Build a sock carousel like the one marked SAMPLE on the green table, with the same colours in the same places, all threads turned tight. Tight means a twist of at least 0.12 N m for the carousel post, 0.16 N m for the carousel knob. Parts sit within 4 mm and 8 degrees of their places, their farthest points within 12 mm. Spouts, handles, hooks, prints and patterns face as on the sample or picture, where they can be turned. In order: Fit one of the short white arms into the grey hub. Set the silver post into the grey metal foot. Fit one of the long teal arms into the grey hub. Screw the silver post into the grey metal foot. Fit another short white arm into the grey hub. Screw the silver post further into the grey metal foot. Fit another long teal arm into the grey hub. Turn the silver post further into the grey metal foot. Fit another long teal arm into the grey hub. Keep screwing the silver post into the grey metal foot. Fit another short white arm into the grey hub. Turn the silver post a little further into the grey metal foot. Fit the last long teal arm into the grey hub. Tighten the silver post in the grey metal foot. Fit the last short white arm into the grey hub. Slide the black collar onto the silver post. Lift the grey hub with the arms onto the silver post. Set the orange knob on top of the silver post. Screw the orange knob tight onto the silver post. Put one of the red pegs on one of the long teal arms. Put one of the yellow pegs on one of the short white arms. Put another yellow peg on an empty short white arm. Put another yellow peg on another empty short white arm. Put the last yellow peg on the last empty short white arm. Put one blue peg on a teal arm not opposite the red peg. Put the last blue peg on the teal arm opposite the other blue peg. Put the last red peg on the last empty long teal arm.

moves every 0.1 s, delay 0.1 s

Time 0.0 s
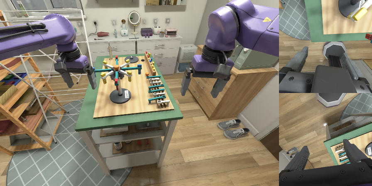C542 R549573324500600500401500510094e598528257 L437584348500600500600500490094e397532274 E505542

hold
R500498500 L500498500
R500492500e500492500 L500492500e500492500
R500483500e500483500 L500483500e500483500
R500472500e499474500 L500472500e501474500
R500466499e498469499 L500466499e502469499
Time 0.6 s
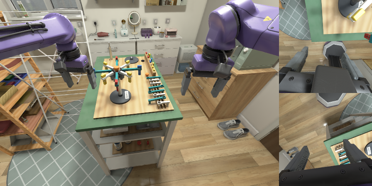C542 R549573324500600500401500510094e598529257 L437583348500600500600500490094e397533274 E505542

R500466499e499469499 L500466499e501469499
R500467499e499469500 L500467499e501469499
R500468500e500470500 L500468500e500470500
R500469500e500470500 L500469501e500470500
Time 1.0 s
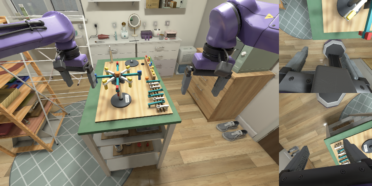C542 R549572324500600500401500510094e598529257 L437582348500600500600500490094e397533274 E505542

R500470500e500470500 L500470500e500470500
R500471500e500470500 L500471500e500470500
R500475500e502471501 L500475500e499471501
R500482500e502478501 L500482500e498478501
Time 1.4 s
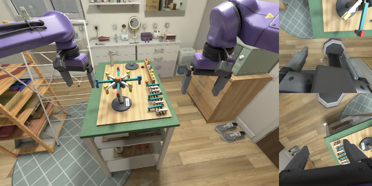C542 R549572324500600500401500510094e598529256 L437582348500600500600500490094e397533274 E505542

R500491500
hold
hold
hold
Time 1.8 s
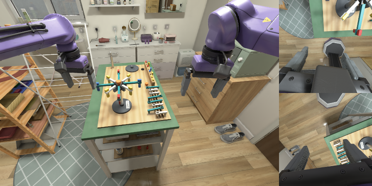C542 R549573324500600500401500510094e598528257 L437584348500600500600500490094e397532274 E505542

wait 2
E491501
E469503
E437506
E403509
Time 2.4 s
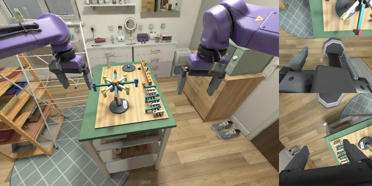C542 R543573327500600500400500505094e597528262 L430583345500600500600500495094e395532269 E502542

E373512
E351514
E338515
E337515
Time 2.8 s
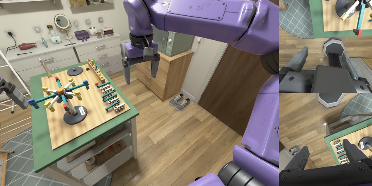C545 R490572337500600500410500457094e567527305 L382582299500600500590500544094e387531215 E474545

E347514
E367512
E396510
E431506
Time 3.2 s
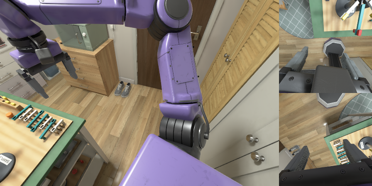C548 R428571313500600500451500413094e509526332 L362581220500600500549500587094e414530154 E439548

hold
hold
hold
hold
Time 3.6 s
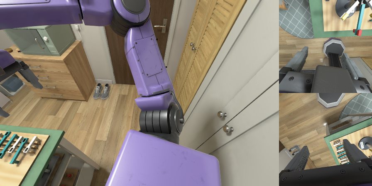C549 R414570299500600500467500405094e491525333 L365581196500600500532500595094e428529140 E428549

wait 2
R495495497e491506502
R492492497e481519511
R492492497e480522513
R494495499
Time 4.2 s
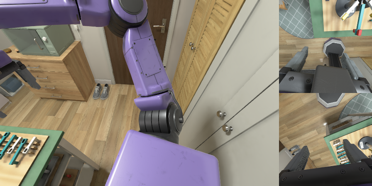C549 R413569299500600500468500405094e488527333 L365581195500600500532500595094e428529140 E428549

hold
R499499501500501501500
hold
R501499500
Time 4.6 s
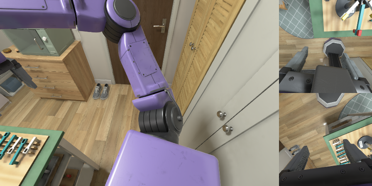C549 R412568298500600499468500405094e485531335 L365581195500600500532500595094e428529140 E428549

R500500500500500500500
R500500500500501500500
R499499500500507500500
R497497499500515500500
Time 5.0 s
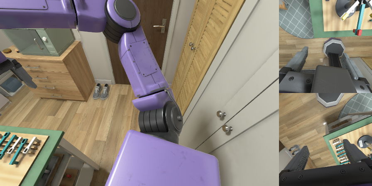C549 R411568299499600500467499406094e485531336 L365581195500600500532500595094e428529140 E428549

R495495497500531500500
R492493496500546500500
R489492495500558500500
R487490495499566500500
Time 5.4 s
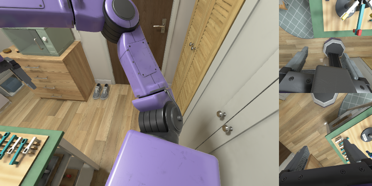C549 R410567298500600500446500416094e484531335 L365581195500600500532500595094e428529140 E428549

R487490495499569500500
R487489495499571500500
R487489495500571500500
R487489494500571500500
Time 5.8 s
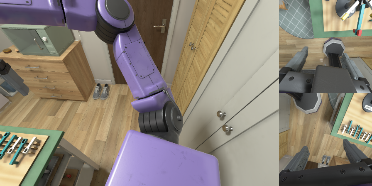C549 R407564297500600499405500469094e481529331 L365581195500600500532500595094e428529140 E428549

R487489494500571500500
R487489494500571500500
R487489495500572500500
R488490495500572500500
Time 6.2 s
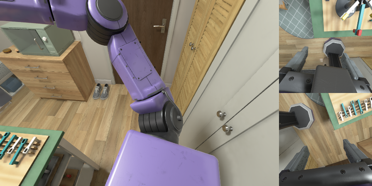C549 R403561295500600499409500540094e477528327 L365581195500600500532500595094e428529140 E428549

R488490495500572500500
R488490494500571500500
R488490494500568500500
R488490495500563500500
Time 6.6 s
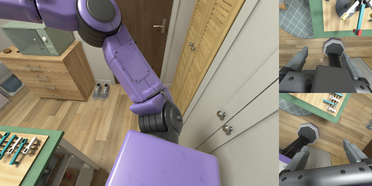C549 R399558293500600499460501591094e474527322 L365581195500600500532500595094e428529140 E428549

R491493496501549500500
R494495498501535500500
R497497499
R499498499500510501500
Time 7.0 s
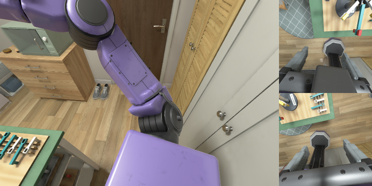C549 R396556292501600500515500599094e471527318 L365581195500600500532500595094e428529140 E428549

hold
hold
R500500500500500500500
hold
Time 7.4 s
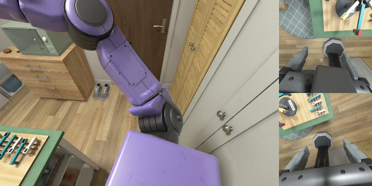C549 R395555292500600500524500597094e471527318 L365581195500600500532500595094e428529140 E428549

hold
hold
E502500
E516500
E542500
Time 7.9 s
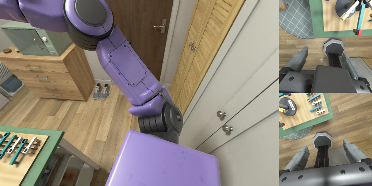C549 R395555292500600500524500597094e471527318 L365581196500600500532500595094e428529140 E428549

E576500
E610500
E637500
E654500
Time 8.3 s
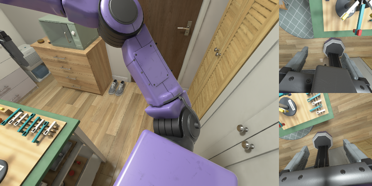C549 R413555314500600500545500589094e492527322 L361581227500600500553500585094e410529158 E442549

E658500
E649501
E629501
E598500
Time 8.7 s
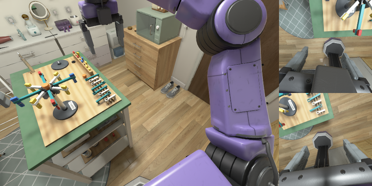C549 R479555347500600500589500546094e548527307 L386581306500600500592500538094e386529222 E477549

E561500
hold
hold
hold
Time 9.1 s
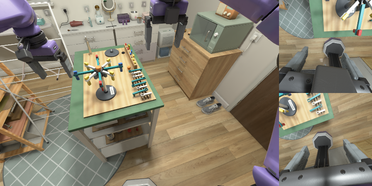C549 R519555346500600500599500514094e572527286 L419581338500600500600500506094e391529259 E496549

hold
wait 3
B501500496
B503500490
B505500481
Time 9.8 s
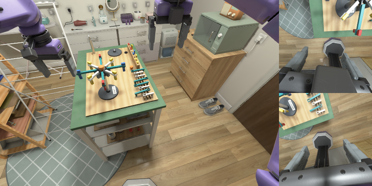C549 R521555346500600500599500513094e572527285 L420581339500600500600500504094e391529260 E497549

B507500473
L502501502 B509500465
R502500501 L502500501 B511500458
R502500500 L502500501 B513499450
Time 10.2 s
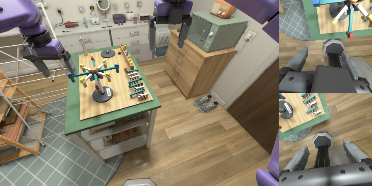C549 R521555346500600500599500513094e573527285 L420581339500600500600500504094e391529261 E497549

R502500500 B515499443
B517499438
L502500501 B518499433
B520499427
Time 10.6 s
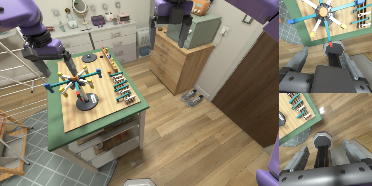C549 R521555346500600500599500513094e573527285 L420581339500600500600500504094e392529261 E497549

R501500500 B521498422
B522498418
R502500500 B523498414
L502499500 B523498413
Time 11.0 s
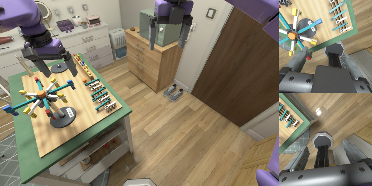C549 R521555346500600500599500513094e573527285 L421581339500600500600500504094e392529261 E497549

B524498411
B524498409
B525498408
L501500500 B525498408
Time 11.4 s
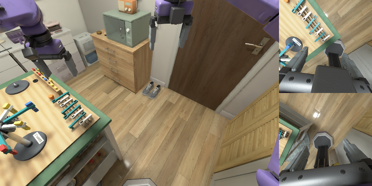C549 R521555346500600500599500513094e573527285 L421581339500600500600500504094e392529261 E497549

B525498409
B524498410
B523498412
B522498416
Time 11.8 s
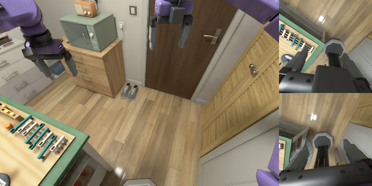C549 R521555346500600500599500513094e573527285 L421581339500600500600500504094e392529260 E497549

B521498420
B520498424
B519498428
B518498434
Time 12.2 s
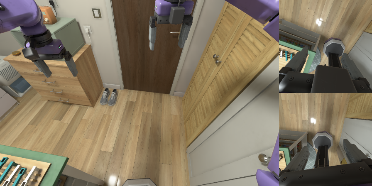C549 R521555346500600500599500513094e573527285 L421581339500600500600500504094e392529261 E497549

B517498441
L499499498 B515499447
R499500499 B513499454
B510499460
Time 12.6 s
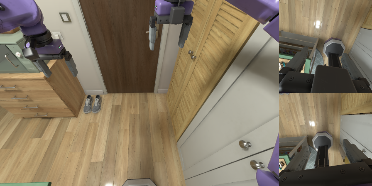C549 R521555346500600500599500513094e573527285 L421581339500600500600500504094e391529261 E497549

B508499468
R499499499 B506499475
R499499499 L499500499 B504499483
R498499500 L498500499 B502499491
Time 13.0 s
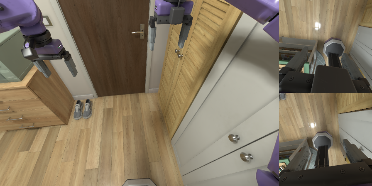C549 R521555346500600500599500513094e573527285 L420581339500600500600500504094e391529260 E497549

B502499498
B505499504
L499500499 B509499509
B513499515
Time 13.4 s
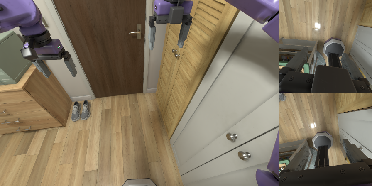C549 R521555346500600500599500513094e572527286 L420581339500600500600500504094e391529261 E497549

B518500520
B522500525
B527500530
R498500500 B531500535
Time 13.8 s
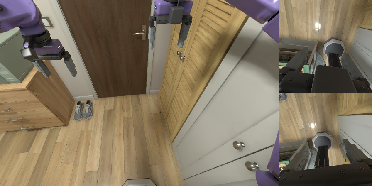C549 R521555346500600500599500513094e572527285 L420581339500600500600500504094e391529261 E497549

L499500500 B535501541
B539502547
B543502550
R498500501 L498501500 B547502552
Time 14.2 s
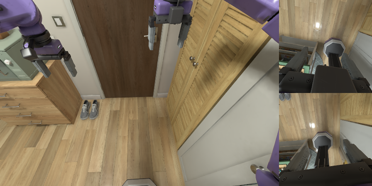C549 R521555346500600500599500513094e572527285 L420581339500600500600500504094e391529261 E497549

B551503555
B555504559
R499501501 B558504561
B561504562
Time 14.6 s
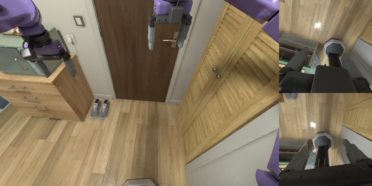C549 R521555346500600500599500513094e572527285 L420581339500600500600500504094e390529260 E497549

B564505565
L499500500 B567506568
B569506569
B572506568
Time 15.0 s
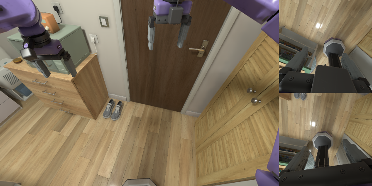C549 R520555346500600500599500513094e571527285 L420581339500600500600500504094e390529260 E497549

B574506569
L499500500 B576506572
B577506574
B579507575
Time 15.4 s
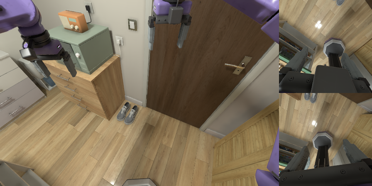C549 R520555346500600500599500513094e571527285 L420581339500600500600500504094e390529260 E497549

B580507576
B582507576
B582507576
B583507578
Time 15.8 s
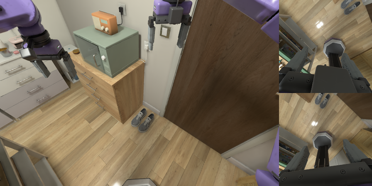C549 R520555346500600500599500513094e572527285 L420581339500600500600500504094e391529260 E497549

B583507578
B583507578
B582507578
B582507577
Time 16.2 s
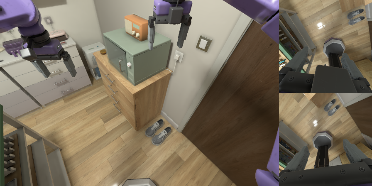C549 R520555346500600500599500513094e571527285 L419581339500600500600500504094e390529260 E497549

R498499499 B582507575
B581506575
B579506573
B578506571
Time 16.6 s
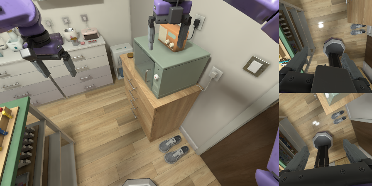C549 R520555346500600500599500513094e571527285 L419581339500600500600500504094e390529260 E497549

B576505571
B575505567
B572505566
B570504565
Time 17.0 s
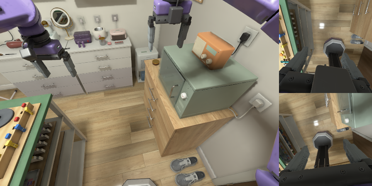C549 R520555346500600500599500513094e572527285 L420581339500600500600500504094e391529260 E497549

B568504562
B566504559
B563503558
B559503553
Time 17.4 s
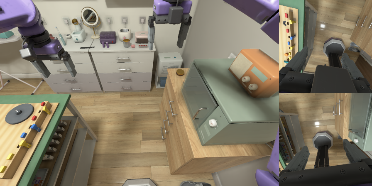C549 R520555346500600500599500513094e572527285 L420581339500600500600500504094e391529260 E497549

B556502550
B552502549
B549502545
B546502543
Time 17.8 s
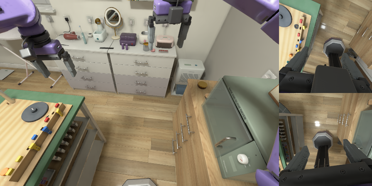C549 R520555346500600500599500513094e572527285 L420581339500600500600500504094e391529260 E497549

R500499498 L500500499 B542501538
B538501534
B534501531
B530501528
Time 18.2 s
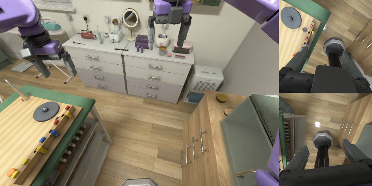C549 R521555346500600500599500513094e572527285 L420581339500600500600500504094e391529259 E497549

L501499499 B525500522
B521500518
B517500515
R503500499 B513500514
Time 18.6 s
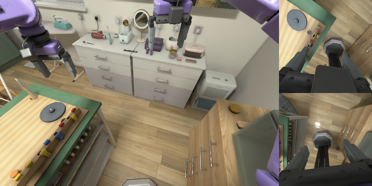C549 R521555346500600500599500513094e572527285 L420581339500600500600500504094e391529260 E497549

R502500499 L501499499 B508500509
hold
hold
hold
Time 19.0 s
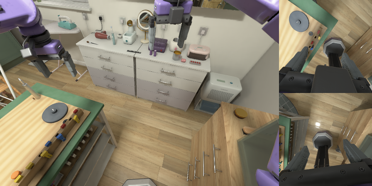C549 R521555346500600500599500513094e572527284 L420581339500600500600500504094e391529260 E497549

B501500502
B502500507
B505500515
B508500526
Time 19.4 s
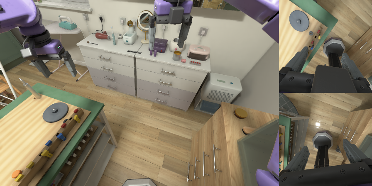C549 R521555346500600500599500513094e572527285 L420581339500600500600500504094e391529261 E497549

R498500500 L498500500 B511500535
B513500543
L498501500 B515501551
R498500500 B517501559
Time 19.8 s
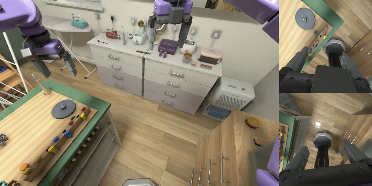C549 R521555346500600500599500513094e572527285 L420581339500600500600500504094e391529260 E497549

L499500499 B519501565
L498500499 B521501570
B523502577
B525502582
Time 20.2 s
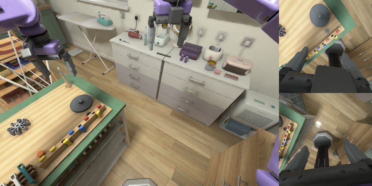C549 R520555346500600500599500513094e572527285 L420581339500600500600500504094e391529260 E497549

B526502585
R498500500 B526502586
B526502590
B526502591
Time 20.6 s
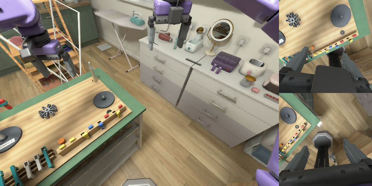C549 R520555346500600500599500513094e572527285 L419581339500600500600500504094e391529260 E497549

R499499499 B527502590
L499500499 B526502588
B526502586
B524502583
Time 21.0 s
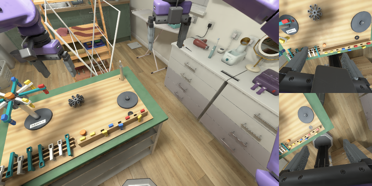C549 R520555346500600500599500513094e572527285 L419581339500600500600500504094e391529260 E497549

B523502579
B521502573
R501499498 B520502567
B518502560
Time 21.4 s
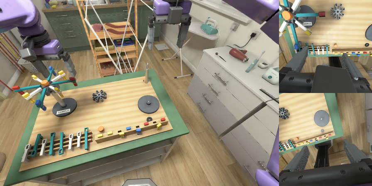C549 R520555346500600500599500513094e572527285 L419581339500600500600500504094e391529260 E497549

L501499500 B516501552
L502499500 B513501544
L502499500 B510501536
B507501528
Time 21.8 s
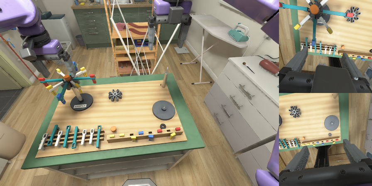C549 R521555346500600500599500513094e572527285 L420581339500600500600500504094e391529260 E497549

R502499498 B505501518
hold
L502500500
hold
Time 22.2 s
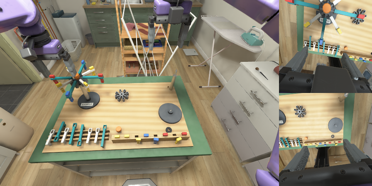C549 R521555346500600500599500513094e572527285 L420581339500600500600500504094e391529260 E497549

hold
hold
hold
hold
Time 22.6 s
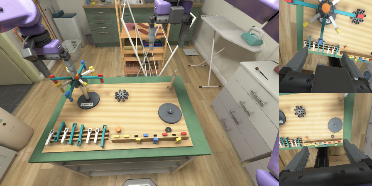C549 R521555346500600500599500513094e572527285 L420581339500600500600500504094e391529260 E497549

hold
R501500500
L501499500
hold
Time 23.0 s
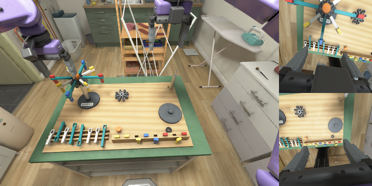C549 R521555346500600500599500513094e572527285 L420581339500600500600500504094e391529260 E497549

hold
L500500500
hold
R501501500500500500460 L501501499500500500460 B500500500
R503506504501500500460 L503506496500500500460
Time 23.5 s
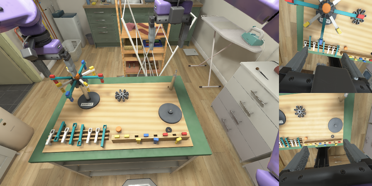C549 R521555346500600500599500513093e572527285 L420581339500600500600500504094e391529260 E497549

R508514509502501500471 L505515491500500500460
R516528520505501500500 L511531482500500500460
R525543531507502500500 L516547473500500500468e482511489
R532556540509503500500 L522561464e479515488
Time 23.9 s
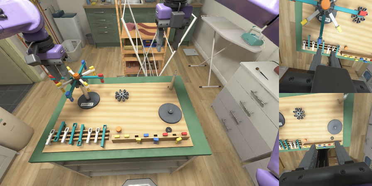C549 R523560349500600502599500512050e574528286 L422586336500600500600500504022e390530259 E497549

R536564545510503501500 L525569460e479517490
R537567547511503501500 L527572457e481518493
R537568547512503501500 L527573456500501499500e485517498
R537568547512503501500 L527574455e489516503
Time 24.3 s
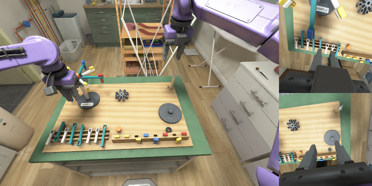C549 R534578362500599512600499509050e584537290 L429606325499600500600501505022e384534256 E497549

R538568547512504501500 L528574455e493515508
R538568547512504501500 L528574455e498514515
R538568548512503501500 L527573456e503513521
R536564545511503501500 L524566460e507511525
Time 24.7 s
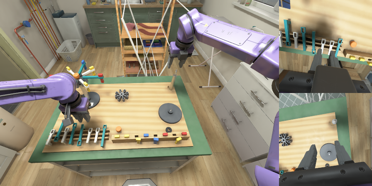C549 R545598376500597524600499505050e591548293 L437628312500600500600500504022e381538258 E497549

R532557540510503501500 L521557465e509510525
R524542530 L515540475
R516527519505501500500 L509524484
R508513510
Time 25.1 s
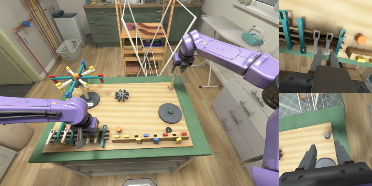C549 R554615387500595532600500502050e594558295 L442645302500600500600500504022e384541265 E497549

R504505504502500500500 L501504496500501500500
hold
hold
R500500500 L500500501500500500500
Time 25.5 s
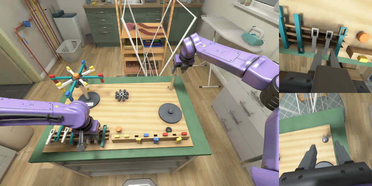C549 R556617389500594534600500502050e594560296 L443646300500600500600500503022e385542267 E497549

hold
hold
R499504501 L500503500
R500510504 L500507500
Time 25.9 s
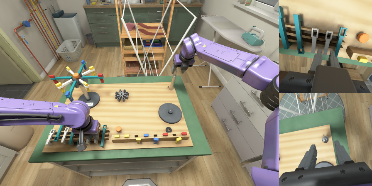C549 R555617389499594534600500502050e594560296 L443646301500600500600500503022e385542267 E497549

R500521508 L501513500
R500531512 L501518501
R500539514 L501518501
R499541515 L501514501
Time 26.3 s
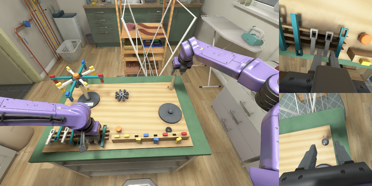C549 R555623391500594534600500502050e593563297 L443650301500600500600500503022e385543269 E497549

R500537514 L500508500
R500531511 L500504500500500500478
R500521507
R500512504
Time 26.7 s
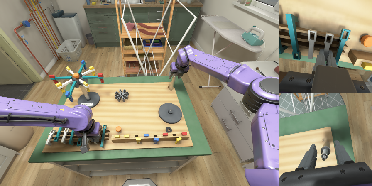C549 R555634395499594534600500502050e589569300 L444653301500600500600500503010e387544271 E497549

hold
hold
hold
R500500500500500500460 L500499500
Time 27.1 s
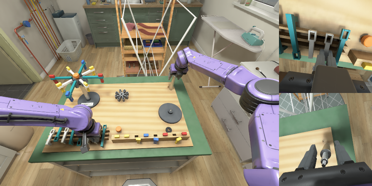C549 R555636396499594534600500502050e588570301 L443653301500600500600500503010e387544271 E497549

R500500500500500500460 L500493500e495500495
R500500500500500500462 L500483500
L503468501500502500500
R500499500 L507457504500505500500
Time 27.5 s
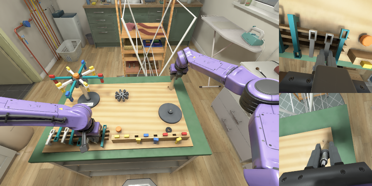C549 R555636396499594534600500502023e588570301 L443651301500600500600500503010e386544270 E497549

R500492500 L521459514500516500500e509487498
R500482500 L537470525500528500500e522493520
R500466497500499500500 L552485538500542500500e536504543
R499454493500497500500 L562497548500551500500e545514555
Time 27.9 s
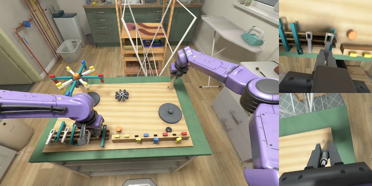C549 R555634396500594534600500502023e588570301 L450639305500600500599500487010e387540268 E497549

R495455477499490500500 L564504555500557499500e548524557
R490465459498483500500 L562507560500560499500e547532553
R485481438497474500500 L554507564500561498500e543538546
R481493423497467500500 L545507569501561498500e540543540
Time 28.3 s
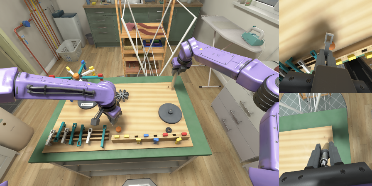C549 R554622389496594534599500512023e592563297 L467640321499600499576500435010e401544284 E497549

R479502414498463500500 L534508575501561499500e537546534
R478505410499461500500 L524509580501560499500e538548530
R478506412500462501500 L514509585502560499500e540549526
R479506419501464501500 L506509588502560499500e546551523
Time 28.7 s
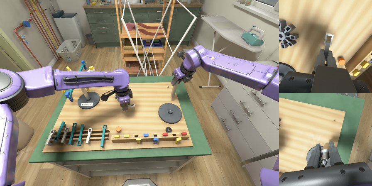C549 R548621366485594529589499546023e607561287 L478642343500600499524499403010e413557295 E497549

R484505435501472502500 L500508581502554500500e548547517
R488503455501480501500 L496507570502546500500
R493502474500488501500 L494506549502532500500
L495504530501520500500
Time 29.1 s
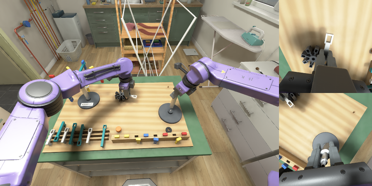C549 R543623347477594525572499569023e617564276 L479644367501600499470499404010e427571301 E497549

hold
L497501506
hold
hold
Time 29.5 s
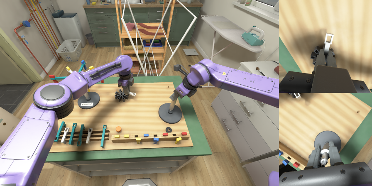C549 R542623345475594524569500572023e618564275 L479645372501600500459500409010e434576302 E497549

hold
L499503501501500501500
L499505501
L499509500
L500512500
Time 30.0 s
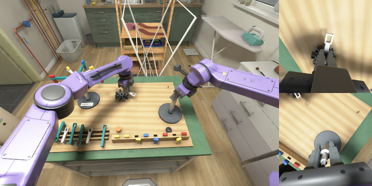C549 R542623345475594524569500572023e618564275 L478645372500600500458500409010e434576302 E497549

L500516500
L500519500
L499524500
L499528500
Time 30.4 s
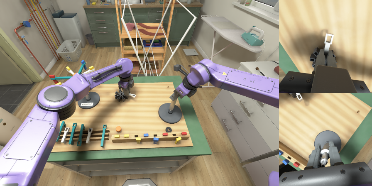C549 R542623345475594524569500572023e617564276 L478649373500600501459501409010e434578303 E497549

L499528500
R500500502 L499525501
hold
L499516500
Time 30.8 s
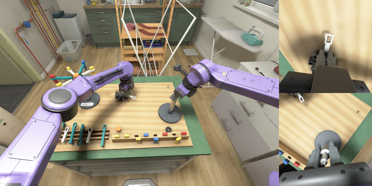C549 R542623345475594524569500572023e617564276 L478653373500600501459501409010e436580303 E497549

L499509500
L499502500
L499499500
L499497500
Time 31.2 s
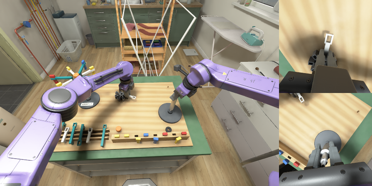C549 R543623345475594524569500572023e618564276 L479653373500600501459501409010e436580303 E497549

hold
hold
hold
hold
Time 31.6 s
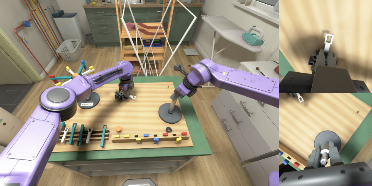C549 R543623345475594524569500572023e618564275 L478652372500600501459500409010e435579302 E497549

hold
L500499500
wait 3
L500498499
hold
hold
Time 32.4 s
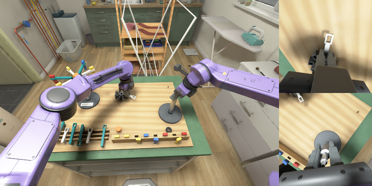C549 R543623345475594524569500572023e618564275 L479652372500600501459501409010e435579302 E497549

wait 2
R501501499e500501500 L502496495e494500500
R501504499 L505493488
R502508499 L510490475499500500500
R501511498 L514490464
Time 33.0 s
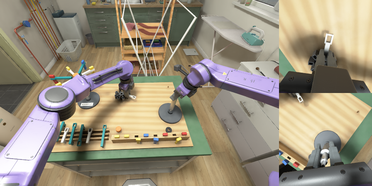C549 R543623345475594524569500572023e618564275 L479651371500600501459501409010e434578302 E497549

R501511498 L516497458499500499500
R500509499 L516506459499500499500
R500506499 L512511469
L508512480
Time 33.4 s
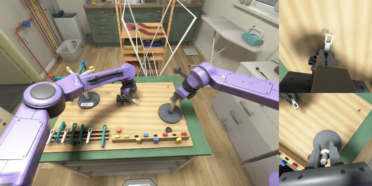C549 R543627345475594524569500572023e618565275 L483650361500600500459501409010e427574302 E497549

L503509490
L502505495499500500510
L501502497500500500509
hold
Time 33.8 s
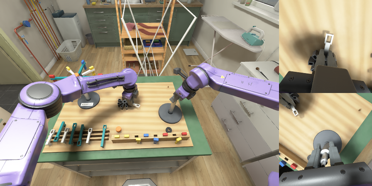C549 R543627345475594524569500572023e618565275 L485653356501600500459500409016e426573301 E497549

hold
L500498500
L500491500e498500500
L499482499500501500500
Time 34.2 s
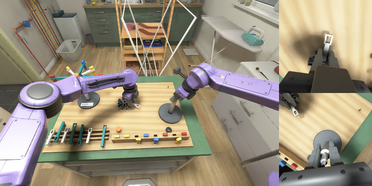C549 R543627345475594524569500572023e618565275 L485653355501600500459500409019e426573301 E497549

L494472492500503500500
L488464483499505500500
L476459466499510500500
L466456451499515500500e443469478
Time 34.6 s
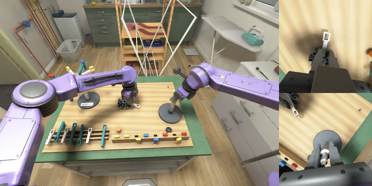C549 R543627345475594524569500572023e618565275 L484647354501600500457500410019e422570300 E497549

L456456440499519500500e432471469
L449456435498521500503e429476462
L446459437498522500500
L443463440498522500500
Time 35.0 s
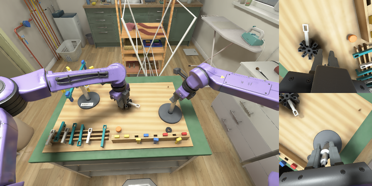C549 R543627345475594524569500572023e618565275 L473634339501600499443500418022e405562293 E497549

L441469447498523500500
L438474453498523500500e443504446
L435481462497523500500
L432488470497523500500
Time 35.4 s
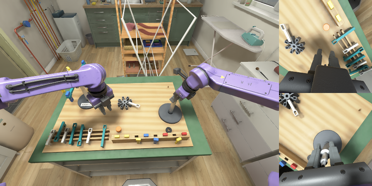C549 R543627345475594524569500572023e618566275 L456624323501600498426500433022e386559279 E497549

L428495479497523500500
L425502486498523500500
L422508494498523500500
L420514501498523500500
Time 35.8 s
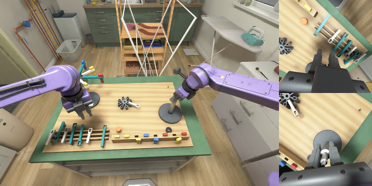C549 R543627345475594524569500572023e618566275 L435621316501600496412499452022e372564262 E497549

L417520508498523500500
L417525512498522499500
L421530515499520499500
L430535514499518500500
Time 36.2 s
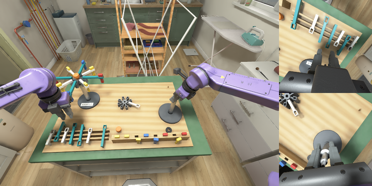C549 R543627345475594524569500572023e618566275 L412626317501600494404499474022e366570250 E497549

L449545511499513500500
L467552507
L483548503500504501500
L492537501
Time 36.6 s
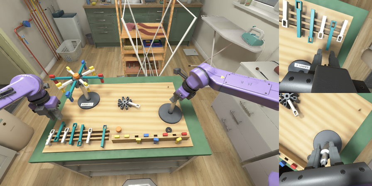C549 R543627345475594524569500572023e618566275 L395637321501600493401500489022e365574247 E497549

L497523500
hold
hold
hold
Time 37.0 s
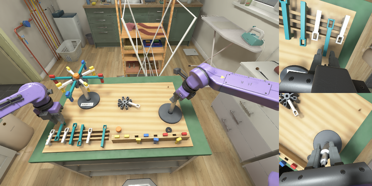C549 R543627345475594524569500572023e618566275 L393647322500600493400499490022e365575248 E497549

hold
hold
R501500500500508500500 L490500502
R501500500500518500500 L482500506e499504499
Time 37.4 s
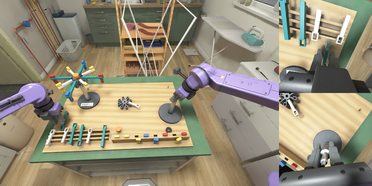C549 R543627345475594524569500572023e618566275 L393647322500600493400499490022e365575248 E497549

R503500501500534500500 L478500515501501499500
R504500501500548500500 L483500523502501499500
R505500501500559500500 L497500528
R506500500500564500500 L511500526502501500500
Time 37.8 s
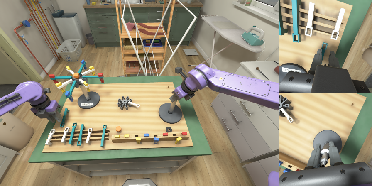C549 R544627345482594529585500552023e618565276 L387647325500600494400500491022e366576249 E497549

R506500499501565500500 L514499519
R506500498501562500500 L511499511
R505500498501550500500
R503500498501536500500
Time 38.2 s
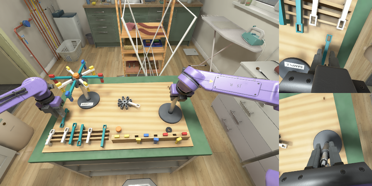C549 R545627345503594534600500490023e613561281 L390647332500600495400500492022e368575255 E497549

R502500498501521500500
hold
hold
hold
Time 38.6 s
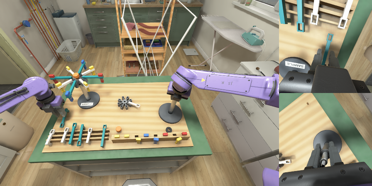C549 R546627345513594531592500460023e609559284 L390647332500600495400500492022e368575255 E497549

hold
hold
R500501499501500500527 L499500508507502500500
L498501517514503501500
L496502527522505502500
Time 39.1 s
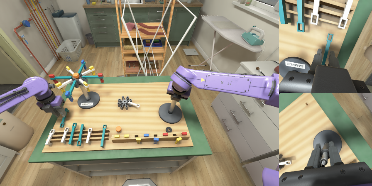C549 R546627345514594531591500459025e608559285 L390647332500600496400500492022e368575255 E497549

R500499500500500500500 L495502533526506502500
R500498499496500501500 L495502527522505502500
R500497498492500503500 L497501518515504501500
R499496496484500506500
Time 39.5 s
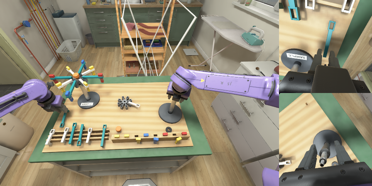C549 R546627345514594531591500459050e608560285 L389648341499598518400500497022e367576252 E497549

R498496494478499509500
R497497495476492510500
R496499495478481508500 L500500501
R497500497484464504500
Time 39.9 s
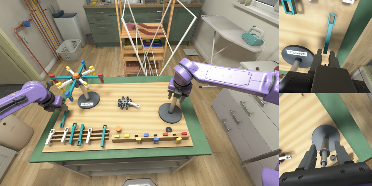C549 R546626344507599514592499460050e608560286 L389648343499597525400499499022e366576251 E497549

R498500498490449501500
R500499499495437500500
R500499499498430500500
R500500500499427500500e500497500
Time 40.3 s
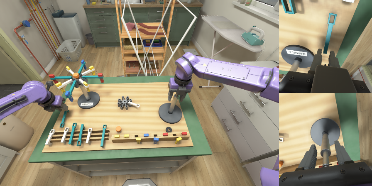C549 R545626343501600501600499502050e606559287 L389648343499597525400499499022e366576251 E497549

R500500500500425500500 Le499501499
R500500500500425500500
R501500500500425499500
R500500500499425499500 L500500500
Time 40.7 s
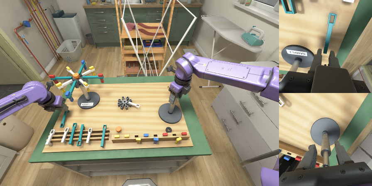C549 R545626343500600501572499570050e606559287 L389648343499597525400499499022e366577251 E497549

R500500500499425499500
R500500500499425499500
R500500500499425500500
R500499500500425500500
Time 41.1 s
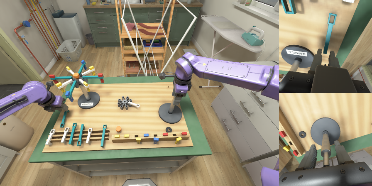C549 R545626343501600500503500600050e605557287 L389648343499597525400499499022e366577251 E497549

R500500499499425500489
R500500499499425499500
R500500500499426499500
R500500500500431499500
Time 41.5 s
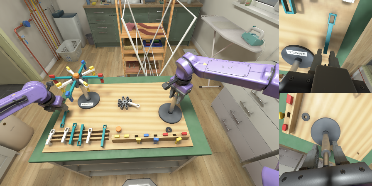C549 R545626343500600500433500574039e605555287 L389648343499597525400499499022e366577251 E497549

R500500500500439500500
R500499500500455500500
R501499500500471500500
R501500500500485500500
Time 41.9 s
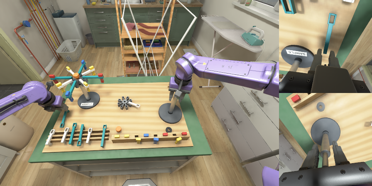C549 R545626343500600501402500517039e604554286 L389648343499597525400499499022e366577251 E497549

hold
hold
R500500500
hold
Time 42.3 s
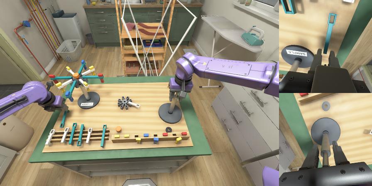C549 R545626343500600501400500504039e604554286 L389648343499597525400499499022e366577251 E497549

hold
R500499500499489500500 L500503500
R500499501499480500500 L500507500
R500499501499477500500 L500514500
R500499501499480500500 L500518499
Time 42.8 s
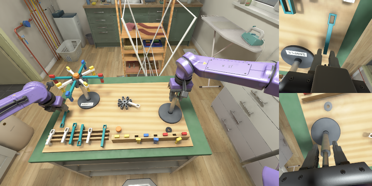C549 R545626343500600500400500493039e604553286 L389649343499597525400499499022e366577251 E497549

L500517499
R500500500500493500500 L500513500
R500500500 L500507500
L500503500500500500478
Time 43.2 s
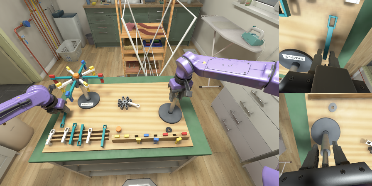C549 R545626343500600500402500480039e604553286 L389654343499597525400499499022e366578252 E497549

hold
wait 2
L500499500
L500492500
L500481500
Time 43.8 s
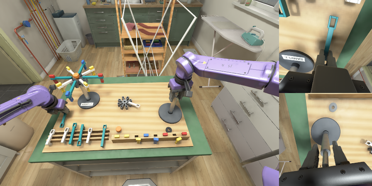C549 R545626343500600500402500479039e604553286 L389654343499597525400499499010e366578252 E497549

L500461499
L501444497
L507434489500499500500
L516433478499498500500
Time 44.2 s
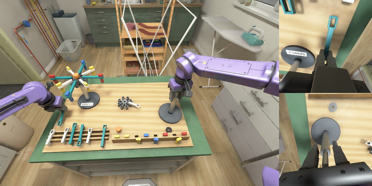C549 R545626343500600500402500479039e604553286 L389646343499597525400499499010e366576250 E497549

L530442460498497499500
L543452444497496499500
L553461433496495499500
L558468429495495499500
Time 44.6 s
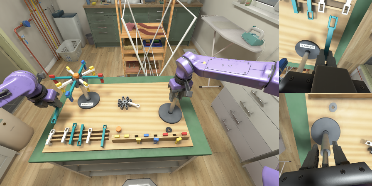C549 R545626343500600500402500479039e604553286 L395628334499597524400500496010e364574243 E497549

L559472431495495499500
L559476436494495498500
L558479444494494498500
L558482452494494498500
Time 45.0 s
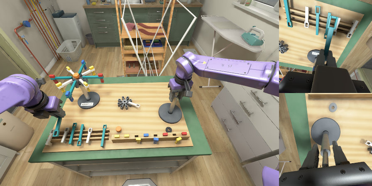C549 R545626343500600500402500479039e604553287 L412618314499598521400501491010e363575236 E497549

L557486462495494499500
L556489472495494499500e508481538
L555494484495494499500e512477547
Re501503501 L555498495495494499500e517476555
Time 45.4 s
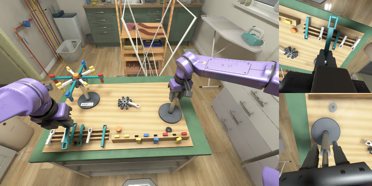C549 R545626343500600500402500479039e604553287 L429613302499599516401501485010e364571241 E497549

L554502508495494498500
L553506519496495498500
L551510531496495498500
L550514541496495499500
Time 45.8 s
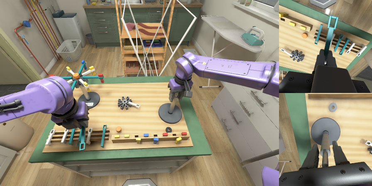C549 R545626343500600500402500479039e604554287 L444613302499599511402501479010e370564258 E497549

L549518552496494499500
L548521561496494499500e551500561
L548525570496494499500e555508558
L547527576497494499500e560515555
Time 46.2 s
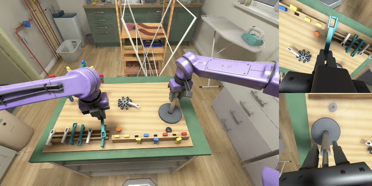C549 R545626343500600500402500479039e604554287 L459618315499600506404501473010e383560277 E497549

L545530579497494499500e564518550
L542533578498495499500e564523543
L534541564499496499500e555528533
L524549548499497499500
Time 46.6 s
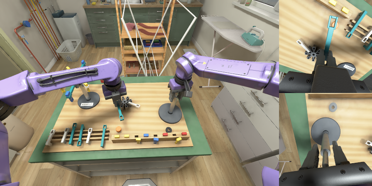C549 R545626343500600500402500479039e604554286 L472626337499600501405500467010e402564292 E497549

L514552528
L506548514
L502535506
L500521502
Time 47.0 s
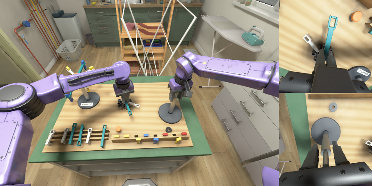C549 R545626343500600500402500479039e604554286 L478639349500600499406500465010e413572298 E497549

hold
hold
hold
hold
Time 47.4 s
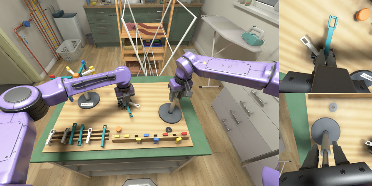C549 R545626343500600500402500479039e604554287 L479645350500600500406500465010e413575299 E497549

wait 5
L499503501
L499505501499499499500
L499509501
L500512501
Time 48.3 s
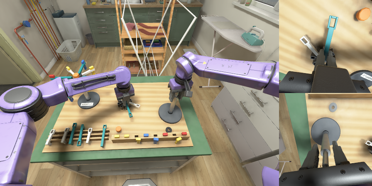C549 R545626343500600500402500479039e604554287 L479645350500600500406500465010e413575299 E497549

Re500499500 L500515501500500500500e501511500
L500519501
L500523500
L500526500
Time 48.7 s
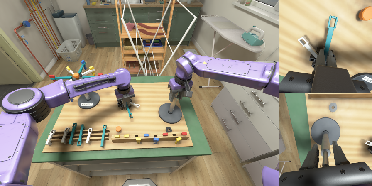C549 R545626343500600500402500479039e604554287 L478649350501600499407500464010e414578299 E497549

L500525500
L500521500
L500519500
L500517500
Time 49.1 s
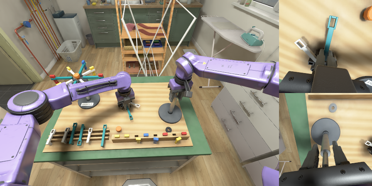C549 R545626344500600500402500479039e604554288 L479653351500600501407501464010e415580300 E497549

L500511500
L500503500
L500500500
L500498500e496501498
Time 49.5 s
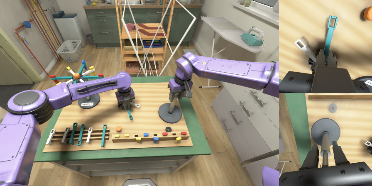C549 R545626344500600500402500479039e604554288 L479653351500600500407500464010e415580300 E497549

hold
hold
L500498500
hold
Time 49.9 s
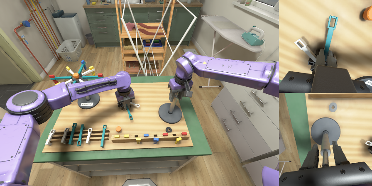C549 R545626343500600500402500479039e604554286 L479653350501600499407500464010e414580299 E497549

hold
L500499500
R500500500500500500461
L500501500
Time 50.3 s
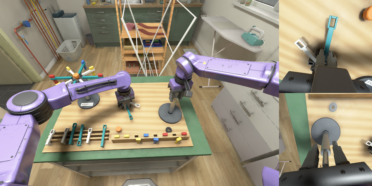C549 R545626343500600500402500479039e604554286 L479653350501600499407500464010e414580299 E497549

L500502500499500500500
hold
R500500500500502500500 L500502500499500500510
R500500500500512500500 L500501500500500500509
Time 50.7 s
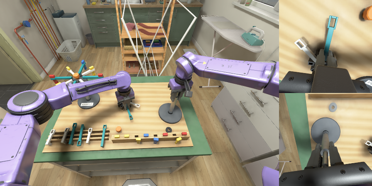C549 R545626343500600500402500479023e604554287 L479653350501600499406500465010e415580299 E497549

R500500500500525500500
R500500500500544500500
R500500500500560500500 L500498499
R500500500500572500500 L500491500
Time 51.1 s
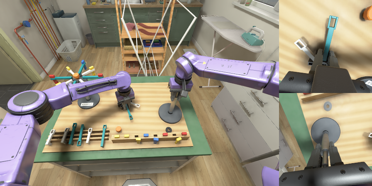C549 R545626343500600500400500505023e604554287 L479653350501600499406500465019e415580299 E497549

R500500500500578500500 L499483499500499500500
R500500500501580500500 L494478494500493500500
R499500500501581500500 L487477485499484500500
R499500500501581500500 L474483472499468500500e464481485
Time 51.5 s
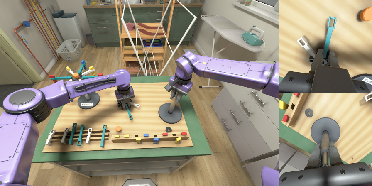C549 R545626343500600499433500574023e604555287 L478649349501600499407500462019e414578299 E497549

R499500500501581499500 L462490460499453500500e453480478
R499500500501581499500 L452496452500440501500e445479470
R499500500501581499500 L446500447500433501503e442479463
R499500501501581499500e502508501 L442501445499430501500e442481457
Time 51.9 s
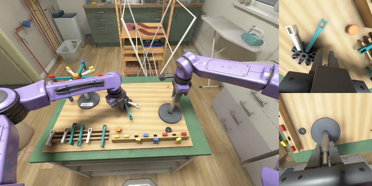C549 R545626343500600499509501600023e605556287 L467645339501600500434500425020e402572294 E497549

R499500501501581499500 L440502446499429500500e444484451
R499500501501581499500 L438502449499428500500e445489445
R499500501501582499500 L436502452499428500500e449493440
R499500501501582499500 L434502456499428500500e452501435
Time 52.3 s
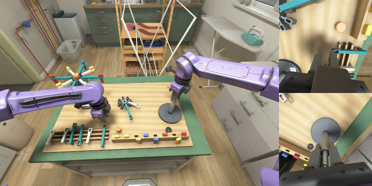C549 R545626343500600499580501561023e605559287 L449646324501600500500500400022e384567280 E497549

R500500501500581499500 L431502459499428500500e455507428
R500500501500581499500 L430502462499428500500e461517425
R500500501500581499500 L428502465499428500500e466524419
R500500501500581499500 L427503468499429500500e474533418
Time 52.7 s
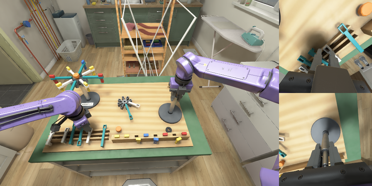C549 R545626343499600500598501482023e606561287 L429646312501600501567500426022e370568260 E497549

R500500501500581499500 L429503471499431500500
R500500501500581499500 L438503476499441501500
R500500501500581499500 L450502481499453501500
R500500501500582499500 L467502488499469501500
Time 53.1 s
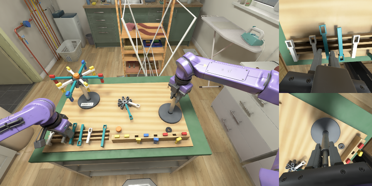C549 R545626343500600500553500415023e607563288 L409646304501600501599499484022e363578236 E497549

R500500501500582499500 L481501494
R501500501500582499500
R501500500500579499500
R501500500500570499500
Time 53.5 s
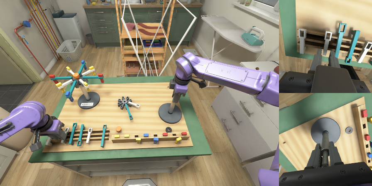C549 R545626343500600500473500404023e607565288 L403647301500600501600499504022e363583228 E497549

R500500500500558500500
R500500500500539500500
hold
hold
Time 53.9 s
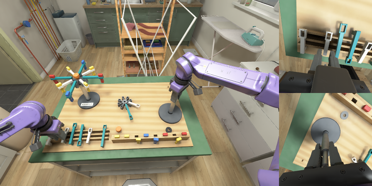C549 R545626343500600500424500435023e607566288 L403647301500600500600500504022e363583227 E497549

hold
hold
hold
R500500500500500500516 L500503499
L500508499
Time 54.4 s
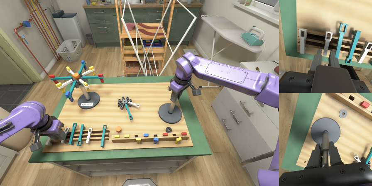C549 R545626343500600500421500438023e607566288 L403647301500600500600500504022e363583228 E497549

L500514499
R500500500500498500500 L501519499
R500500500500489500500 L501517500
R500500500499475500500 L501513500
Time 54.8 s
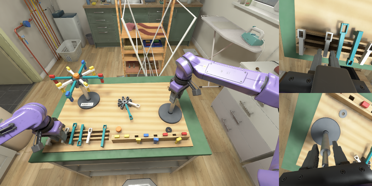C549 R545626343500600500421500438039e607566288 L403650301500600500600500504022e363583228 E497549

R500500500499456500500 L500507500
R500500500499439500500 L500503500500499500478
R500500500500428500500
R501500500500422500500
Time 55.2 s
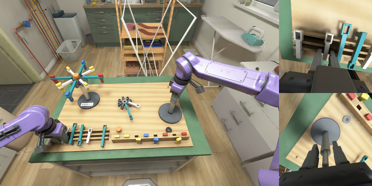C549 R545627343500600499447499415039e607565288 L403653301500600500600500504016e363582229 E497549

R501500499500420500500e500496499
R500499500500419500500 L500499500
R500500500500419500500 L500492500
R500500500500419500500 L501483500
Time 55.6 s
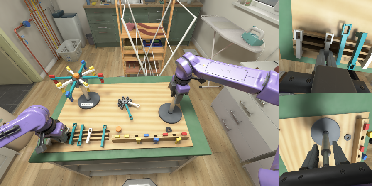C549 R545627343500600500524500403039e607563288 L403653301500600500600500505010e363582229 E497549

R500500500500419500500 L506474504500498500500
R500499500500419500500 L515469509500494500500
R500500500499419500500 L531473520500488500500
R501500500499419500500 L548478533501481500500
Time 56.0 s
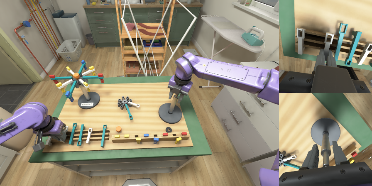C549 R545627344500600500588500452039e606561288 L404648302500600500600500507010e363582230 E497549

R501501501499419500500 L561486542500475500500e516456581
R501500501500419500500 L568490548500471500500
R501500500500419500500 L571494553500469499500
R500500500500419500500 L571496556500469499500
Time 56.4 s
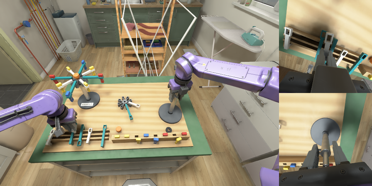C549 R545627343500600500595500532039e606559287 L419642312499600500596501528010e366570249 E497549

R500500499499419500500 L567498560501468499500
R500500500499419500500 L564500564501468499500e560481572
R500500500499418500500 L560503568501468499500e564491565
R500500500499418500500 L557506571501468499500e567500559
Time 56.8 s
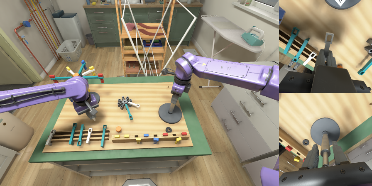C549 R545627343501600500540500592039e605557287 L439641329499600499582501557010e381560274 E497549

R500499500499418500500 L553508574501469499500e571508554
R500500500499419500500 L549509574501469499500e573513547
R500499500499419500500 L542509568502473499500e568517538
R500500500499419500500 L534509557502477500500e560520529
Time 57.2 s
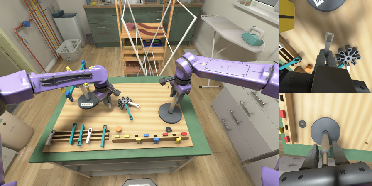C549 R545627343501600500459501591039e604555287 L455643350500600498560501580010e402560292 E497549

R500500499499419500500 L523506540502484500500
R500500499499422500500 L513504524
R499499499500434500500
R499499499500449500500
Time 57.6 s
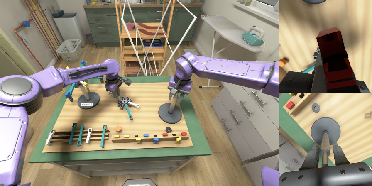C549 R545627343501600500405501532039e604554287 L463645364500600499542501591010e417565299 E497549

R499499500500468500500
R500500500
hold
hold
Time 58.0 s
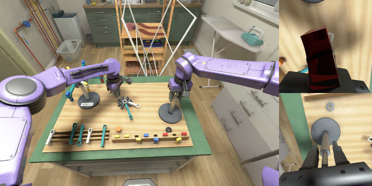C549 R545627343501600500401501488039e604553287 L464645366500600500541500591010e419566299 E497549

hold
hold
L500502499500499501500
L501504499
L501508499
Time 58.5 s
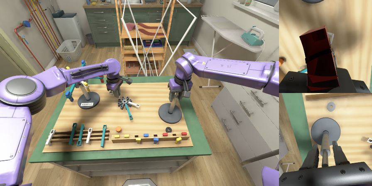C549 R545627343501600500401501486039e604553287 L464645366500600500541500591010e419566299 E497549

L500511499
L500516499
L499519499
L500523499
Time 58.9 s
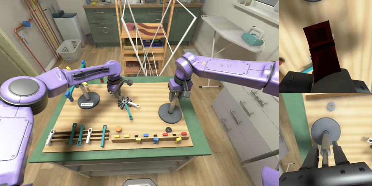C549 R545627343501600500401501486039e603553287 L464648365499600500540500591010e419567300 E497549

L500526499
L500526499500500501500
L500522499
L500517499
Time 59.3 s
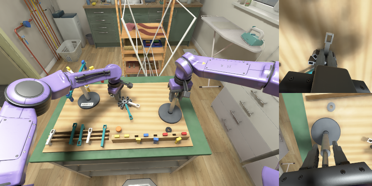C549 R545627343501600500401501486039e603553287 L464653366499600500540500592010e420569300 E497549

L500515499
L500508499e499504500
L500501499e498501500
L500498499
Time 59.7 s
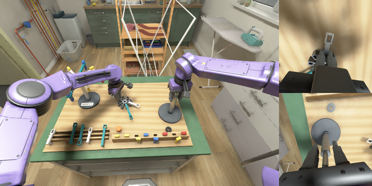C549 R545627344501600500401501486039e603554288 L464653367499600501540499592010e420570301 E497549

L500496499
hold
hold
L500497500
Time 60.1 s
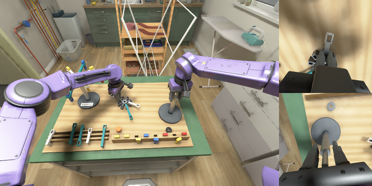C549 R545627343501600500401501486039e604553286 L464653365498600500540500591010e420569300 E497549

hold
hold
hold
hold
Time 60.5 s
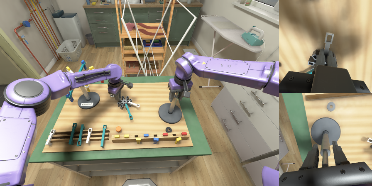C549 R545627343501600500401501486039e604553287 L464652365498600501540500591010e420569300 E497549

R500500499500500500461 L500501499
L500503499500500501500
hold
R500500500500502500500 L500502500501500501510
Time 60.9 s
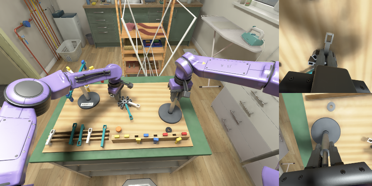C549 R545627343501600500401501486023e604553287 L464653365498600501540500591010e420569300 E497549

R500500500500511500500 L500501500501500500509
R500500500500524500500
R500500500500544500500e502506501 L500500500500500500500
R500500500500561500500 L500499500
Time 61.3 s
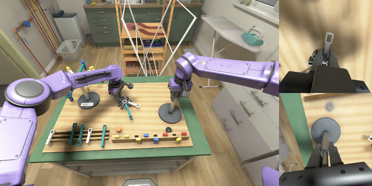C549 R545627343501600500400501494023e603553287 L464653365498600501540500592019e420569300 E497549

R500500500501572500500 L500492500
R500500500501578500500 L500484498500501500500
R499500500501580500500 L496477490500504500500
R499500500501581500500 L492476479500509500500
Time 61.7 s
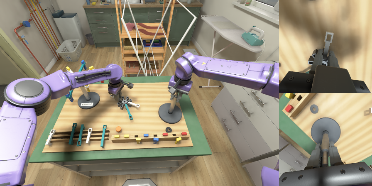C549 R545627343501600499417501556023e604555287 L464652365497600501541500591019e420568300 E497549

R499500500501581500500 L483483461499518500500e459480483
R499500500501581500500 L474491445499526499500e444483475
R499500500501581500500 L465498432498533499500e433488466
R499500501501581499500 L458500427498537499503e429492458
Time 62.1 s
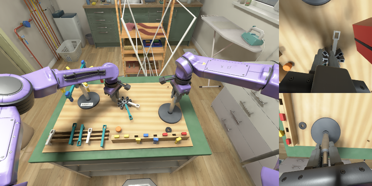C549 R544627343500600499485501599023e604556287 L460646357497600501553500585019e410562296 E497549

R499500501501581499500 L451502428498539499500e429501452
R499500501501581499500 L445502432498539499500
R499500501501582499500 L437503438498539499500
R499500501501582499500 L432503443498539499500
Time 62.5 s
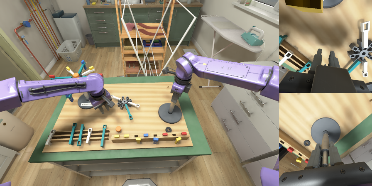C549 R544627343499600499563501578023e605558287 L447646336499600501580500559022e389561283 E497549

R499500501501582499500 L434503451499536499500e447523430
R500500501500581499500 L442503460499531499500e457524434
R500500501500581499500 L457503473499522500500e473519453
R500500501500581499500 L473502484499514500500e486513472
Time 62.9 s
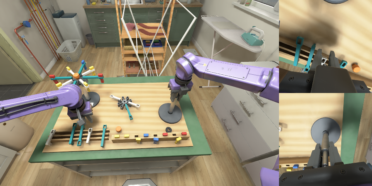C549 R545627343499600500600501506023e606560287 L428646321501600501597499526022e372566263 E497549

R500500501500581499500 L486501493
R500500501500581499500e501510502 L494501497
R500500501500581499500
R500500501500581499500
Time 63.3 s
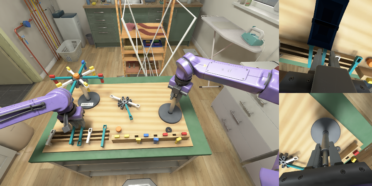C549 R545627343499600500572501430023e607562287 L421647317501600500599499514022e368569255 E497549

R500500501499581500500
R500500501499581500500
R500500500499582500500
R500500500499580500500
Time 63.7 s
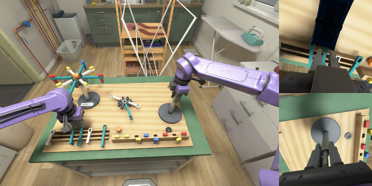C549 R545627343500600500497500400023e607565288 L421647317501600500599499514022e368569255 E497549

R500500500499571500500
R500500500500558500500
R500500500500539500500
hold
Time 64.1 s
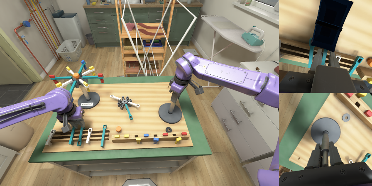C549 R545627343500600500429500429023e607566288 L421647317501600500599499514022e368569255 E497549

hold
hold
hold
hold
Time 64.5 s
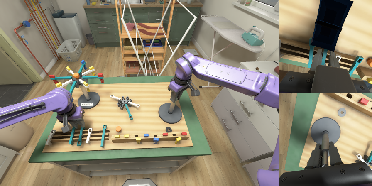C549 R545627343500600500417500444023e607567288 L421647317501600500599499514022e368569255 E497549

R500500500500500500516 L500503500
L500507500500500501500
L500514500
R500500500500498500500 L501518499
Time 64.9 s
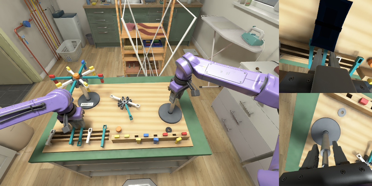C549 R545627343500600500417500444039e607567288 L421648317501600500599499514022e368569255 E497549

R500500500500488500500 L501518499501501501500
R500500500499475500500 L501513499
R500500499499456500500 L500508500
R500500500500440500500 L500503500500500500478
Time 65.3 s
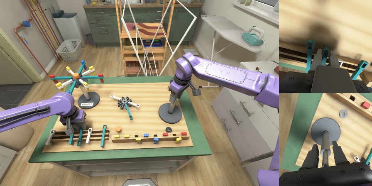C549 R545627343500600500425500434039e607567288 L421653316500600501599500513022e369570257 E497549

R500500500500428501500
R500500500500422500500
R500499500500420500500
R500500500500419500500 L500499500
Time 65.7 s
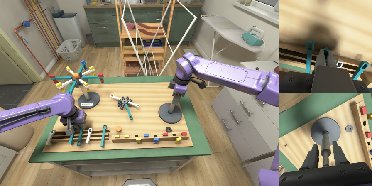C549 R545627343500600500486500401039e607565288 L421653317500600500599500513010e369570257 E497549

R500499500500419500500 L500492500
R500500500500419500500 L501483500500501500500
R500499500500419500500 L508473502500505500500
R500500499500419500500 L517468506500511500500
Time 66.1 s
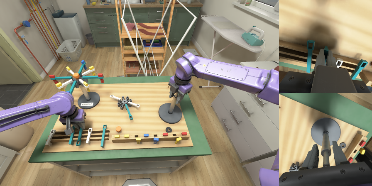C549 R545627343500600500564500423039e607562287 L422651317500600500599500513010e369570257 E497549

R500500499500419500500 L535471514500523500500
R501500500500419500500e499497500 L551477523500535501500e527482546
R501500500500419500500 L564485534500545500500e539486560
R501500501500419500500 L570491542499551500500e547493565
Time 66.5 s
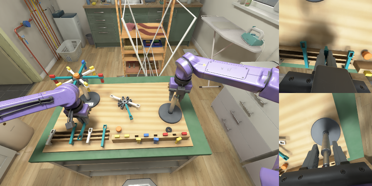C549 R545627343500600500600500495039e606560288 L431642321499600501599501490010e372565263 E497549

R501501501500418500500 L569497550499555499500
R500500500500418500500 L564502557500556499500
R500500500500418500500 L557507564500556499500
R500500499500419500500 L549511568501554499500e560525548
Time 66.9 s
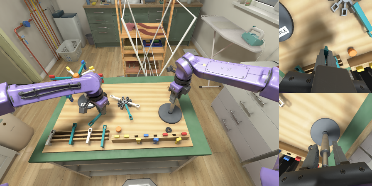C549 R545627343500600500571500571039e606559287 L450641335499600499579500439010e387564281 E497549

R500499500500419500500 L539512563501547499500
R500500500500419500500 L529511552501538499500
R500500500500419500500 L518508534501525499500
R499499499500419500500
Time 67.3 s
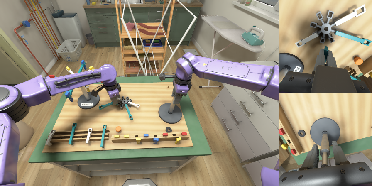C549 R545627343500600500496500600039e605557287 L463644353499600499543499410010e404570294 E497549

R499499499500419500500 L502502508
R499499499500419500500
R500499500500419500500
R500500500500420500500
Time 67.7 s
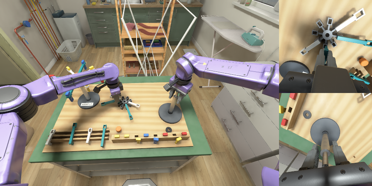C549 R545627343499600500424499564039e605555287 L464645356500600500535500406010e408572297 E497549

R501500500500429499500
R500500500500442500500
R500500500500462500500
R500500500500479500500
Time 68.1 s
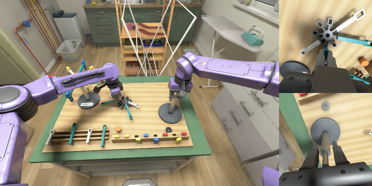C549 R545627343499600500400499499039e604554286 L464645356500600500535500406010e408572296 E497549

hold
hold
hold
hold
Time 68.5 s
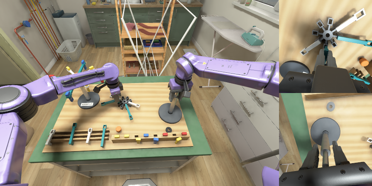C549 R545627343499600500401499486039e604554286 L464645356500600500535500406010e408572296 E497549

L500502500499499500500
L499505500
L499509500
L499512500
L500516500
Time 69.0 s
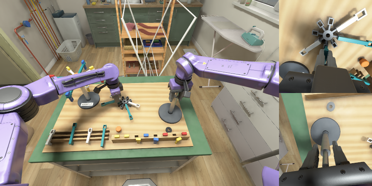C549 R545627343499600500401499486039e604554287 L464646357500600499536499407010e408573297 E497549

L500519500
L500524499e501515501
L500527499
L500527500
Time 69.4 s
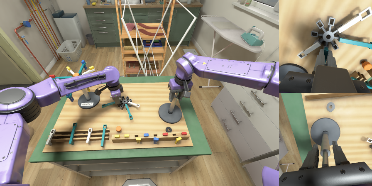C549 R545627344500600500401500486039e604554287 L464651357500600500536500407010e409575298 E497549

L500523500
hold
L500515500
L500508500498500500500
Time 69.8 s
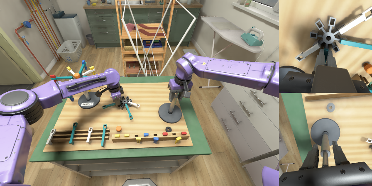C549 R545627344499600500401500486039e604554288 L464653358500600501536500407010e409577299 E497549

L500500500
L500497500
L500496500
hold
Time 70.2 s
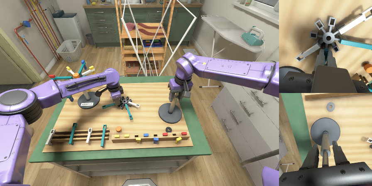C549 R545627343500600500401500486039e604554287 L464653357501600499536499407010e409577297 E497549

R500499499 L500496499
hold
hold
hold
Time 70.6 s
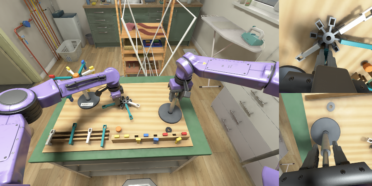C549 R545627343499600500401499486039e604554287 L464652357500600499536499407010e409576297 E497549

hold
hold
R500500499500500500461 L500501500
L500503500500500501500
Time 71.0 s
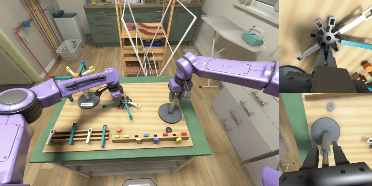C549 R545627343499600500401499486033e604554286 L464652356500600499536499407010e409576297 E497549

hold
R500500500500501500500 L500502499500500501510
R500500500500511500500 L500500499500500500509
R500500500500524500500
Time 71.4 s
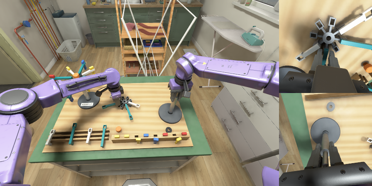C549 R545627343500600500401500487023e604554286 L464653357499600499536499407020e409576297 E497549

R500500500500544500500e502505501 L500500500
R500500500500561500500 L500499500
R500500500500572500500 L500492500
R500500500500578500500 L500484498500499500500
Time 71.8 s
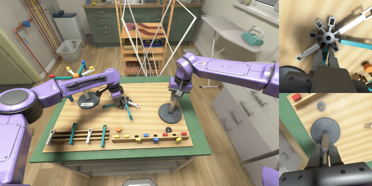C549 R545627343500600500404500529023e604555287 L464653356500600499536499407019e409576297 E497549

R499500500500580500500 L498478491500494500500e490487495
R499500500500581500500 L496477479500488500500e482483491
R499500500500581500500 L492483460500476500500e470481484
R499500500500581500500 L489490441500465500500e460478476
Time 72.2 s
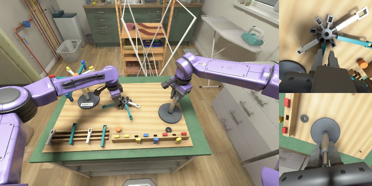C549 R545627343500600500456500590023e605556287 L463647354500600499542499409019e407573296 E497549

R499500500500581500500 L485497425500456500500e455477470
R499500500500581500500 L483501416500451500503e455478466
R499500500500581500500 L483503411500448500500e457479463
R499500501500581500500 L483503410500447500500e461482462
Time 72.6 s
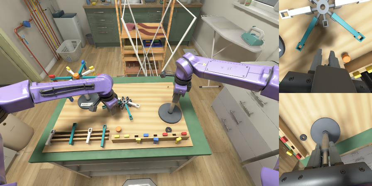C549 R545627343500600500536500593023e605557287 L459646333500600500576500435022e395566289 E497549

R499500501500582500500 L484503410500447500500e463486461
R499500501500582500500 L484503415499450499500e468490462
R499500501500582500500 L487502429499458499500e473494467
R499500501500581500500 L490502446499468499500e482496475
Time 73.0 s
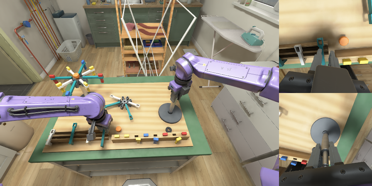C549 R545627343500600500593500536023e606559288 L454646307500600501598500482022e383561278 E497549

R499500501500581500500 L494501466499480500500e489499485
R500500501500581500500
R500500501500581500500
R500500501500581499500
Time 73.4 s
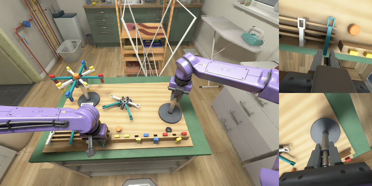C549 R545627343500600500590500456023e606561288 L452646297500600501600500504022e378561271 E497549

R500500501500581499500
R500500501500582499500
R500500501500582499500
R500500501500582499500
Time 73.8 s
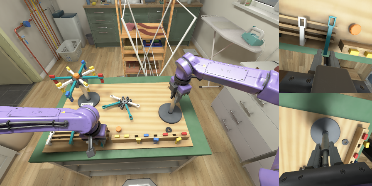C549 R545627343500600500528500404023e607563288 L452647296500600500600500504022e378561271 E497549

R500500501500581499500e502511501
R500500500500579499500
R501500500500570499500
R500500500500558499500
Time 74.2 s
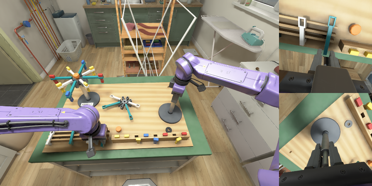C549 R545627343500600500448500414023e607566288 L452647296500600500600500504022e378561271 E497549

R500500500500539499500
hold
hold
hold
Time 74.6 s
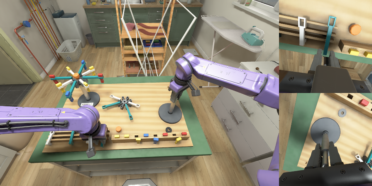C549 R545627343500600500418500443023e607567288 L452647296500600500600500504022e378561271 E497549

hold
hold
R500500500500500499516 L500500500494501500500
L501499500489501499500
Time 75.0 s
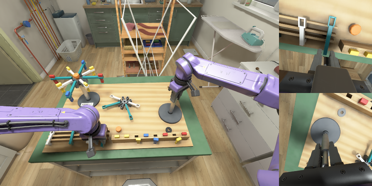C549 R545627343500600500417500444024e607567288 L452647296500600500600500504022e378561271 E497549

L501502501487501499500
R500500500500498500500 L501506501489501499500
R501500500500489500500 L501512500
R500500499500475500500 L500517500496501500500
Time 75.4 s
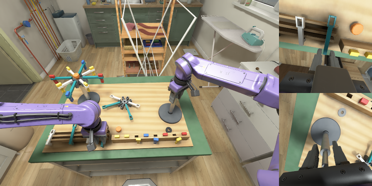C549 R545627343500600500418500443039e607567288 L452647296501599488600500503022e380560273 E497549

R500500499500456500500 L500516499498500500500
R500500500500440500500 L500513500
R500500500499428500500
R500500500499422500500 L500504500500500500478
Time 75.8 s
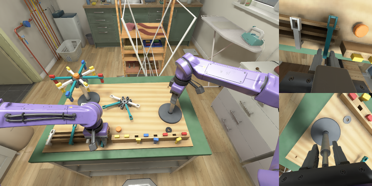C549 R545627343500600500449500414039e607566288 L452652296501599486600500503022e381562275 E497549

R500499500499420500500 L500501500
R500500500500419500500
R500499500500419500500
R500500500500419500500 L500499500
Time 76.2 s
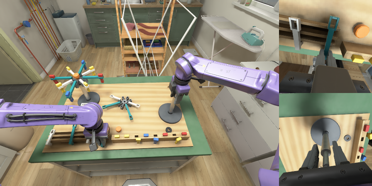C549 R545627343500600500527500404039e607564288 L452652296501599486600500503010e382562276 E497549

R500500500500419500500 L500492500
R500500500500419500500 L501483501e497495495
R500500500500419500500 L503474507500503500500
R500499500500419500500 L507470515501508500500
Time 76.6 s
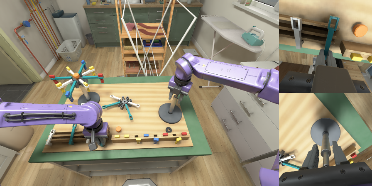C549 R545627343500600500589500455039e606561287 L453650296501599486600500503010e381562275 E497549

R501500500499419499500 L515474533501518501500
R501500500499419499500 L524481551501527501500e535493533
R501500500499418500500 L532489566501534501500e547500543
R501501501499418500500 L537493575500539501500e554508546
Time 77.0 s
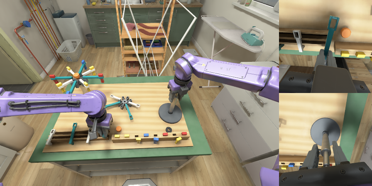C549 R545627344501600500594499535039e606559288 L457643306497599487599501485010e386558279 E497549

R500500500499419500500 L540494579500541501500e560513545
R500500500499419500500 L540494581500542501500e563517541
R500499499499419500500 L540494581499543501500e568520537
R500499500499419500500 L540494581499543502500e573523532
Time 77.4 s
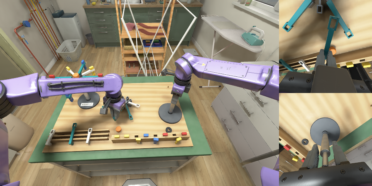C549 R545627343501600500537500593039e605557287 L468640329491599488585501447010e402561292 E497549

R500500500499419500500 L540494581498543502500e580528527
R500500500499419500500 L539495579498541502500e586532520
R500500500499419500500 L533499569498536502500
R500499500499419500500 L526504554498529502500
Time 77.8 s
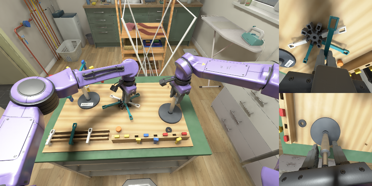C549 R545627343501600500456500590039e604555287 L480639353484598490555500416010e425568301 E497549

R500500499499418500500 L516513534499519502500
R500499499499420500500 L508519519500511501500
R500500499499430500500 L503518508
R499500500499443500500
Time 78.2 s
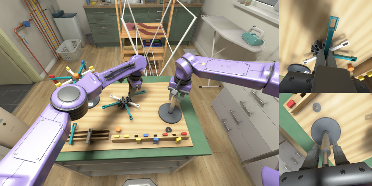C549 R545627343501600500404501529039e603554287 L485642364481598492536499407010e445576302 E497549

R499500500500462500500
L499502501
hold
hold
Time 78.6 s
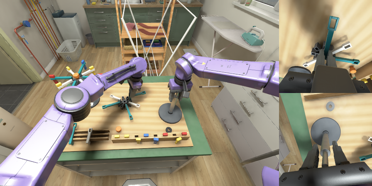C549 R545627343501600500401501488039e603553287 L486644364481598493535500406010e447578301 E497549

hold
hold
L499502500501499498500
L499504500502499495500
L499507501
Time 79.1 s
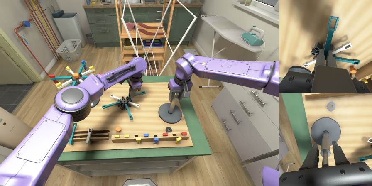C549 R545627343501600500401501487039e604553287 L485644365481598493535500406010e447578301 E497549

L499511500
L499515500501500498500
L500518500
L500522500
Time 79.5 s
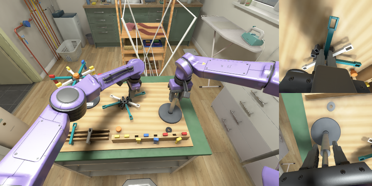C549 R545627343501600500401501487039e604553287 L485647365485599494536500407010e443579302 E497549

L500526500
L500527500
L500525500
L500518500
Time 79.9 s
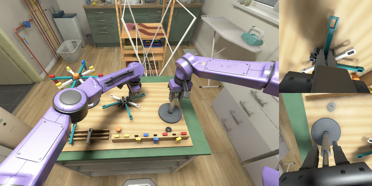C549 R545627344501600500401501487039e603553287 L485652365485599495536501407010e444581302 E497549

L500516500
L500509500
L500502500e496502501
L499499500
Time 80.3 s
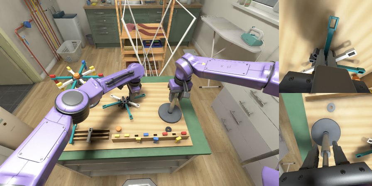C549 R545627344501600501401501487039e603553288 L485653366485599496536501407010e445582303 E497549

L499497500
L499496500
L500496499
hold
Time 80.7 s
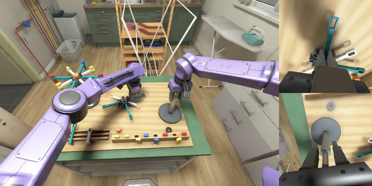C549 R545627343501600500401501487039e604553286 L485652365486599495536500407010e443581302 E497549

hold
hold
hold
R500500500500500500461 L499501500
L499503500500500499500
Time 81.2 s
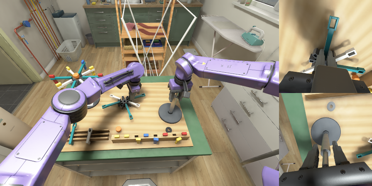C549 R545627343501600500401501487039e604553287 L485651365486599495536500407010e443581302 E497549

hold
R500500500500502500500 L500502499500500499510
R500501500500511500500 L500500499500500500509
R500501499500524500500
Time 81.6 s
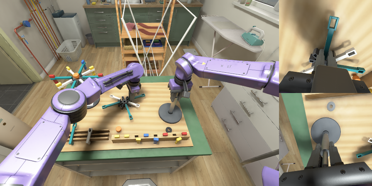C549 R545627343501600500401501487023e604553287 L485652365487599495536500407020e443581302 E497549

R500502500500544500500e502506501 L500500500
R500503500500561500500 L500499500
R500503500501572500500 L501492500
R500503500501578500500 L499484499500499500500
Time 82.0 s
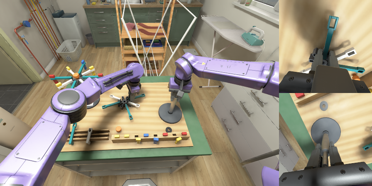C549 R545627343501600500402501521023e604554287 L485652365486599495536500407019e443581302 E497549

R500503500501580500500 L494478494500496499500
R500503500501581500500 L486477485501491499500
R500503500501582500500 L474483468503483499500e439474498
R500503500502582500500 L462491453504474498500e421472491
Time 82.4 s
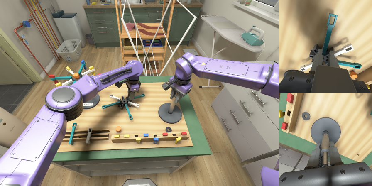C549 R545627343500600499447501584023e604555287 L484647364487599495539500408019e439578302 E497549

R500503500502582499500 L452497440505468498500e411473482
R500503500502581499500 L447501432504464497503e411474473
R500503501501581499500 L445502428504462497500e414477464
R500503501501581499500 L444502427503461497500e421480458
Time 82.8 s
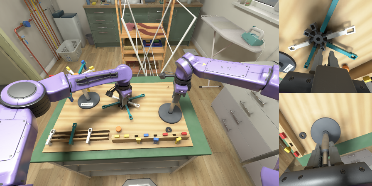C549 R545627343500600499527501596023e605557287 L472645349490599497563504422022e415569299 E497549

R500503501501582499500 L444503427503460497500e425485451
R500503501501582499500 L445503427502460497500e428490444
R500503501501582499500 L445503428502460496500
R500503501501582499500e501509502 L445503429502461496500
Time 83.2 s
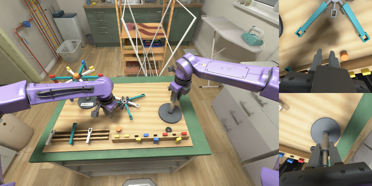C549 R545627343499600499589501546023e606559288 L455645328494600499588505453022e391564286 E497549

R500503501501582499500 L449502433501464496500
R500503501501581499500 L455502440501468497500
R500503501500581499500 L468502454500476498500
R501503501500581499500 L479502470500483499500
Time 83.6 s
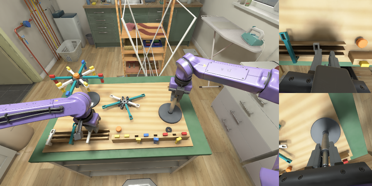C549 R545627343499600500594501465023e607561288 L439646308499600500599501489022e373566265 E497549

R501503501500582499500
R501503501500582499500 L495501494
R501502501500582499500
R501502501500582499500
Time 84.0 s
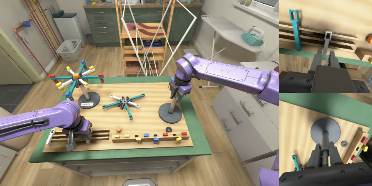C549 R545627343499600500537500407023e607563288 L434646301500600500600500503022e368569254 E497549

R501502500500582499500e501511502
R501502500500580499500 L500500500
R501502500500571500500
R501502500500558500500
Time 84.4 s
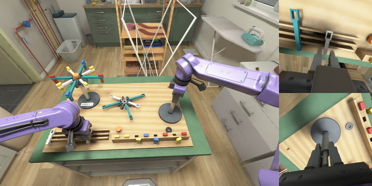C549 R545628343500600500456500410023e607566288 L434646300500600500600500503022e368569254 E497549

R501501500500539500500
R500500500
hold
hold
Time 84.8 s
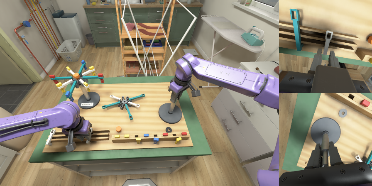C549 R545628343500600500418500442023e608567288 L434646300500600500600500503022e368569254 E497549

hold
hold
R500500500500500500516 L500503500
L500508500
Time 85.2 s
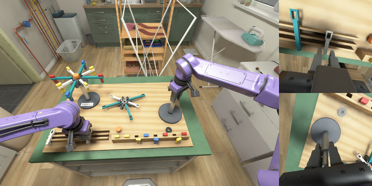C549 R545628343500600500417500444023e608568288 L434646300500600500600500503022e368569254 E497549

L500515500
R500500500500498500500 L500519500500501499500
R500500500499488500500 L501518500
R500500499499475500500 L501514500
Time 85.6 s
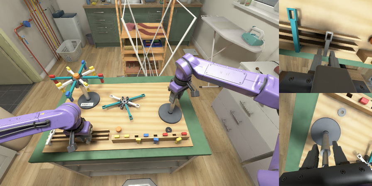C549 R545628343500600500417500444039e608568288 L434650300500600500600500503022e368569255 E497549

R500499499499456500500
R501499500500440500500 L500504500501500500478
R501499500500428500500
R501500500500422500500
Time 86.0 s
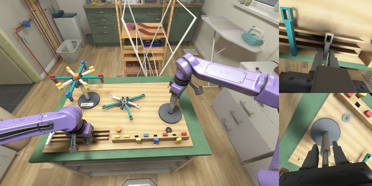C549 R545628343500600500441500419039e607566288 L434653300500600500600500503010e368570256 E497549

R500500500500420500500
R500500500500419500500 L500500500
R500499500500419500500 L500493500
R500500500500419500500 L500483500e498500494
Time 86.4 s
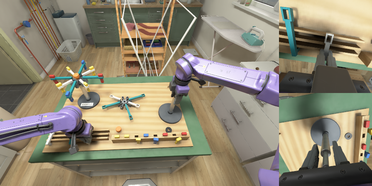C549 R545628343500600500517500401039e607564288 L434653300500600501600500503010e368570256 E497549

R500499500500419500500 L502466503
R500500499499419500500 L505455508500501500500
R500499499499419500500 L514456522500504500500
R500500500499420500500 L524465538499507500500
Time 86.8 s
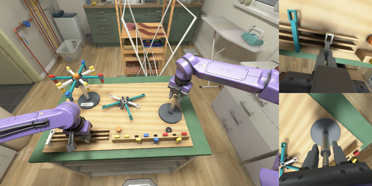C549 R545627343500600500584500446039e606561287 L434646301500600501600500503010e368569254 E497549

R500500501500427500500 L535479555499510500500e535474558
R501501501500437500500 L542489567500512500500e545479566
R501500501500456500500 L547496573500513500500e551489567
L550500575501514499500e556497564
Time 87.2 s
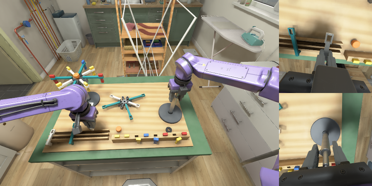C549 R545627343500600500598500520039e606559287 L442637314500600499600500494010e376561268 E497549

L550504575501514499500e559505559
R500499500500496500500 L551507575501514499500e563511554
R500500500 L550511576501514499500e566519549
L550514576501514499500e571524544
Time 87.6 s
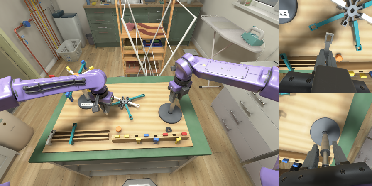C549 R545627343501600500591499541039e605559287 L456637336500600499598500480010e393561286 E497549

L549516576501514499500e576530538
L546517573502514499500e580535532
L540516562502512499500
L530514548502509500500
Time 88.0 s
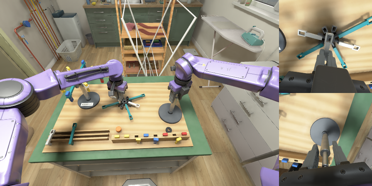C549 R545627343501600500591499541039e605559287 L471641358500600498594499467010e416568299 E497549

L519509530
hold
hold
hold
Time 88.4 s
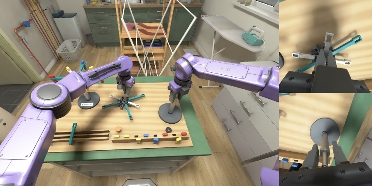C549 R545628343501600500591500541039e605559287 L479645370500600499591499459010e432575302 E497549

hold
L499501500
hold
hold
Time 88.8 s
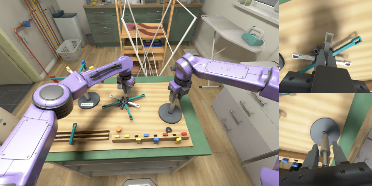C549 R545627343501600500591500541039e605559287 L479645371500600500591500459010e433576302 E497549

L499502500499500501500
L498505500
L498509501
L499512501499500501500
L500516500
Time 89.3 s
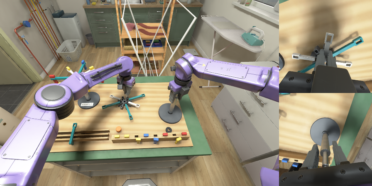C549 R545627343501600500591500541039e605559287 L479646371500600499591500459010e434576302 E497549

L500519500
L500523499
L499528499
L499529500
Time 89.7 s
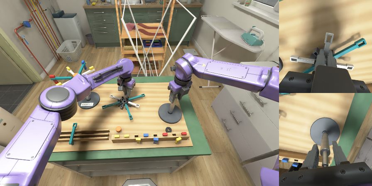C549 R545627343501600500591500541039e605559288 L479650372499600499591501459010e436579303 E497549

L499527500
hold
L499517499
L499510500
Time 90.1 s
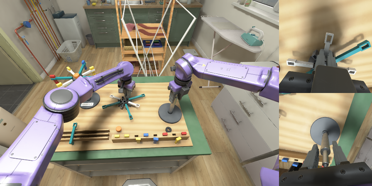C549 R545627344501600500591499541039e605559289 L479653373500600500591500459010e437581304 E497549

L499503499
L499499499
L499497499
hold
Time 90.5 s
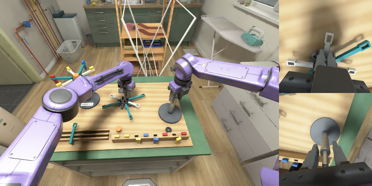C549 R545627343501600500591500541039e605559288 L479653372499600499591500459010e436580302 E497549

hold
hold
hold
hold
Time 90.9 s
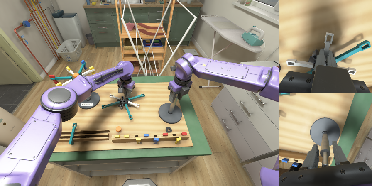C549 R545627343501600500591500541039e605559287 L479653371499600499591500459010e436579302 E497549

hold
R500500500500500500461 L500500500500500499500
L500501499
hold
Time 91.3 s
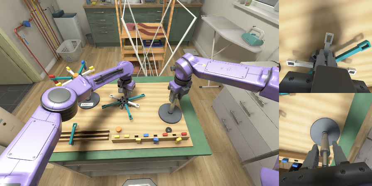C549 R545627343501600500591500541033e605559287 L479653371499600499591500459010e436579302 E497549

R500500500500502500500 L500501499500500500510
R500501500500512500500 L500500500500500500509
R500502500500525500500 L500500500
R500502500500544500500
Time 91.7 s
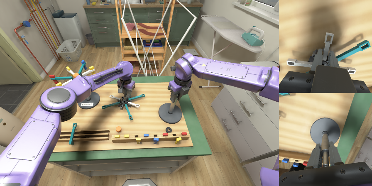C549 R545627343501600500592500539023e605559287 L479653371500600499591500459019e435579302 E497549

R500503500501560500500e504511500 L500499500
R500503500501572500500 L500492500
R500503500501577500500 L499484499e492494500
R500503500501576500500 L494478493500498500500
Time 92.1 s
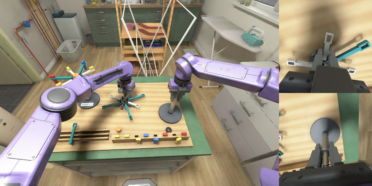C549 R545627343500600499599499489023e606560288 L479653371500600499591500459019e435579302 E497549

R500503500501569500500 L486477485500497500500
R500502500501552500500 L471483470500493500500
R500502500501533500500 L458490455500490500500
R500501500 L447497443500488500500e418474475
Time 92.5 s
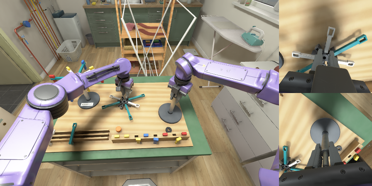C549 R545627343500600499567499426023e606563288 L476646368500600500592500462019e427574302 E497549

L442500435500486500503e417479467
L440502432499486500500e420483459
L439502431499485500500e425487453
L439502430499485499500e429492446
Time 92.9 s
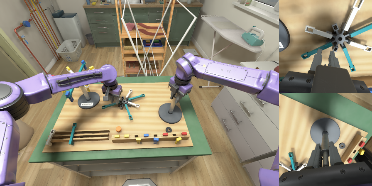C549 R545627343500600499556499417023e607563288 L460645351500600501597501474022e403567294 E497549

L439502430499485500500e433497440
L439502430499485500500e437503433
L439502430499485500500
L439503431499485500500
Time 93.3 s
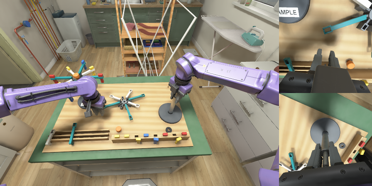C549 R545627343500600499556499417023e607563288 L441646331500600501599500489022e382565277 E497549

L440503432499486500500
L444503436499486500500
L450502442499488500500
L463502455499490500500
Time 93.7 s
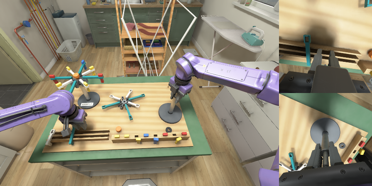C549 R545627343500600499556499417023e607563288 L423646311500600501600500503022e367570252 E497549

L475502470
hold
L493501493
hold
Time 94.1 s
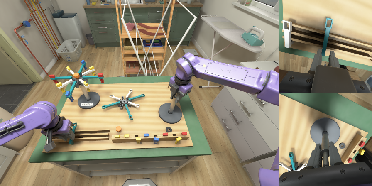C549 R545627343500600499556499417023e607563288 L414646300501600501599499512022e363579234 E497549

hold
hold
hold
R500501500501500500516 L500504500
L500508499
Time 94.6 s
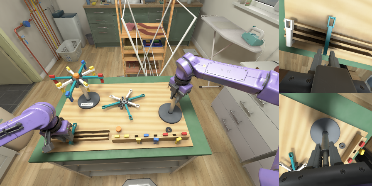C549 R545627343500600499556499417023e607563288 L413647300500600500599500512022e363580233 E497549

L500514499
R500500500501498500500 L500518499
R500499500501488500500 L500518499
R500499500500475500500 L500514499
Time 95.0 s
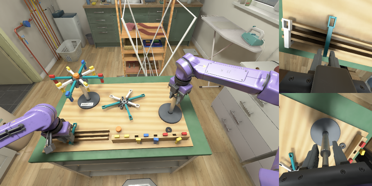C549 R545628343500600500556500417039e607563287 L413650299500600500599500512022e363580233 E497549

R500500500500456500500
R500500500500440499500 L500504500500500500478
R500500500500428499500
R500500500500422499500
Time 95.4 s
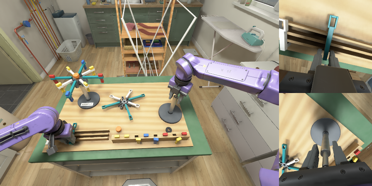C549 R545627343500600500581500441039e607562287 L413653299500600500599500512020e363580234 E497549

R500500500500420500500
R500500500500419500500 L500499500
R500500500500419500500 L500492500
R499499500500419500500 L501483500
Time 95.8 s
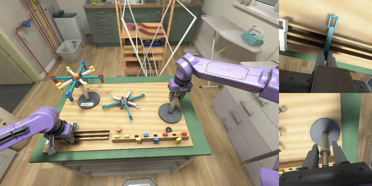C549 R545628343500600500599500517039e606560287 L413653299500600500599500512010e363579234 E497549

R500499500500419499500 L506474504500499500500
R500499500500419499500 L514470510500498500500
R500500500500419499500 L529474523500497500500
R501501500500419499500 L545483536500496500500e514465567
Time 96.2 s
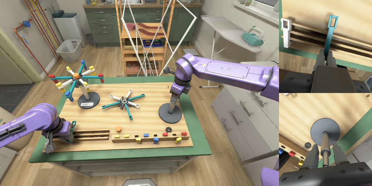C549 R545627343500600501554499584039e606558287 L414647300500600500599500513010e363579235 E497549

R500500501499419499500 L557489548500495500500e525458584
R501500501499418499500 L564494555500494500500e538461591
R500500501499418499500 L567495560500494499500e547468588
R500500500500418499500 L566495562501493499500e554477581
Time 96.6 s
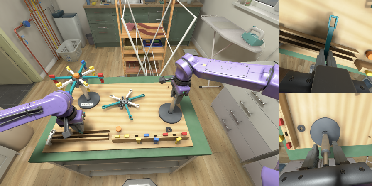C549 R545627343501600501474499597039e605556287 L428643312499600499598501518010e369567256 E497549

R500499499500419499500 L563495566501493499500e558484572
R500499499499420499500 L559495568501493499500e561491564
R500499500499425499500 L555495572501493499500e564499558
R500500501499433499500 L551495575501494499500e566504551
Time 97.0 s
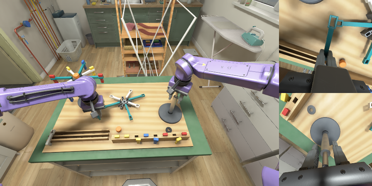C549 R545627343501600501411500546039e604554287 L446641331499600499597501524010e385561279 E497549

R500500501500452500500 L547495579501494499500e570512547
R500500500500470500500 L543496579501494499500e573516541
L538497575501494499500e573519533
L532500565502494500500e569523526
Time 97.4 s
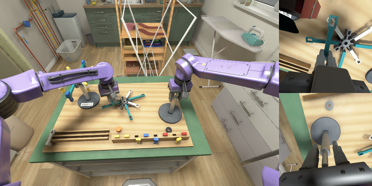C549 R545627343500600501401500489039e604553286 L461640353500600498595501531010e406563294 E497549

L522509548502496500500
L513518530
L506519515
L501515507
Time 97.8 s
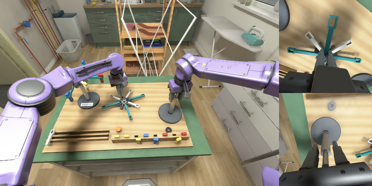C549 R545627343500600501401500484039e604553286 L469641369500600499594500535010e424570301 E497549

hold
L499504501
hold
hold
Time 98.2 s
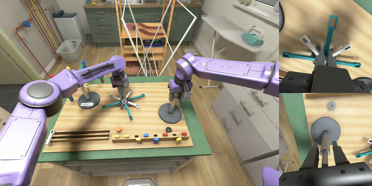C549 R545627343500600501401500484039e604553286 L470645371500600500594500535010e427572301 E497549

hold
hold
L500502499498499500500
L501504498497499499500
L502508498
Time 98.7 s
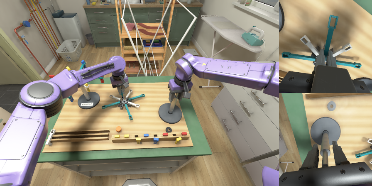C549 R545627343500600501401500484039e604553286 L470645371500600499593500536010e427572301 E497549

L501512498
L501516499
L500519499
L500523499
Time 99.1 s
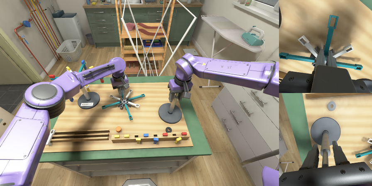C549 R545627343500600501401500484039e604553286 L470648371501600498593500536010e428574302 E497549

L500527499
L500528499
L500525499
L500518499
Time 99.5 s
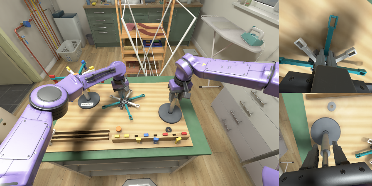C549 R545627344500600501401500484039e604554287 L470653372501600498593500536010e429577303 E497549

L500516499
L500509499
L500502499
L500499499e497500500
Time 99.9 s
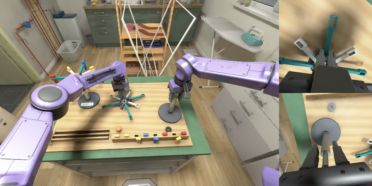C549 R545627344500600502401500484039e604554288 L470653372501600499593500536010e429577303 E497549

L500497499e497501500
hold
hold
hold
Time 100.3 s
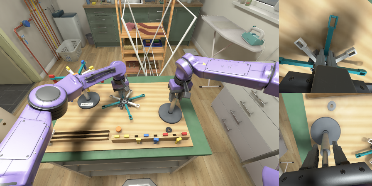C549 R545627343500600501401500484039e604553286 L470653371501600497593500536010e428577302 E497549

hold
hold
hold
R500500500500500500461 L500500499500500501500
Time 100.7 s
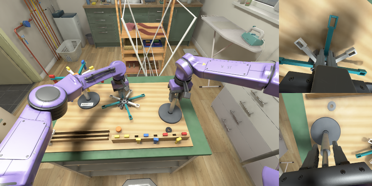C549 R545627343500600501401500484039e604553286 L470653371501600497593500536010e428577302 E497549

L500501499
hold
R500500499500502500500 L500501499501500500510
R500501499500512500500 L500500499500500500509
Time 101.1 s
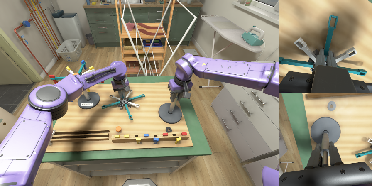C549 R545627343500600501401500484023e604553286 L470653371500600498593501536011e429577302 E497549

R500502499500525500500 L500500499
R500502499500544500500
R500503499500560501500 L501499500
R500503499500572501500e503508501 L500492500
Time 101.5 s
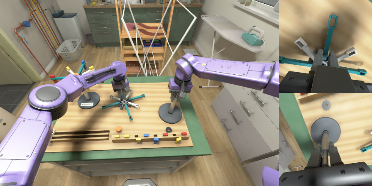C549 R545627343501600501401500510023e604554287 L470653370500600498593501536019e428577302 E497549

R500503499500578501500 L499484499
R500503500501581501500 L495477492500501500500
R499503500501581501500 L490476481501502500500
R499503500501582501500 L480483462500504500500
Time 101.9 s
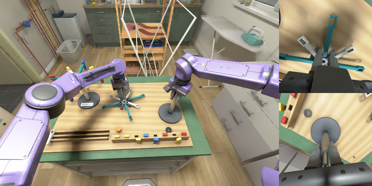C549 R545627343501600500436501577023e604555287 L469649370500600498593501536019e427575302 E497549

R499503500501582501500 L471490445500505500500e433474478
R499503500502582501500 L462497431500506500500
R499503500502582501500 L457499425500507499503
R499503501502581501500 L453500424500507499500e426486456
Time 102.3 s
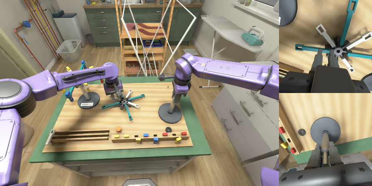C549 R545627343501600499514501599023e604557288 L461645355500600499595501531019e411567297 E497549

R499503501502581501500 L450501425499508500500e429493450
R499503501502581500500 L446502428499508500500
R499503501502582500500 L442502433499508500500
R500503501502582500500 L438502438499508500500
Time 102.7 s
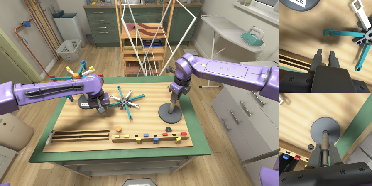C549 R545628343500600499582501557023e605558288 L446645333500600500597500524022e389563284 E497549

R500503502502582500500e504511500 L434501443499507500500
R500503502502582499500 L430502448499508500500
R500503502502582499500 L427502452499508500500
R500503502502582499500 L423502457499508501500
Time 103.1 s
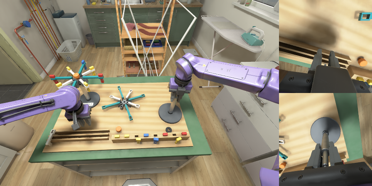C549 R545628343499600499597500477023e606561288 L427645317500600500599500516022e372566263 E497549

R501503502501581498500 L420502461499508501500
R501503501501578498500 L418502465499507501500
R501503501501573498500 L418503468499507501500
R501502501500556498500 L428503474499506501500e504535439
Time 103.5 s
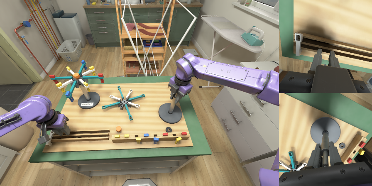C549 R545628343499600499550500413023e607563288 L403646306501600500600499508022e363578236 E497549

R501501501500538498500 L442502480499505501500e506524456
L462502486e504511473
R501500500 L478501493e502504486
hold
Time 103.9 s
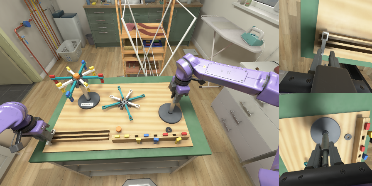C549 R545628343499600500513500401023e607564288 L387646300500600500600500503022e364587219 E497549

R501500500500503499500
hold
hold
hold
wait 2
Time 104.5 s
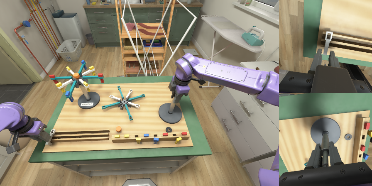C549 R545627343500600500511500401023e607564288 L385646299500600499600500503022e365587218 E497549

hold
R502500500
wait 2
R502493501 L500503500
R500486501 L501507499501500500500
R495484504 L501514499
R487483508 L501519498
R475486513 L500518497501501499500
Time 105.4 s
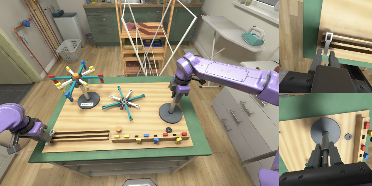C549 R545627343500600499509499400023e606563287 L385648299500600500600500503022e364587217 E497549

R465491518 L499516497
R459491521
R458493523 L500505499501500500478
R461494521 L500502499
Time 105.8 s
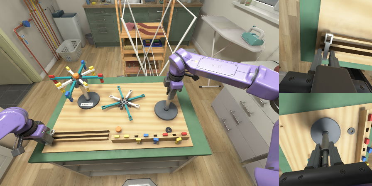C549 R537625348500600499510499400023e599562293 L385653299500600500600500502022e365587217 E497549

R467497517 L500500498
R477500511
R486501506 L500499498
R493500502 L500492498
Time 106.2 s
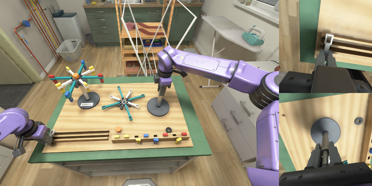C549 R526626354500600500510500400023e589563299 L385653298500600501600500503010e365588217 E497549

L501483498500501500500
R499496498 L506473499500506500500
R500501498500500500527 L514469499500514500500
L530473502500529500500
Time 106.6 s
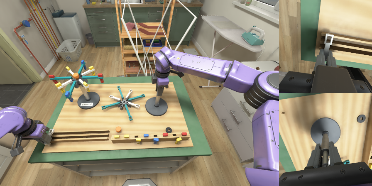C549 R525627355500600500510500400023e587563300 L386650298500600501600500502010e365588216 E497549

L545481504500544500500
L559488508500557500500
R501501501 L567492511500565500500
R501493501 L570494513500568501500
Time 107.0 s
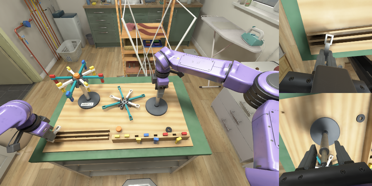C549 R525627356500600500510500400050e587564301 L396643300500600501594500466010e364585223 E497549

R500481500 L570494514500570500500
R500461499 L568495517500571500500
R500445499 L567496520500571500500
R501440498500499500500 L564498525500571500500
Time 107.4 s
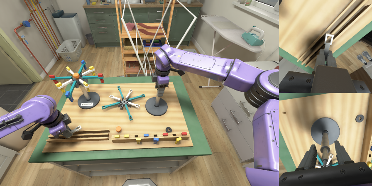C549 R525623356500600500510500400050e587562300 L417641304500600500550501413010e364575240 E497549

R502448495500496500500 L563499530500571499500
R505475485500487500500 L560500534500571499500e533483568
R509503473500476500495 L558501539500572499500
R514531460500463500500 L555502543501572499500
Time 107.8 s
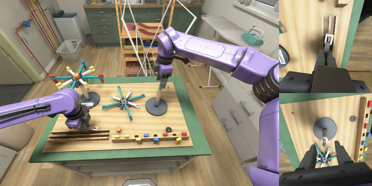C549 R525608354500600500513500401050e587554298 L435641312499600500479500402010e372565261 E497549

R518549450499454500500 L554504548501572499500
R520560441498448499500e542525481 L551505551501571499500e545511553
R523575430495445497500 L549505554501571499500e546518548
R501501503500502500500 L494499493500490500500
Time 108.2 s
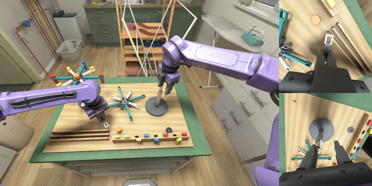C549 R529611346498600506546506412046e598555293 L451642325500600500419499442010e385565279 E497549

L480498479
R501501504
R499500498498501499503 L482496476500472500500
R500499496498500499500
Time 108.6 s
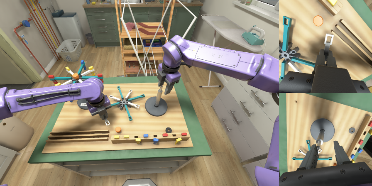C549 R528611347498600508545508411045e597555292 L450642324500600500418500442010e383565278 E497549

hold
R502500500 L501500500
hold
hold
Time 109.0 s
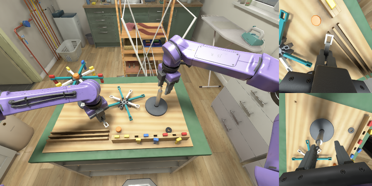C549 R528611347498600507545507411049e596555292 L449642323499600500424499435010e382564277 E497549

hold
hold
L501499499
R501500498499500500496 L501499500500501500500
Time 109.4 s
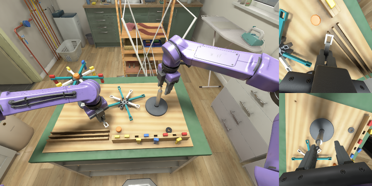C549 R528611347498600507546507411049e596555293 L449642323499600500424499435010e383564277 E497549

R500500498 L506500506500509500500
R499500499 L513501514500519500500
R498500502498501499500 L524503529500535500500
R498499506497501499500 L534505542500549500500e535515535
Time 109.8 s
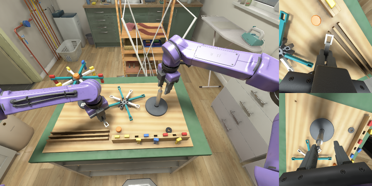C549 R528611347498600507546507411046e596555293 L450642324499600500420499439010e384565278 E497549

R498499509496501499500 L540507552500560499500e543521539
R496498510496500499500 L541508557500565499500e549526539
R496498510496500499500 L537508553500561499500e546525532
R495497509496500499500 L531507545501552499500e542523526
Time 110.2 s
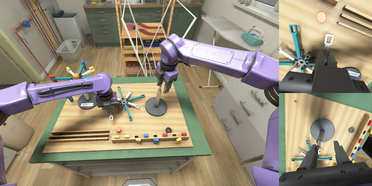C549 R527612350499600503545503411045e593555295 L460644338499600499401499489010e395569289 E497549

R496496509 L522504531501537499500
R495496509497501499500 L513503519501523499500
R496492507
R497486505
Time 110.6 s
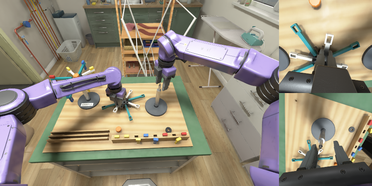C549 R526611353500600500546500411045e588554297 L468646350499600499406500534010e406575296 E497549

R498484502
R500485500 L500499500
R500490500
hold
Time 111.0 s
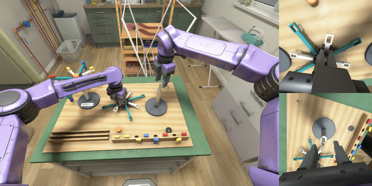C549 R525607354501600498545498411045e586553298 L468646351500600500407500538010e407576296 E497549

hold
R500499500
hold
hold
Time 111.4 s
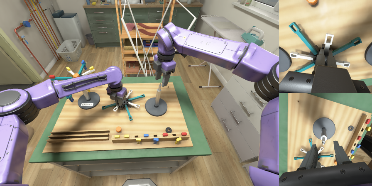C549 R525605354501600498545498411045e586552297 L468646351500600500407500538010e407576296 E497549

R503500494500496500500 L502501498500502500500
R505502486500491500500 L503502496500504499500
R510506472500481501500 L504503496
R514511459500472501500 L503503496500503499500
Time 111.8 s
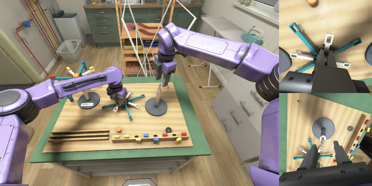C549 R526605353501600499547498412045e587552297 L469646350500600500408500539010e407576296 E497549

R518519448500465501500 L502505498
R520530442500461501500 L501508499
R521545438500459500500 L500512499
R521558438500458500500 L500516500
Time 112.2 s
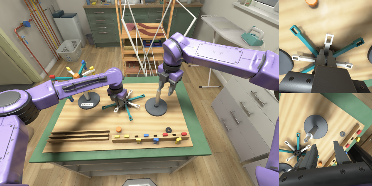C549 R530610340500600499572499430045e598553291 L469647350501600499409501541010e406577296 E497549

R519569441500460500500 L500520500
R517576447500464501500 L500524500
R513578460499473501500 L500527500
R509575473499483501500 L500526500e503515501
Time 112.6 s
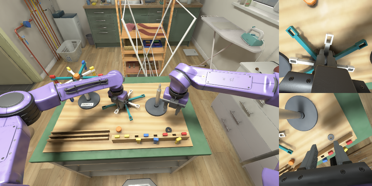C549 R536628323500600501594500465045e609560285 L469652350501600500409501541010e407578297 E497549

R505562485499491500500 L500520500
R502548494
R500530500 L500512500
R500516503 L500507500
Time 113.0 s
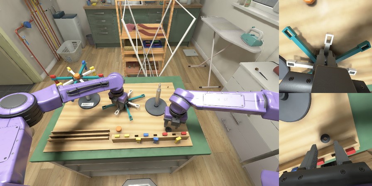C549 R538648316500600500598500480045e611568286 L469654351501600501409500541010e407580298 E497549

L500502500
L500498500
L500497500
hold
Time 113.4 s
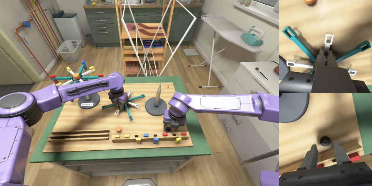C549 R538652316500600500598500480045e611570285 L469654350500600500409500541010e407579297 E497549

hold
hold
hold
R499500500
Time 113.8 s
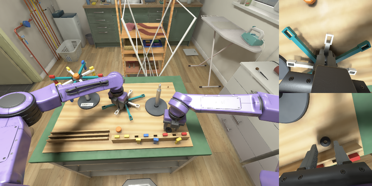C549 R538652316500600500598500480045e611569285 L469653349501600499409501541010e407579296 E497549

hold
R499502500
R500505500
R500511500
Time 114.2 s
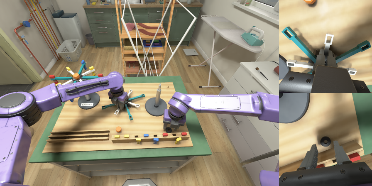C549 R538652316500600500598500480045e611569285 L469653349501600499409501541010e407579296 E497549

R500518500
R500522500
R500523500
R500518500501500500500
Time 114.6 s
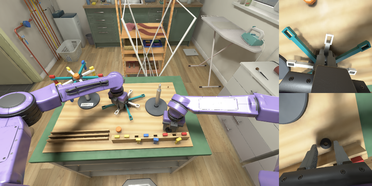C549 R538656316500600500598500480045e610571286 L469653349501600499409501541010e407579296 E497549

R500512500
hold
hold
R500500499500500500460
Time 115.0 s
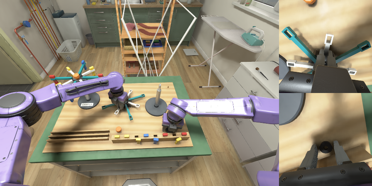C549 R538661316500600500598500480045e609573287 L469653349501600499409501541010e407579296 E497549

R500500499500500500460
R500500500500500500464
hold
R500495500
R500487500
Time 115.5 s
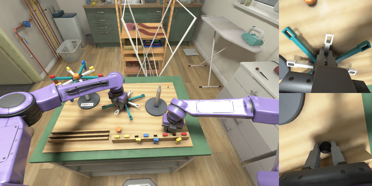C549 R538661316500600500598500480032e610573287 L469653349501600499409501541010e407579296 E497549

R500471500
R500452500
R498436504
R496427510e502474492
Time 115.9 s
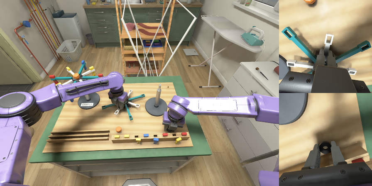C549 R538655316500600501598500480032e611570285 L469653349501600499409501541010e407579296 E497549

R491427523
R486431538
R481435551
R478438560
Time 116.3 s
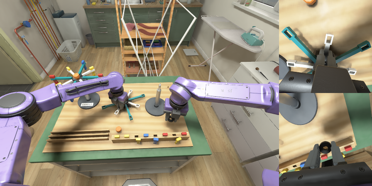C549 R536634321500600501598500480032e610562285 L469653350500600499409501541010e407579297 E497549

R477439563
R476440564
R478444560
R480451554
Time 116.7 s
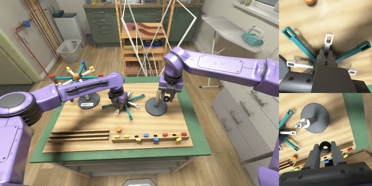C549 R530615339500600500598500480032e598554291 L469653349501600499409501541010e407579296 E497549

R484468542
R489491528
R495507515
R499512507
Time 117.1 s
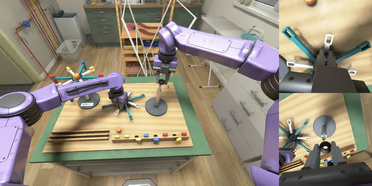C549 R525604353500600500598500480032e586549296 L469653349501600499409501541010e407579296 E497549

hold
hold
hold
hold
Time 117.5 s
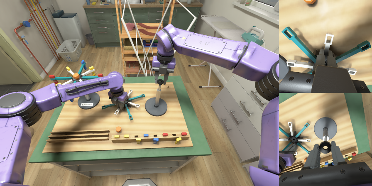C549 R524607355500600500598500480032e585551297 L469653349501600499409501541010e407579296 E497549

hold
L500499500
R500501500
R501504500
R501507500
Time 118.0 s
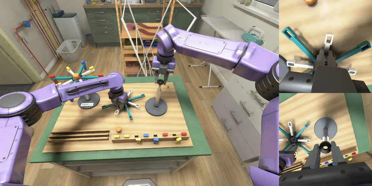C549 R524607355500600500598500480032e585551297 L469653349501600499409501541010e407579296 E497549

R501510500
R500513500
R500514500
R500517500
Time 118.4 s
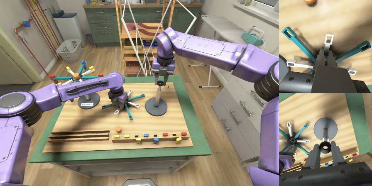C549 R524610355500600500598500480032e585552297 L469653349501600499409501541010e407579296 E497549

R500520499
R500523499
R500526499
R500522500
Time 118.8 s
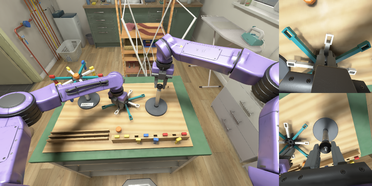C549 R524616355500600500598500480032e586554298 L469653349501600499409501541010e407579296 E497549

R500515500
hold
R500503499
hold
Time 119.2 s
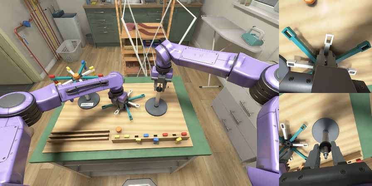C549 R525620355500600500598500480032e586557299 L469653349501600499409501541010e407579296 E497549

hold
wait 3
R500500500500500500515
hold
hold
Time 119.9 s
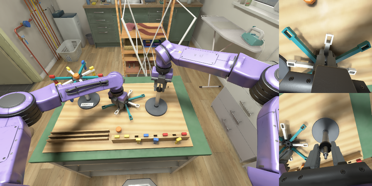C549 R525621355500600500598500480041e586557299 L469653349501600499409501541010e407579296 E497549

hold
R500495499
R500487499
R500471499
R500452500
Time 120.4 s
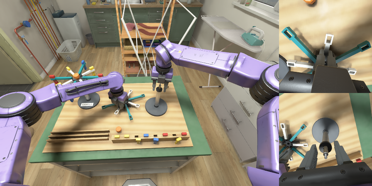C549 R524620355500600500598500480047e586557299 L469653349501600499409501541010e407579296 E497549

R498443497501495500500
R495445492501487500500
R489462484501473500500
R484484476502457500500
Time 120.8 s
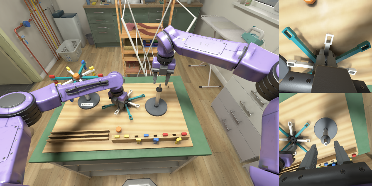C549 R524606355500600501599500484047e585550297 L469653349501600499409501541010e407579296 E497549

R479504470503444500496
R476517466503435499500
R474523464504431499500
R473526463504430498500
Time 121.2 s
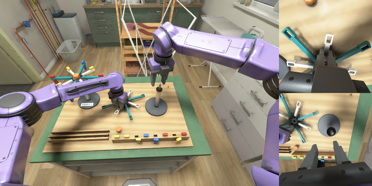C549 R519603347499600504595500532043e586547295 L469653349501600499409501541010e407579296 E497549

R472528464504429498500
R471529465504429497500
R470529467505429497500
R468530469505429496500
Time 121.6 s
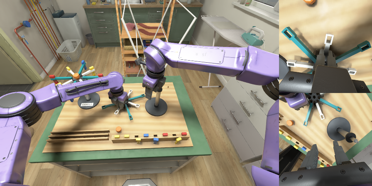C549 R511611337498600507550495587043e587549296 L469653349501600499409501541010e407579296 E497549

R467531471506429496500
R465532472506429495500
R464533474506430495500
R463534476507430494500
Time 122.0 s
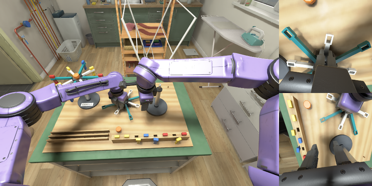C549 R501620328496599510479489597043e582550298 L469653349501600499409501541010e407579296 E497549

R462536478507430493500
R460536479508430493500
R459537480508430492500
R458538481508430491500
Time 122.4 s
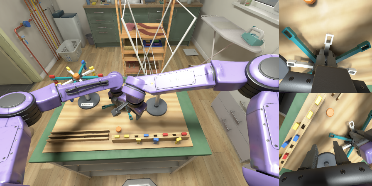C549 R490630322494599514419487558043e573552302 L469653349501600499409501541010e407579296 E497549

R458537483508431491500
R460536484508434491500
R465531487507444492500
R474523490506458494500
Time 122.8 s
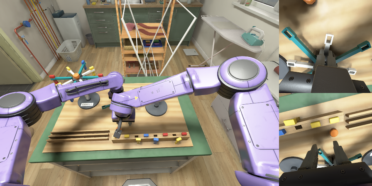C549 R477642316492598517401494490043e559555304 L469653349501600499409501541010e407579296 E497549

R484515494504473496500
R492507497
hold
hold
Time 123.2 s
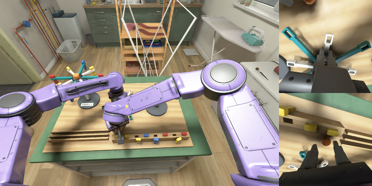C549 R471648314491598518411500454043e551557304 L469653349501600499409501541010e407579296 E497549

R500500499
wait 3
R499505500
R499511502
R498521503
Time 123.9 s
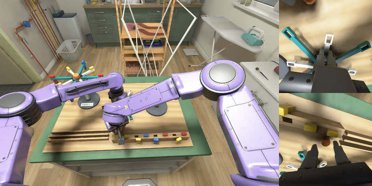C549 R470648314491598519412501453043e551557304 L469653349501600499409501541010e407579296 E497549

R497527504500500501500
R497524504
R498518503
hold
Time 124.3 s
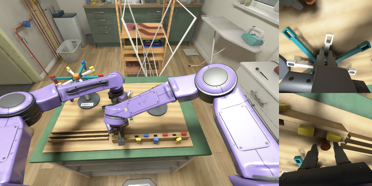C549 R470655315490598518412500453043e549562305 L469653349501600499409501541010e407579296 E497549

R500504500500500500460
R500501500500500500460
R500500500500500500463
hold
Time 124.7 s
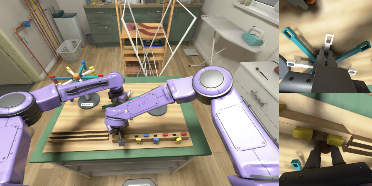C549 R469657315490598518412500453029e548563305 L469653349501600499409501541010e407579296 E497549

R500499500
R500492500
R501482499
R504465499500501500500
R511453498500503500500
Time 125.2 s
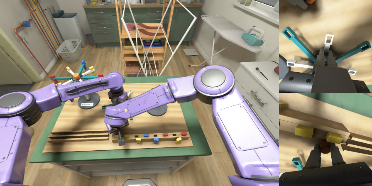C549 R469655315490598518412500453029e549562305 L469653349501600499409501541010e407579296 E497549

R527448498500507500500
R545451496499511500500e551470492
R564455495499515501500
R576459494499518501500
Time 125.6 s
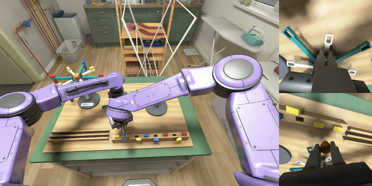C549 R477640315491598519409499459029e557554304 L469653349501600499409501541010e407579296 E497549

R583462493499519501500
R586464492499520501500
R586466492499520501500
R587467492499521500500
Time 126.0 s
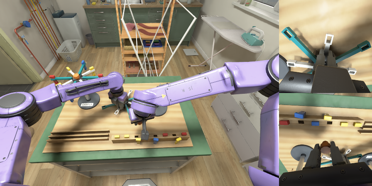C549 R501629313492598520403497477029e580547297 L469653349501600499409501541010e407579296 E497549

R587469492499521500500
R587471492499521500500
R587473492499521501500
R586475492499521501500
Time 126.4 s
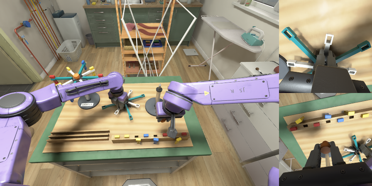C549 R527619311496598521400496498029e605545281 L469653349501600499409501541010e407579296 E497549

R586477492499521501500
R585479491499520501500
R579481492500518501500
R569484492500516500500
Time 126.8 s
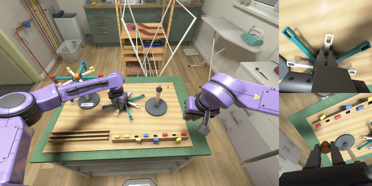C549 R552612309498598521402494518029e624557258 L469653349501600499409501541010e407579296 E497549

R550490494499512500500
R532494495499509499500
hold
R507499499
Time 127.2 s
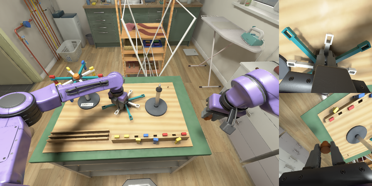C549 R567609307500598521405493530029e630575245 L469653349501600499409501541010e407579296 E497549

hold
hold
hold
R501500499
hold
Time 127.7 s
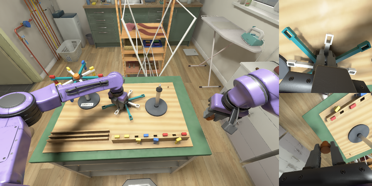C549 R569609307501598521405494532029e631577244 L469653349501600499409501541010e407579296 E497549

hold
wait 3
R499500501
R498499501
hold
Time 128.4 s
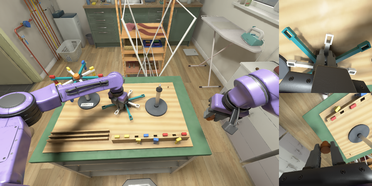C549 R569609307501598521405494532029e631577244 L469653349501600499409501541010e407579296 E497549

hold
R500500500
hold
hold
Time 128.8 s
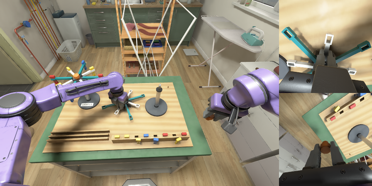C549 R568609307501598521405494532029e631576245 L469653349501600499409501541010e407579296 E497549

hold
L500491500
L500480500
L500460500
L502442499e496473497
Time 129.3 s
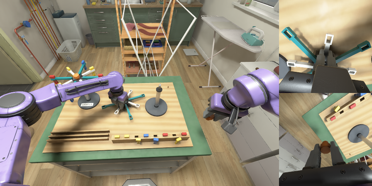C549 R568609307501598521405494532029e631577244 L469652349501600499409501541010e407578296 E497549

L509428499501502500500
L519422498501504500500
L531422497501507500500
L542425497500509500500e532464505
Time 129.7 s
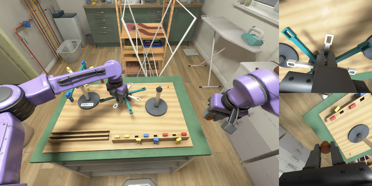C549 R569609307501598521405494532029e631577244 L471634349501600500409501542010e407569296 E497549

L550430496500510500500e540468506
L553436496500511500500
L554443496501511500500
L554451496501511500500
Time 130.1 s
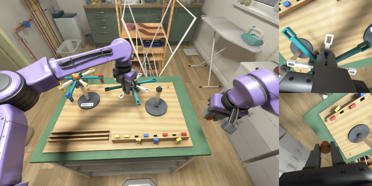C549 R568609307501598521405494532029e631576244 L484612348500600500414501551010e417559297 E497549

L554459496502511499500
L554467496501511499500
L554474496501511499500e552494499
L551481496501511500500e552499498
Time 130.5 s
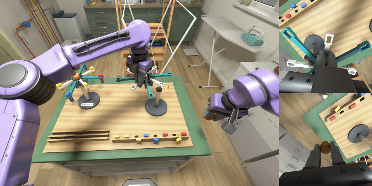C549 R568609307501598521405494532029e631576244 L500599347501600500420500560010e432553298 E497549

L542491497501509500500
L532502498501507500500
L519511499
L509516499
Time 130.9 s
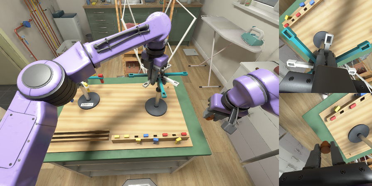C549 R568609307501598521405494532029e630577244 L513595346500600501427500568010e446553297 E497549

L503514500
hold
hold
hold
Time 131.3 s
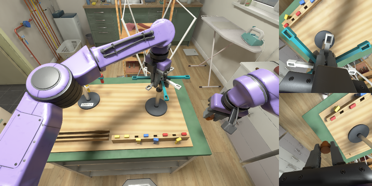C549 R569609307501598521405494532029e631577244 L516599346501600501428500569010e448555297 E497549

hold
hold
L501501501501500499500
L502503502502500498500
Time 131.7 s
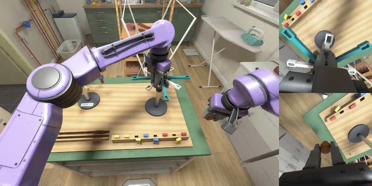C549 R568609307501598521405494532029e631577244 L516600346501600501428500569010e448555298 E497549

L502507502
L501510501
L500513500
L500514500
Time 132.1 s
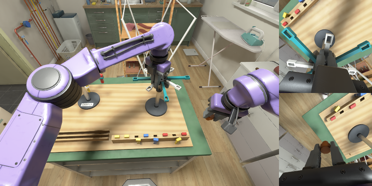C549 R568609307501598521405494532029e631577244 L517602347502600502428500569010e447556298 E497549

L500517500
L500519500
L500521499
L500521499
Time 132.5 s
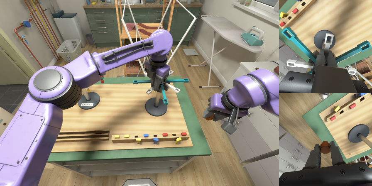C549 R568609307501598521405494532029e631577244 L517607347502600502428500569010e446558299 E497549

L500516500
L500509500
hold
hold
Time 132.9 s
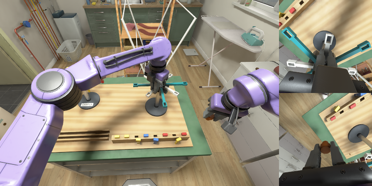C549 R568609307501598521405494532029e631577244 L517612347502600502428500569010e446560299 E497549

hold
L500499500499500500510
L500499500499500500509
hold
hold
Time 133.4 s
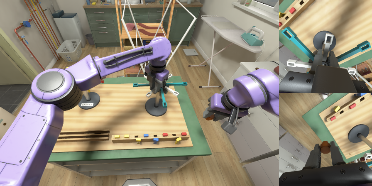C549 R568609307501598521405494532029e631577244 L517612347502600502428500569019e446560299 E497549

L500498499
L500491500
L499481499e501494498
L497468497500501500500e498488496
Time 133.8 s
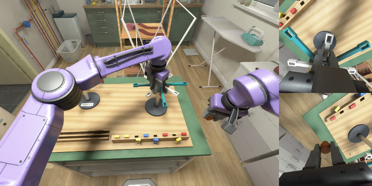C549 R568609307501598521405494532029e631577244 L517611347502600502428500569019e446560299 E497549

L494461492500504500500e494484496
L485469481500509501500
L476485470500515501500
L467505459500521501500
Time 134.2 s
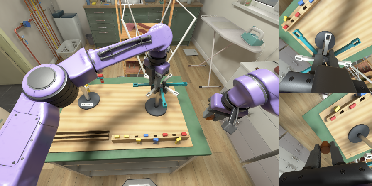C549 R568609307501598521405494532029e631577244 L515601344502600502431500572019e444556298 E497549

L461520451499525501503
L458532447499527501500e436517499
L457541444499528501500e437526497
L457551444499528501500e440534495
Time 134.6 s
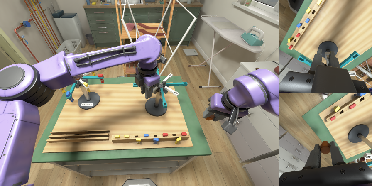C549 R569609307501598521405494532029e631577244 L504606331501600502451499587022e428556298 E497549

L458559443499528501500e446540493
L458568443498528501500e450544490
L459572445498527501500e454548487
L464567451498524501500e460545486
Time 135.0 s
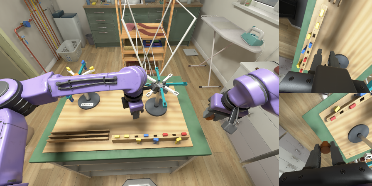C549 R568609307501598521405494532029e631577244 L491623315501600501477499597022e411566297 E497549

L471555460499519501500e469538486
L481537473499513501500
hold
L496509493
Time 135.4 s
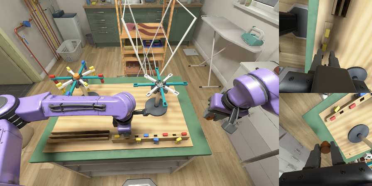C549 R569608307501598521405494532029e631576245 L483639303500600500496500600022e400578293 E497549

hold
hold
hold
R499499501
R494496506500499500500
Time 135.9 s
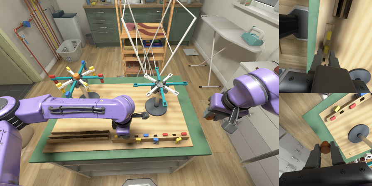C549 R568608307501598521405494532029e631576245 L482640302500600500498500600022e399580292 E497549

R487491514500497500500
R475482528500495499500e487444530
R462475541500493499500e475428544
R451472552500491498500e463424555
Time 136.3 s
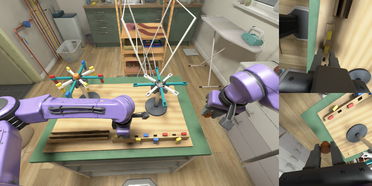C549 R566606310501598521405495530029e629569248 L482640302500600500498500600022e399580293 E497549

R442474559500489499500e452429560
R439480562500488499500e445442560
R438488563501488499500
R439499563501488499500 L500500500
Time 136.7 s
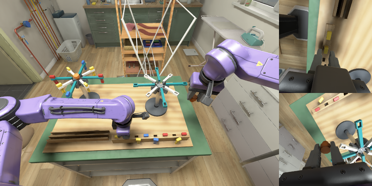C549 R552599326502598520402498521029e618547265 L482641302500600500498500600022e399580292 E497549

R440508563501489499500
R444515559501489499500
R450517553501491499500
R463515539501493499500
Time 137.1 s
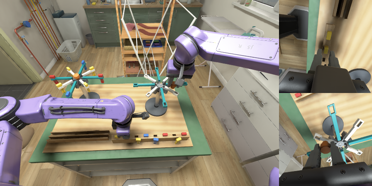C549 R534599345501598520401499510029e599540282 L482641302500600500498500600022e399580292 E497549

R476510525501495500500
hold
R496502505
hold
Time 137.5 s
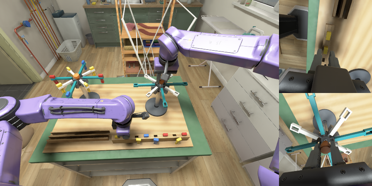C549 R525603355501598520400500504029e589541290 L482641302500600499498501600022e399580292 E497549

hold
hold
R499500500
hold
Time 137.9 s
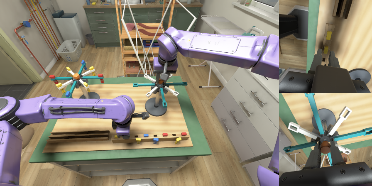C549 R525604355500598521400500503029e588541290 L482641302500600500498500600022e399580292 E497549

R500502501
R500505502500500499500
R500509502
R500511501
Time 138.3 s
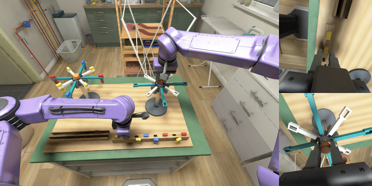C549 R524604356500598521400500503029e588541291 L482641302500600500498500600022e399580292 E497549

R500511501
R500508500
R500508500
hold
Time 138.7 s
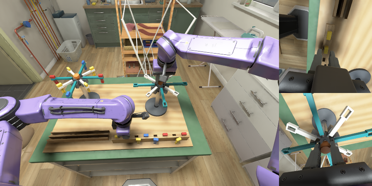C549 R524607356501598521400501503029e588542292 L482641302500600500498500600022e399580293 E497549

hold
hold
R499501501500508500500
R499501501500517500500
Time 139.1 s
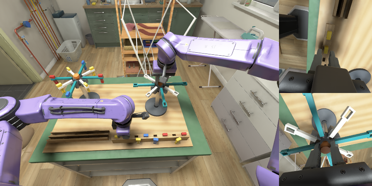C549 R524608356501598521400500503029e588543292 L482641302500600500498500600022e399580293 E497549

R499501501501534500500
R499501500501548500500
R499501501501559500500
R499501501501564500500
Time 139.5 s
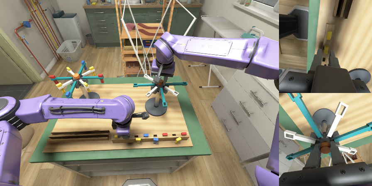C549 R524608356506598520404500528029e585542293 L482641302500600500498500600022e399580293 E497549

R499501501501565500500
R499501500501562500500
R499501500501550500500
R499501500501536500500
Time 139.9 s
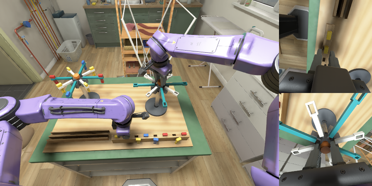C549 R525608356517598512440500580029e578541295 L482641302500600500498500600022e399580293 E497549

R499501501501521500500
hold
hold
hold
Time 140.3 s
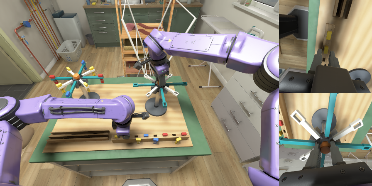C549 R524608356520598507468500595029e574541296 L482641302500600500498500600022e399580293 E497549

hold
R499501501501500500512
hold
hold
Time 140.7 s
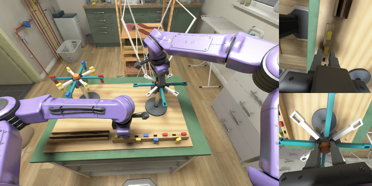C549 R524608356520598506469500595037e574541296 L482641302500600500498500600022e399580293 E497549

hold
R501499499500500501500
R501498499499500504500
R500498499497500508500
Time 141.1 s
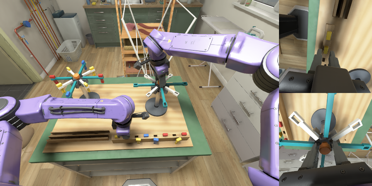C549 R524608356520598507469500595041e575541296 L482641302500600499498501600022e399580292 E497549

R500499500495496513500
R500501500493489516500
R500502500493474514500
R500502500495458510500
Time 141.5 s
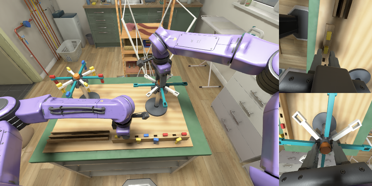C549 R524608356510599504466500594041e579543296 L482641302500600500498500600022e399580292 E497549

R500501500497444505500
R499500500498435502500
R498500499499434500500
R499500499499439499500
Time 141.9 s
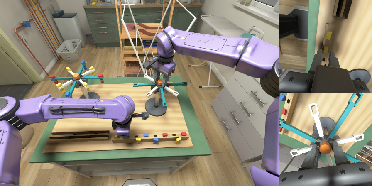C549 R524608356500600501426499568041e583546296 L482641302500600499498501600022e399580292 E497549

R500500500500453499500
R500500500500468500500
R500500500500483500500
hold
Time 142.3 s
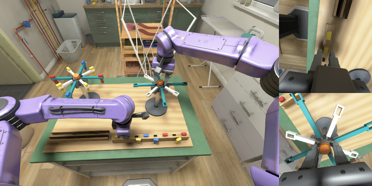C549 R524608356500600501402500519041e583546296 L482641302500600499498501600022e399580292 E497549

hold
hold
hold
R501499500500490500500
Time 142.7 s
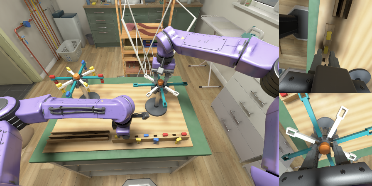C549 R524608356500600501401500513041e583546296 L482641302500600500498500600022e399580292 E497549

R502499500499481500500
R502499500499478500500
R502499500499482500500
R501499500500489500500
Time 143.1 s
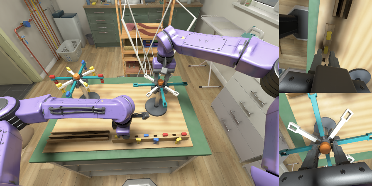C549 R525608356500600500400500497041e583546296 L482641302500600500498500600022e399580292 E497549

R500499500500495500460
hold
hold
R500500500
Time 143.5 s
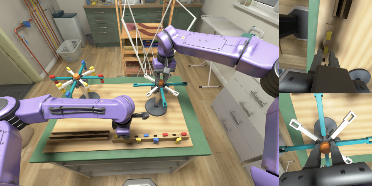C549 R525608356500600500400500490028e583546296 L482641302500600499498501600022e399580292 E497549

R500500500500502500500
R500500500500511500500
R500500500500524500500
R500500500500544500500
R500500500501561500500
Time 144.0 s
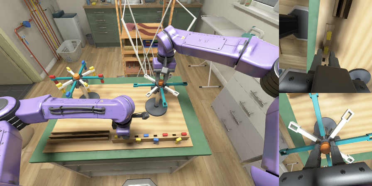C549 R525608356500600500400500503028e583546296 L482641302500600500498500600022e399580292 E497549

R500500500501572500500
R500500500501578500500
R500500500501580500500
R500500500501581500500
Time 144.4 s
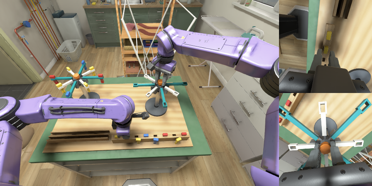C549 R525608356500600500426500567028e583546296 L482641302500600500498500600022e399580292 E497549

R500500500501581500500
R500500500501581500500
R500500500501581500500
R500500500501581500500
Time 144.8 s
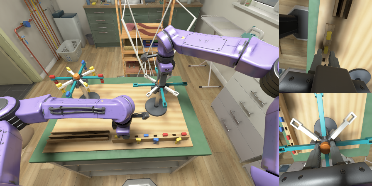C549 R525608356500600499499501600028e583546296 L482641302500600500498500600022e399580292 E497549

R500500500501581500500
R500500500501581500500
R500500501501582500500
R500500501501582499500
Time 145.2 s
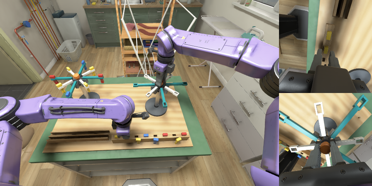C549 R525608356500600500573501568028e583546296 L482641302500600500498500600022e399580292 E497549

R500500501501582499500
R500500501501581499500
R500500501501581499500
R500500501501581499500
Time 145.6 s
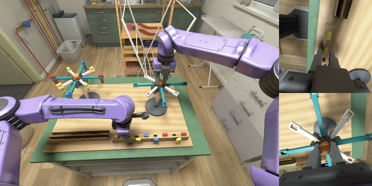C549 R525608356499600500600500492028e583547296 L482641302500600500498500600022e399580293 E497549

R500500500501581499500
R500500500501581499500
R500500500501582499500
R501500500500582500500
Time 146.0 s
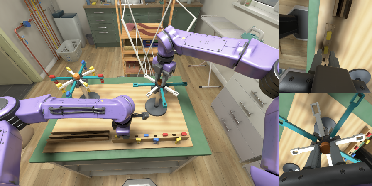C549 R525608356500600500561500421028e584547296 L482641302500600500498500600022e399580292 E497549

R501500500500582500500
R501500500500581500500
R500500500500581500500
R501500500500580500500
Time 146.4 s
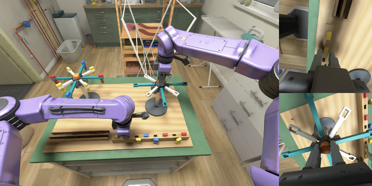C549 R525608356500600500483500402028e584548296 L482641302500600499498501600022e399580292 E497549

R501500500500571500500
R501500500500558500500
R501500500500539500500
hold
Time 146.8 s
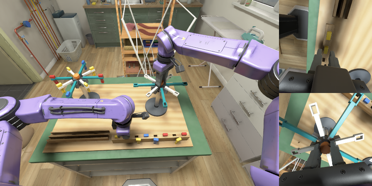C549 R525608356500600500422500437028e584548296 L482641302500600500498500600022e399580292 E497549

hold
hold
hold
hold
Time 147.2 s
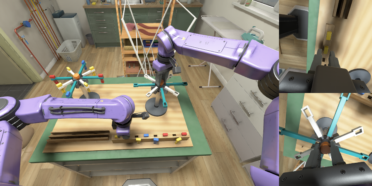C549 R525608356500600500415500447028e584548296 L482641302500600500498500600022e399580292 E497549

R501500500500500499512
hold
R500500500
hold
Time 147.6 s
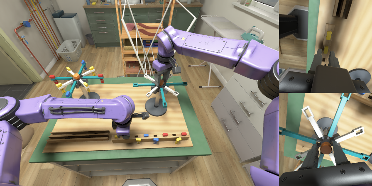C549 R525608356500600500415500447040e584548296 L482641302500600500498500600022e399580292 E497549

R498500500500498500500
R499500500500488500500
R499500500500475500500
R500500499500456500500
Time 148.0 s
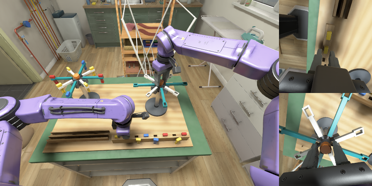C549 R525608356500600500418500443040e584548297 L482641302500600500498500600022e399580292 E497549

R500500499500440500500
R500500499499428500500
R500500500499422500500
R500500500499420500500
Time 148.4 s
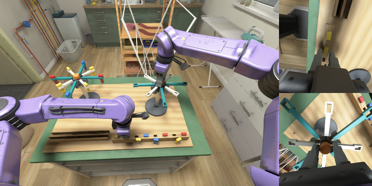C549 R525608356500600500463500407040e584548296 L482641302500600500498500600022e399580292 E497549

R500500500500419500500
R500500500500419500500
R500500500500419499500
R500500500500419499500
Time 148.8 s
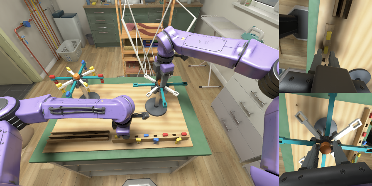C549 R525608356500600500543500410040e584548296 L482641302500600499498501600022e399580292 E497549

R500499500500419499500
R500499500499419500500
R500499500499418500500
R501500500499419500500
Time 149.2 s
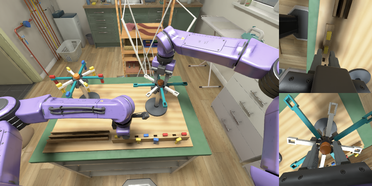C549 R525608356501600500596500470040e583547296 L482641302500600500498500600022e399580292 E497549

R500500500500419500500
R500500500500419500500
R499500500500418500500
R500500500499418499500
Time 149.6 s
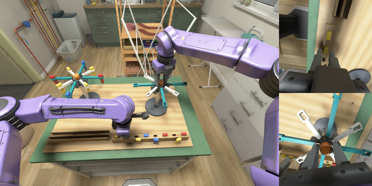C549 R525608356500600500586500551040e583547296 L482641302500600499498500600022e399580292 E497549

R500500500499418499500
R500500500499419499500
R500500499499419500500
R500500499499419500500
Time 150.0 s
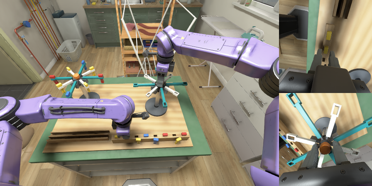C549 R525608356501600500520500598040e583546296 L482641302500600499498500600022e399580292 E497549

R500500499499419500500
R500500500499419500500
R500500500499419500500
R500500500499419500500
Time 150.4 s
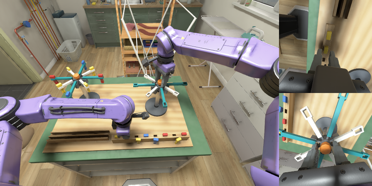C549 R525608356501600500442500581040e583546296 L482641302500600500498500600022e399580292 E497549

R500500500499421500500
R500500500500430500500
R500499500500443500500
R500499500500462500500
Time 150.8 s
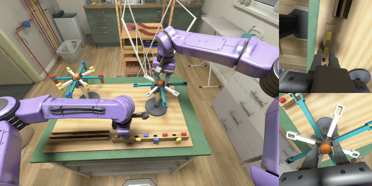C549 R525608356500600500401500516040e583546296 L482641302500600499498501600022e399580292 E497549

hold
hold
R500500500500497500460
hold
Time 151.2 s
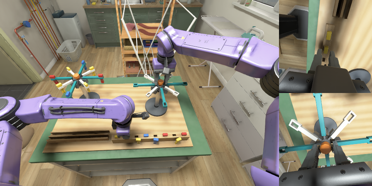C549 R525608356500600500400500491040e583546296 L482641302500600500498500600022e399580292 E497549

hold
hold
R500500500500502500500
R500500500500512500500
R500500500500525500500
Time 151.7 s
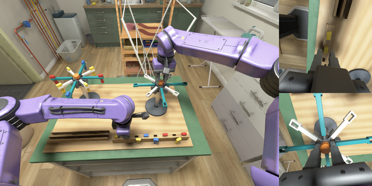C549 R525608356500600500400500491028e583546296 L482641302500600500498500600022e399580292 E497549

R500500500500545500500
R500500500501561500500
R500500500501572500500
R500500500501578500500
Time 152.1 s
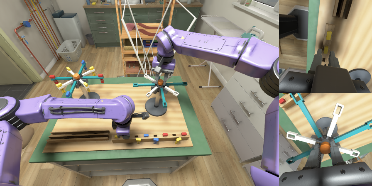C549 R525608356501600500406501534028e583546296 L482641302500600500498500600022e399580292 E497549

R500500500501580500500
R500500500501581500500
R500500500502581500500
R500500500502581500500
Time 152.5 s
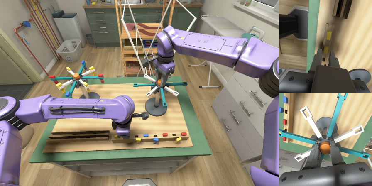C549 R525608356500600499460501592028e583546296 L482641302500600500498500600022e399580292 E497549

R499500500502581500500
R499500500502581499500
R500500500502581499500
R500500501502581499500
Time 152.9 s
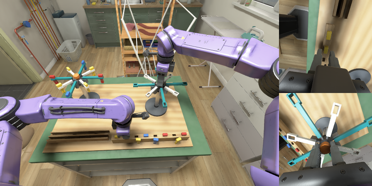C549 R525608356500600499541501591028e583547296 L482641302500600500498500600022e399580292 E497549

R500501501502581499500e499497499
R500501501502582499500
R500501501502582499500
R500501501501582498500
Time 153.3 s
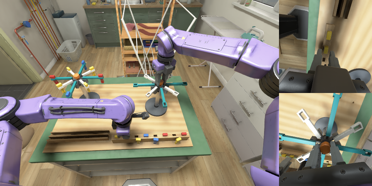C549 R525608356499600499595501531028e583547296 L482641302500600500498500600022e399580293 E497549

R500501501501581498500
R500501501501581498500
R500501501501581498500
R500501501500581498500
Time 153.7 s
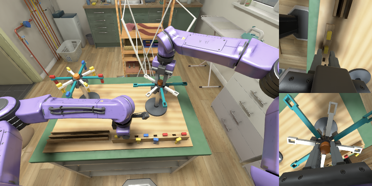C549 R524608356499600500587501451028e583547296 L482641302500600500498500600022e399580293 E497549

R500501500500581498500
R500501500500582499500
R500501500500582499500
R501501500500582499500
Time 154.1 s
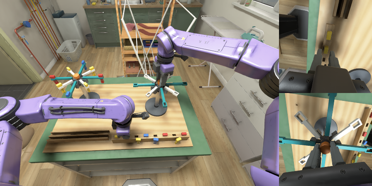C549 R524608356499600501523501403028e584547296 L482641302500600500498500600022e399580293 E497549

R500501500500581499500
R500501500500579499500
R501501500500571500500
R501501500500558500500
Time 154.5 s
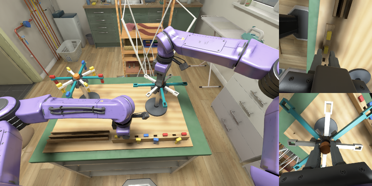C549 R525608356500600501444501417028e584547296 L482641302500600500498500600022e399580292 E497549

R501501500500539500500
hold
hold
hold
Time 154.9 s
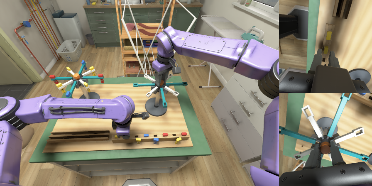C549 R525608356500600500415501447028e584548296 L482641302500600500498500600022e399580292 E497549

hold
hold
R500501500500500500512
hold
hold
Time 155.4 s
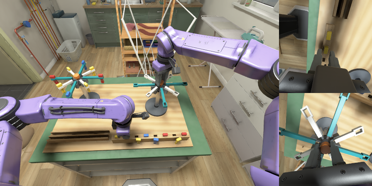C549 R525608356500600500414501448034e584548296 L482641302500600500498500600022e399580292 E497549

hold
R500499500500498500500
R500499499500489500500
R500499500499475499500
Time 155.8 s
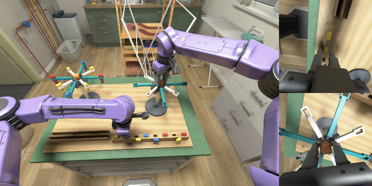C549 R525609356500600500415500448040e584548296 L482641302500600500498500600022e399580292 E497549

R500500500499456499500
R500500500499439499500
R499500500499428500500
R499500500499422500500
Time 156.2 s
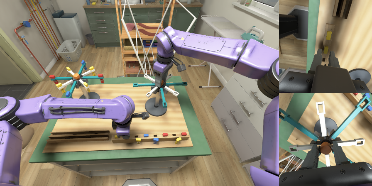C549 R525609356501600500444500417040e583548296 L482641302500600500498500600022e399580292 E497549

R500500499499420500500
R500500500499419500500
R500500499499419500500
R500500500499419500500
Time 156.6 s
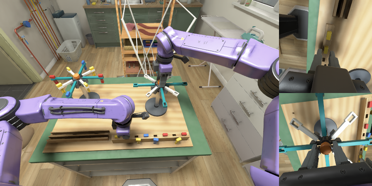C549 R525609356501600500522500402040e583547296 L482641302500600500498500600022e399580292 E497549

R500500500500419500500
R500500500500419500500
R500500500499419500500
R500500500499419500500
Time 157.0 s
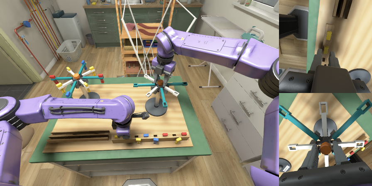C549 R525609356501600500587499450040e583547296 L482641302500600499498500600022e399580292 E497549

R500500500499419500500
R500500500499419500500
R500500500499418500500
R500500500499418500500
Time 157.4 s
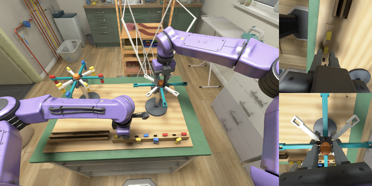C549 R525609356501600500595499530040e583547296 L482641302500600499498501600022e399580292 E497549

R500500500499418500500
R500500499499419500500
R500500499499419500500
R500500499499419500500
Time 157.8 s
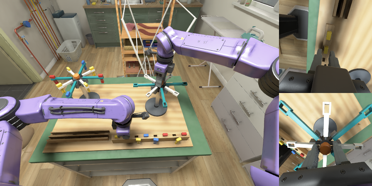C549 R525609356501600500541500591040e583546296 L482641302500600499498500600022e399580292 E497549

R500500500499419500500
R500500500499419501500
R500500500499419501500
R500500500499419500500
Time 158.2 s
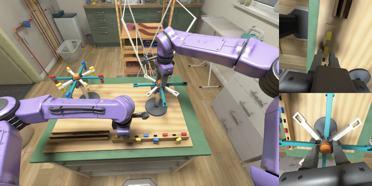C549 R525609356501600500461501592040e583546296 L482641302500600500498500600022e399580292 E497549

R500500500499419500500
R500500500500420500500
R500500500499429500500
R500500500500442500500
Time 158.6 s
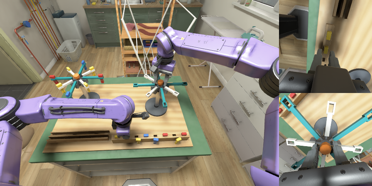C549 R525609356501600500406501534040e583546296 L482641302500600499498500600022e399580292 E497549

R500500500499461500500
hold
hold
R500500500500497500460
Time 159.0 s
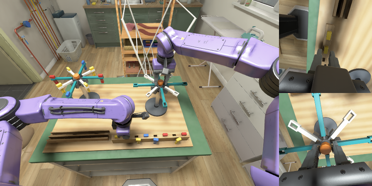C549 R525609356500600499400500492040e583546296 L482641302500600500498500600022e399580292 E497549

hold
hold
hold
R500500500500502500500
R500501500500512500500
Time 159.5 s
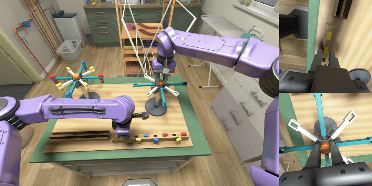C549 R525609356500600499400500491028e583546296 L482641302500600500498500600022e399580292 E497549

R500502499501525500500
R500503499501544500500
R500503500501560500500
R500503500501572500500
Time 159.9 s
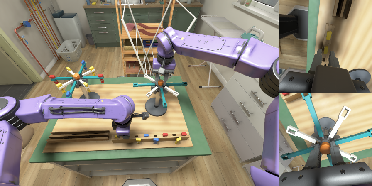C549 R525609356500600499401500517028e583546296 L482641302500600500498500600022e399580292 E497549

R500504500501578500500
R500504500501581499500
R500504500501582499500
R500504500501582499500
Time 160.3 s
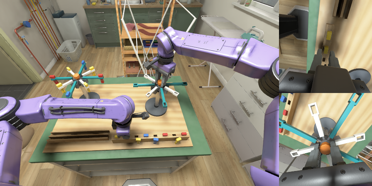C549 R525609356500600499442501581028e583547296 L482641302500600500498500600022e399580293 E497549

R500504500501582499500
R500504500501581499500
R500504500501581499500
R500504500501582499500
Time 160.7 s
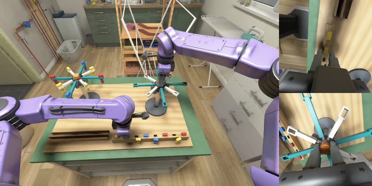C549 R525609356499600499521501598028e583547296 L482641302500600500498500600022e399580293 E497549

R500504500501582499500
R500504500500582499500
R500504501500582499500
R500504501500582499500
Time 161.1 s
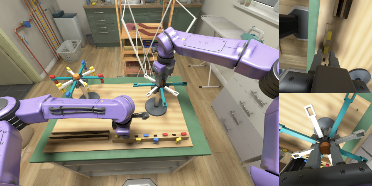C549 R525609356499600500586501551028e584547296 L482641302500600500498500600022e399580293 E497549

R500504501500582499500
R500504501500582499500
R500504501500582499500e497498500
R500504500500582499500e497498500
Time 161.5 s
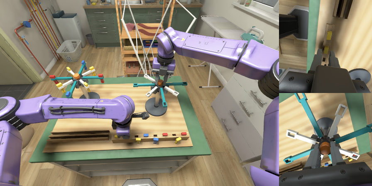C549 R525609356499600500596501470028e584548297 L482641302500600500498500600022e399580293 E497549

R500504500500582499500
R500504500500582499500
R500504500500582499500
R500504500500581500500
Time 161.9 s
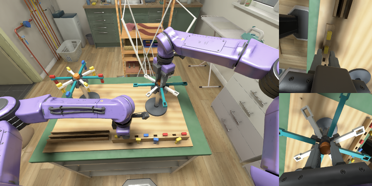C549 R524609356500600500542500409028e583547296 L482641302500600500498500600022e399580293 E497549

R501504500500582500500
R501504500500582500500
R501504500500580500500
R501504500500571500500
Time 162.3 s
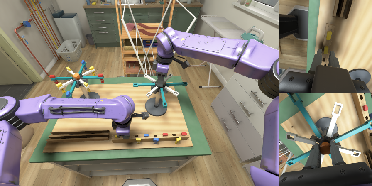C549 R525609356500600500462500408028e584547296 L482641302500600500498500600022e399580293 E497549

R501504500500558500500
R501503500500539500500
R501502500
R501501500500510500500
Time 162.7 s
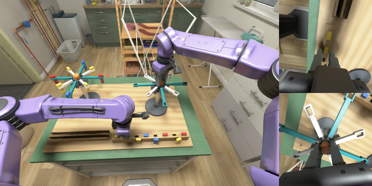C549 R525609356500600500417500444028e583548297 L482641302500600500498500600022e399580293 E497549

hold
hold
hold
hold
R500501500500500500512
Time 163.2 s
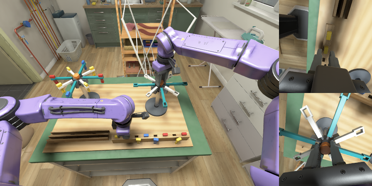C549 R525609356500600500415500448028e584548296 L482640302500600499498500600022e399580292 E497549

hold
R500501500
hold
R500500500500494500500
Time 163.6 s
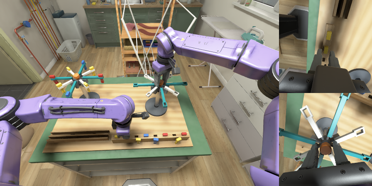C549 R525609356500600500415500448040e584548297 L482640302500600500498500600022e399580292 E497549

R500500500500483500500
R500500500500466500500
R500500500500447500500
R500500500499433500500
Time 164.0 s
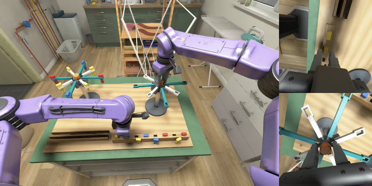C549 R525609356500600500422500438040e584548296 L482641302500600500498500600022e399580292 E497549

R500500500499425499500
R500500500499421499500
R500500500500419500500
R500500499500419500500
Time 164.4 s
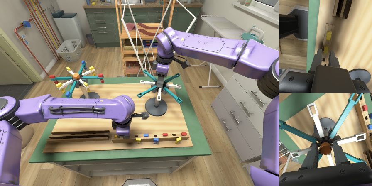C549 R525609356501600499481500402040e583547297 L482641302500600500498500600022e399580292 E497549

R500500499500419500500
R500500499500419500500
R500500500499419500500
R500500500499419500500
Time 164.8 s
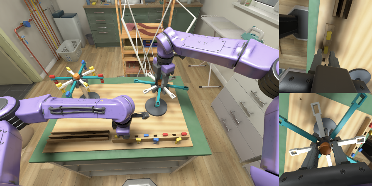C549 R525609356501600500559500420040e583547296 L482641302500600500498500600022e399580292 E497549

R500500501499419500500
R500500500500418500500
R500500500500418500500
R500500500500418500500
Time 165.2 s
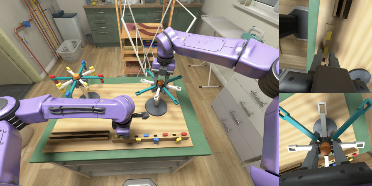C549 R525609356500600500599500490040e583547296 L482641302500600499498501600022e399580292 E497549

R500500500499419500500
R500500500499419500500
R500499500499419500500
R500499500500419500500
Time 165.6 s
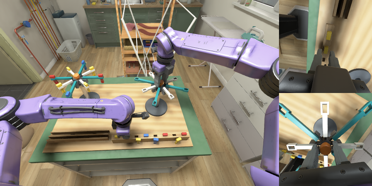C549 R525609356500600500575500567040e583547296 L482641302500600500498500600022e399580292 E497549

R500499500500419500500
R500500500500419500500
R500500500499419500500
R500500500499419500500
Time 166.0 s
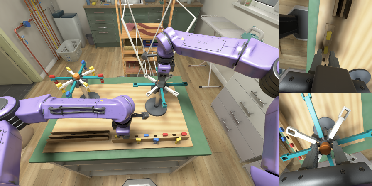C549 R525609356500600500501500600040e583546296 L482641302500600500498500600022e399580292 E497549

R500500500499419500500
R500500499499419500500
R500500499500418500500
R500500499500424500500
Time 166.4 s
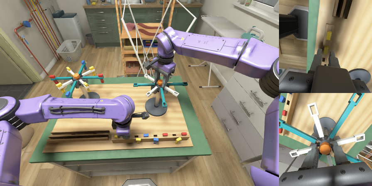C549 R525609356500600500427500568040e583546296 L482641302500600499498501600022e399580292 E497549

R500499500500435500500
R500499500500452500500
R500500500500471499500
hold
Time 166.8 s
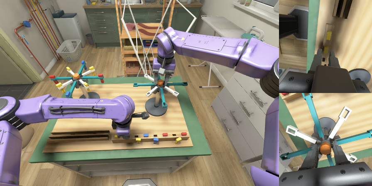C549 R525609356500600500400500504040e583546296 L482641302500600500498500600022e399580292 E497549

R500500500
R500500500500498500460
hold
hold
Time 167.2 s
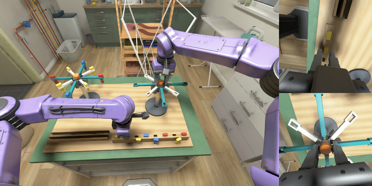C549 R525609356501600500400501491031e583546296 L482641302500600499498500600022e399580292 E497549

hold
R500500500500506500500
R500501500500518500500
R500502500500535500500
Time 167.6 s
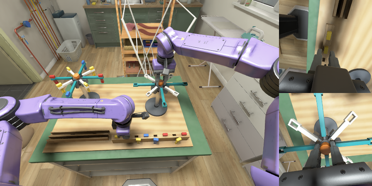C549 R525609356501600500400501493029e583546296 L482641302500600500498500600022e399580292 E497549

R500503500500553500500
R500503500500567501500
R500503500500576501500
R500503500501580501500
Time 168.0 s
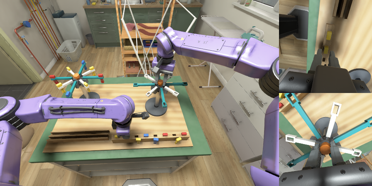C549 R525609356501600500410501543029e583546296 L482641302500600500498500600022e399580293 E497549

R500503500501581500500
R500503500501581500500
R500503500501581500500
R500503500501581500500
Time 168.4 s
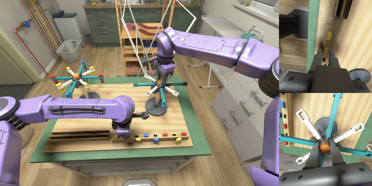C549 R525609356500600499470501595029e583547296 L482641302500600500498500600022e399580293 E497549

R500503500501582500500
R500504500502582500500
R500504500502582499500
R500503500501583499500
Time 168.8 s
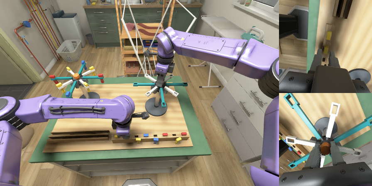C549 R524609356500600500547500588030e583547296 L482641302500600500498500600022e399580292 E497549

R501503500500586500500
R501503501500585500500
R501503502501585500500
R501503501501585500500
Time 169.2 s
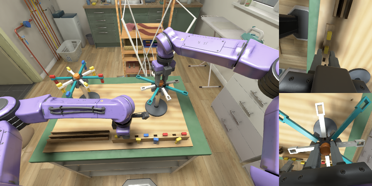C549 R524609356500600500597500524028e583547297 L482641302500600500498500600022e399580293 E497549

R501503501501585500500
R501504501501585500500e501499499
R501504501501585500500
R501504501501585500500
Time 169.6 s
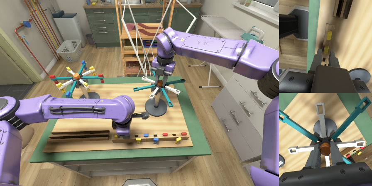C549 R525609356500600500583500445028e583548297 L482641302500600500498500600022e399580293 E497549

R501504501501585500500
R500504502501585500500
R500504502501585500500
R500504502501585500500
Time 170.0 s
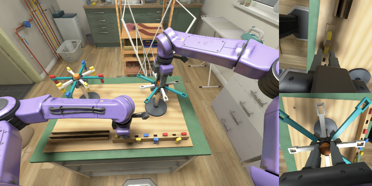C549 R525609356500600500515500401028e583547297 L482641302500600500498500600022e399580293 E497549

R501504502501585500500
R501504502501579500500
R501504502501569500500
R501503501501552500500
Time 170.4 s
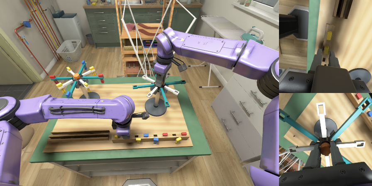C549 R524609356500600500439500421028e583548297 L482641302500600500498500600022e399580293 E497549

R501502501501533500500
hold
hold
hold
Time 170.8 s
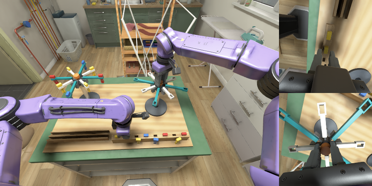C549 R524609355500600500417500445028e584548297 L482641302500600500498500600022e399580293 E497549

hold
hold
R501501502500505500512
hold
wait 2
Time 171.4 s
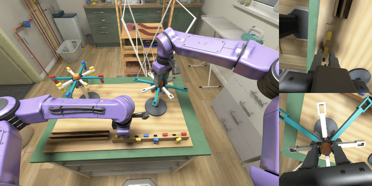C549 R525609356500600499415500447040e584548297 L482641302500600500498500600022e399580292 E497549

R500497500
R500489500
R502480496501498500500
R505474489501494500500
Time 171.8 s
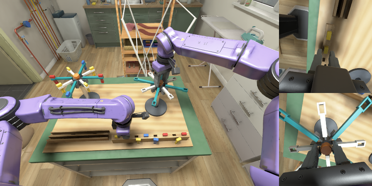C549 R525609356500600499414500448040e583548297 L482641302500600500498500600022e399580292 E497549

R512477475500487500500
R522486458500478500500
R530499443500469500500
R536509432500463500500
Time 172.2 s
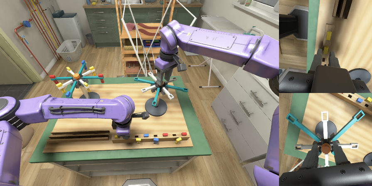C549 R527602350500600500420500440040e588544292 L482641302500600499498501600022e399580292 E497549

R539517426499459500482
R539522422499458499500
R538528422499457499500
R537534423499458499500
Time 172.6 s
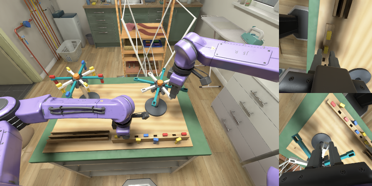C549 R538605330500600501448501414022e606546280 L482641302500600499498501600022e399580292 E497549

R533543432499462500500
R527554445499470500500
R518564462499479500500
R510571478
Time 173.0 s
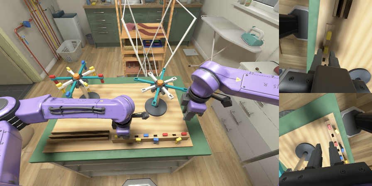C549 R548617310500600501486501401022e620555266 L482641302500600500498500600022e399580293 E497549

R503566489
R501554495
R500536497
hold
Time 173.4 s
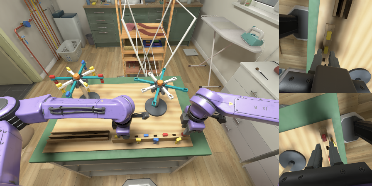C549 R551637304500600500496500400022e623563265 L482641302500600499498501600022e399580292 E497549

hold
R500503500
R500501500
hold
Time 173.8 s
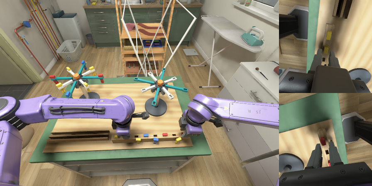C549 R551641304500600500496500400022e623564267 L482641302500600500498500600022e399580292 E497549

hold
R502499502500498500500 L491500500
R505499503500496500500 L482500499
R506501504500495500500 L469501499
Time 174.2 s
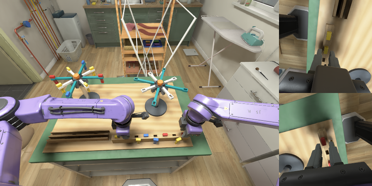C549 R551642304500600500496500400022e623564266 L481641302500600500498500600022e399580292 E497549

R505505503500495500500 L463501499501500499500
R504512502 L469501499
R502518501 L479501499
R501520501 L490500500500500500500
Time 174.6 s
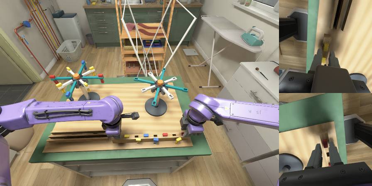C549 R553643305500600500501500400022e624565266 L472641302501600500498500600022e390580286 E497549

R501518500 Le497504497
hold
L500500500
hold
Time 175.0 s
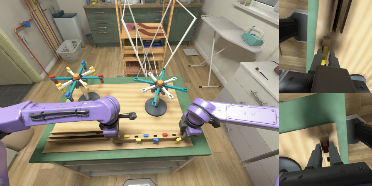C549 R553648305500600500501500400022e623566267 L470641302501600500498500600022e388581284 E497549

R499500500500500500478
R500500500
hold
hold
R500499500
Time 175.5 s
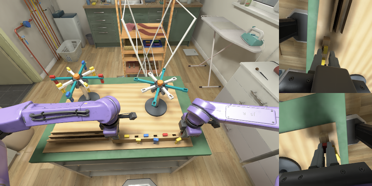C549 R553649305500600500501500400011e623566267 L470641302501600500498500600022e388581284 E497549

R500492500
R500481500
R500461500
R500443500
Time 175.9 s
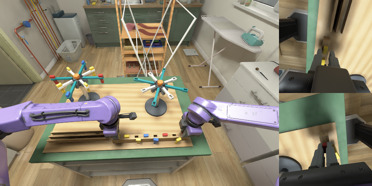C549 R553646305500600500501500400011e623566267 L470641302501600500498500600022e388581284 E497549

R499428502
R499419506500501499500
R500416518500504499500
R501416533499507499500
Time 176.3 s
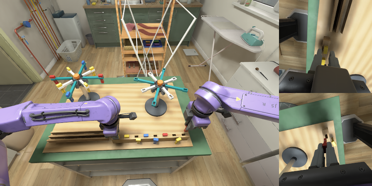C549 R553626306500600501501501400011e624562262 L470641302501600500498500600022e388581284 E497549

R501421549499511500500
R501429561499513500500
R500444569500515500500
R501459571501515500500
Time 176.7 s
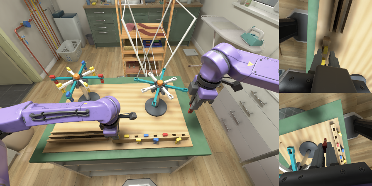C549 R554603320501600499491499400011e619551265 L470641302500600500498500600022e388581284 E497549

R501476569501515500500
R501489564501513500500
R501498551501510500500 L500500500
R501502536501507500500
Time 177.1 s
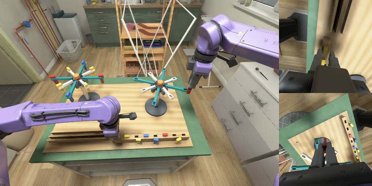C549 R554595339500600499476499403011e609544275 L470641302500600500498500600022e388581284 E497549

R501502520
hold
R501501503501501500500
hold
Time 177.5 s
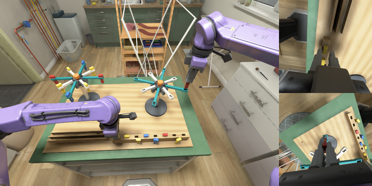C549 R554595346500600500472500404011e605543279 L470641302501600500498500600022e388581284 E497549

hold
hold
hold
hold
R500501498500501500500 L500503500
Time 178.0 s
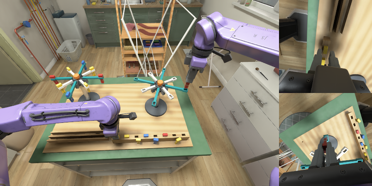C549 R554596346500600500472500404011e605543279 L470641302501600500498500600022e388581284 E497549

R500504498501503500500 L500508500
R500507498 L500515500500499500500
R500511498 L501520500
R500514499 L501519500
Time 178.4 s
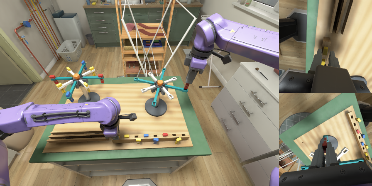C549 R554597346500600501469501405011e605544279 L470644302501600500498500600022e388582284 E497549

R500518499 L501516500500499501500
R500524500
R500529500 L500505500500500500478
R500528500 L500502500500500500500
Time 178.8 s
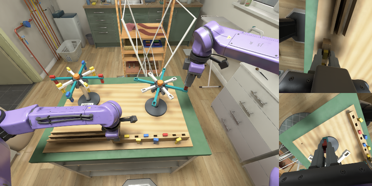C549 R554602346500600501469501405011e606545280 L470648302500600500497500600019e389584285 E497549

R500522500
R500513500
L500499500
L500492500
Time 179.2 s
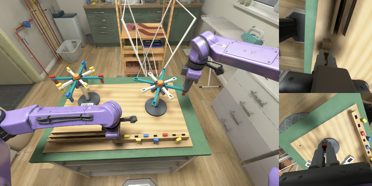C549 R554609346500600501469501405011e607548281 L470649302500600500497500600011e389585285 E497549

R499501500 L500482500
L500461500e498481500
L500443500
L501428502
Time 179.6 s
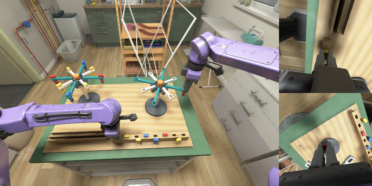C549 R554609346500600501469501405011e607549281 L470643302500600500497500600011e389582285 E497549

L504420505500498500500
L512419516500495500500e515451506
R500500500 L522421528500491500500e527452512
L533428542499488500500
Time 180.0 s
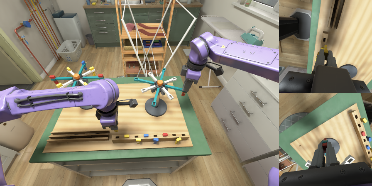C549 R554609346501600501469501405011e607549281 L472620305500600501494499600011e389569285 E497549

R500500501500500501500 L541436552499485500500
L546447558500483500500
L548458561501481500500
R500500500 L548471562501481500500
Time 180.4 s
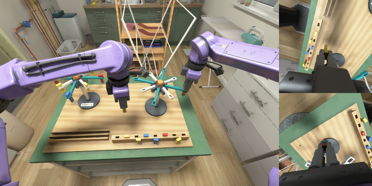C549 R554609346500600501469501405011e607549281 L483601319500600499479501598011e403556291 E497549

L547483562501481500500e568493518
L543493558501483499500
L538501550501485499500
L527504536502489499500
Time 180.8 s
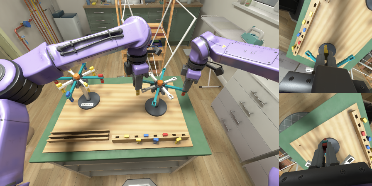C549 R554609346500600501469501405011e607549281 L497595337500600499461501592011e423551296 E497549

R500500499 L517504523502493500500
L508503512
hold
L501501502
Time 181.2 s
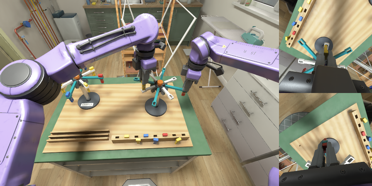C549 R554609346500600501469501405011e607549280 L503595344500600500454500589011e434553298 E497549

hold
hold
hold
R500500500500500500511
hold
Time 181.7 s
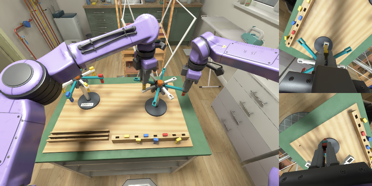C549 R554609346500600501469501405011e607549280 L503596345500600500454500589011e435553298 E497549

L499500500
hold
R500498500
R500491500
R499483499500499500500
R498478493500497500500
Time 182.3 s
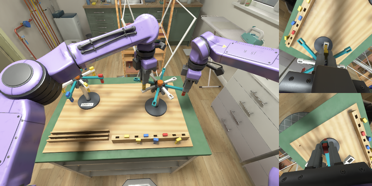C549 R554609346500600501469501405022e607549280 L503596345500600500454500589011e435553298 E497549

R496479485500494501500
R494491470499488502500
R492504457499483503500
R490519445498479504500
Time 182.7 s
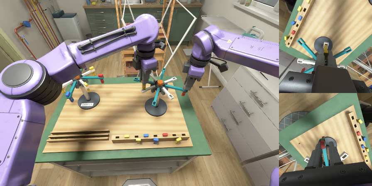C549 R554603343499600501474501404022e609547278 L503596345500600500454500589011e435553298 E497549

R489530439498476505500
R488542436498475505500
R487553434499474505500
R487564434499474506500
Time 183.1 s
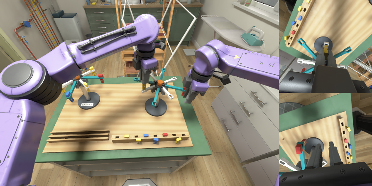C549 R550610326495600499496499400022e616552271 L503596345500600500454500589011e434553298 E497549

R487571435500474506500
R488570441499477506500
R490561450500481505500
R493543465500487504500
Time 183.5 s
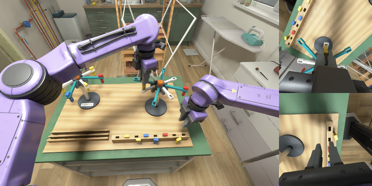C549 R547630307490599497522499403022e623562265 L503596345500600500454500589011e435553298 E497549

R495526479500492502500
hold
hold
hold
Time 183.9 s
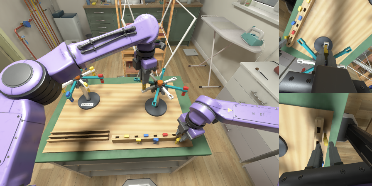C549 R545641299487599496533500406022e624566264 L503596345500600500454500589011e434553298 E497549

R500500500
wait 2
R500503500 L500501501499501500500
R500507500 L500503502498503500500
R500515500 L500507503
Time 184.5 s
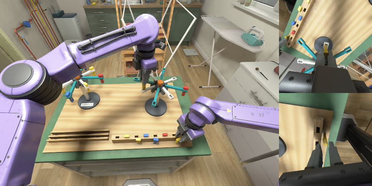C549 R545641298487599495534500406022e624566264 L503596345500600500455500589011e435553298 E497549

R500520500 L500511502
R501520500 L500515501
R500516500 L500520500
L500526500
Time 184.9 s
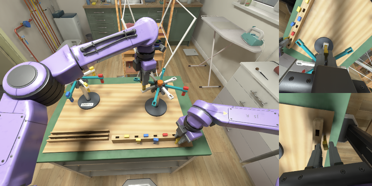C549 R545647298488599495534500406022e624567265 L503599345500600499457501590011e435555298 E497549

R500505500500500500478 L500530499
L499526500
L499519500
hold
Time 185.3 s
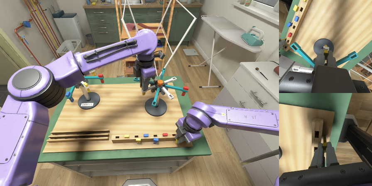C549 R545648298487599495534500406011e624567266 L503607345500600499457501590011e434558300 E497549

R500499500
R500492500
R500481500
R500461500
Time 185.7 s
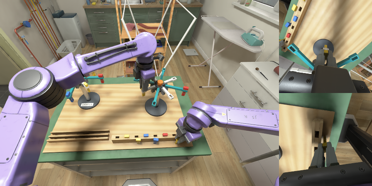C549 R545648298487599495534500406011e624567266 L503609346500600499457501590011e433559300 E497549

R500443500 L500500499
R500428502
R499421507500499500500
R499422521
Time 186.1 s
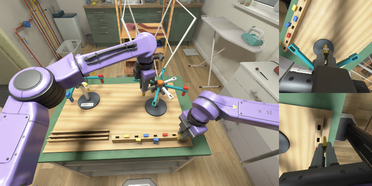C549 R545632299487599496534500406011e625565262 L503609345500600499457501590011e433559300 E497549

R499426537500498500500e487472512
R499433555500497500500
R499440569499496500500
R498449577500496501500
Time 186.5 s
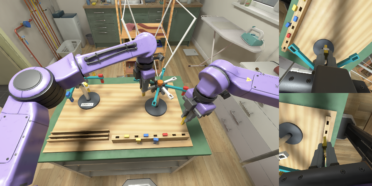C549 R545610310488599496536500407011e622557264 L503609345500600499457501590011e433559300 E497549

R498457581500496501500
R498466583501496501500
R499474583501495500500 L500500500
R499483584501495500500
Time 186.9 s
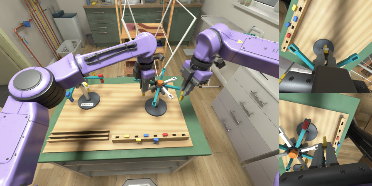C549 R545597333487599494540499408011e612548274 L503609345500600499457501590011e433559300 E497549

R499491582501495500500
R499498576
R499501565501497500500
R500503547
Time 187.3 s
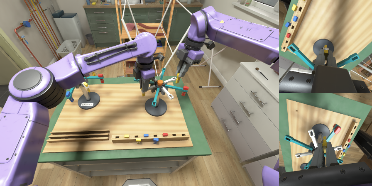C549 R545594356487599493544499410011e597544287 L503609345500600499457501590011e434559300 E497549

R500502529
hold
R501501506
hold
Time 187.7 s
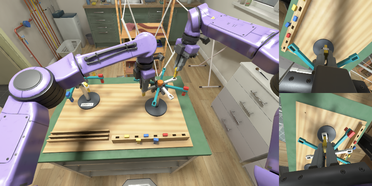C549 R545594366487599493545500411011e588546293 L503609345500600499457501590011e434559300 E497549

hold
hold
hold
L500500500500500500511
hold
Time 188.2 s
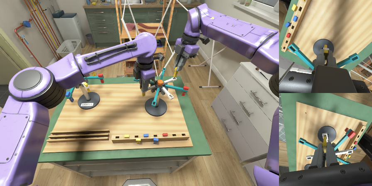C549 R545595366487599494545500411011e587546294 L503609345500600499457501590011e434559300 E497549

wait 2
L500498500
L500491500
L500482499e501494498
L498470496500498500500e501488497
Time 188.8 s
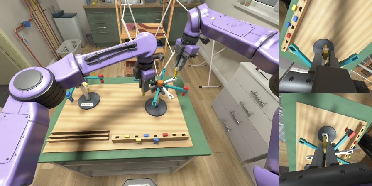C549 R545595366487599494545500411011e587546294 L503608345500600499457501590022e434559300 E497549

L496464492498494500500
L490477481495485500500
L484497468491476501500
L478522456487467503500
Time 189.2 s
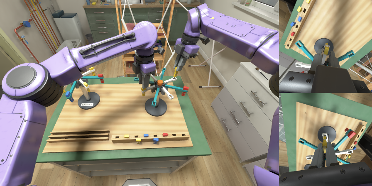C549 R545595366487599494545500411011e587546294 L502599344500600497452502588022e433555298 E497549

L474539448484460504512
L472552443482456506500
L471559440482455508500e461507494
L470565439481455511500e464512495
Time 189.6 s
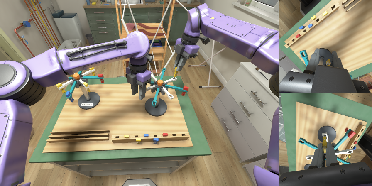C549 R545595366487599494545500411011e587546294 L496608330501599484424511565034e423553297 E497549

L471568439481456512500e468516496
L472568442482459513500e474518497
L475563449484464513500e479518498
L481548462488473511500e486514499
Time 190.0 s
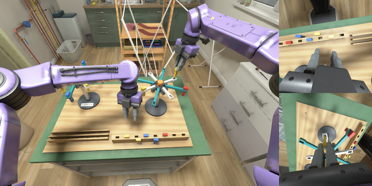C549 R545595366487599494545500411011e587546294 L487627313501594466403509522034e413557295 E497549

L488531475492482508500
L494516486
hold
hold
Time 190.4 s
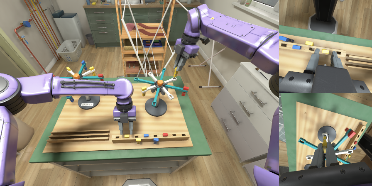C549 R545595366487599494545500411011e587546294 L483639303502590457400501498034e410561295 E497549

hold
hold
R499502499501499499500 L500504500
R499504498 L500508500
R499508498 L500515500
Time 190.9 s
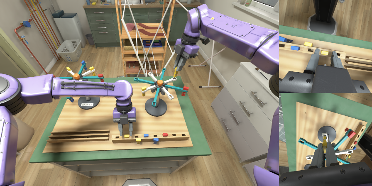C549 R545595366487599494545500411011e587546294 L482640303501590456400500497034e410561295 E497549

R499511499 L500520499
R499515499 L500520499
R500519500 L500516499
R500525500 L500510500500499500500
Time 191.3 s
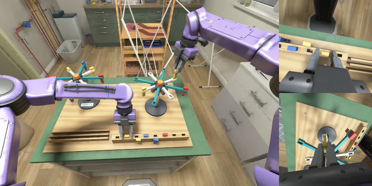C549 R545598366488599494546500411011e588547294 L482645302501590456400500497034e410563296 E497549

R500530500 L500505500500499500466
R500527500
R500521500
hold
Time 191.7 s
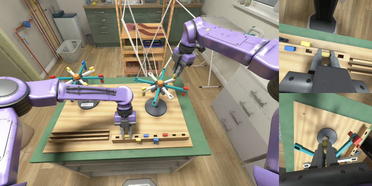C549 R545606366488599494546500411011e590550295 L482648302502590456400500496022e410564296 E497549

L500499500
L500492500
L500481500
L500461500e494481493
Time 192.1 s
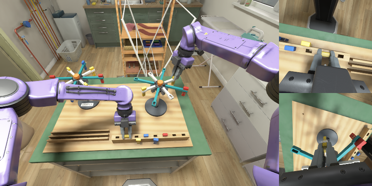C549 R545609366488599494546500411011e590551295 L482647302502590456400500496022e410564296 E497549

L500443500
L500428502501499500500
L501422507502495501500
L503423522504485503500
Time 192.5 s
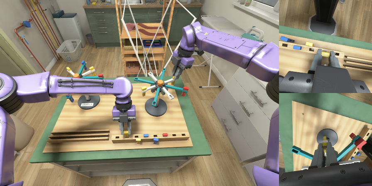C549 R545609366488599494546500411011e590551295 L482634303502590457400500496022e409557294 E497549

L505429539507473506500
L509438559510459507500e515465487
L513446574512448508500e522470491
L517454582512441506500
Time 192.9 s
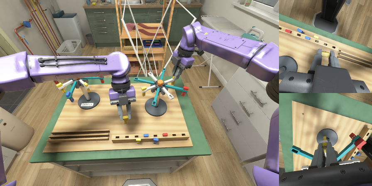C549 R545608366488599494546500411011e590551295 L483612312506593463403497475022e410544289 E497549

L521460585511438504500
L526466584509437500500
L532472583508436497500
L538480581506435494500
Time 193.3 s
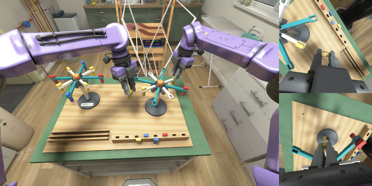C549 R545608366488599494546500411011e590551295 L489599336518597481435497424022e419538288 E497549

L543486579505435491500
L547493576503437488500
L549497571502440485500
L544500560501450485500
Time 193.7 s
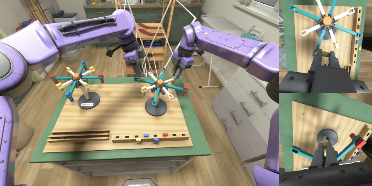C549 R545608366488599494546500411011e590551295 L501593359530595502495503400022e434538290 E497549

L536501546500461487500
L523501529500475491500
hold
hold
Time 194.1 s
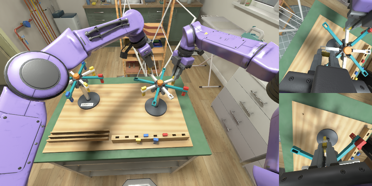C549 R545608366488599494546500411011e590551295 L512593374538591518540501409022e447545293 E497549

hold
L500501501
hold
hold
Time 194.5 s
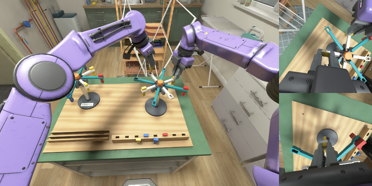C549 R545608366488599494546500411011e590551295 L514593376539590520545500411022e448546294 E497549

hold
R499500500500500500511
hold
hold
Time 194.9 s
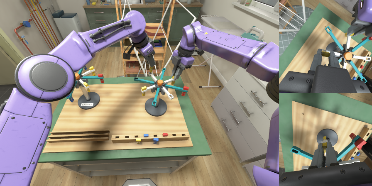C549 R545608366488599494546500411017e590551295 L514593376539590520545500411022e449546294 E497549

hold
R500499500
R500492499
R500482499
R500468496500497500500
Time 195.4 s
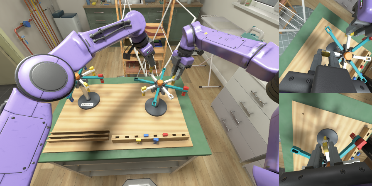C549 R545608366488599494546500411022e590551295 L514593376539590520545500411022e449546294 E497549

R499459490501492500500
R497466474503480500500
R494480457504467501500
R491498440506453501500
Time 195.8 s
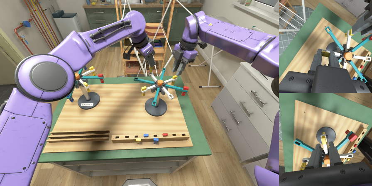C549 R544598364488599494551501414022e590546292 L514594376539590520545500411022e449546293 E497549

R489510430506444500500
R485519426507439500500
R481525426506437500500 L501500500
R474530429506435500500 L499500500
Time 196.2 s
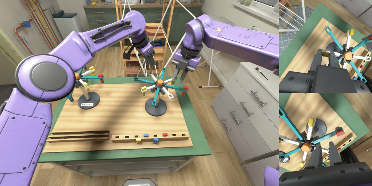C549 R541599346491599496586506450022e601545284 L514593376539590520545500411022e448546294 E497549

R468533433506435499500
R461538437505434499500
R456542441504435499500
R450547446503435499500
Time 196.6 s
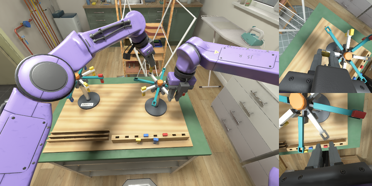C549 R533608326494600498599506514022e606546281 L514594376539590520545500411022e448546294 E497549

R444551450503435499500 L500500500
R438555454503435499500
R434557458503435499500
R435556462502440499500
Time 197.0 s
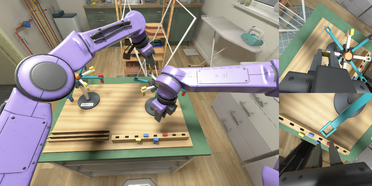C549 R518622311497600499570503572022e597547288 L514594376539590520545500411022e448546294 E497549

R440551467501446499500
R454539476501460499500
R469526484501473500500
R483514491
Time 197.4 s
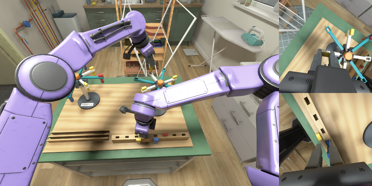C549 R500637301500600500519500598022e578551300 L514594376539590520545500411022e449546294 E497549

R492507496500493501500
hold
R499501500
hold
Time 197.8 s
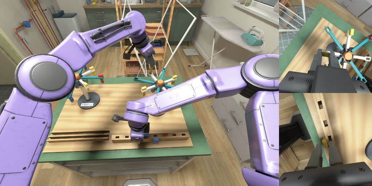C549 R496641299500600500507500600022e573552302 L514594376539590520545500411022e449546294 E497549

hold
R501501498500499500500 L500502499501500499500
R502504498501498500500 L500505499502499499500
R502511498 L500509499
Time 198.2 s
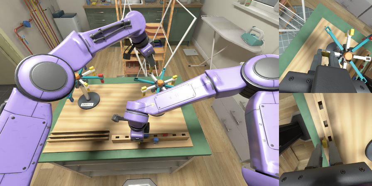C549 R496641299500600500506500600022e573552302 L514594376539590520545500411022e449546294 E497549

R501517499 L499512500
R500520499500499500500 L499515500
R500519500 L500518500
R500514500 L500525500
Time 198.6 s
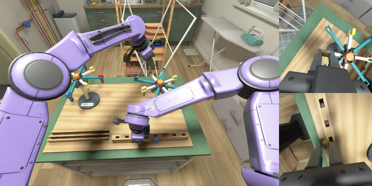C549 R496645298500600501505499600022e572554302 L514597376540589522546501411022e447545294 E497549

L500530500
L500528500e496510506
R500501500500500500478 L500521500
L500512500
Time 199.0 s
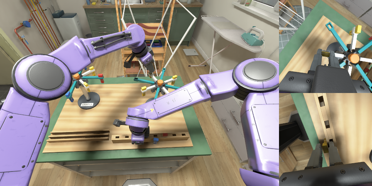C549 R496648298500600500504500600022e571556303 L514605376540589522546501411022e446547294 E497549

hold
hold
R501499500
R501492500
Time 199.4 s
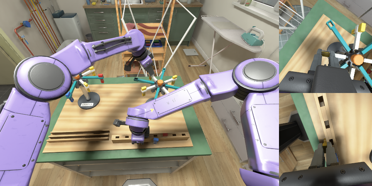C549 R496648298500600500504500600011e571556303 L514607376540589522546501411022e445548295 E497549

R500481500
R500461500
R500443500
R501428501500502500500
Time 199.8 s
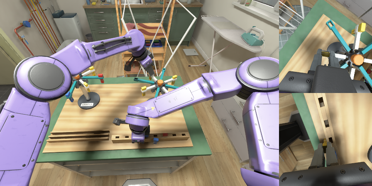C549 R496644298500600500504500600011e572554302 L514608376540589522546501411022e445548295 E497549

R505420504500504500500
R514419513500512500500
R526421524499520500500
R538427536499530500500
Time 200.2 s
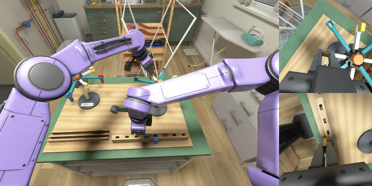C549 R498622300499600501508499600011e578544296 L514608376540589522546501411022e445548295 E497549

R548435545499537500500
R554446551499542499500
R557457553500545499500
R557470554500546499500
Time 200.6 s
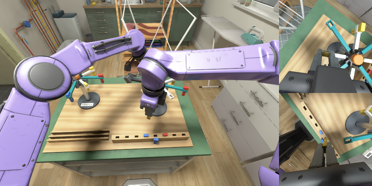C549 R510602311499600500539500592011e590538287 L514607376540589522546501411022e445548295 E497549

R557481554500545499500
R553492550500541500500
R546499544500536500500
R534502532500526499500
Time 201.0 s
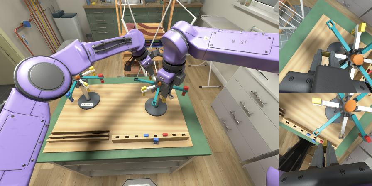C549 R526594327499600500576500565011e597538282 L514607376540589522546501411022e445548295 E497549

R521502520500517499500
R510501510
R504501504
hold
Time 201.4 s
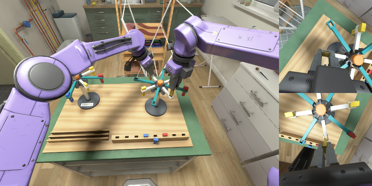C549 R534595335500600500589500546011e599540281 L514608376540589522546501411022e445548295 E497549

hold
hold
hold
L500500500500500500511
hold
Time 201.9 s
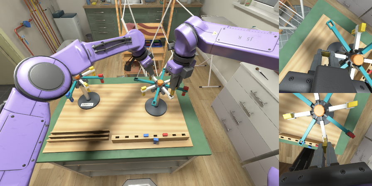C549 R535595335500600500589500545011e599540282 L514608376540589522546501411022e445548295 E497549

hold
hold
L500498500
L500491500
L499483499
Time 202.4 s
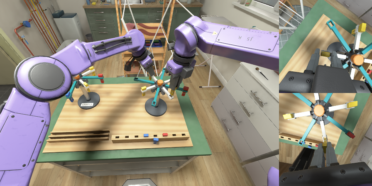C549 R535595335500600500589500545011e599540282 L514607376540589522546501411033e445548295 E497549

L493476494499500501500
L483475486499500503500
L467482473497500505500
L451490460496500507500
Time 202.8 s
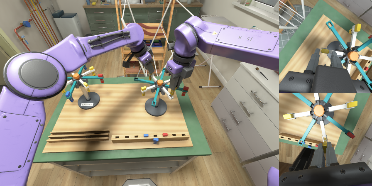C549 R535595335500600500589500545011e599540281 L511601374538590521546501411033e444545294 E497549

L438496450495500509500
L431500444494500510500
L428501441494501510500
L427502439493500510500
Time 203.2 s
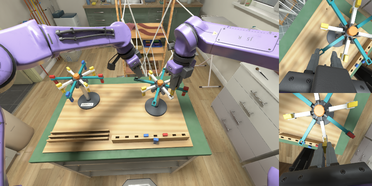C549 R535595335500600500589500545011e600540282 L494600361531594518546502411033e431532286 E497549

L427502439493500511500e449474456
L427502439493500511500e452478455
L427502439493501511500e454483453
L426502439493501511500e456486450
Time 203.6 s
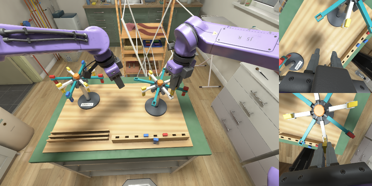C549 R535595335500600500589500545011e599540282 L473600343521597512546501411033e416523273 E497549

L426502439493500511500e458490447
L426502439493500511500e458496446
L427502439493500511500e449509449
L430502442493500511500e441525453
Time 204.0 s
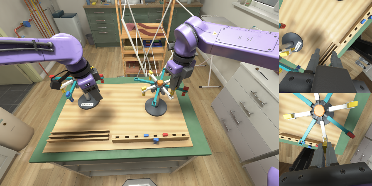C549 R535595335500600500589500545011e599540282 L451600326511599506546501411033e403520258 E497549

L440502450494500510500e443532462
R500500500 L453502462496500508500e455531471
L469501476e471523482
R501500500 Le483516492
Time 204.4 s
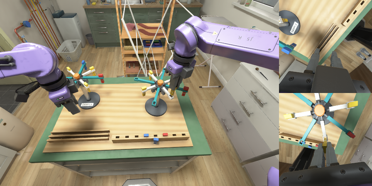C549 R535595335500600500589500545011e600540282 L434601312502600502546501411033e386527245 E497549

hold
hold
L499501500499500501500
hold
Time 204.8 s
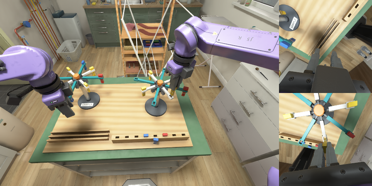C549 R535595335500600500589500545011e599540282 L431601309500600501546501411033e381531243 E497549

hold
hold
R499502500
R498505500499500500500
R498508500
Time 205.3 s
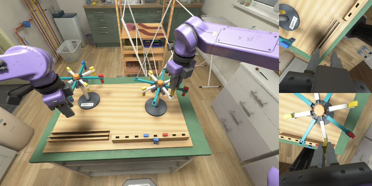C549 R535595335500600500589500545011e600540282 L431601309499600500545500411033e382531243 E497549

R499512500
R500515500
R500519500
R500525499
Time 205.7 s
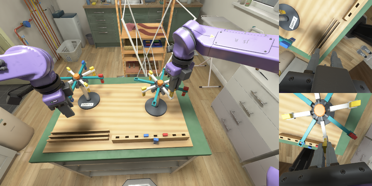C549 R534598335500600499589500545011e600541283 L431601309499600500546500411033e382531243 E497549

R500530499
R500527500
R500520500
R500512500
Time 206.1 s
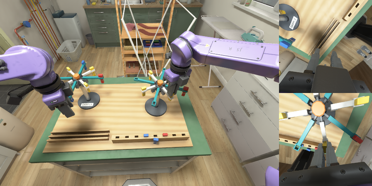C549 R534606335500600499589500545011e600544284 L431601309499600500546500411033e382531243 E497549

hold
L500499499
hold
hold
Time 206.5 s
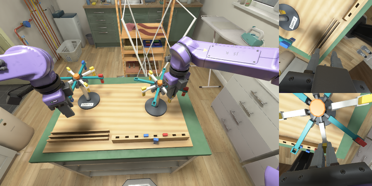C549 R534609335500600499589500545011e600545285 L431601309499600500546500411033e382531243 E497549

hold
R500500500500500500511
hold
hold
hold
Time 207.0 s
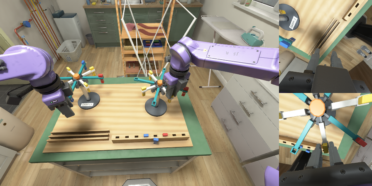C549 R534609335500600499589500545022e600545285 L431601309499600500546500411033e382531243 E497549

R500498500
R500491500
R500483499
R498479494500497501500
R494480487500492501500
R489492475501482503500
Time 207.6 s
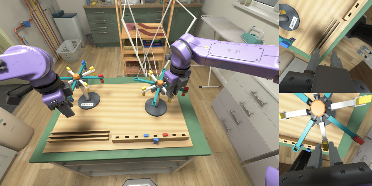C549 R534606335500600499589501546022e600544284 L431601309499600500546500411033e382531243 E497549

R483506464501474504500
R479522455502467505500
R477535449503464505500
R476549446503462505500
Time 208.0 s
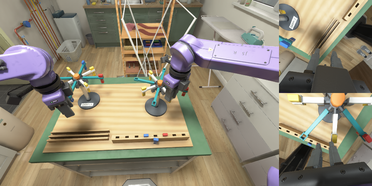C549 R530605326497600500577503564022e603544282 L431601309499600500546500411033e382531243 E497549

R475561445504461506500
R475572446504462506500
R476577448504464506500
R480568456504470505500
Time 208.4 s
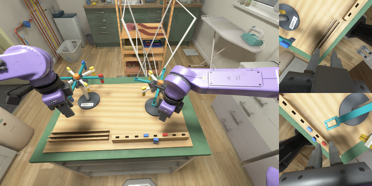C549 R523621311492600502547502588022e605549283 L431601309499600500546500411033e382531243 E497549

R485553467503478504500
R491533479502486503500
hold
hold
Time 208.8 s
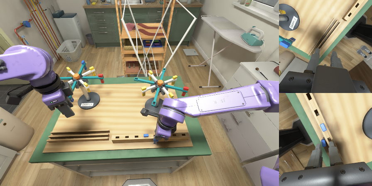C549 R518639299487599503521500598022e603556288 L431601309499600500546500411033e382531243 E497549

hold
hold
hold
R500503500
R500508500
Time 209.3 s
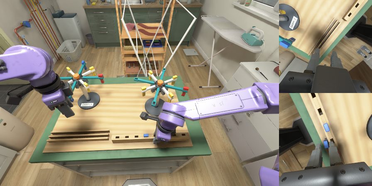C549 R517641298486599503519500598022e603556289 L431601309499600500546500411033e382531243 E497549

R500515500
R501520500500499500500
R501520500
R501517500
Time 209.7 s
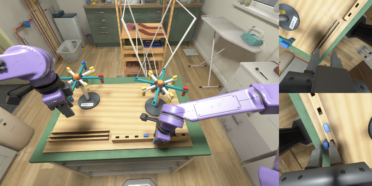C549 R517644298486599503519500598022e602558290 L431601309499600500546500411033e382531243 E497549

hold
R500505500500500500478
hold
hold
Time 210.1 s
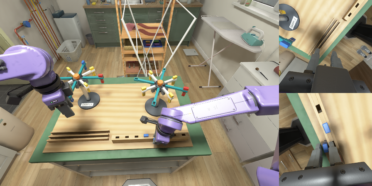C549 R517648298486599502518500598020e601559291 L431601309499600500546500411033e382531243 E497549

hold
R500499500
R500492500
R500481500
R500462500
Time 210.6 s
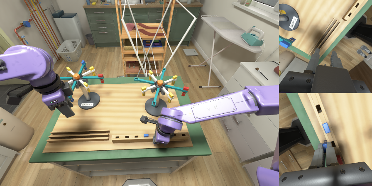C549 R517648298486599502518500598011e601559291 L431601309499600500546500411033e382531243 E497549

R500444502500501499500
R502431510499505499500
R504425521499511499500
R507424539498522498500
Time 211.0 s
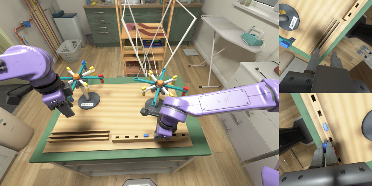C549 R518632300487599503520500598011e604554287 L431601309499600500546500411033e382531243 E497549

R510426555498531498500
R512429567498538497500
R513434573499541497500
R514440576499543498500
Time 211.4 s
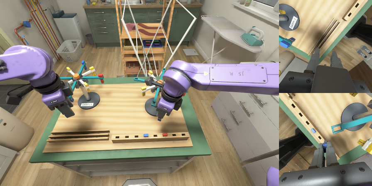C549 R521611315490599504548501588011e604546282 L431601309499600500546500411033e382531243 E497549

R514447576500543498500
R515456577501544498500
R515465577501544498500
R515476578502544498500
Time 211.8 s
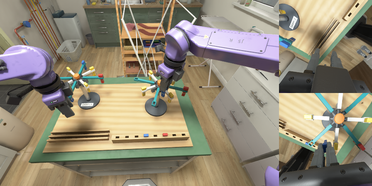C549 R525595338494600506581501559011e597540284 L431601309499600500546500411033e382531243 E497549

R515485578503544499500
R515495578504544499500
R516502578504544499500
R516509576504543499500
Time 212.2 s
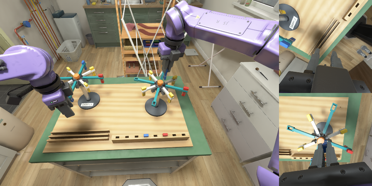C549 R529590360499600509598499517011e585538290 L431601309499600500546500411033e382531243 E497549

R515514572505540500500
R512514560505533500500
R509512545504525500500
R506508527
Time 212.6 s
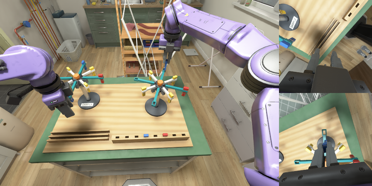C549 R533593381503599512598500478011e571544298 L431601309499600500546500411033e382531243 E497549

R503505514502508499500
hold
hold
hold
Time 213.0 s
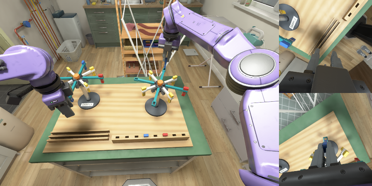C549 R534594386505599513595500468011e564549301 L431601309499600500546500411033e382531243 E497549

hold
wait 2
R500502500500500502500 L508504499500502500489e498505507
R500505500501500503500 L518510498500504500500e498508515
R500509500 L536520497500507500500e501510529
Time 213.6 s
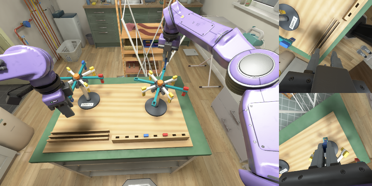C549 R534595386505599513595500468011e564549302 L431601309499600500545500411022e382531243 E497549

R500512500 L552528496500510500500e512503540
R500515500 L566535495500512500500e526495549
R501518500 L575539494500514499500e539490555
R501524500 L580542493500515499500
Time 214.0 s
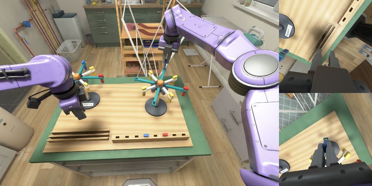C549 R534598386503599514595502468011e567549302 L443608308499600500538500407022e384532253 E497549

R500529500 L582543492500515498500
R500529500 L582543492500515498500
R500523500 L582543492500515498500
R500514500 L582543492500515499500
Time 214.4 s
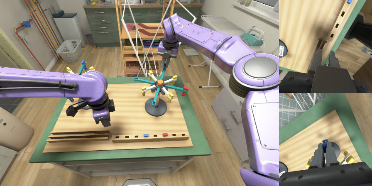C549 R534605386503599514595502468011e569552302 L466620307499600500524500403022e400529270 E497549

L581543492500515499500
L579541492500515499500
L572538492500514498500e567525531
L558530493500511498500e552523522
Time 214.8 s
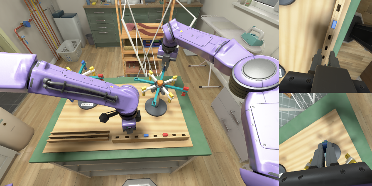C549 R534609386503599514595502468011e570553303 L490633304499600499509500400022e423531284 E497549

L541521495501508498500e535518514
L523512498
hold
L504502500
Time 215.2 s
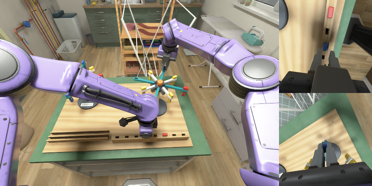C549 R534609386502599514595502468011e569553303 L504640302500600500499500400022e437537290 E497549

hold
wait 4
L499500501
hold
hold
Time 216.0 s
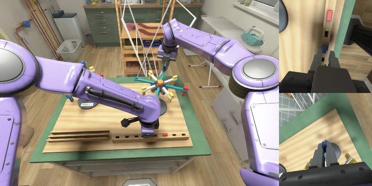C549 R534608386503599514595502468011e570553303 L506641303500600500498500400022e438538290 E497549

hold
hold
R500500500500500500511 L500503500500499500500
L501507500
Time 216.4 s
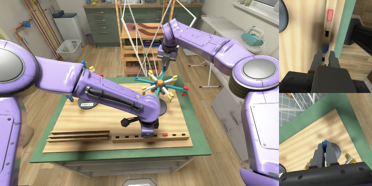C549 R534608386503599514595502468011e569553303 L506641303500600500498500400022e438538290 E497549

L501515501500497500500
R500499500 L501520501499496501500
R500492500 L501520501
R501483498 L501517501500497500500
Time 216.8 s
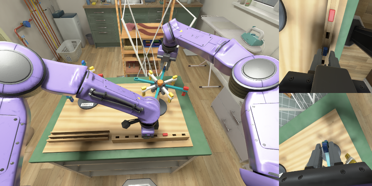C549 R534608386503599514595502468022e569553303 L506645303500600500501500400022e439539291 E497549

R503477491
R508475480499500500500 L500506500500499500478
R516481461498500500500
R525489443497500501500
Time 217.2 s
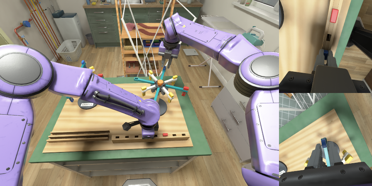C549 R535602383503599514595502468022e571550301 L506648303500600500503500400011e442541292 E497549

R531496429496500501500
R535500420495500501500 L500499499
R536501416495500501500 L500492499
R536501414494500501500 L500482499
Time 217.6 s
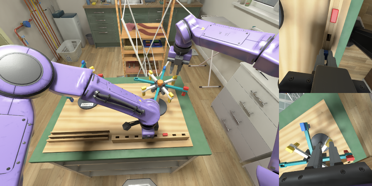C549 R544600364502599511595502468022e590544292 L506648303500600499503499400011e441541292 E497549

R535501413494500501500 L500461500e486483490
R535501413494500501500 L500443500e480476485
R535501413494500501500 L500426502500498500500e477470479
R535502414 L501418504500494500500e479468475
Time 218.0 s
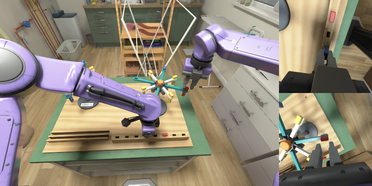C549 R555601338501600507595501468022e609544275 L506637303500600500503500400011e438537290 E497549

R534501417495500500500 L504413511500482500500e488466471
R531502424495500500500e539547448 L508411519500468500500e499467469
R524501440495500500500e528545461 L511417529500452500500e513470470
R517502458 L514427536500441500500e525475472
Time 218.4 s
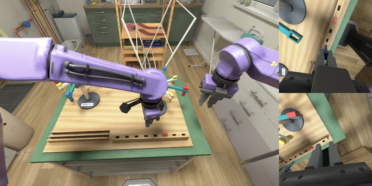C549 R565601315500600503595501468022e624554258 L507612307500600500522500402011e433527282 E497549

R510501476 L515446541500434500500e535483479
L515464542500433500500
L513482538500440500500
L511493531500451500500
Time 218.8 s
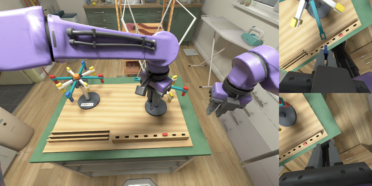C549 R568601306500600501595500468022e628564251 L511596318500600499577500436011e442521275 E497549

L508499521501467500500
L505501512501481500500
hold
hold
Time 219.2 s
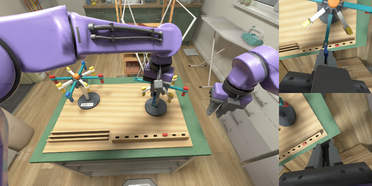C549 R568601306500600500595500468022e628564251 L514595325499600500594500467011e450522274 E497549

L500500500
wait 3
L500502500
L500505501501500499500
L500509501
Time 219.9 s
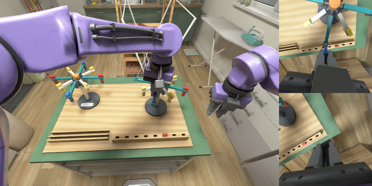C549 R568601306500600500595500468022e628564251 L514595325500600500595500468011e451522273 E497549

L500512501
L500515500
L500519500
L500525500
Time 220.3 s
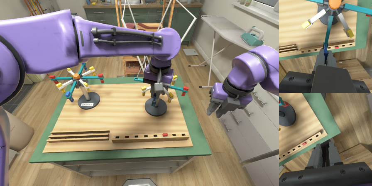C549 R568601306500600500595500468022e628564251 L514598325500600501595500468011e451522274 E497549

L500530500
L500527500
L500521500
hold
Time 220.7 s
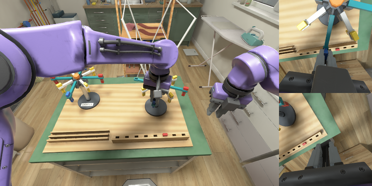C549 R568601306500600500595500468022e628564251 L514606325500600501595500468011e452524276 E497549

hold
hold
hold
L499500500500500500511
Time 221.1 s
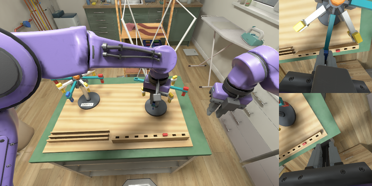C549 R568601306500600500595500468022e628564251 L514609325500600501595500468011e452525276 E497549

hold
L500499500
L500492500e497500500
L499483499e495497498
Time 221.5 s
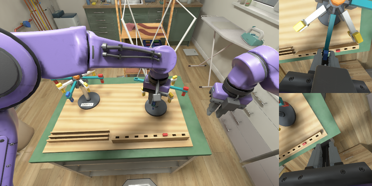C549 R568601306500600500595500468022e628564251 L514609325500600501595500468022e452525276 E497549

L491477498
L479475495
L459481491
L440489488
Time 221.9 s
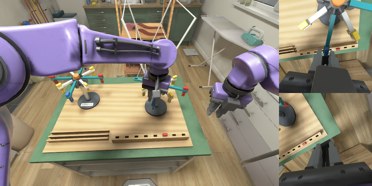C549 R568601306500600500595500468022e628564251 L512604325500600501595500468022e449523275 E497549

L425495485e441481478
L416498483499500501500e434484475
L412500481e431488472
L411500481e431493468
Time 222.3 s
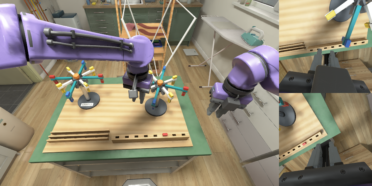C549 R568601306500600500595500468022e628564251 L494601322501600501595500468022e434517269 E497549

L411501480e431498465
L411501480e422511467
L411501480e411528470
L411501481e404547472
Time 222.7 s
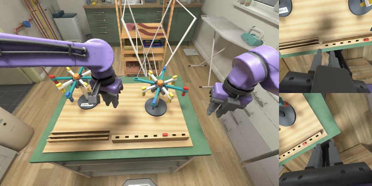C549 R568601306500600500595500468022e628564251 L467601316500600501595500468022e413515259 E497549

L414502482e406561472
L420502484499500501500e418567472
L438502487e440558477
L457502491e462543484
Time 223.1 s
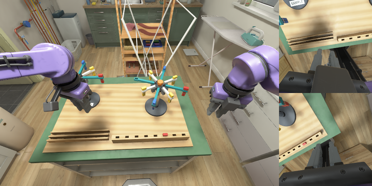C549 R568601306500600500595500468022e629564251 L442601311501600500595499468022e385530251 E497549

hold
hold
hold
L498500500
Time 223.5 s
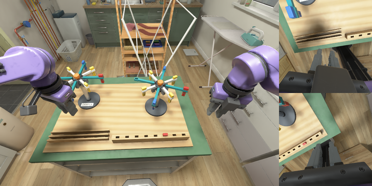C549 R568601306500600500595500468022e628564251 L432601309500600500595500468022e375541247 E497549

hold
hold
R493506499500505500500
R486514499500513500500
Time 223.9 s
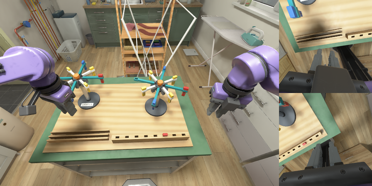C549 R568601306500600500595500468022e628564251 L431601309500600500595500468022e375541247 E497549

R472529499500526500500
R458542498500538501500
R447553497500548501500
R440560496500554501500
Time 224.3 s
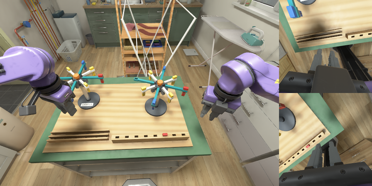C549 R562608306501600500587499450022e627561254 L431601309500600500595500468022e375541247 E497549

R437563495500557501500
R436564495501557501500
R439561495501554502500
R446554495501548502500
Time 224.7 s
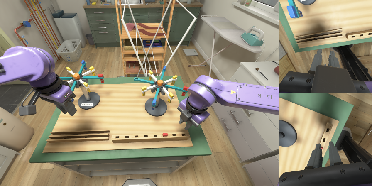C549 R545625305502600500547499412022e618556270 L431601309500600500595500468022e375541247 E497549

R459540496500536502500
R473526497500524502500
hold
R494506499501506501500
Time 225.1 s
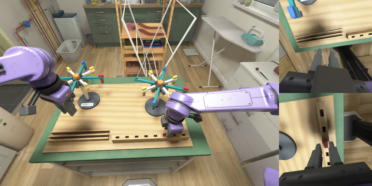C549 R531639304501600499506499400022e608557285 L431601309500600500595500468022e375541246 E497549

hold
hold
hold
hold
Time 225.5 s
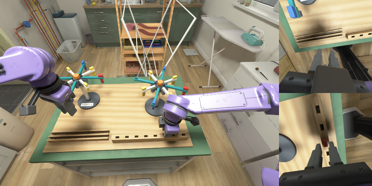C549 R529641304500600500501500400022e606558286 L431601309500600500595500468022e375541247 E497549

R500503500
R500507500
R501515500
R501520500500499500500
R501520500
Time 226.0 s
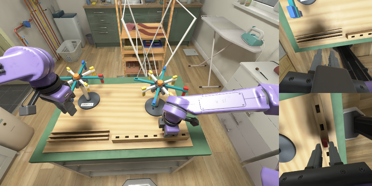C549 R529642304500600500501500400022e606559287 L431601309500600500595500468022e375541247 E497549

R500516501
R500510500
R500505500500500500478
R500502500
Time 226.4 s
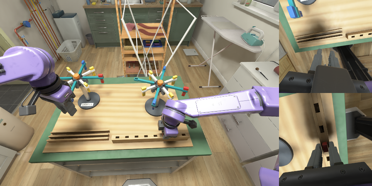C549 R529648304500600500502500400022e605561288 L431601309500600500595500468022e375541247 E497549

hold
hold
R500500500
R500493500
R500482500
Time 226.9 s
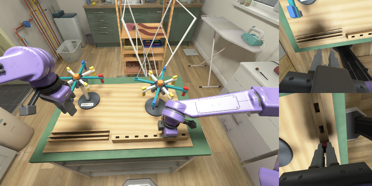C549 R529648304500600500502500400011e605561288 L431601309500600500595500468022e375541247 E497549

R500461500
R500442500
R500427500
R500419501
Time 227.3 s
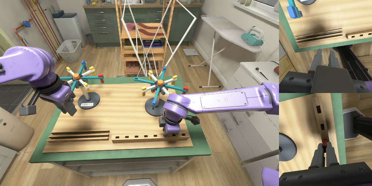C549 R529637304500600500502500400011e607558286 L431601309500600500595500468022e375541247 E497549

R498418508500501500500
R496421519499502500500
R491430537499505500500
R487439555499508500500
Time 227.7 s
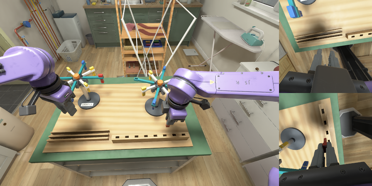C549 R529614307500600500501500400011e608549280 L431601309500600500595500468022e375541247 E497549

R481449569500510500500
R476458576500511500500
R470467577501511500500
R465474576501512500500
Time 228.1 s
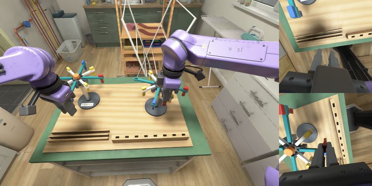C549 R524598326500600499491499400011e598542284 L431601309500600500595500468022e375541247 E497549

R459483572501512500500
R454490569501512500500
R448499566501512500500
R445504562502511500500
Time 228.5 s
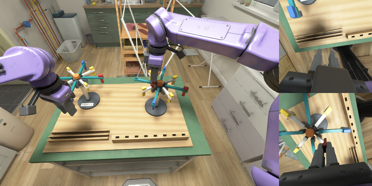C549 R512592348500600498479498402011e579539293 L431601309499600500595500468022e375541247 E497549

R448507553502510500500
R456508542502508500500
R470507528
R483505516
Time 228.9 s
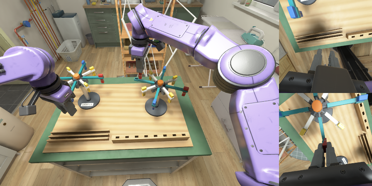C549 R498594363500600499470499405011e554545300 L431601309500600500595500468022e375541246 E497549

hold
R498501503501501500500
R500500501
hold
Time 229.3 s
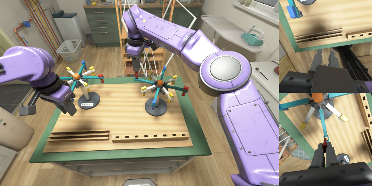C549 R494595366500600500468500405011e546549301 L431601309500600500595500468022e375541247 E497549

hold
R499502498
R499504497501499500500
R499507497
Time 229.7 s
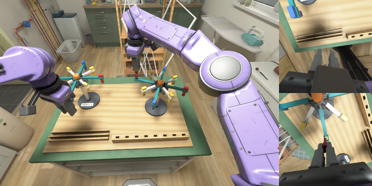C549 R494595366500600500468500405011e546549300 L431601309500600500595500468022e375541247 E497549

R499510498501499501500
R499513498
R499517499
R500524499
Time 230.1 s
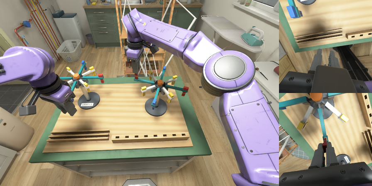C549 R494598366500600501468501405011e548549301 L431601309500600500595500468022e375541247 E497549

R500529500
R500528500
R500523500
hold
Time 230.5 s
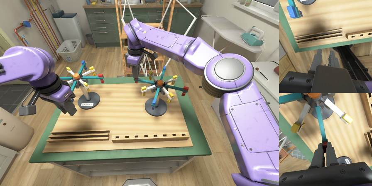C549 R494606365499600501468501405011e550552302 L431601309500600500595500468022e375541247 E497549

hold
R500503500
hold
hold
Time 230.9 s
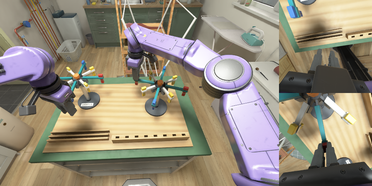C549 R494609366499600501468501405011e551553303 L431601309500600500595500468022e375541247 E497549

hold
R500500497500498500500
R499500494500495500500
R497500489500490500500
R496500484500486500500
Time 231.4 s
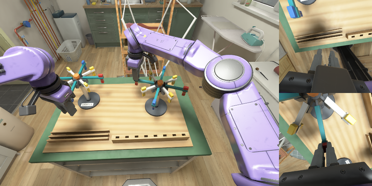C549 R494609365499600501470501405011e551553303 L431601309500600500595500468022e375541247 E497549

R496499480500482500500
R497499479500481500500
R498499479500481500500
R499500480499482500500
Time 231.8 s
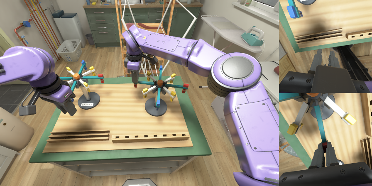C549 R492609360499600501485501401011e555551303 L431601309500600500595500468022e375541247 E497549

R499500484499486500500
R500500489499491500500
R500500494500495500500
hold
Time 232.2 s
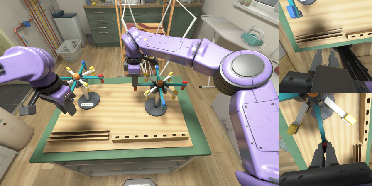C549 R492609355499600501501501400011e558550302 L431601309500600500595500468022e375541247 E497549

hold
R500500500500500500511
hold
hold
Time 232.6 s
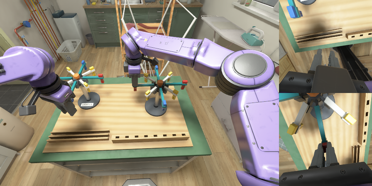C549 R492609354499600501503501400022e559549302 L431601309500600500595500468022e375541247 E497549

hold
R500499500
R500492500
R500481500
R500461500
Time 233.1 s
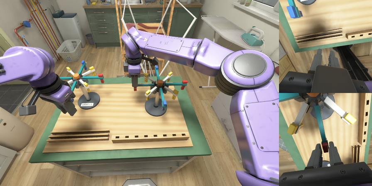C549 R492608354499600501503501400022e558549302 L431601309500600500595500468022e375541247 E497549

R500446499
R500441499
R500447499
R500463499
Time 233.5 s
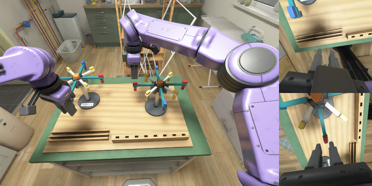C549 R492594354499600501503501400022e556544299 L431601309500600500595500468022e375541247 E497549

R500479500
hold
hold
hold
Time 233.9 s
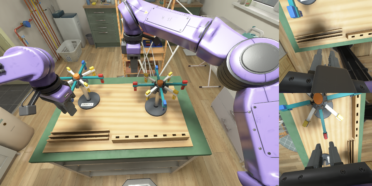C549 R492586354499600501503501400022e554541297 L431601309500600500595500468022e375541247 E497549

hold
R500500499500500500540 L500500500500500500540
R500500500500500500540 L500500500500500500540
R500500500500500500540 L500500500500500500540
R500500500500500500536 L500500500500500500539
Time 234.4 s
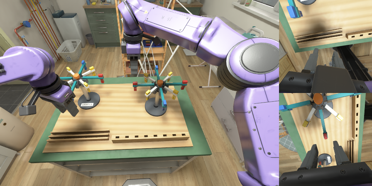C549 R492586354499600501503501400058e554541297 L431601309500600500595500468055e375541247 E497549

hold
hold
hold
hold
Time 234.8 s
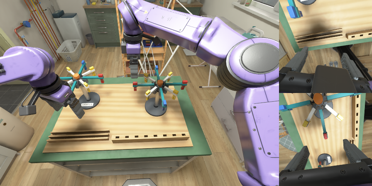C549 R492586354499600501503501400094e554541297 L431601309500600500595500468094e375541247 E497549

hold
hold
hold
hold
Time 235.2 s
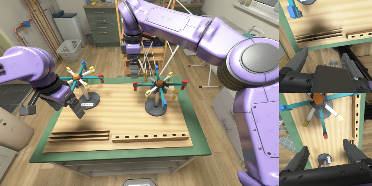C549 R492586354499600501503501400094e554541297 L431601309500600500595500468094e375541247 E497549

hold
hold
hold
hold
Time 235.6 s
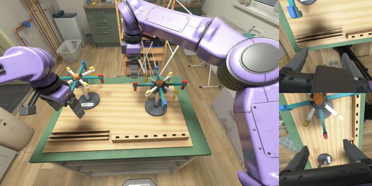C549 R492586354499600501503501400094e554541297 L431601309500600500595500468094e375541247 E497549

done
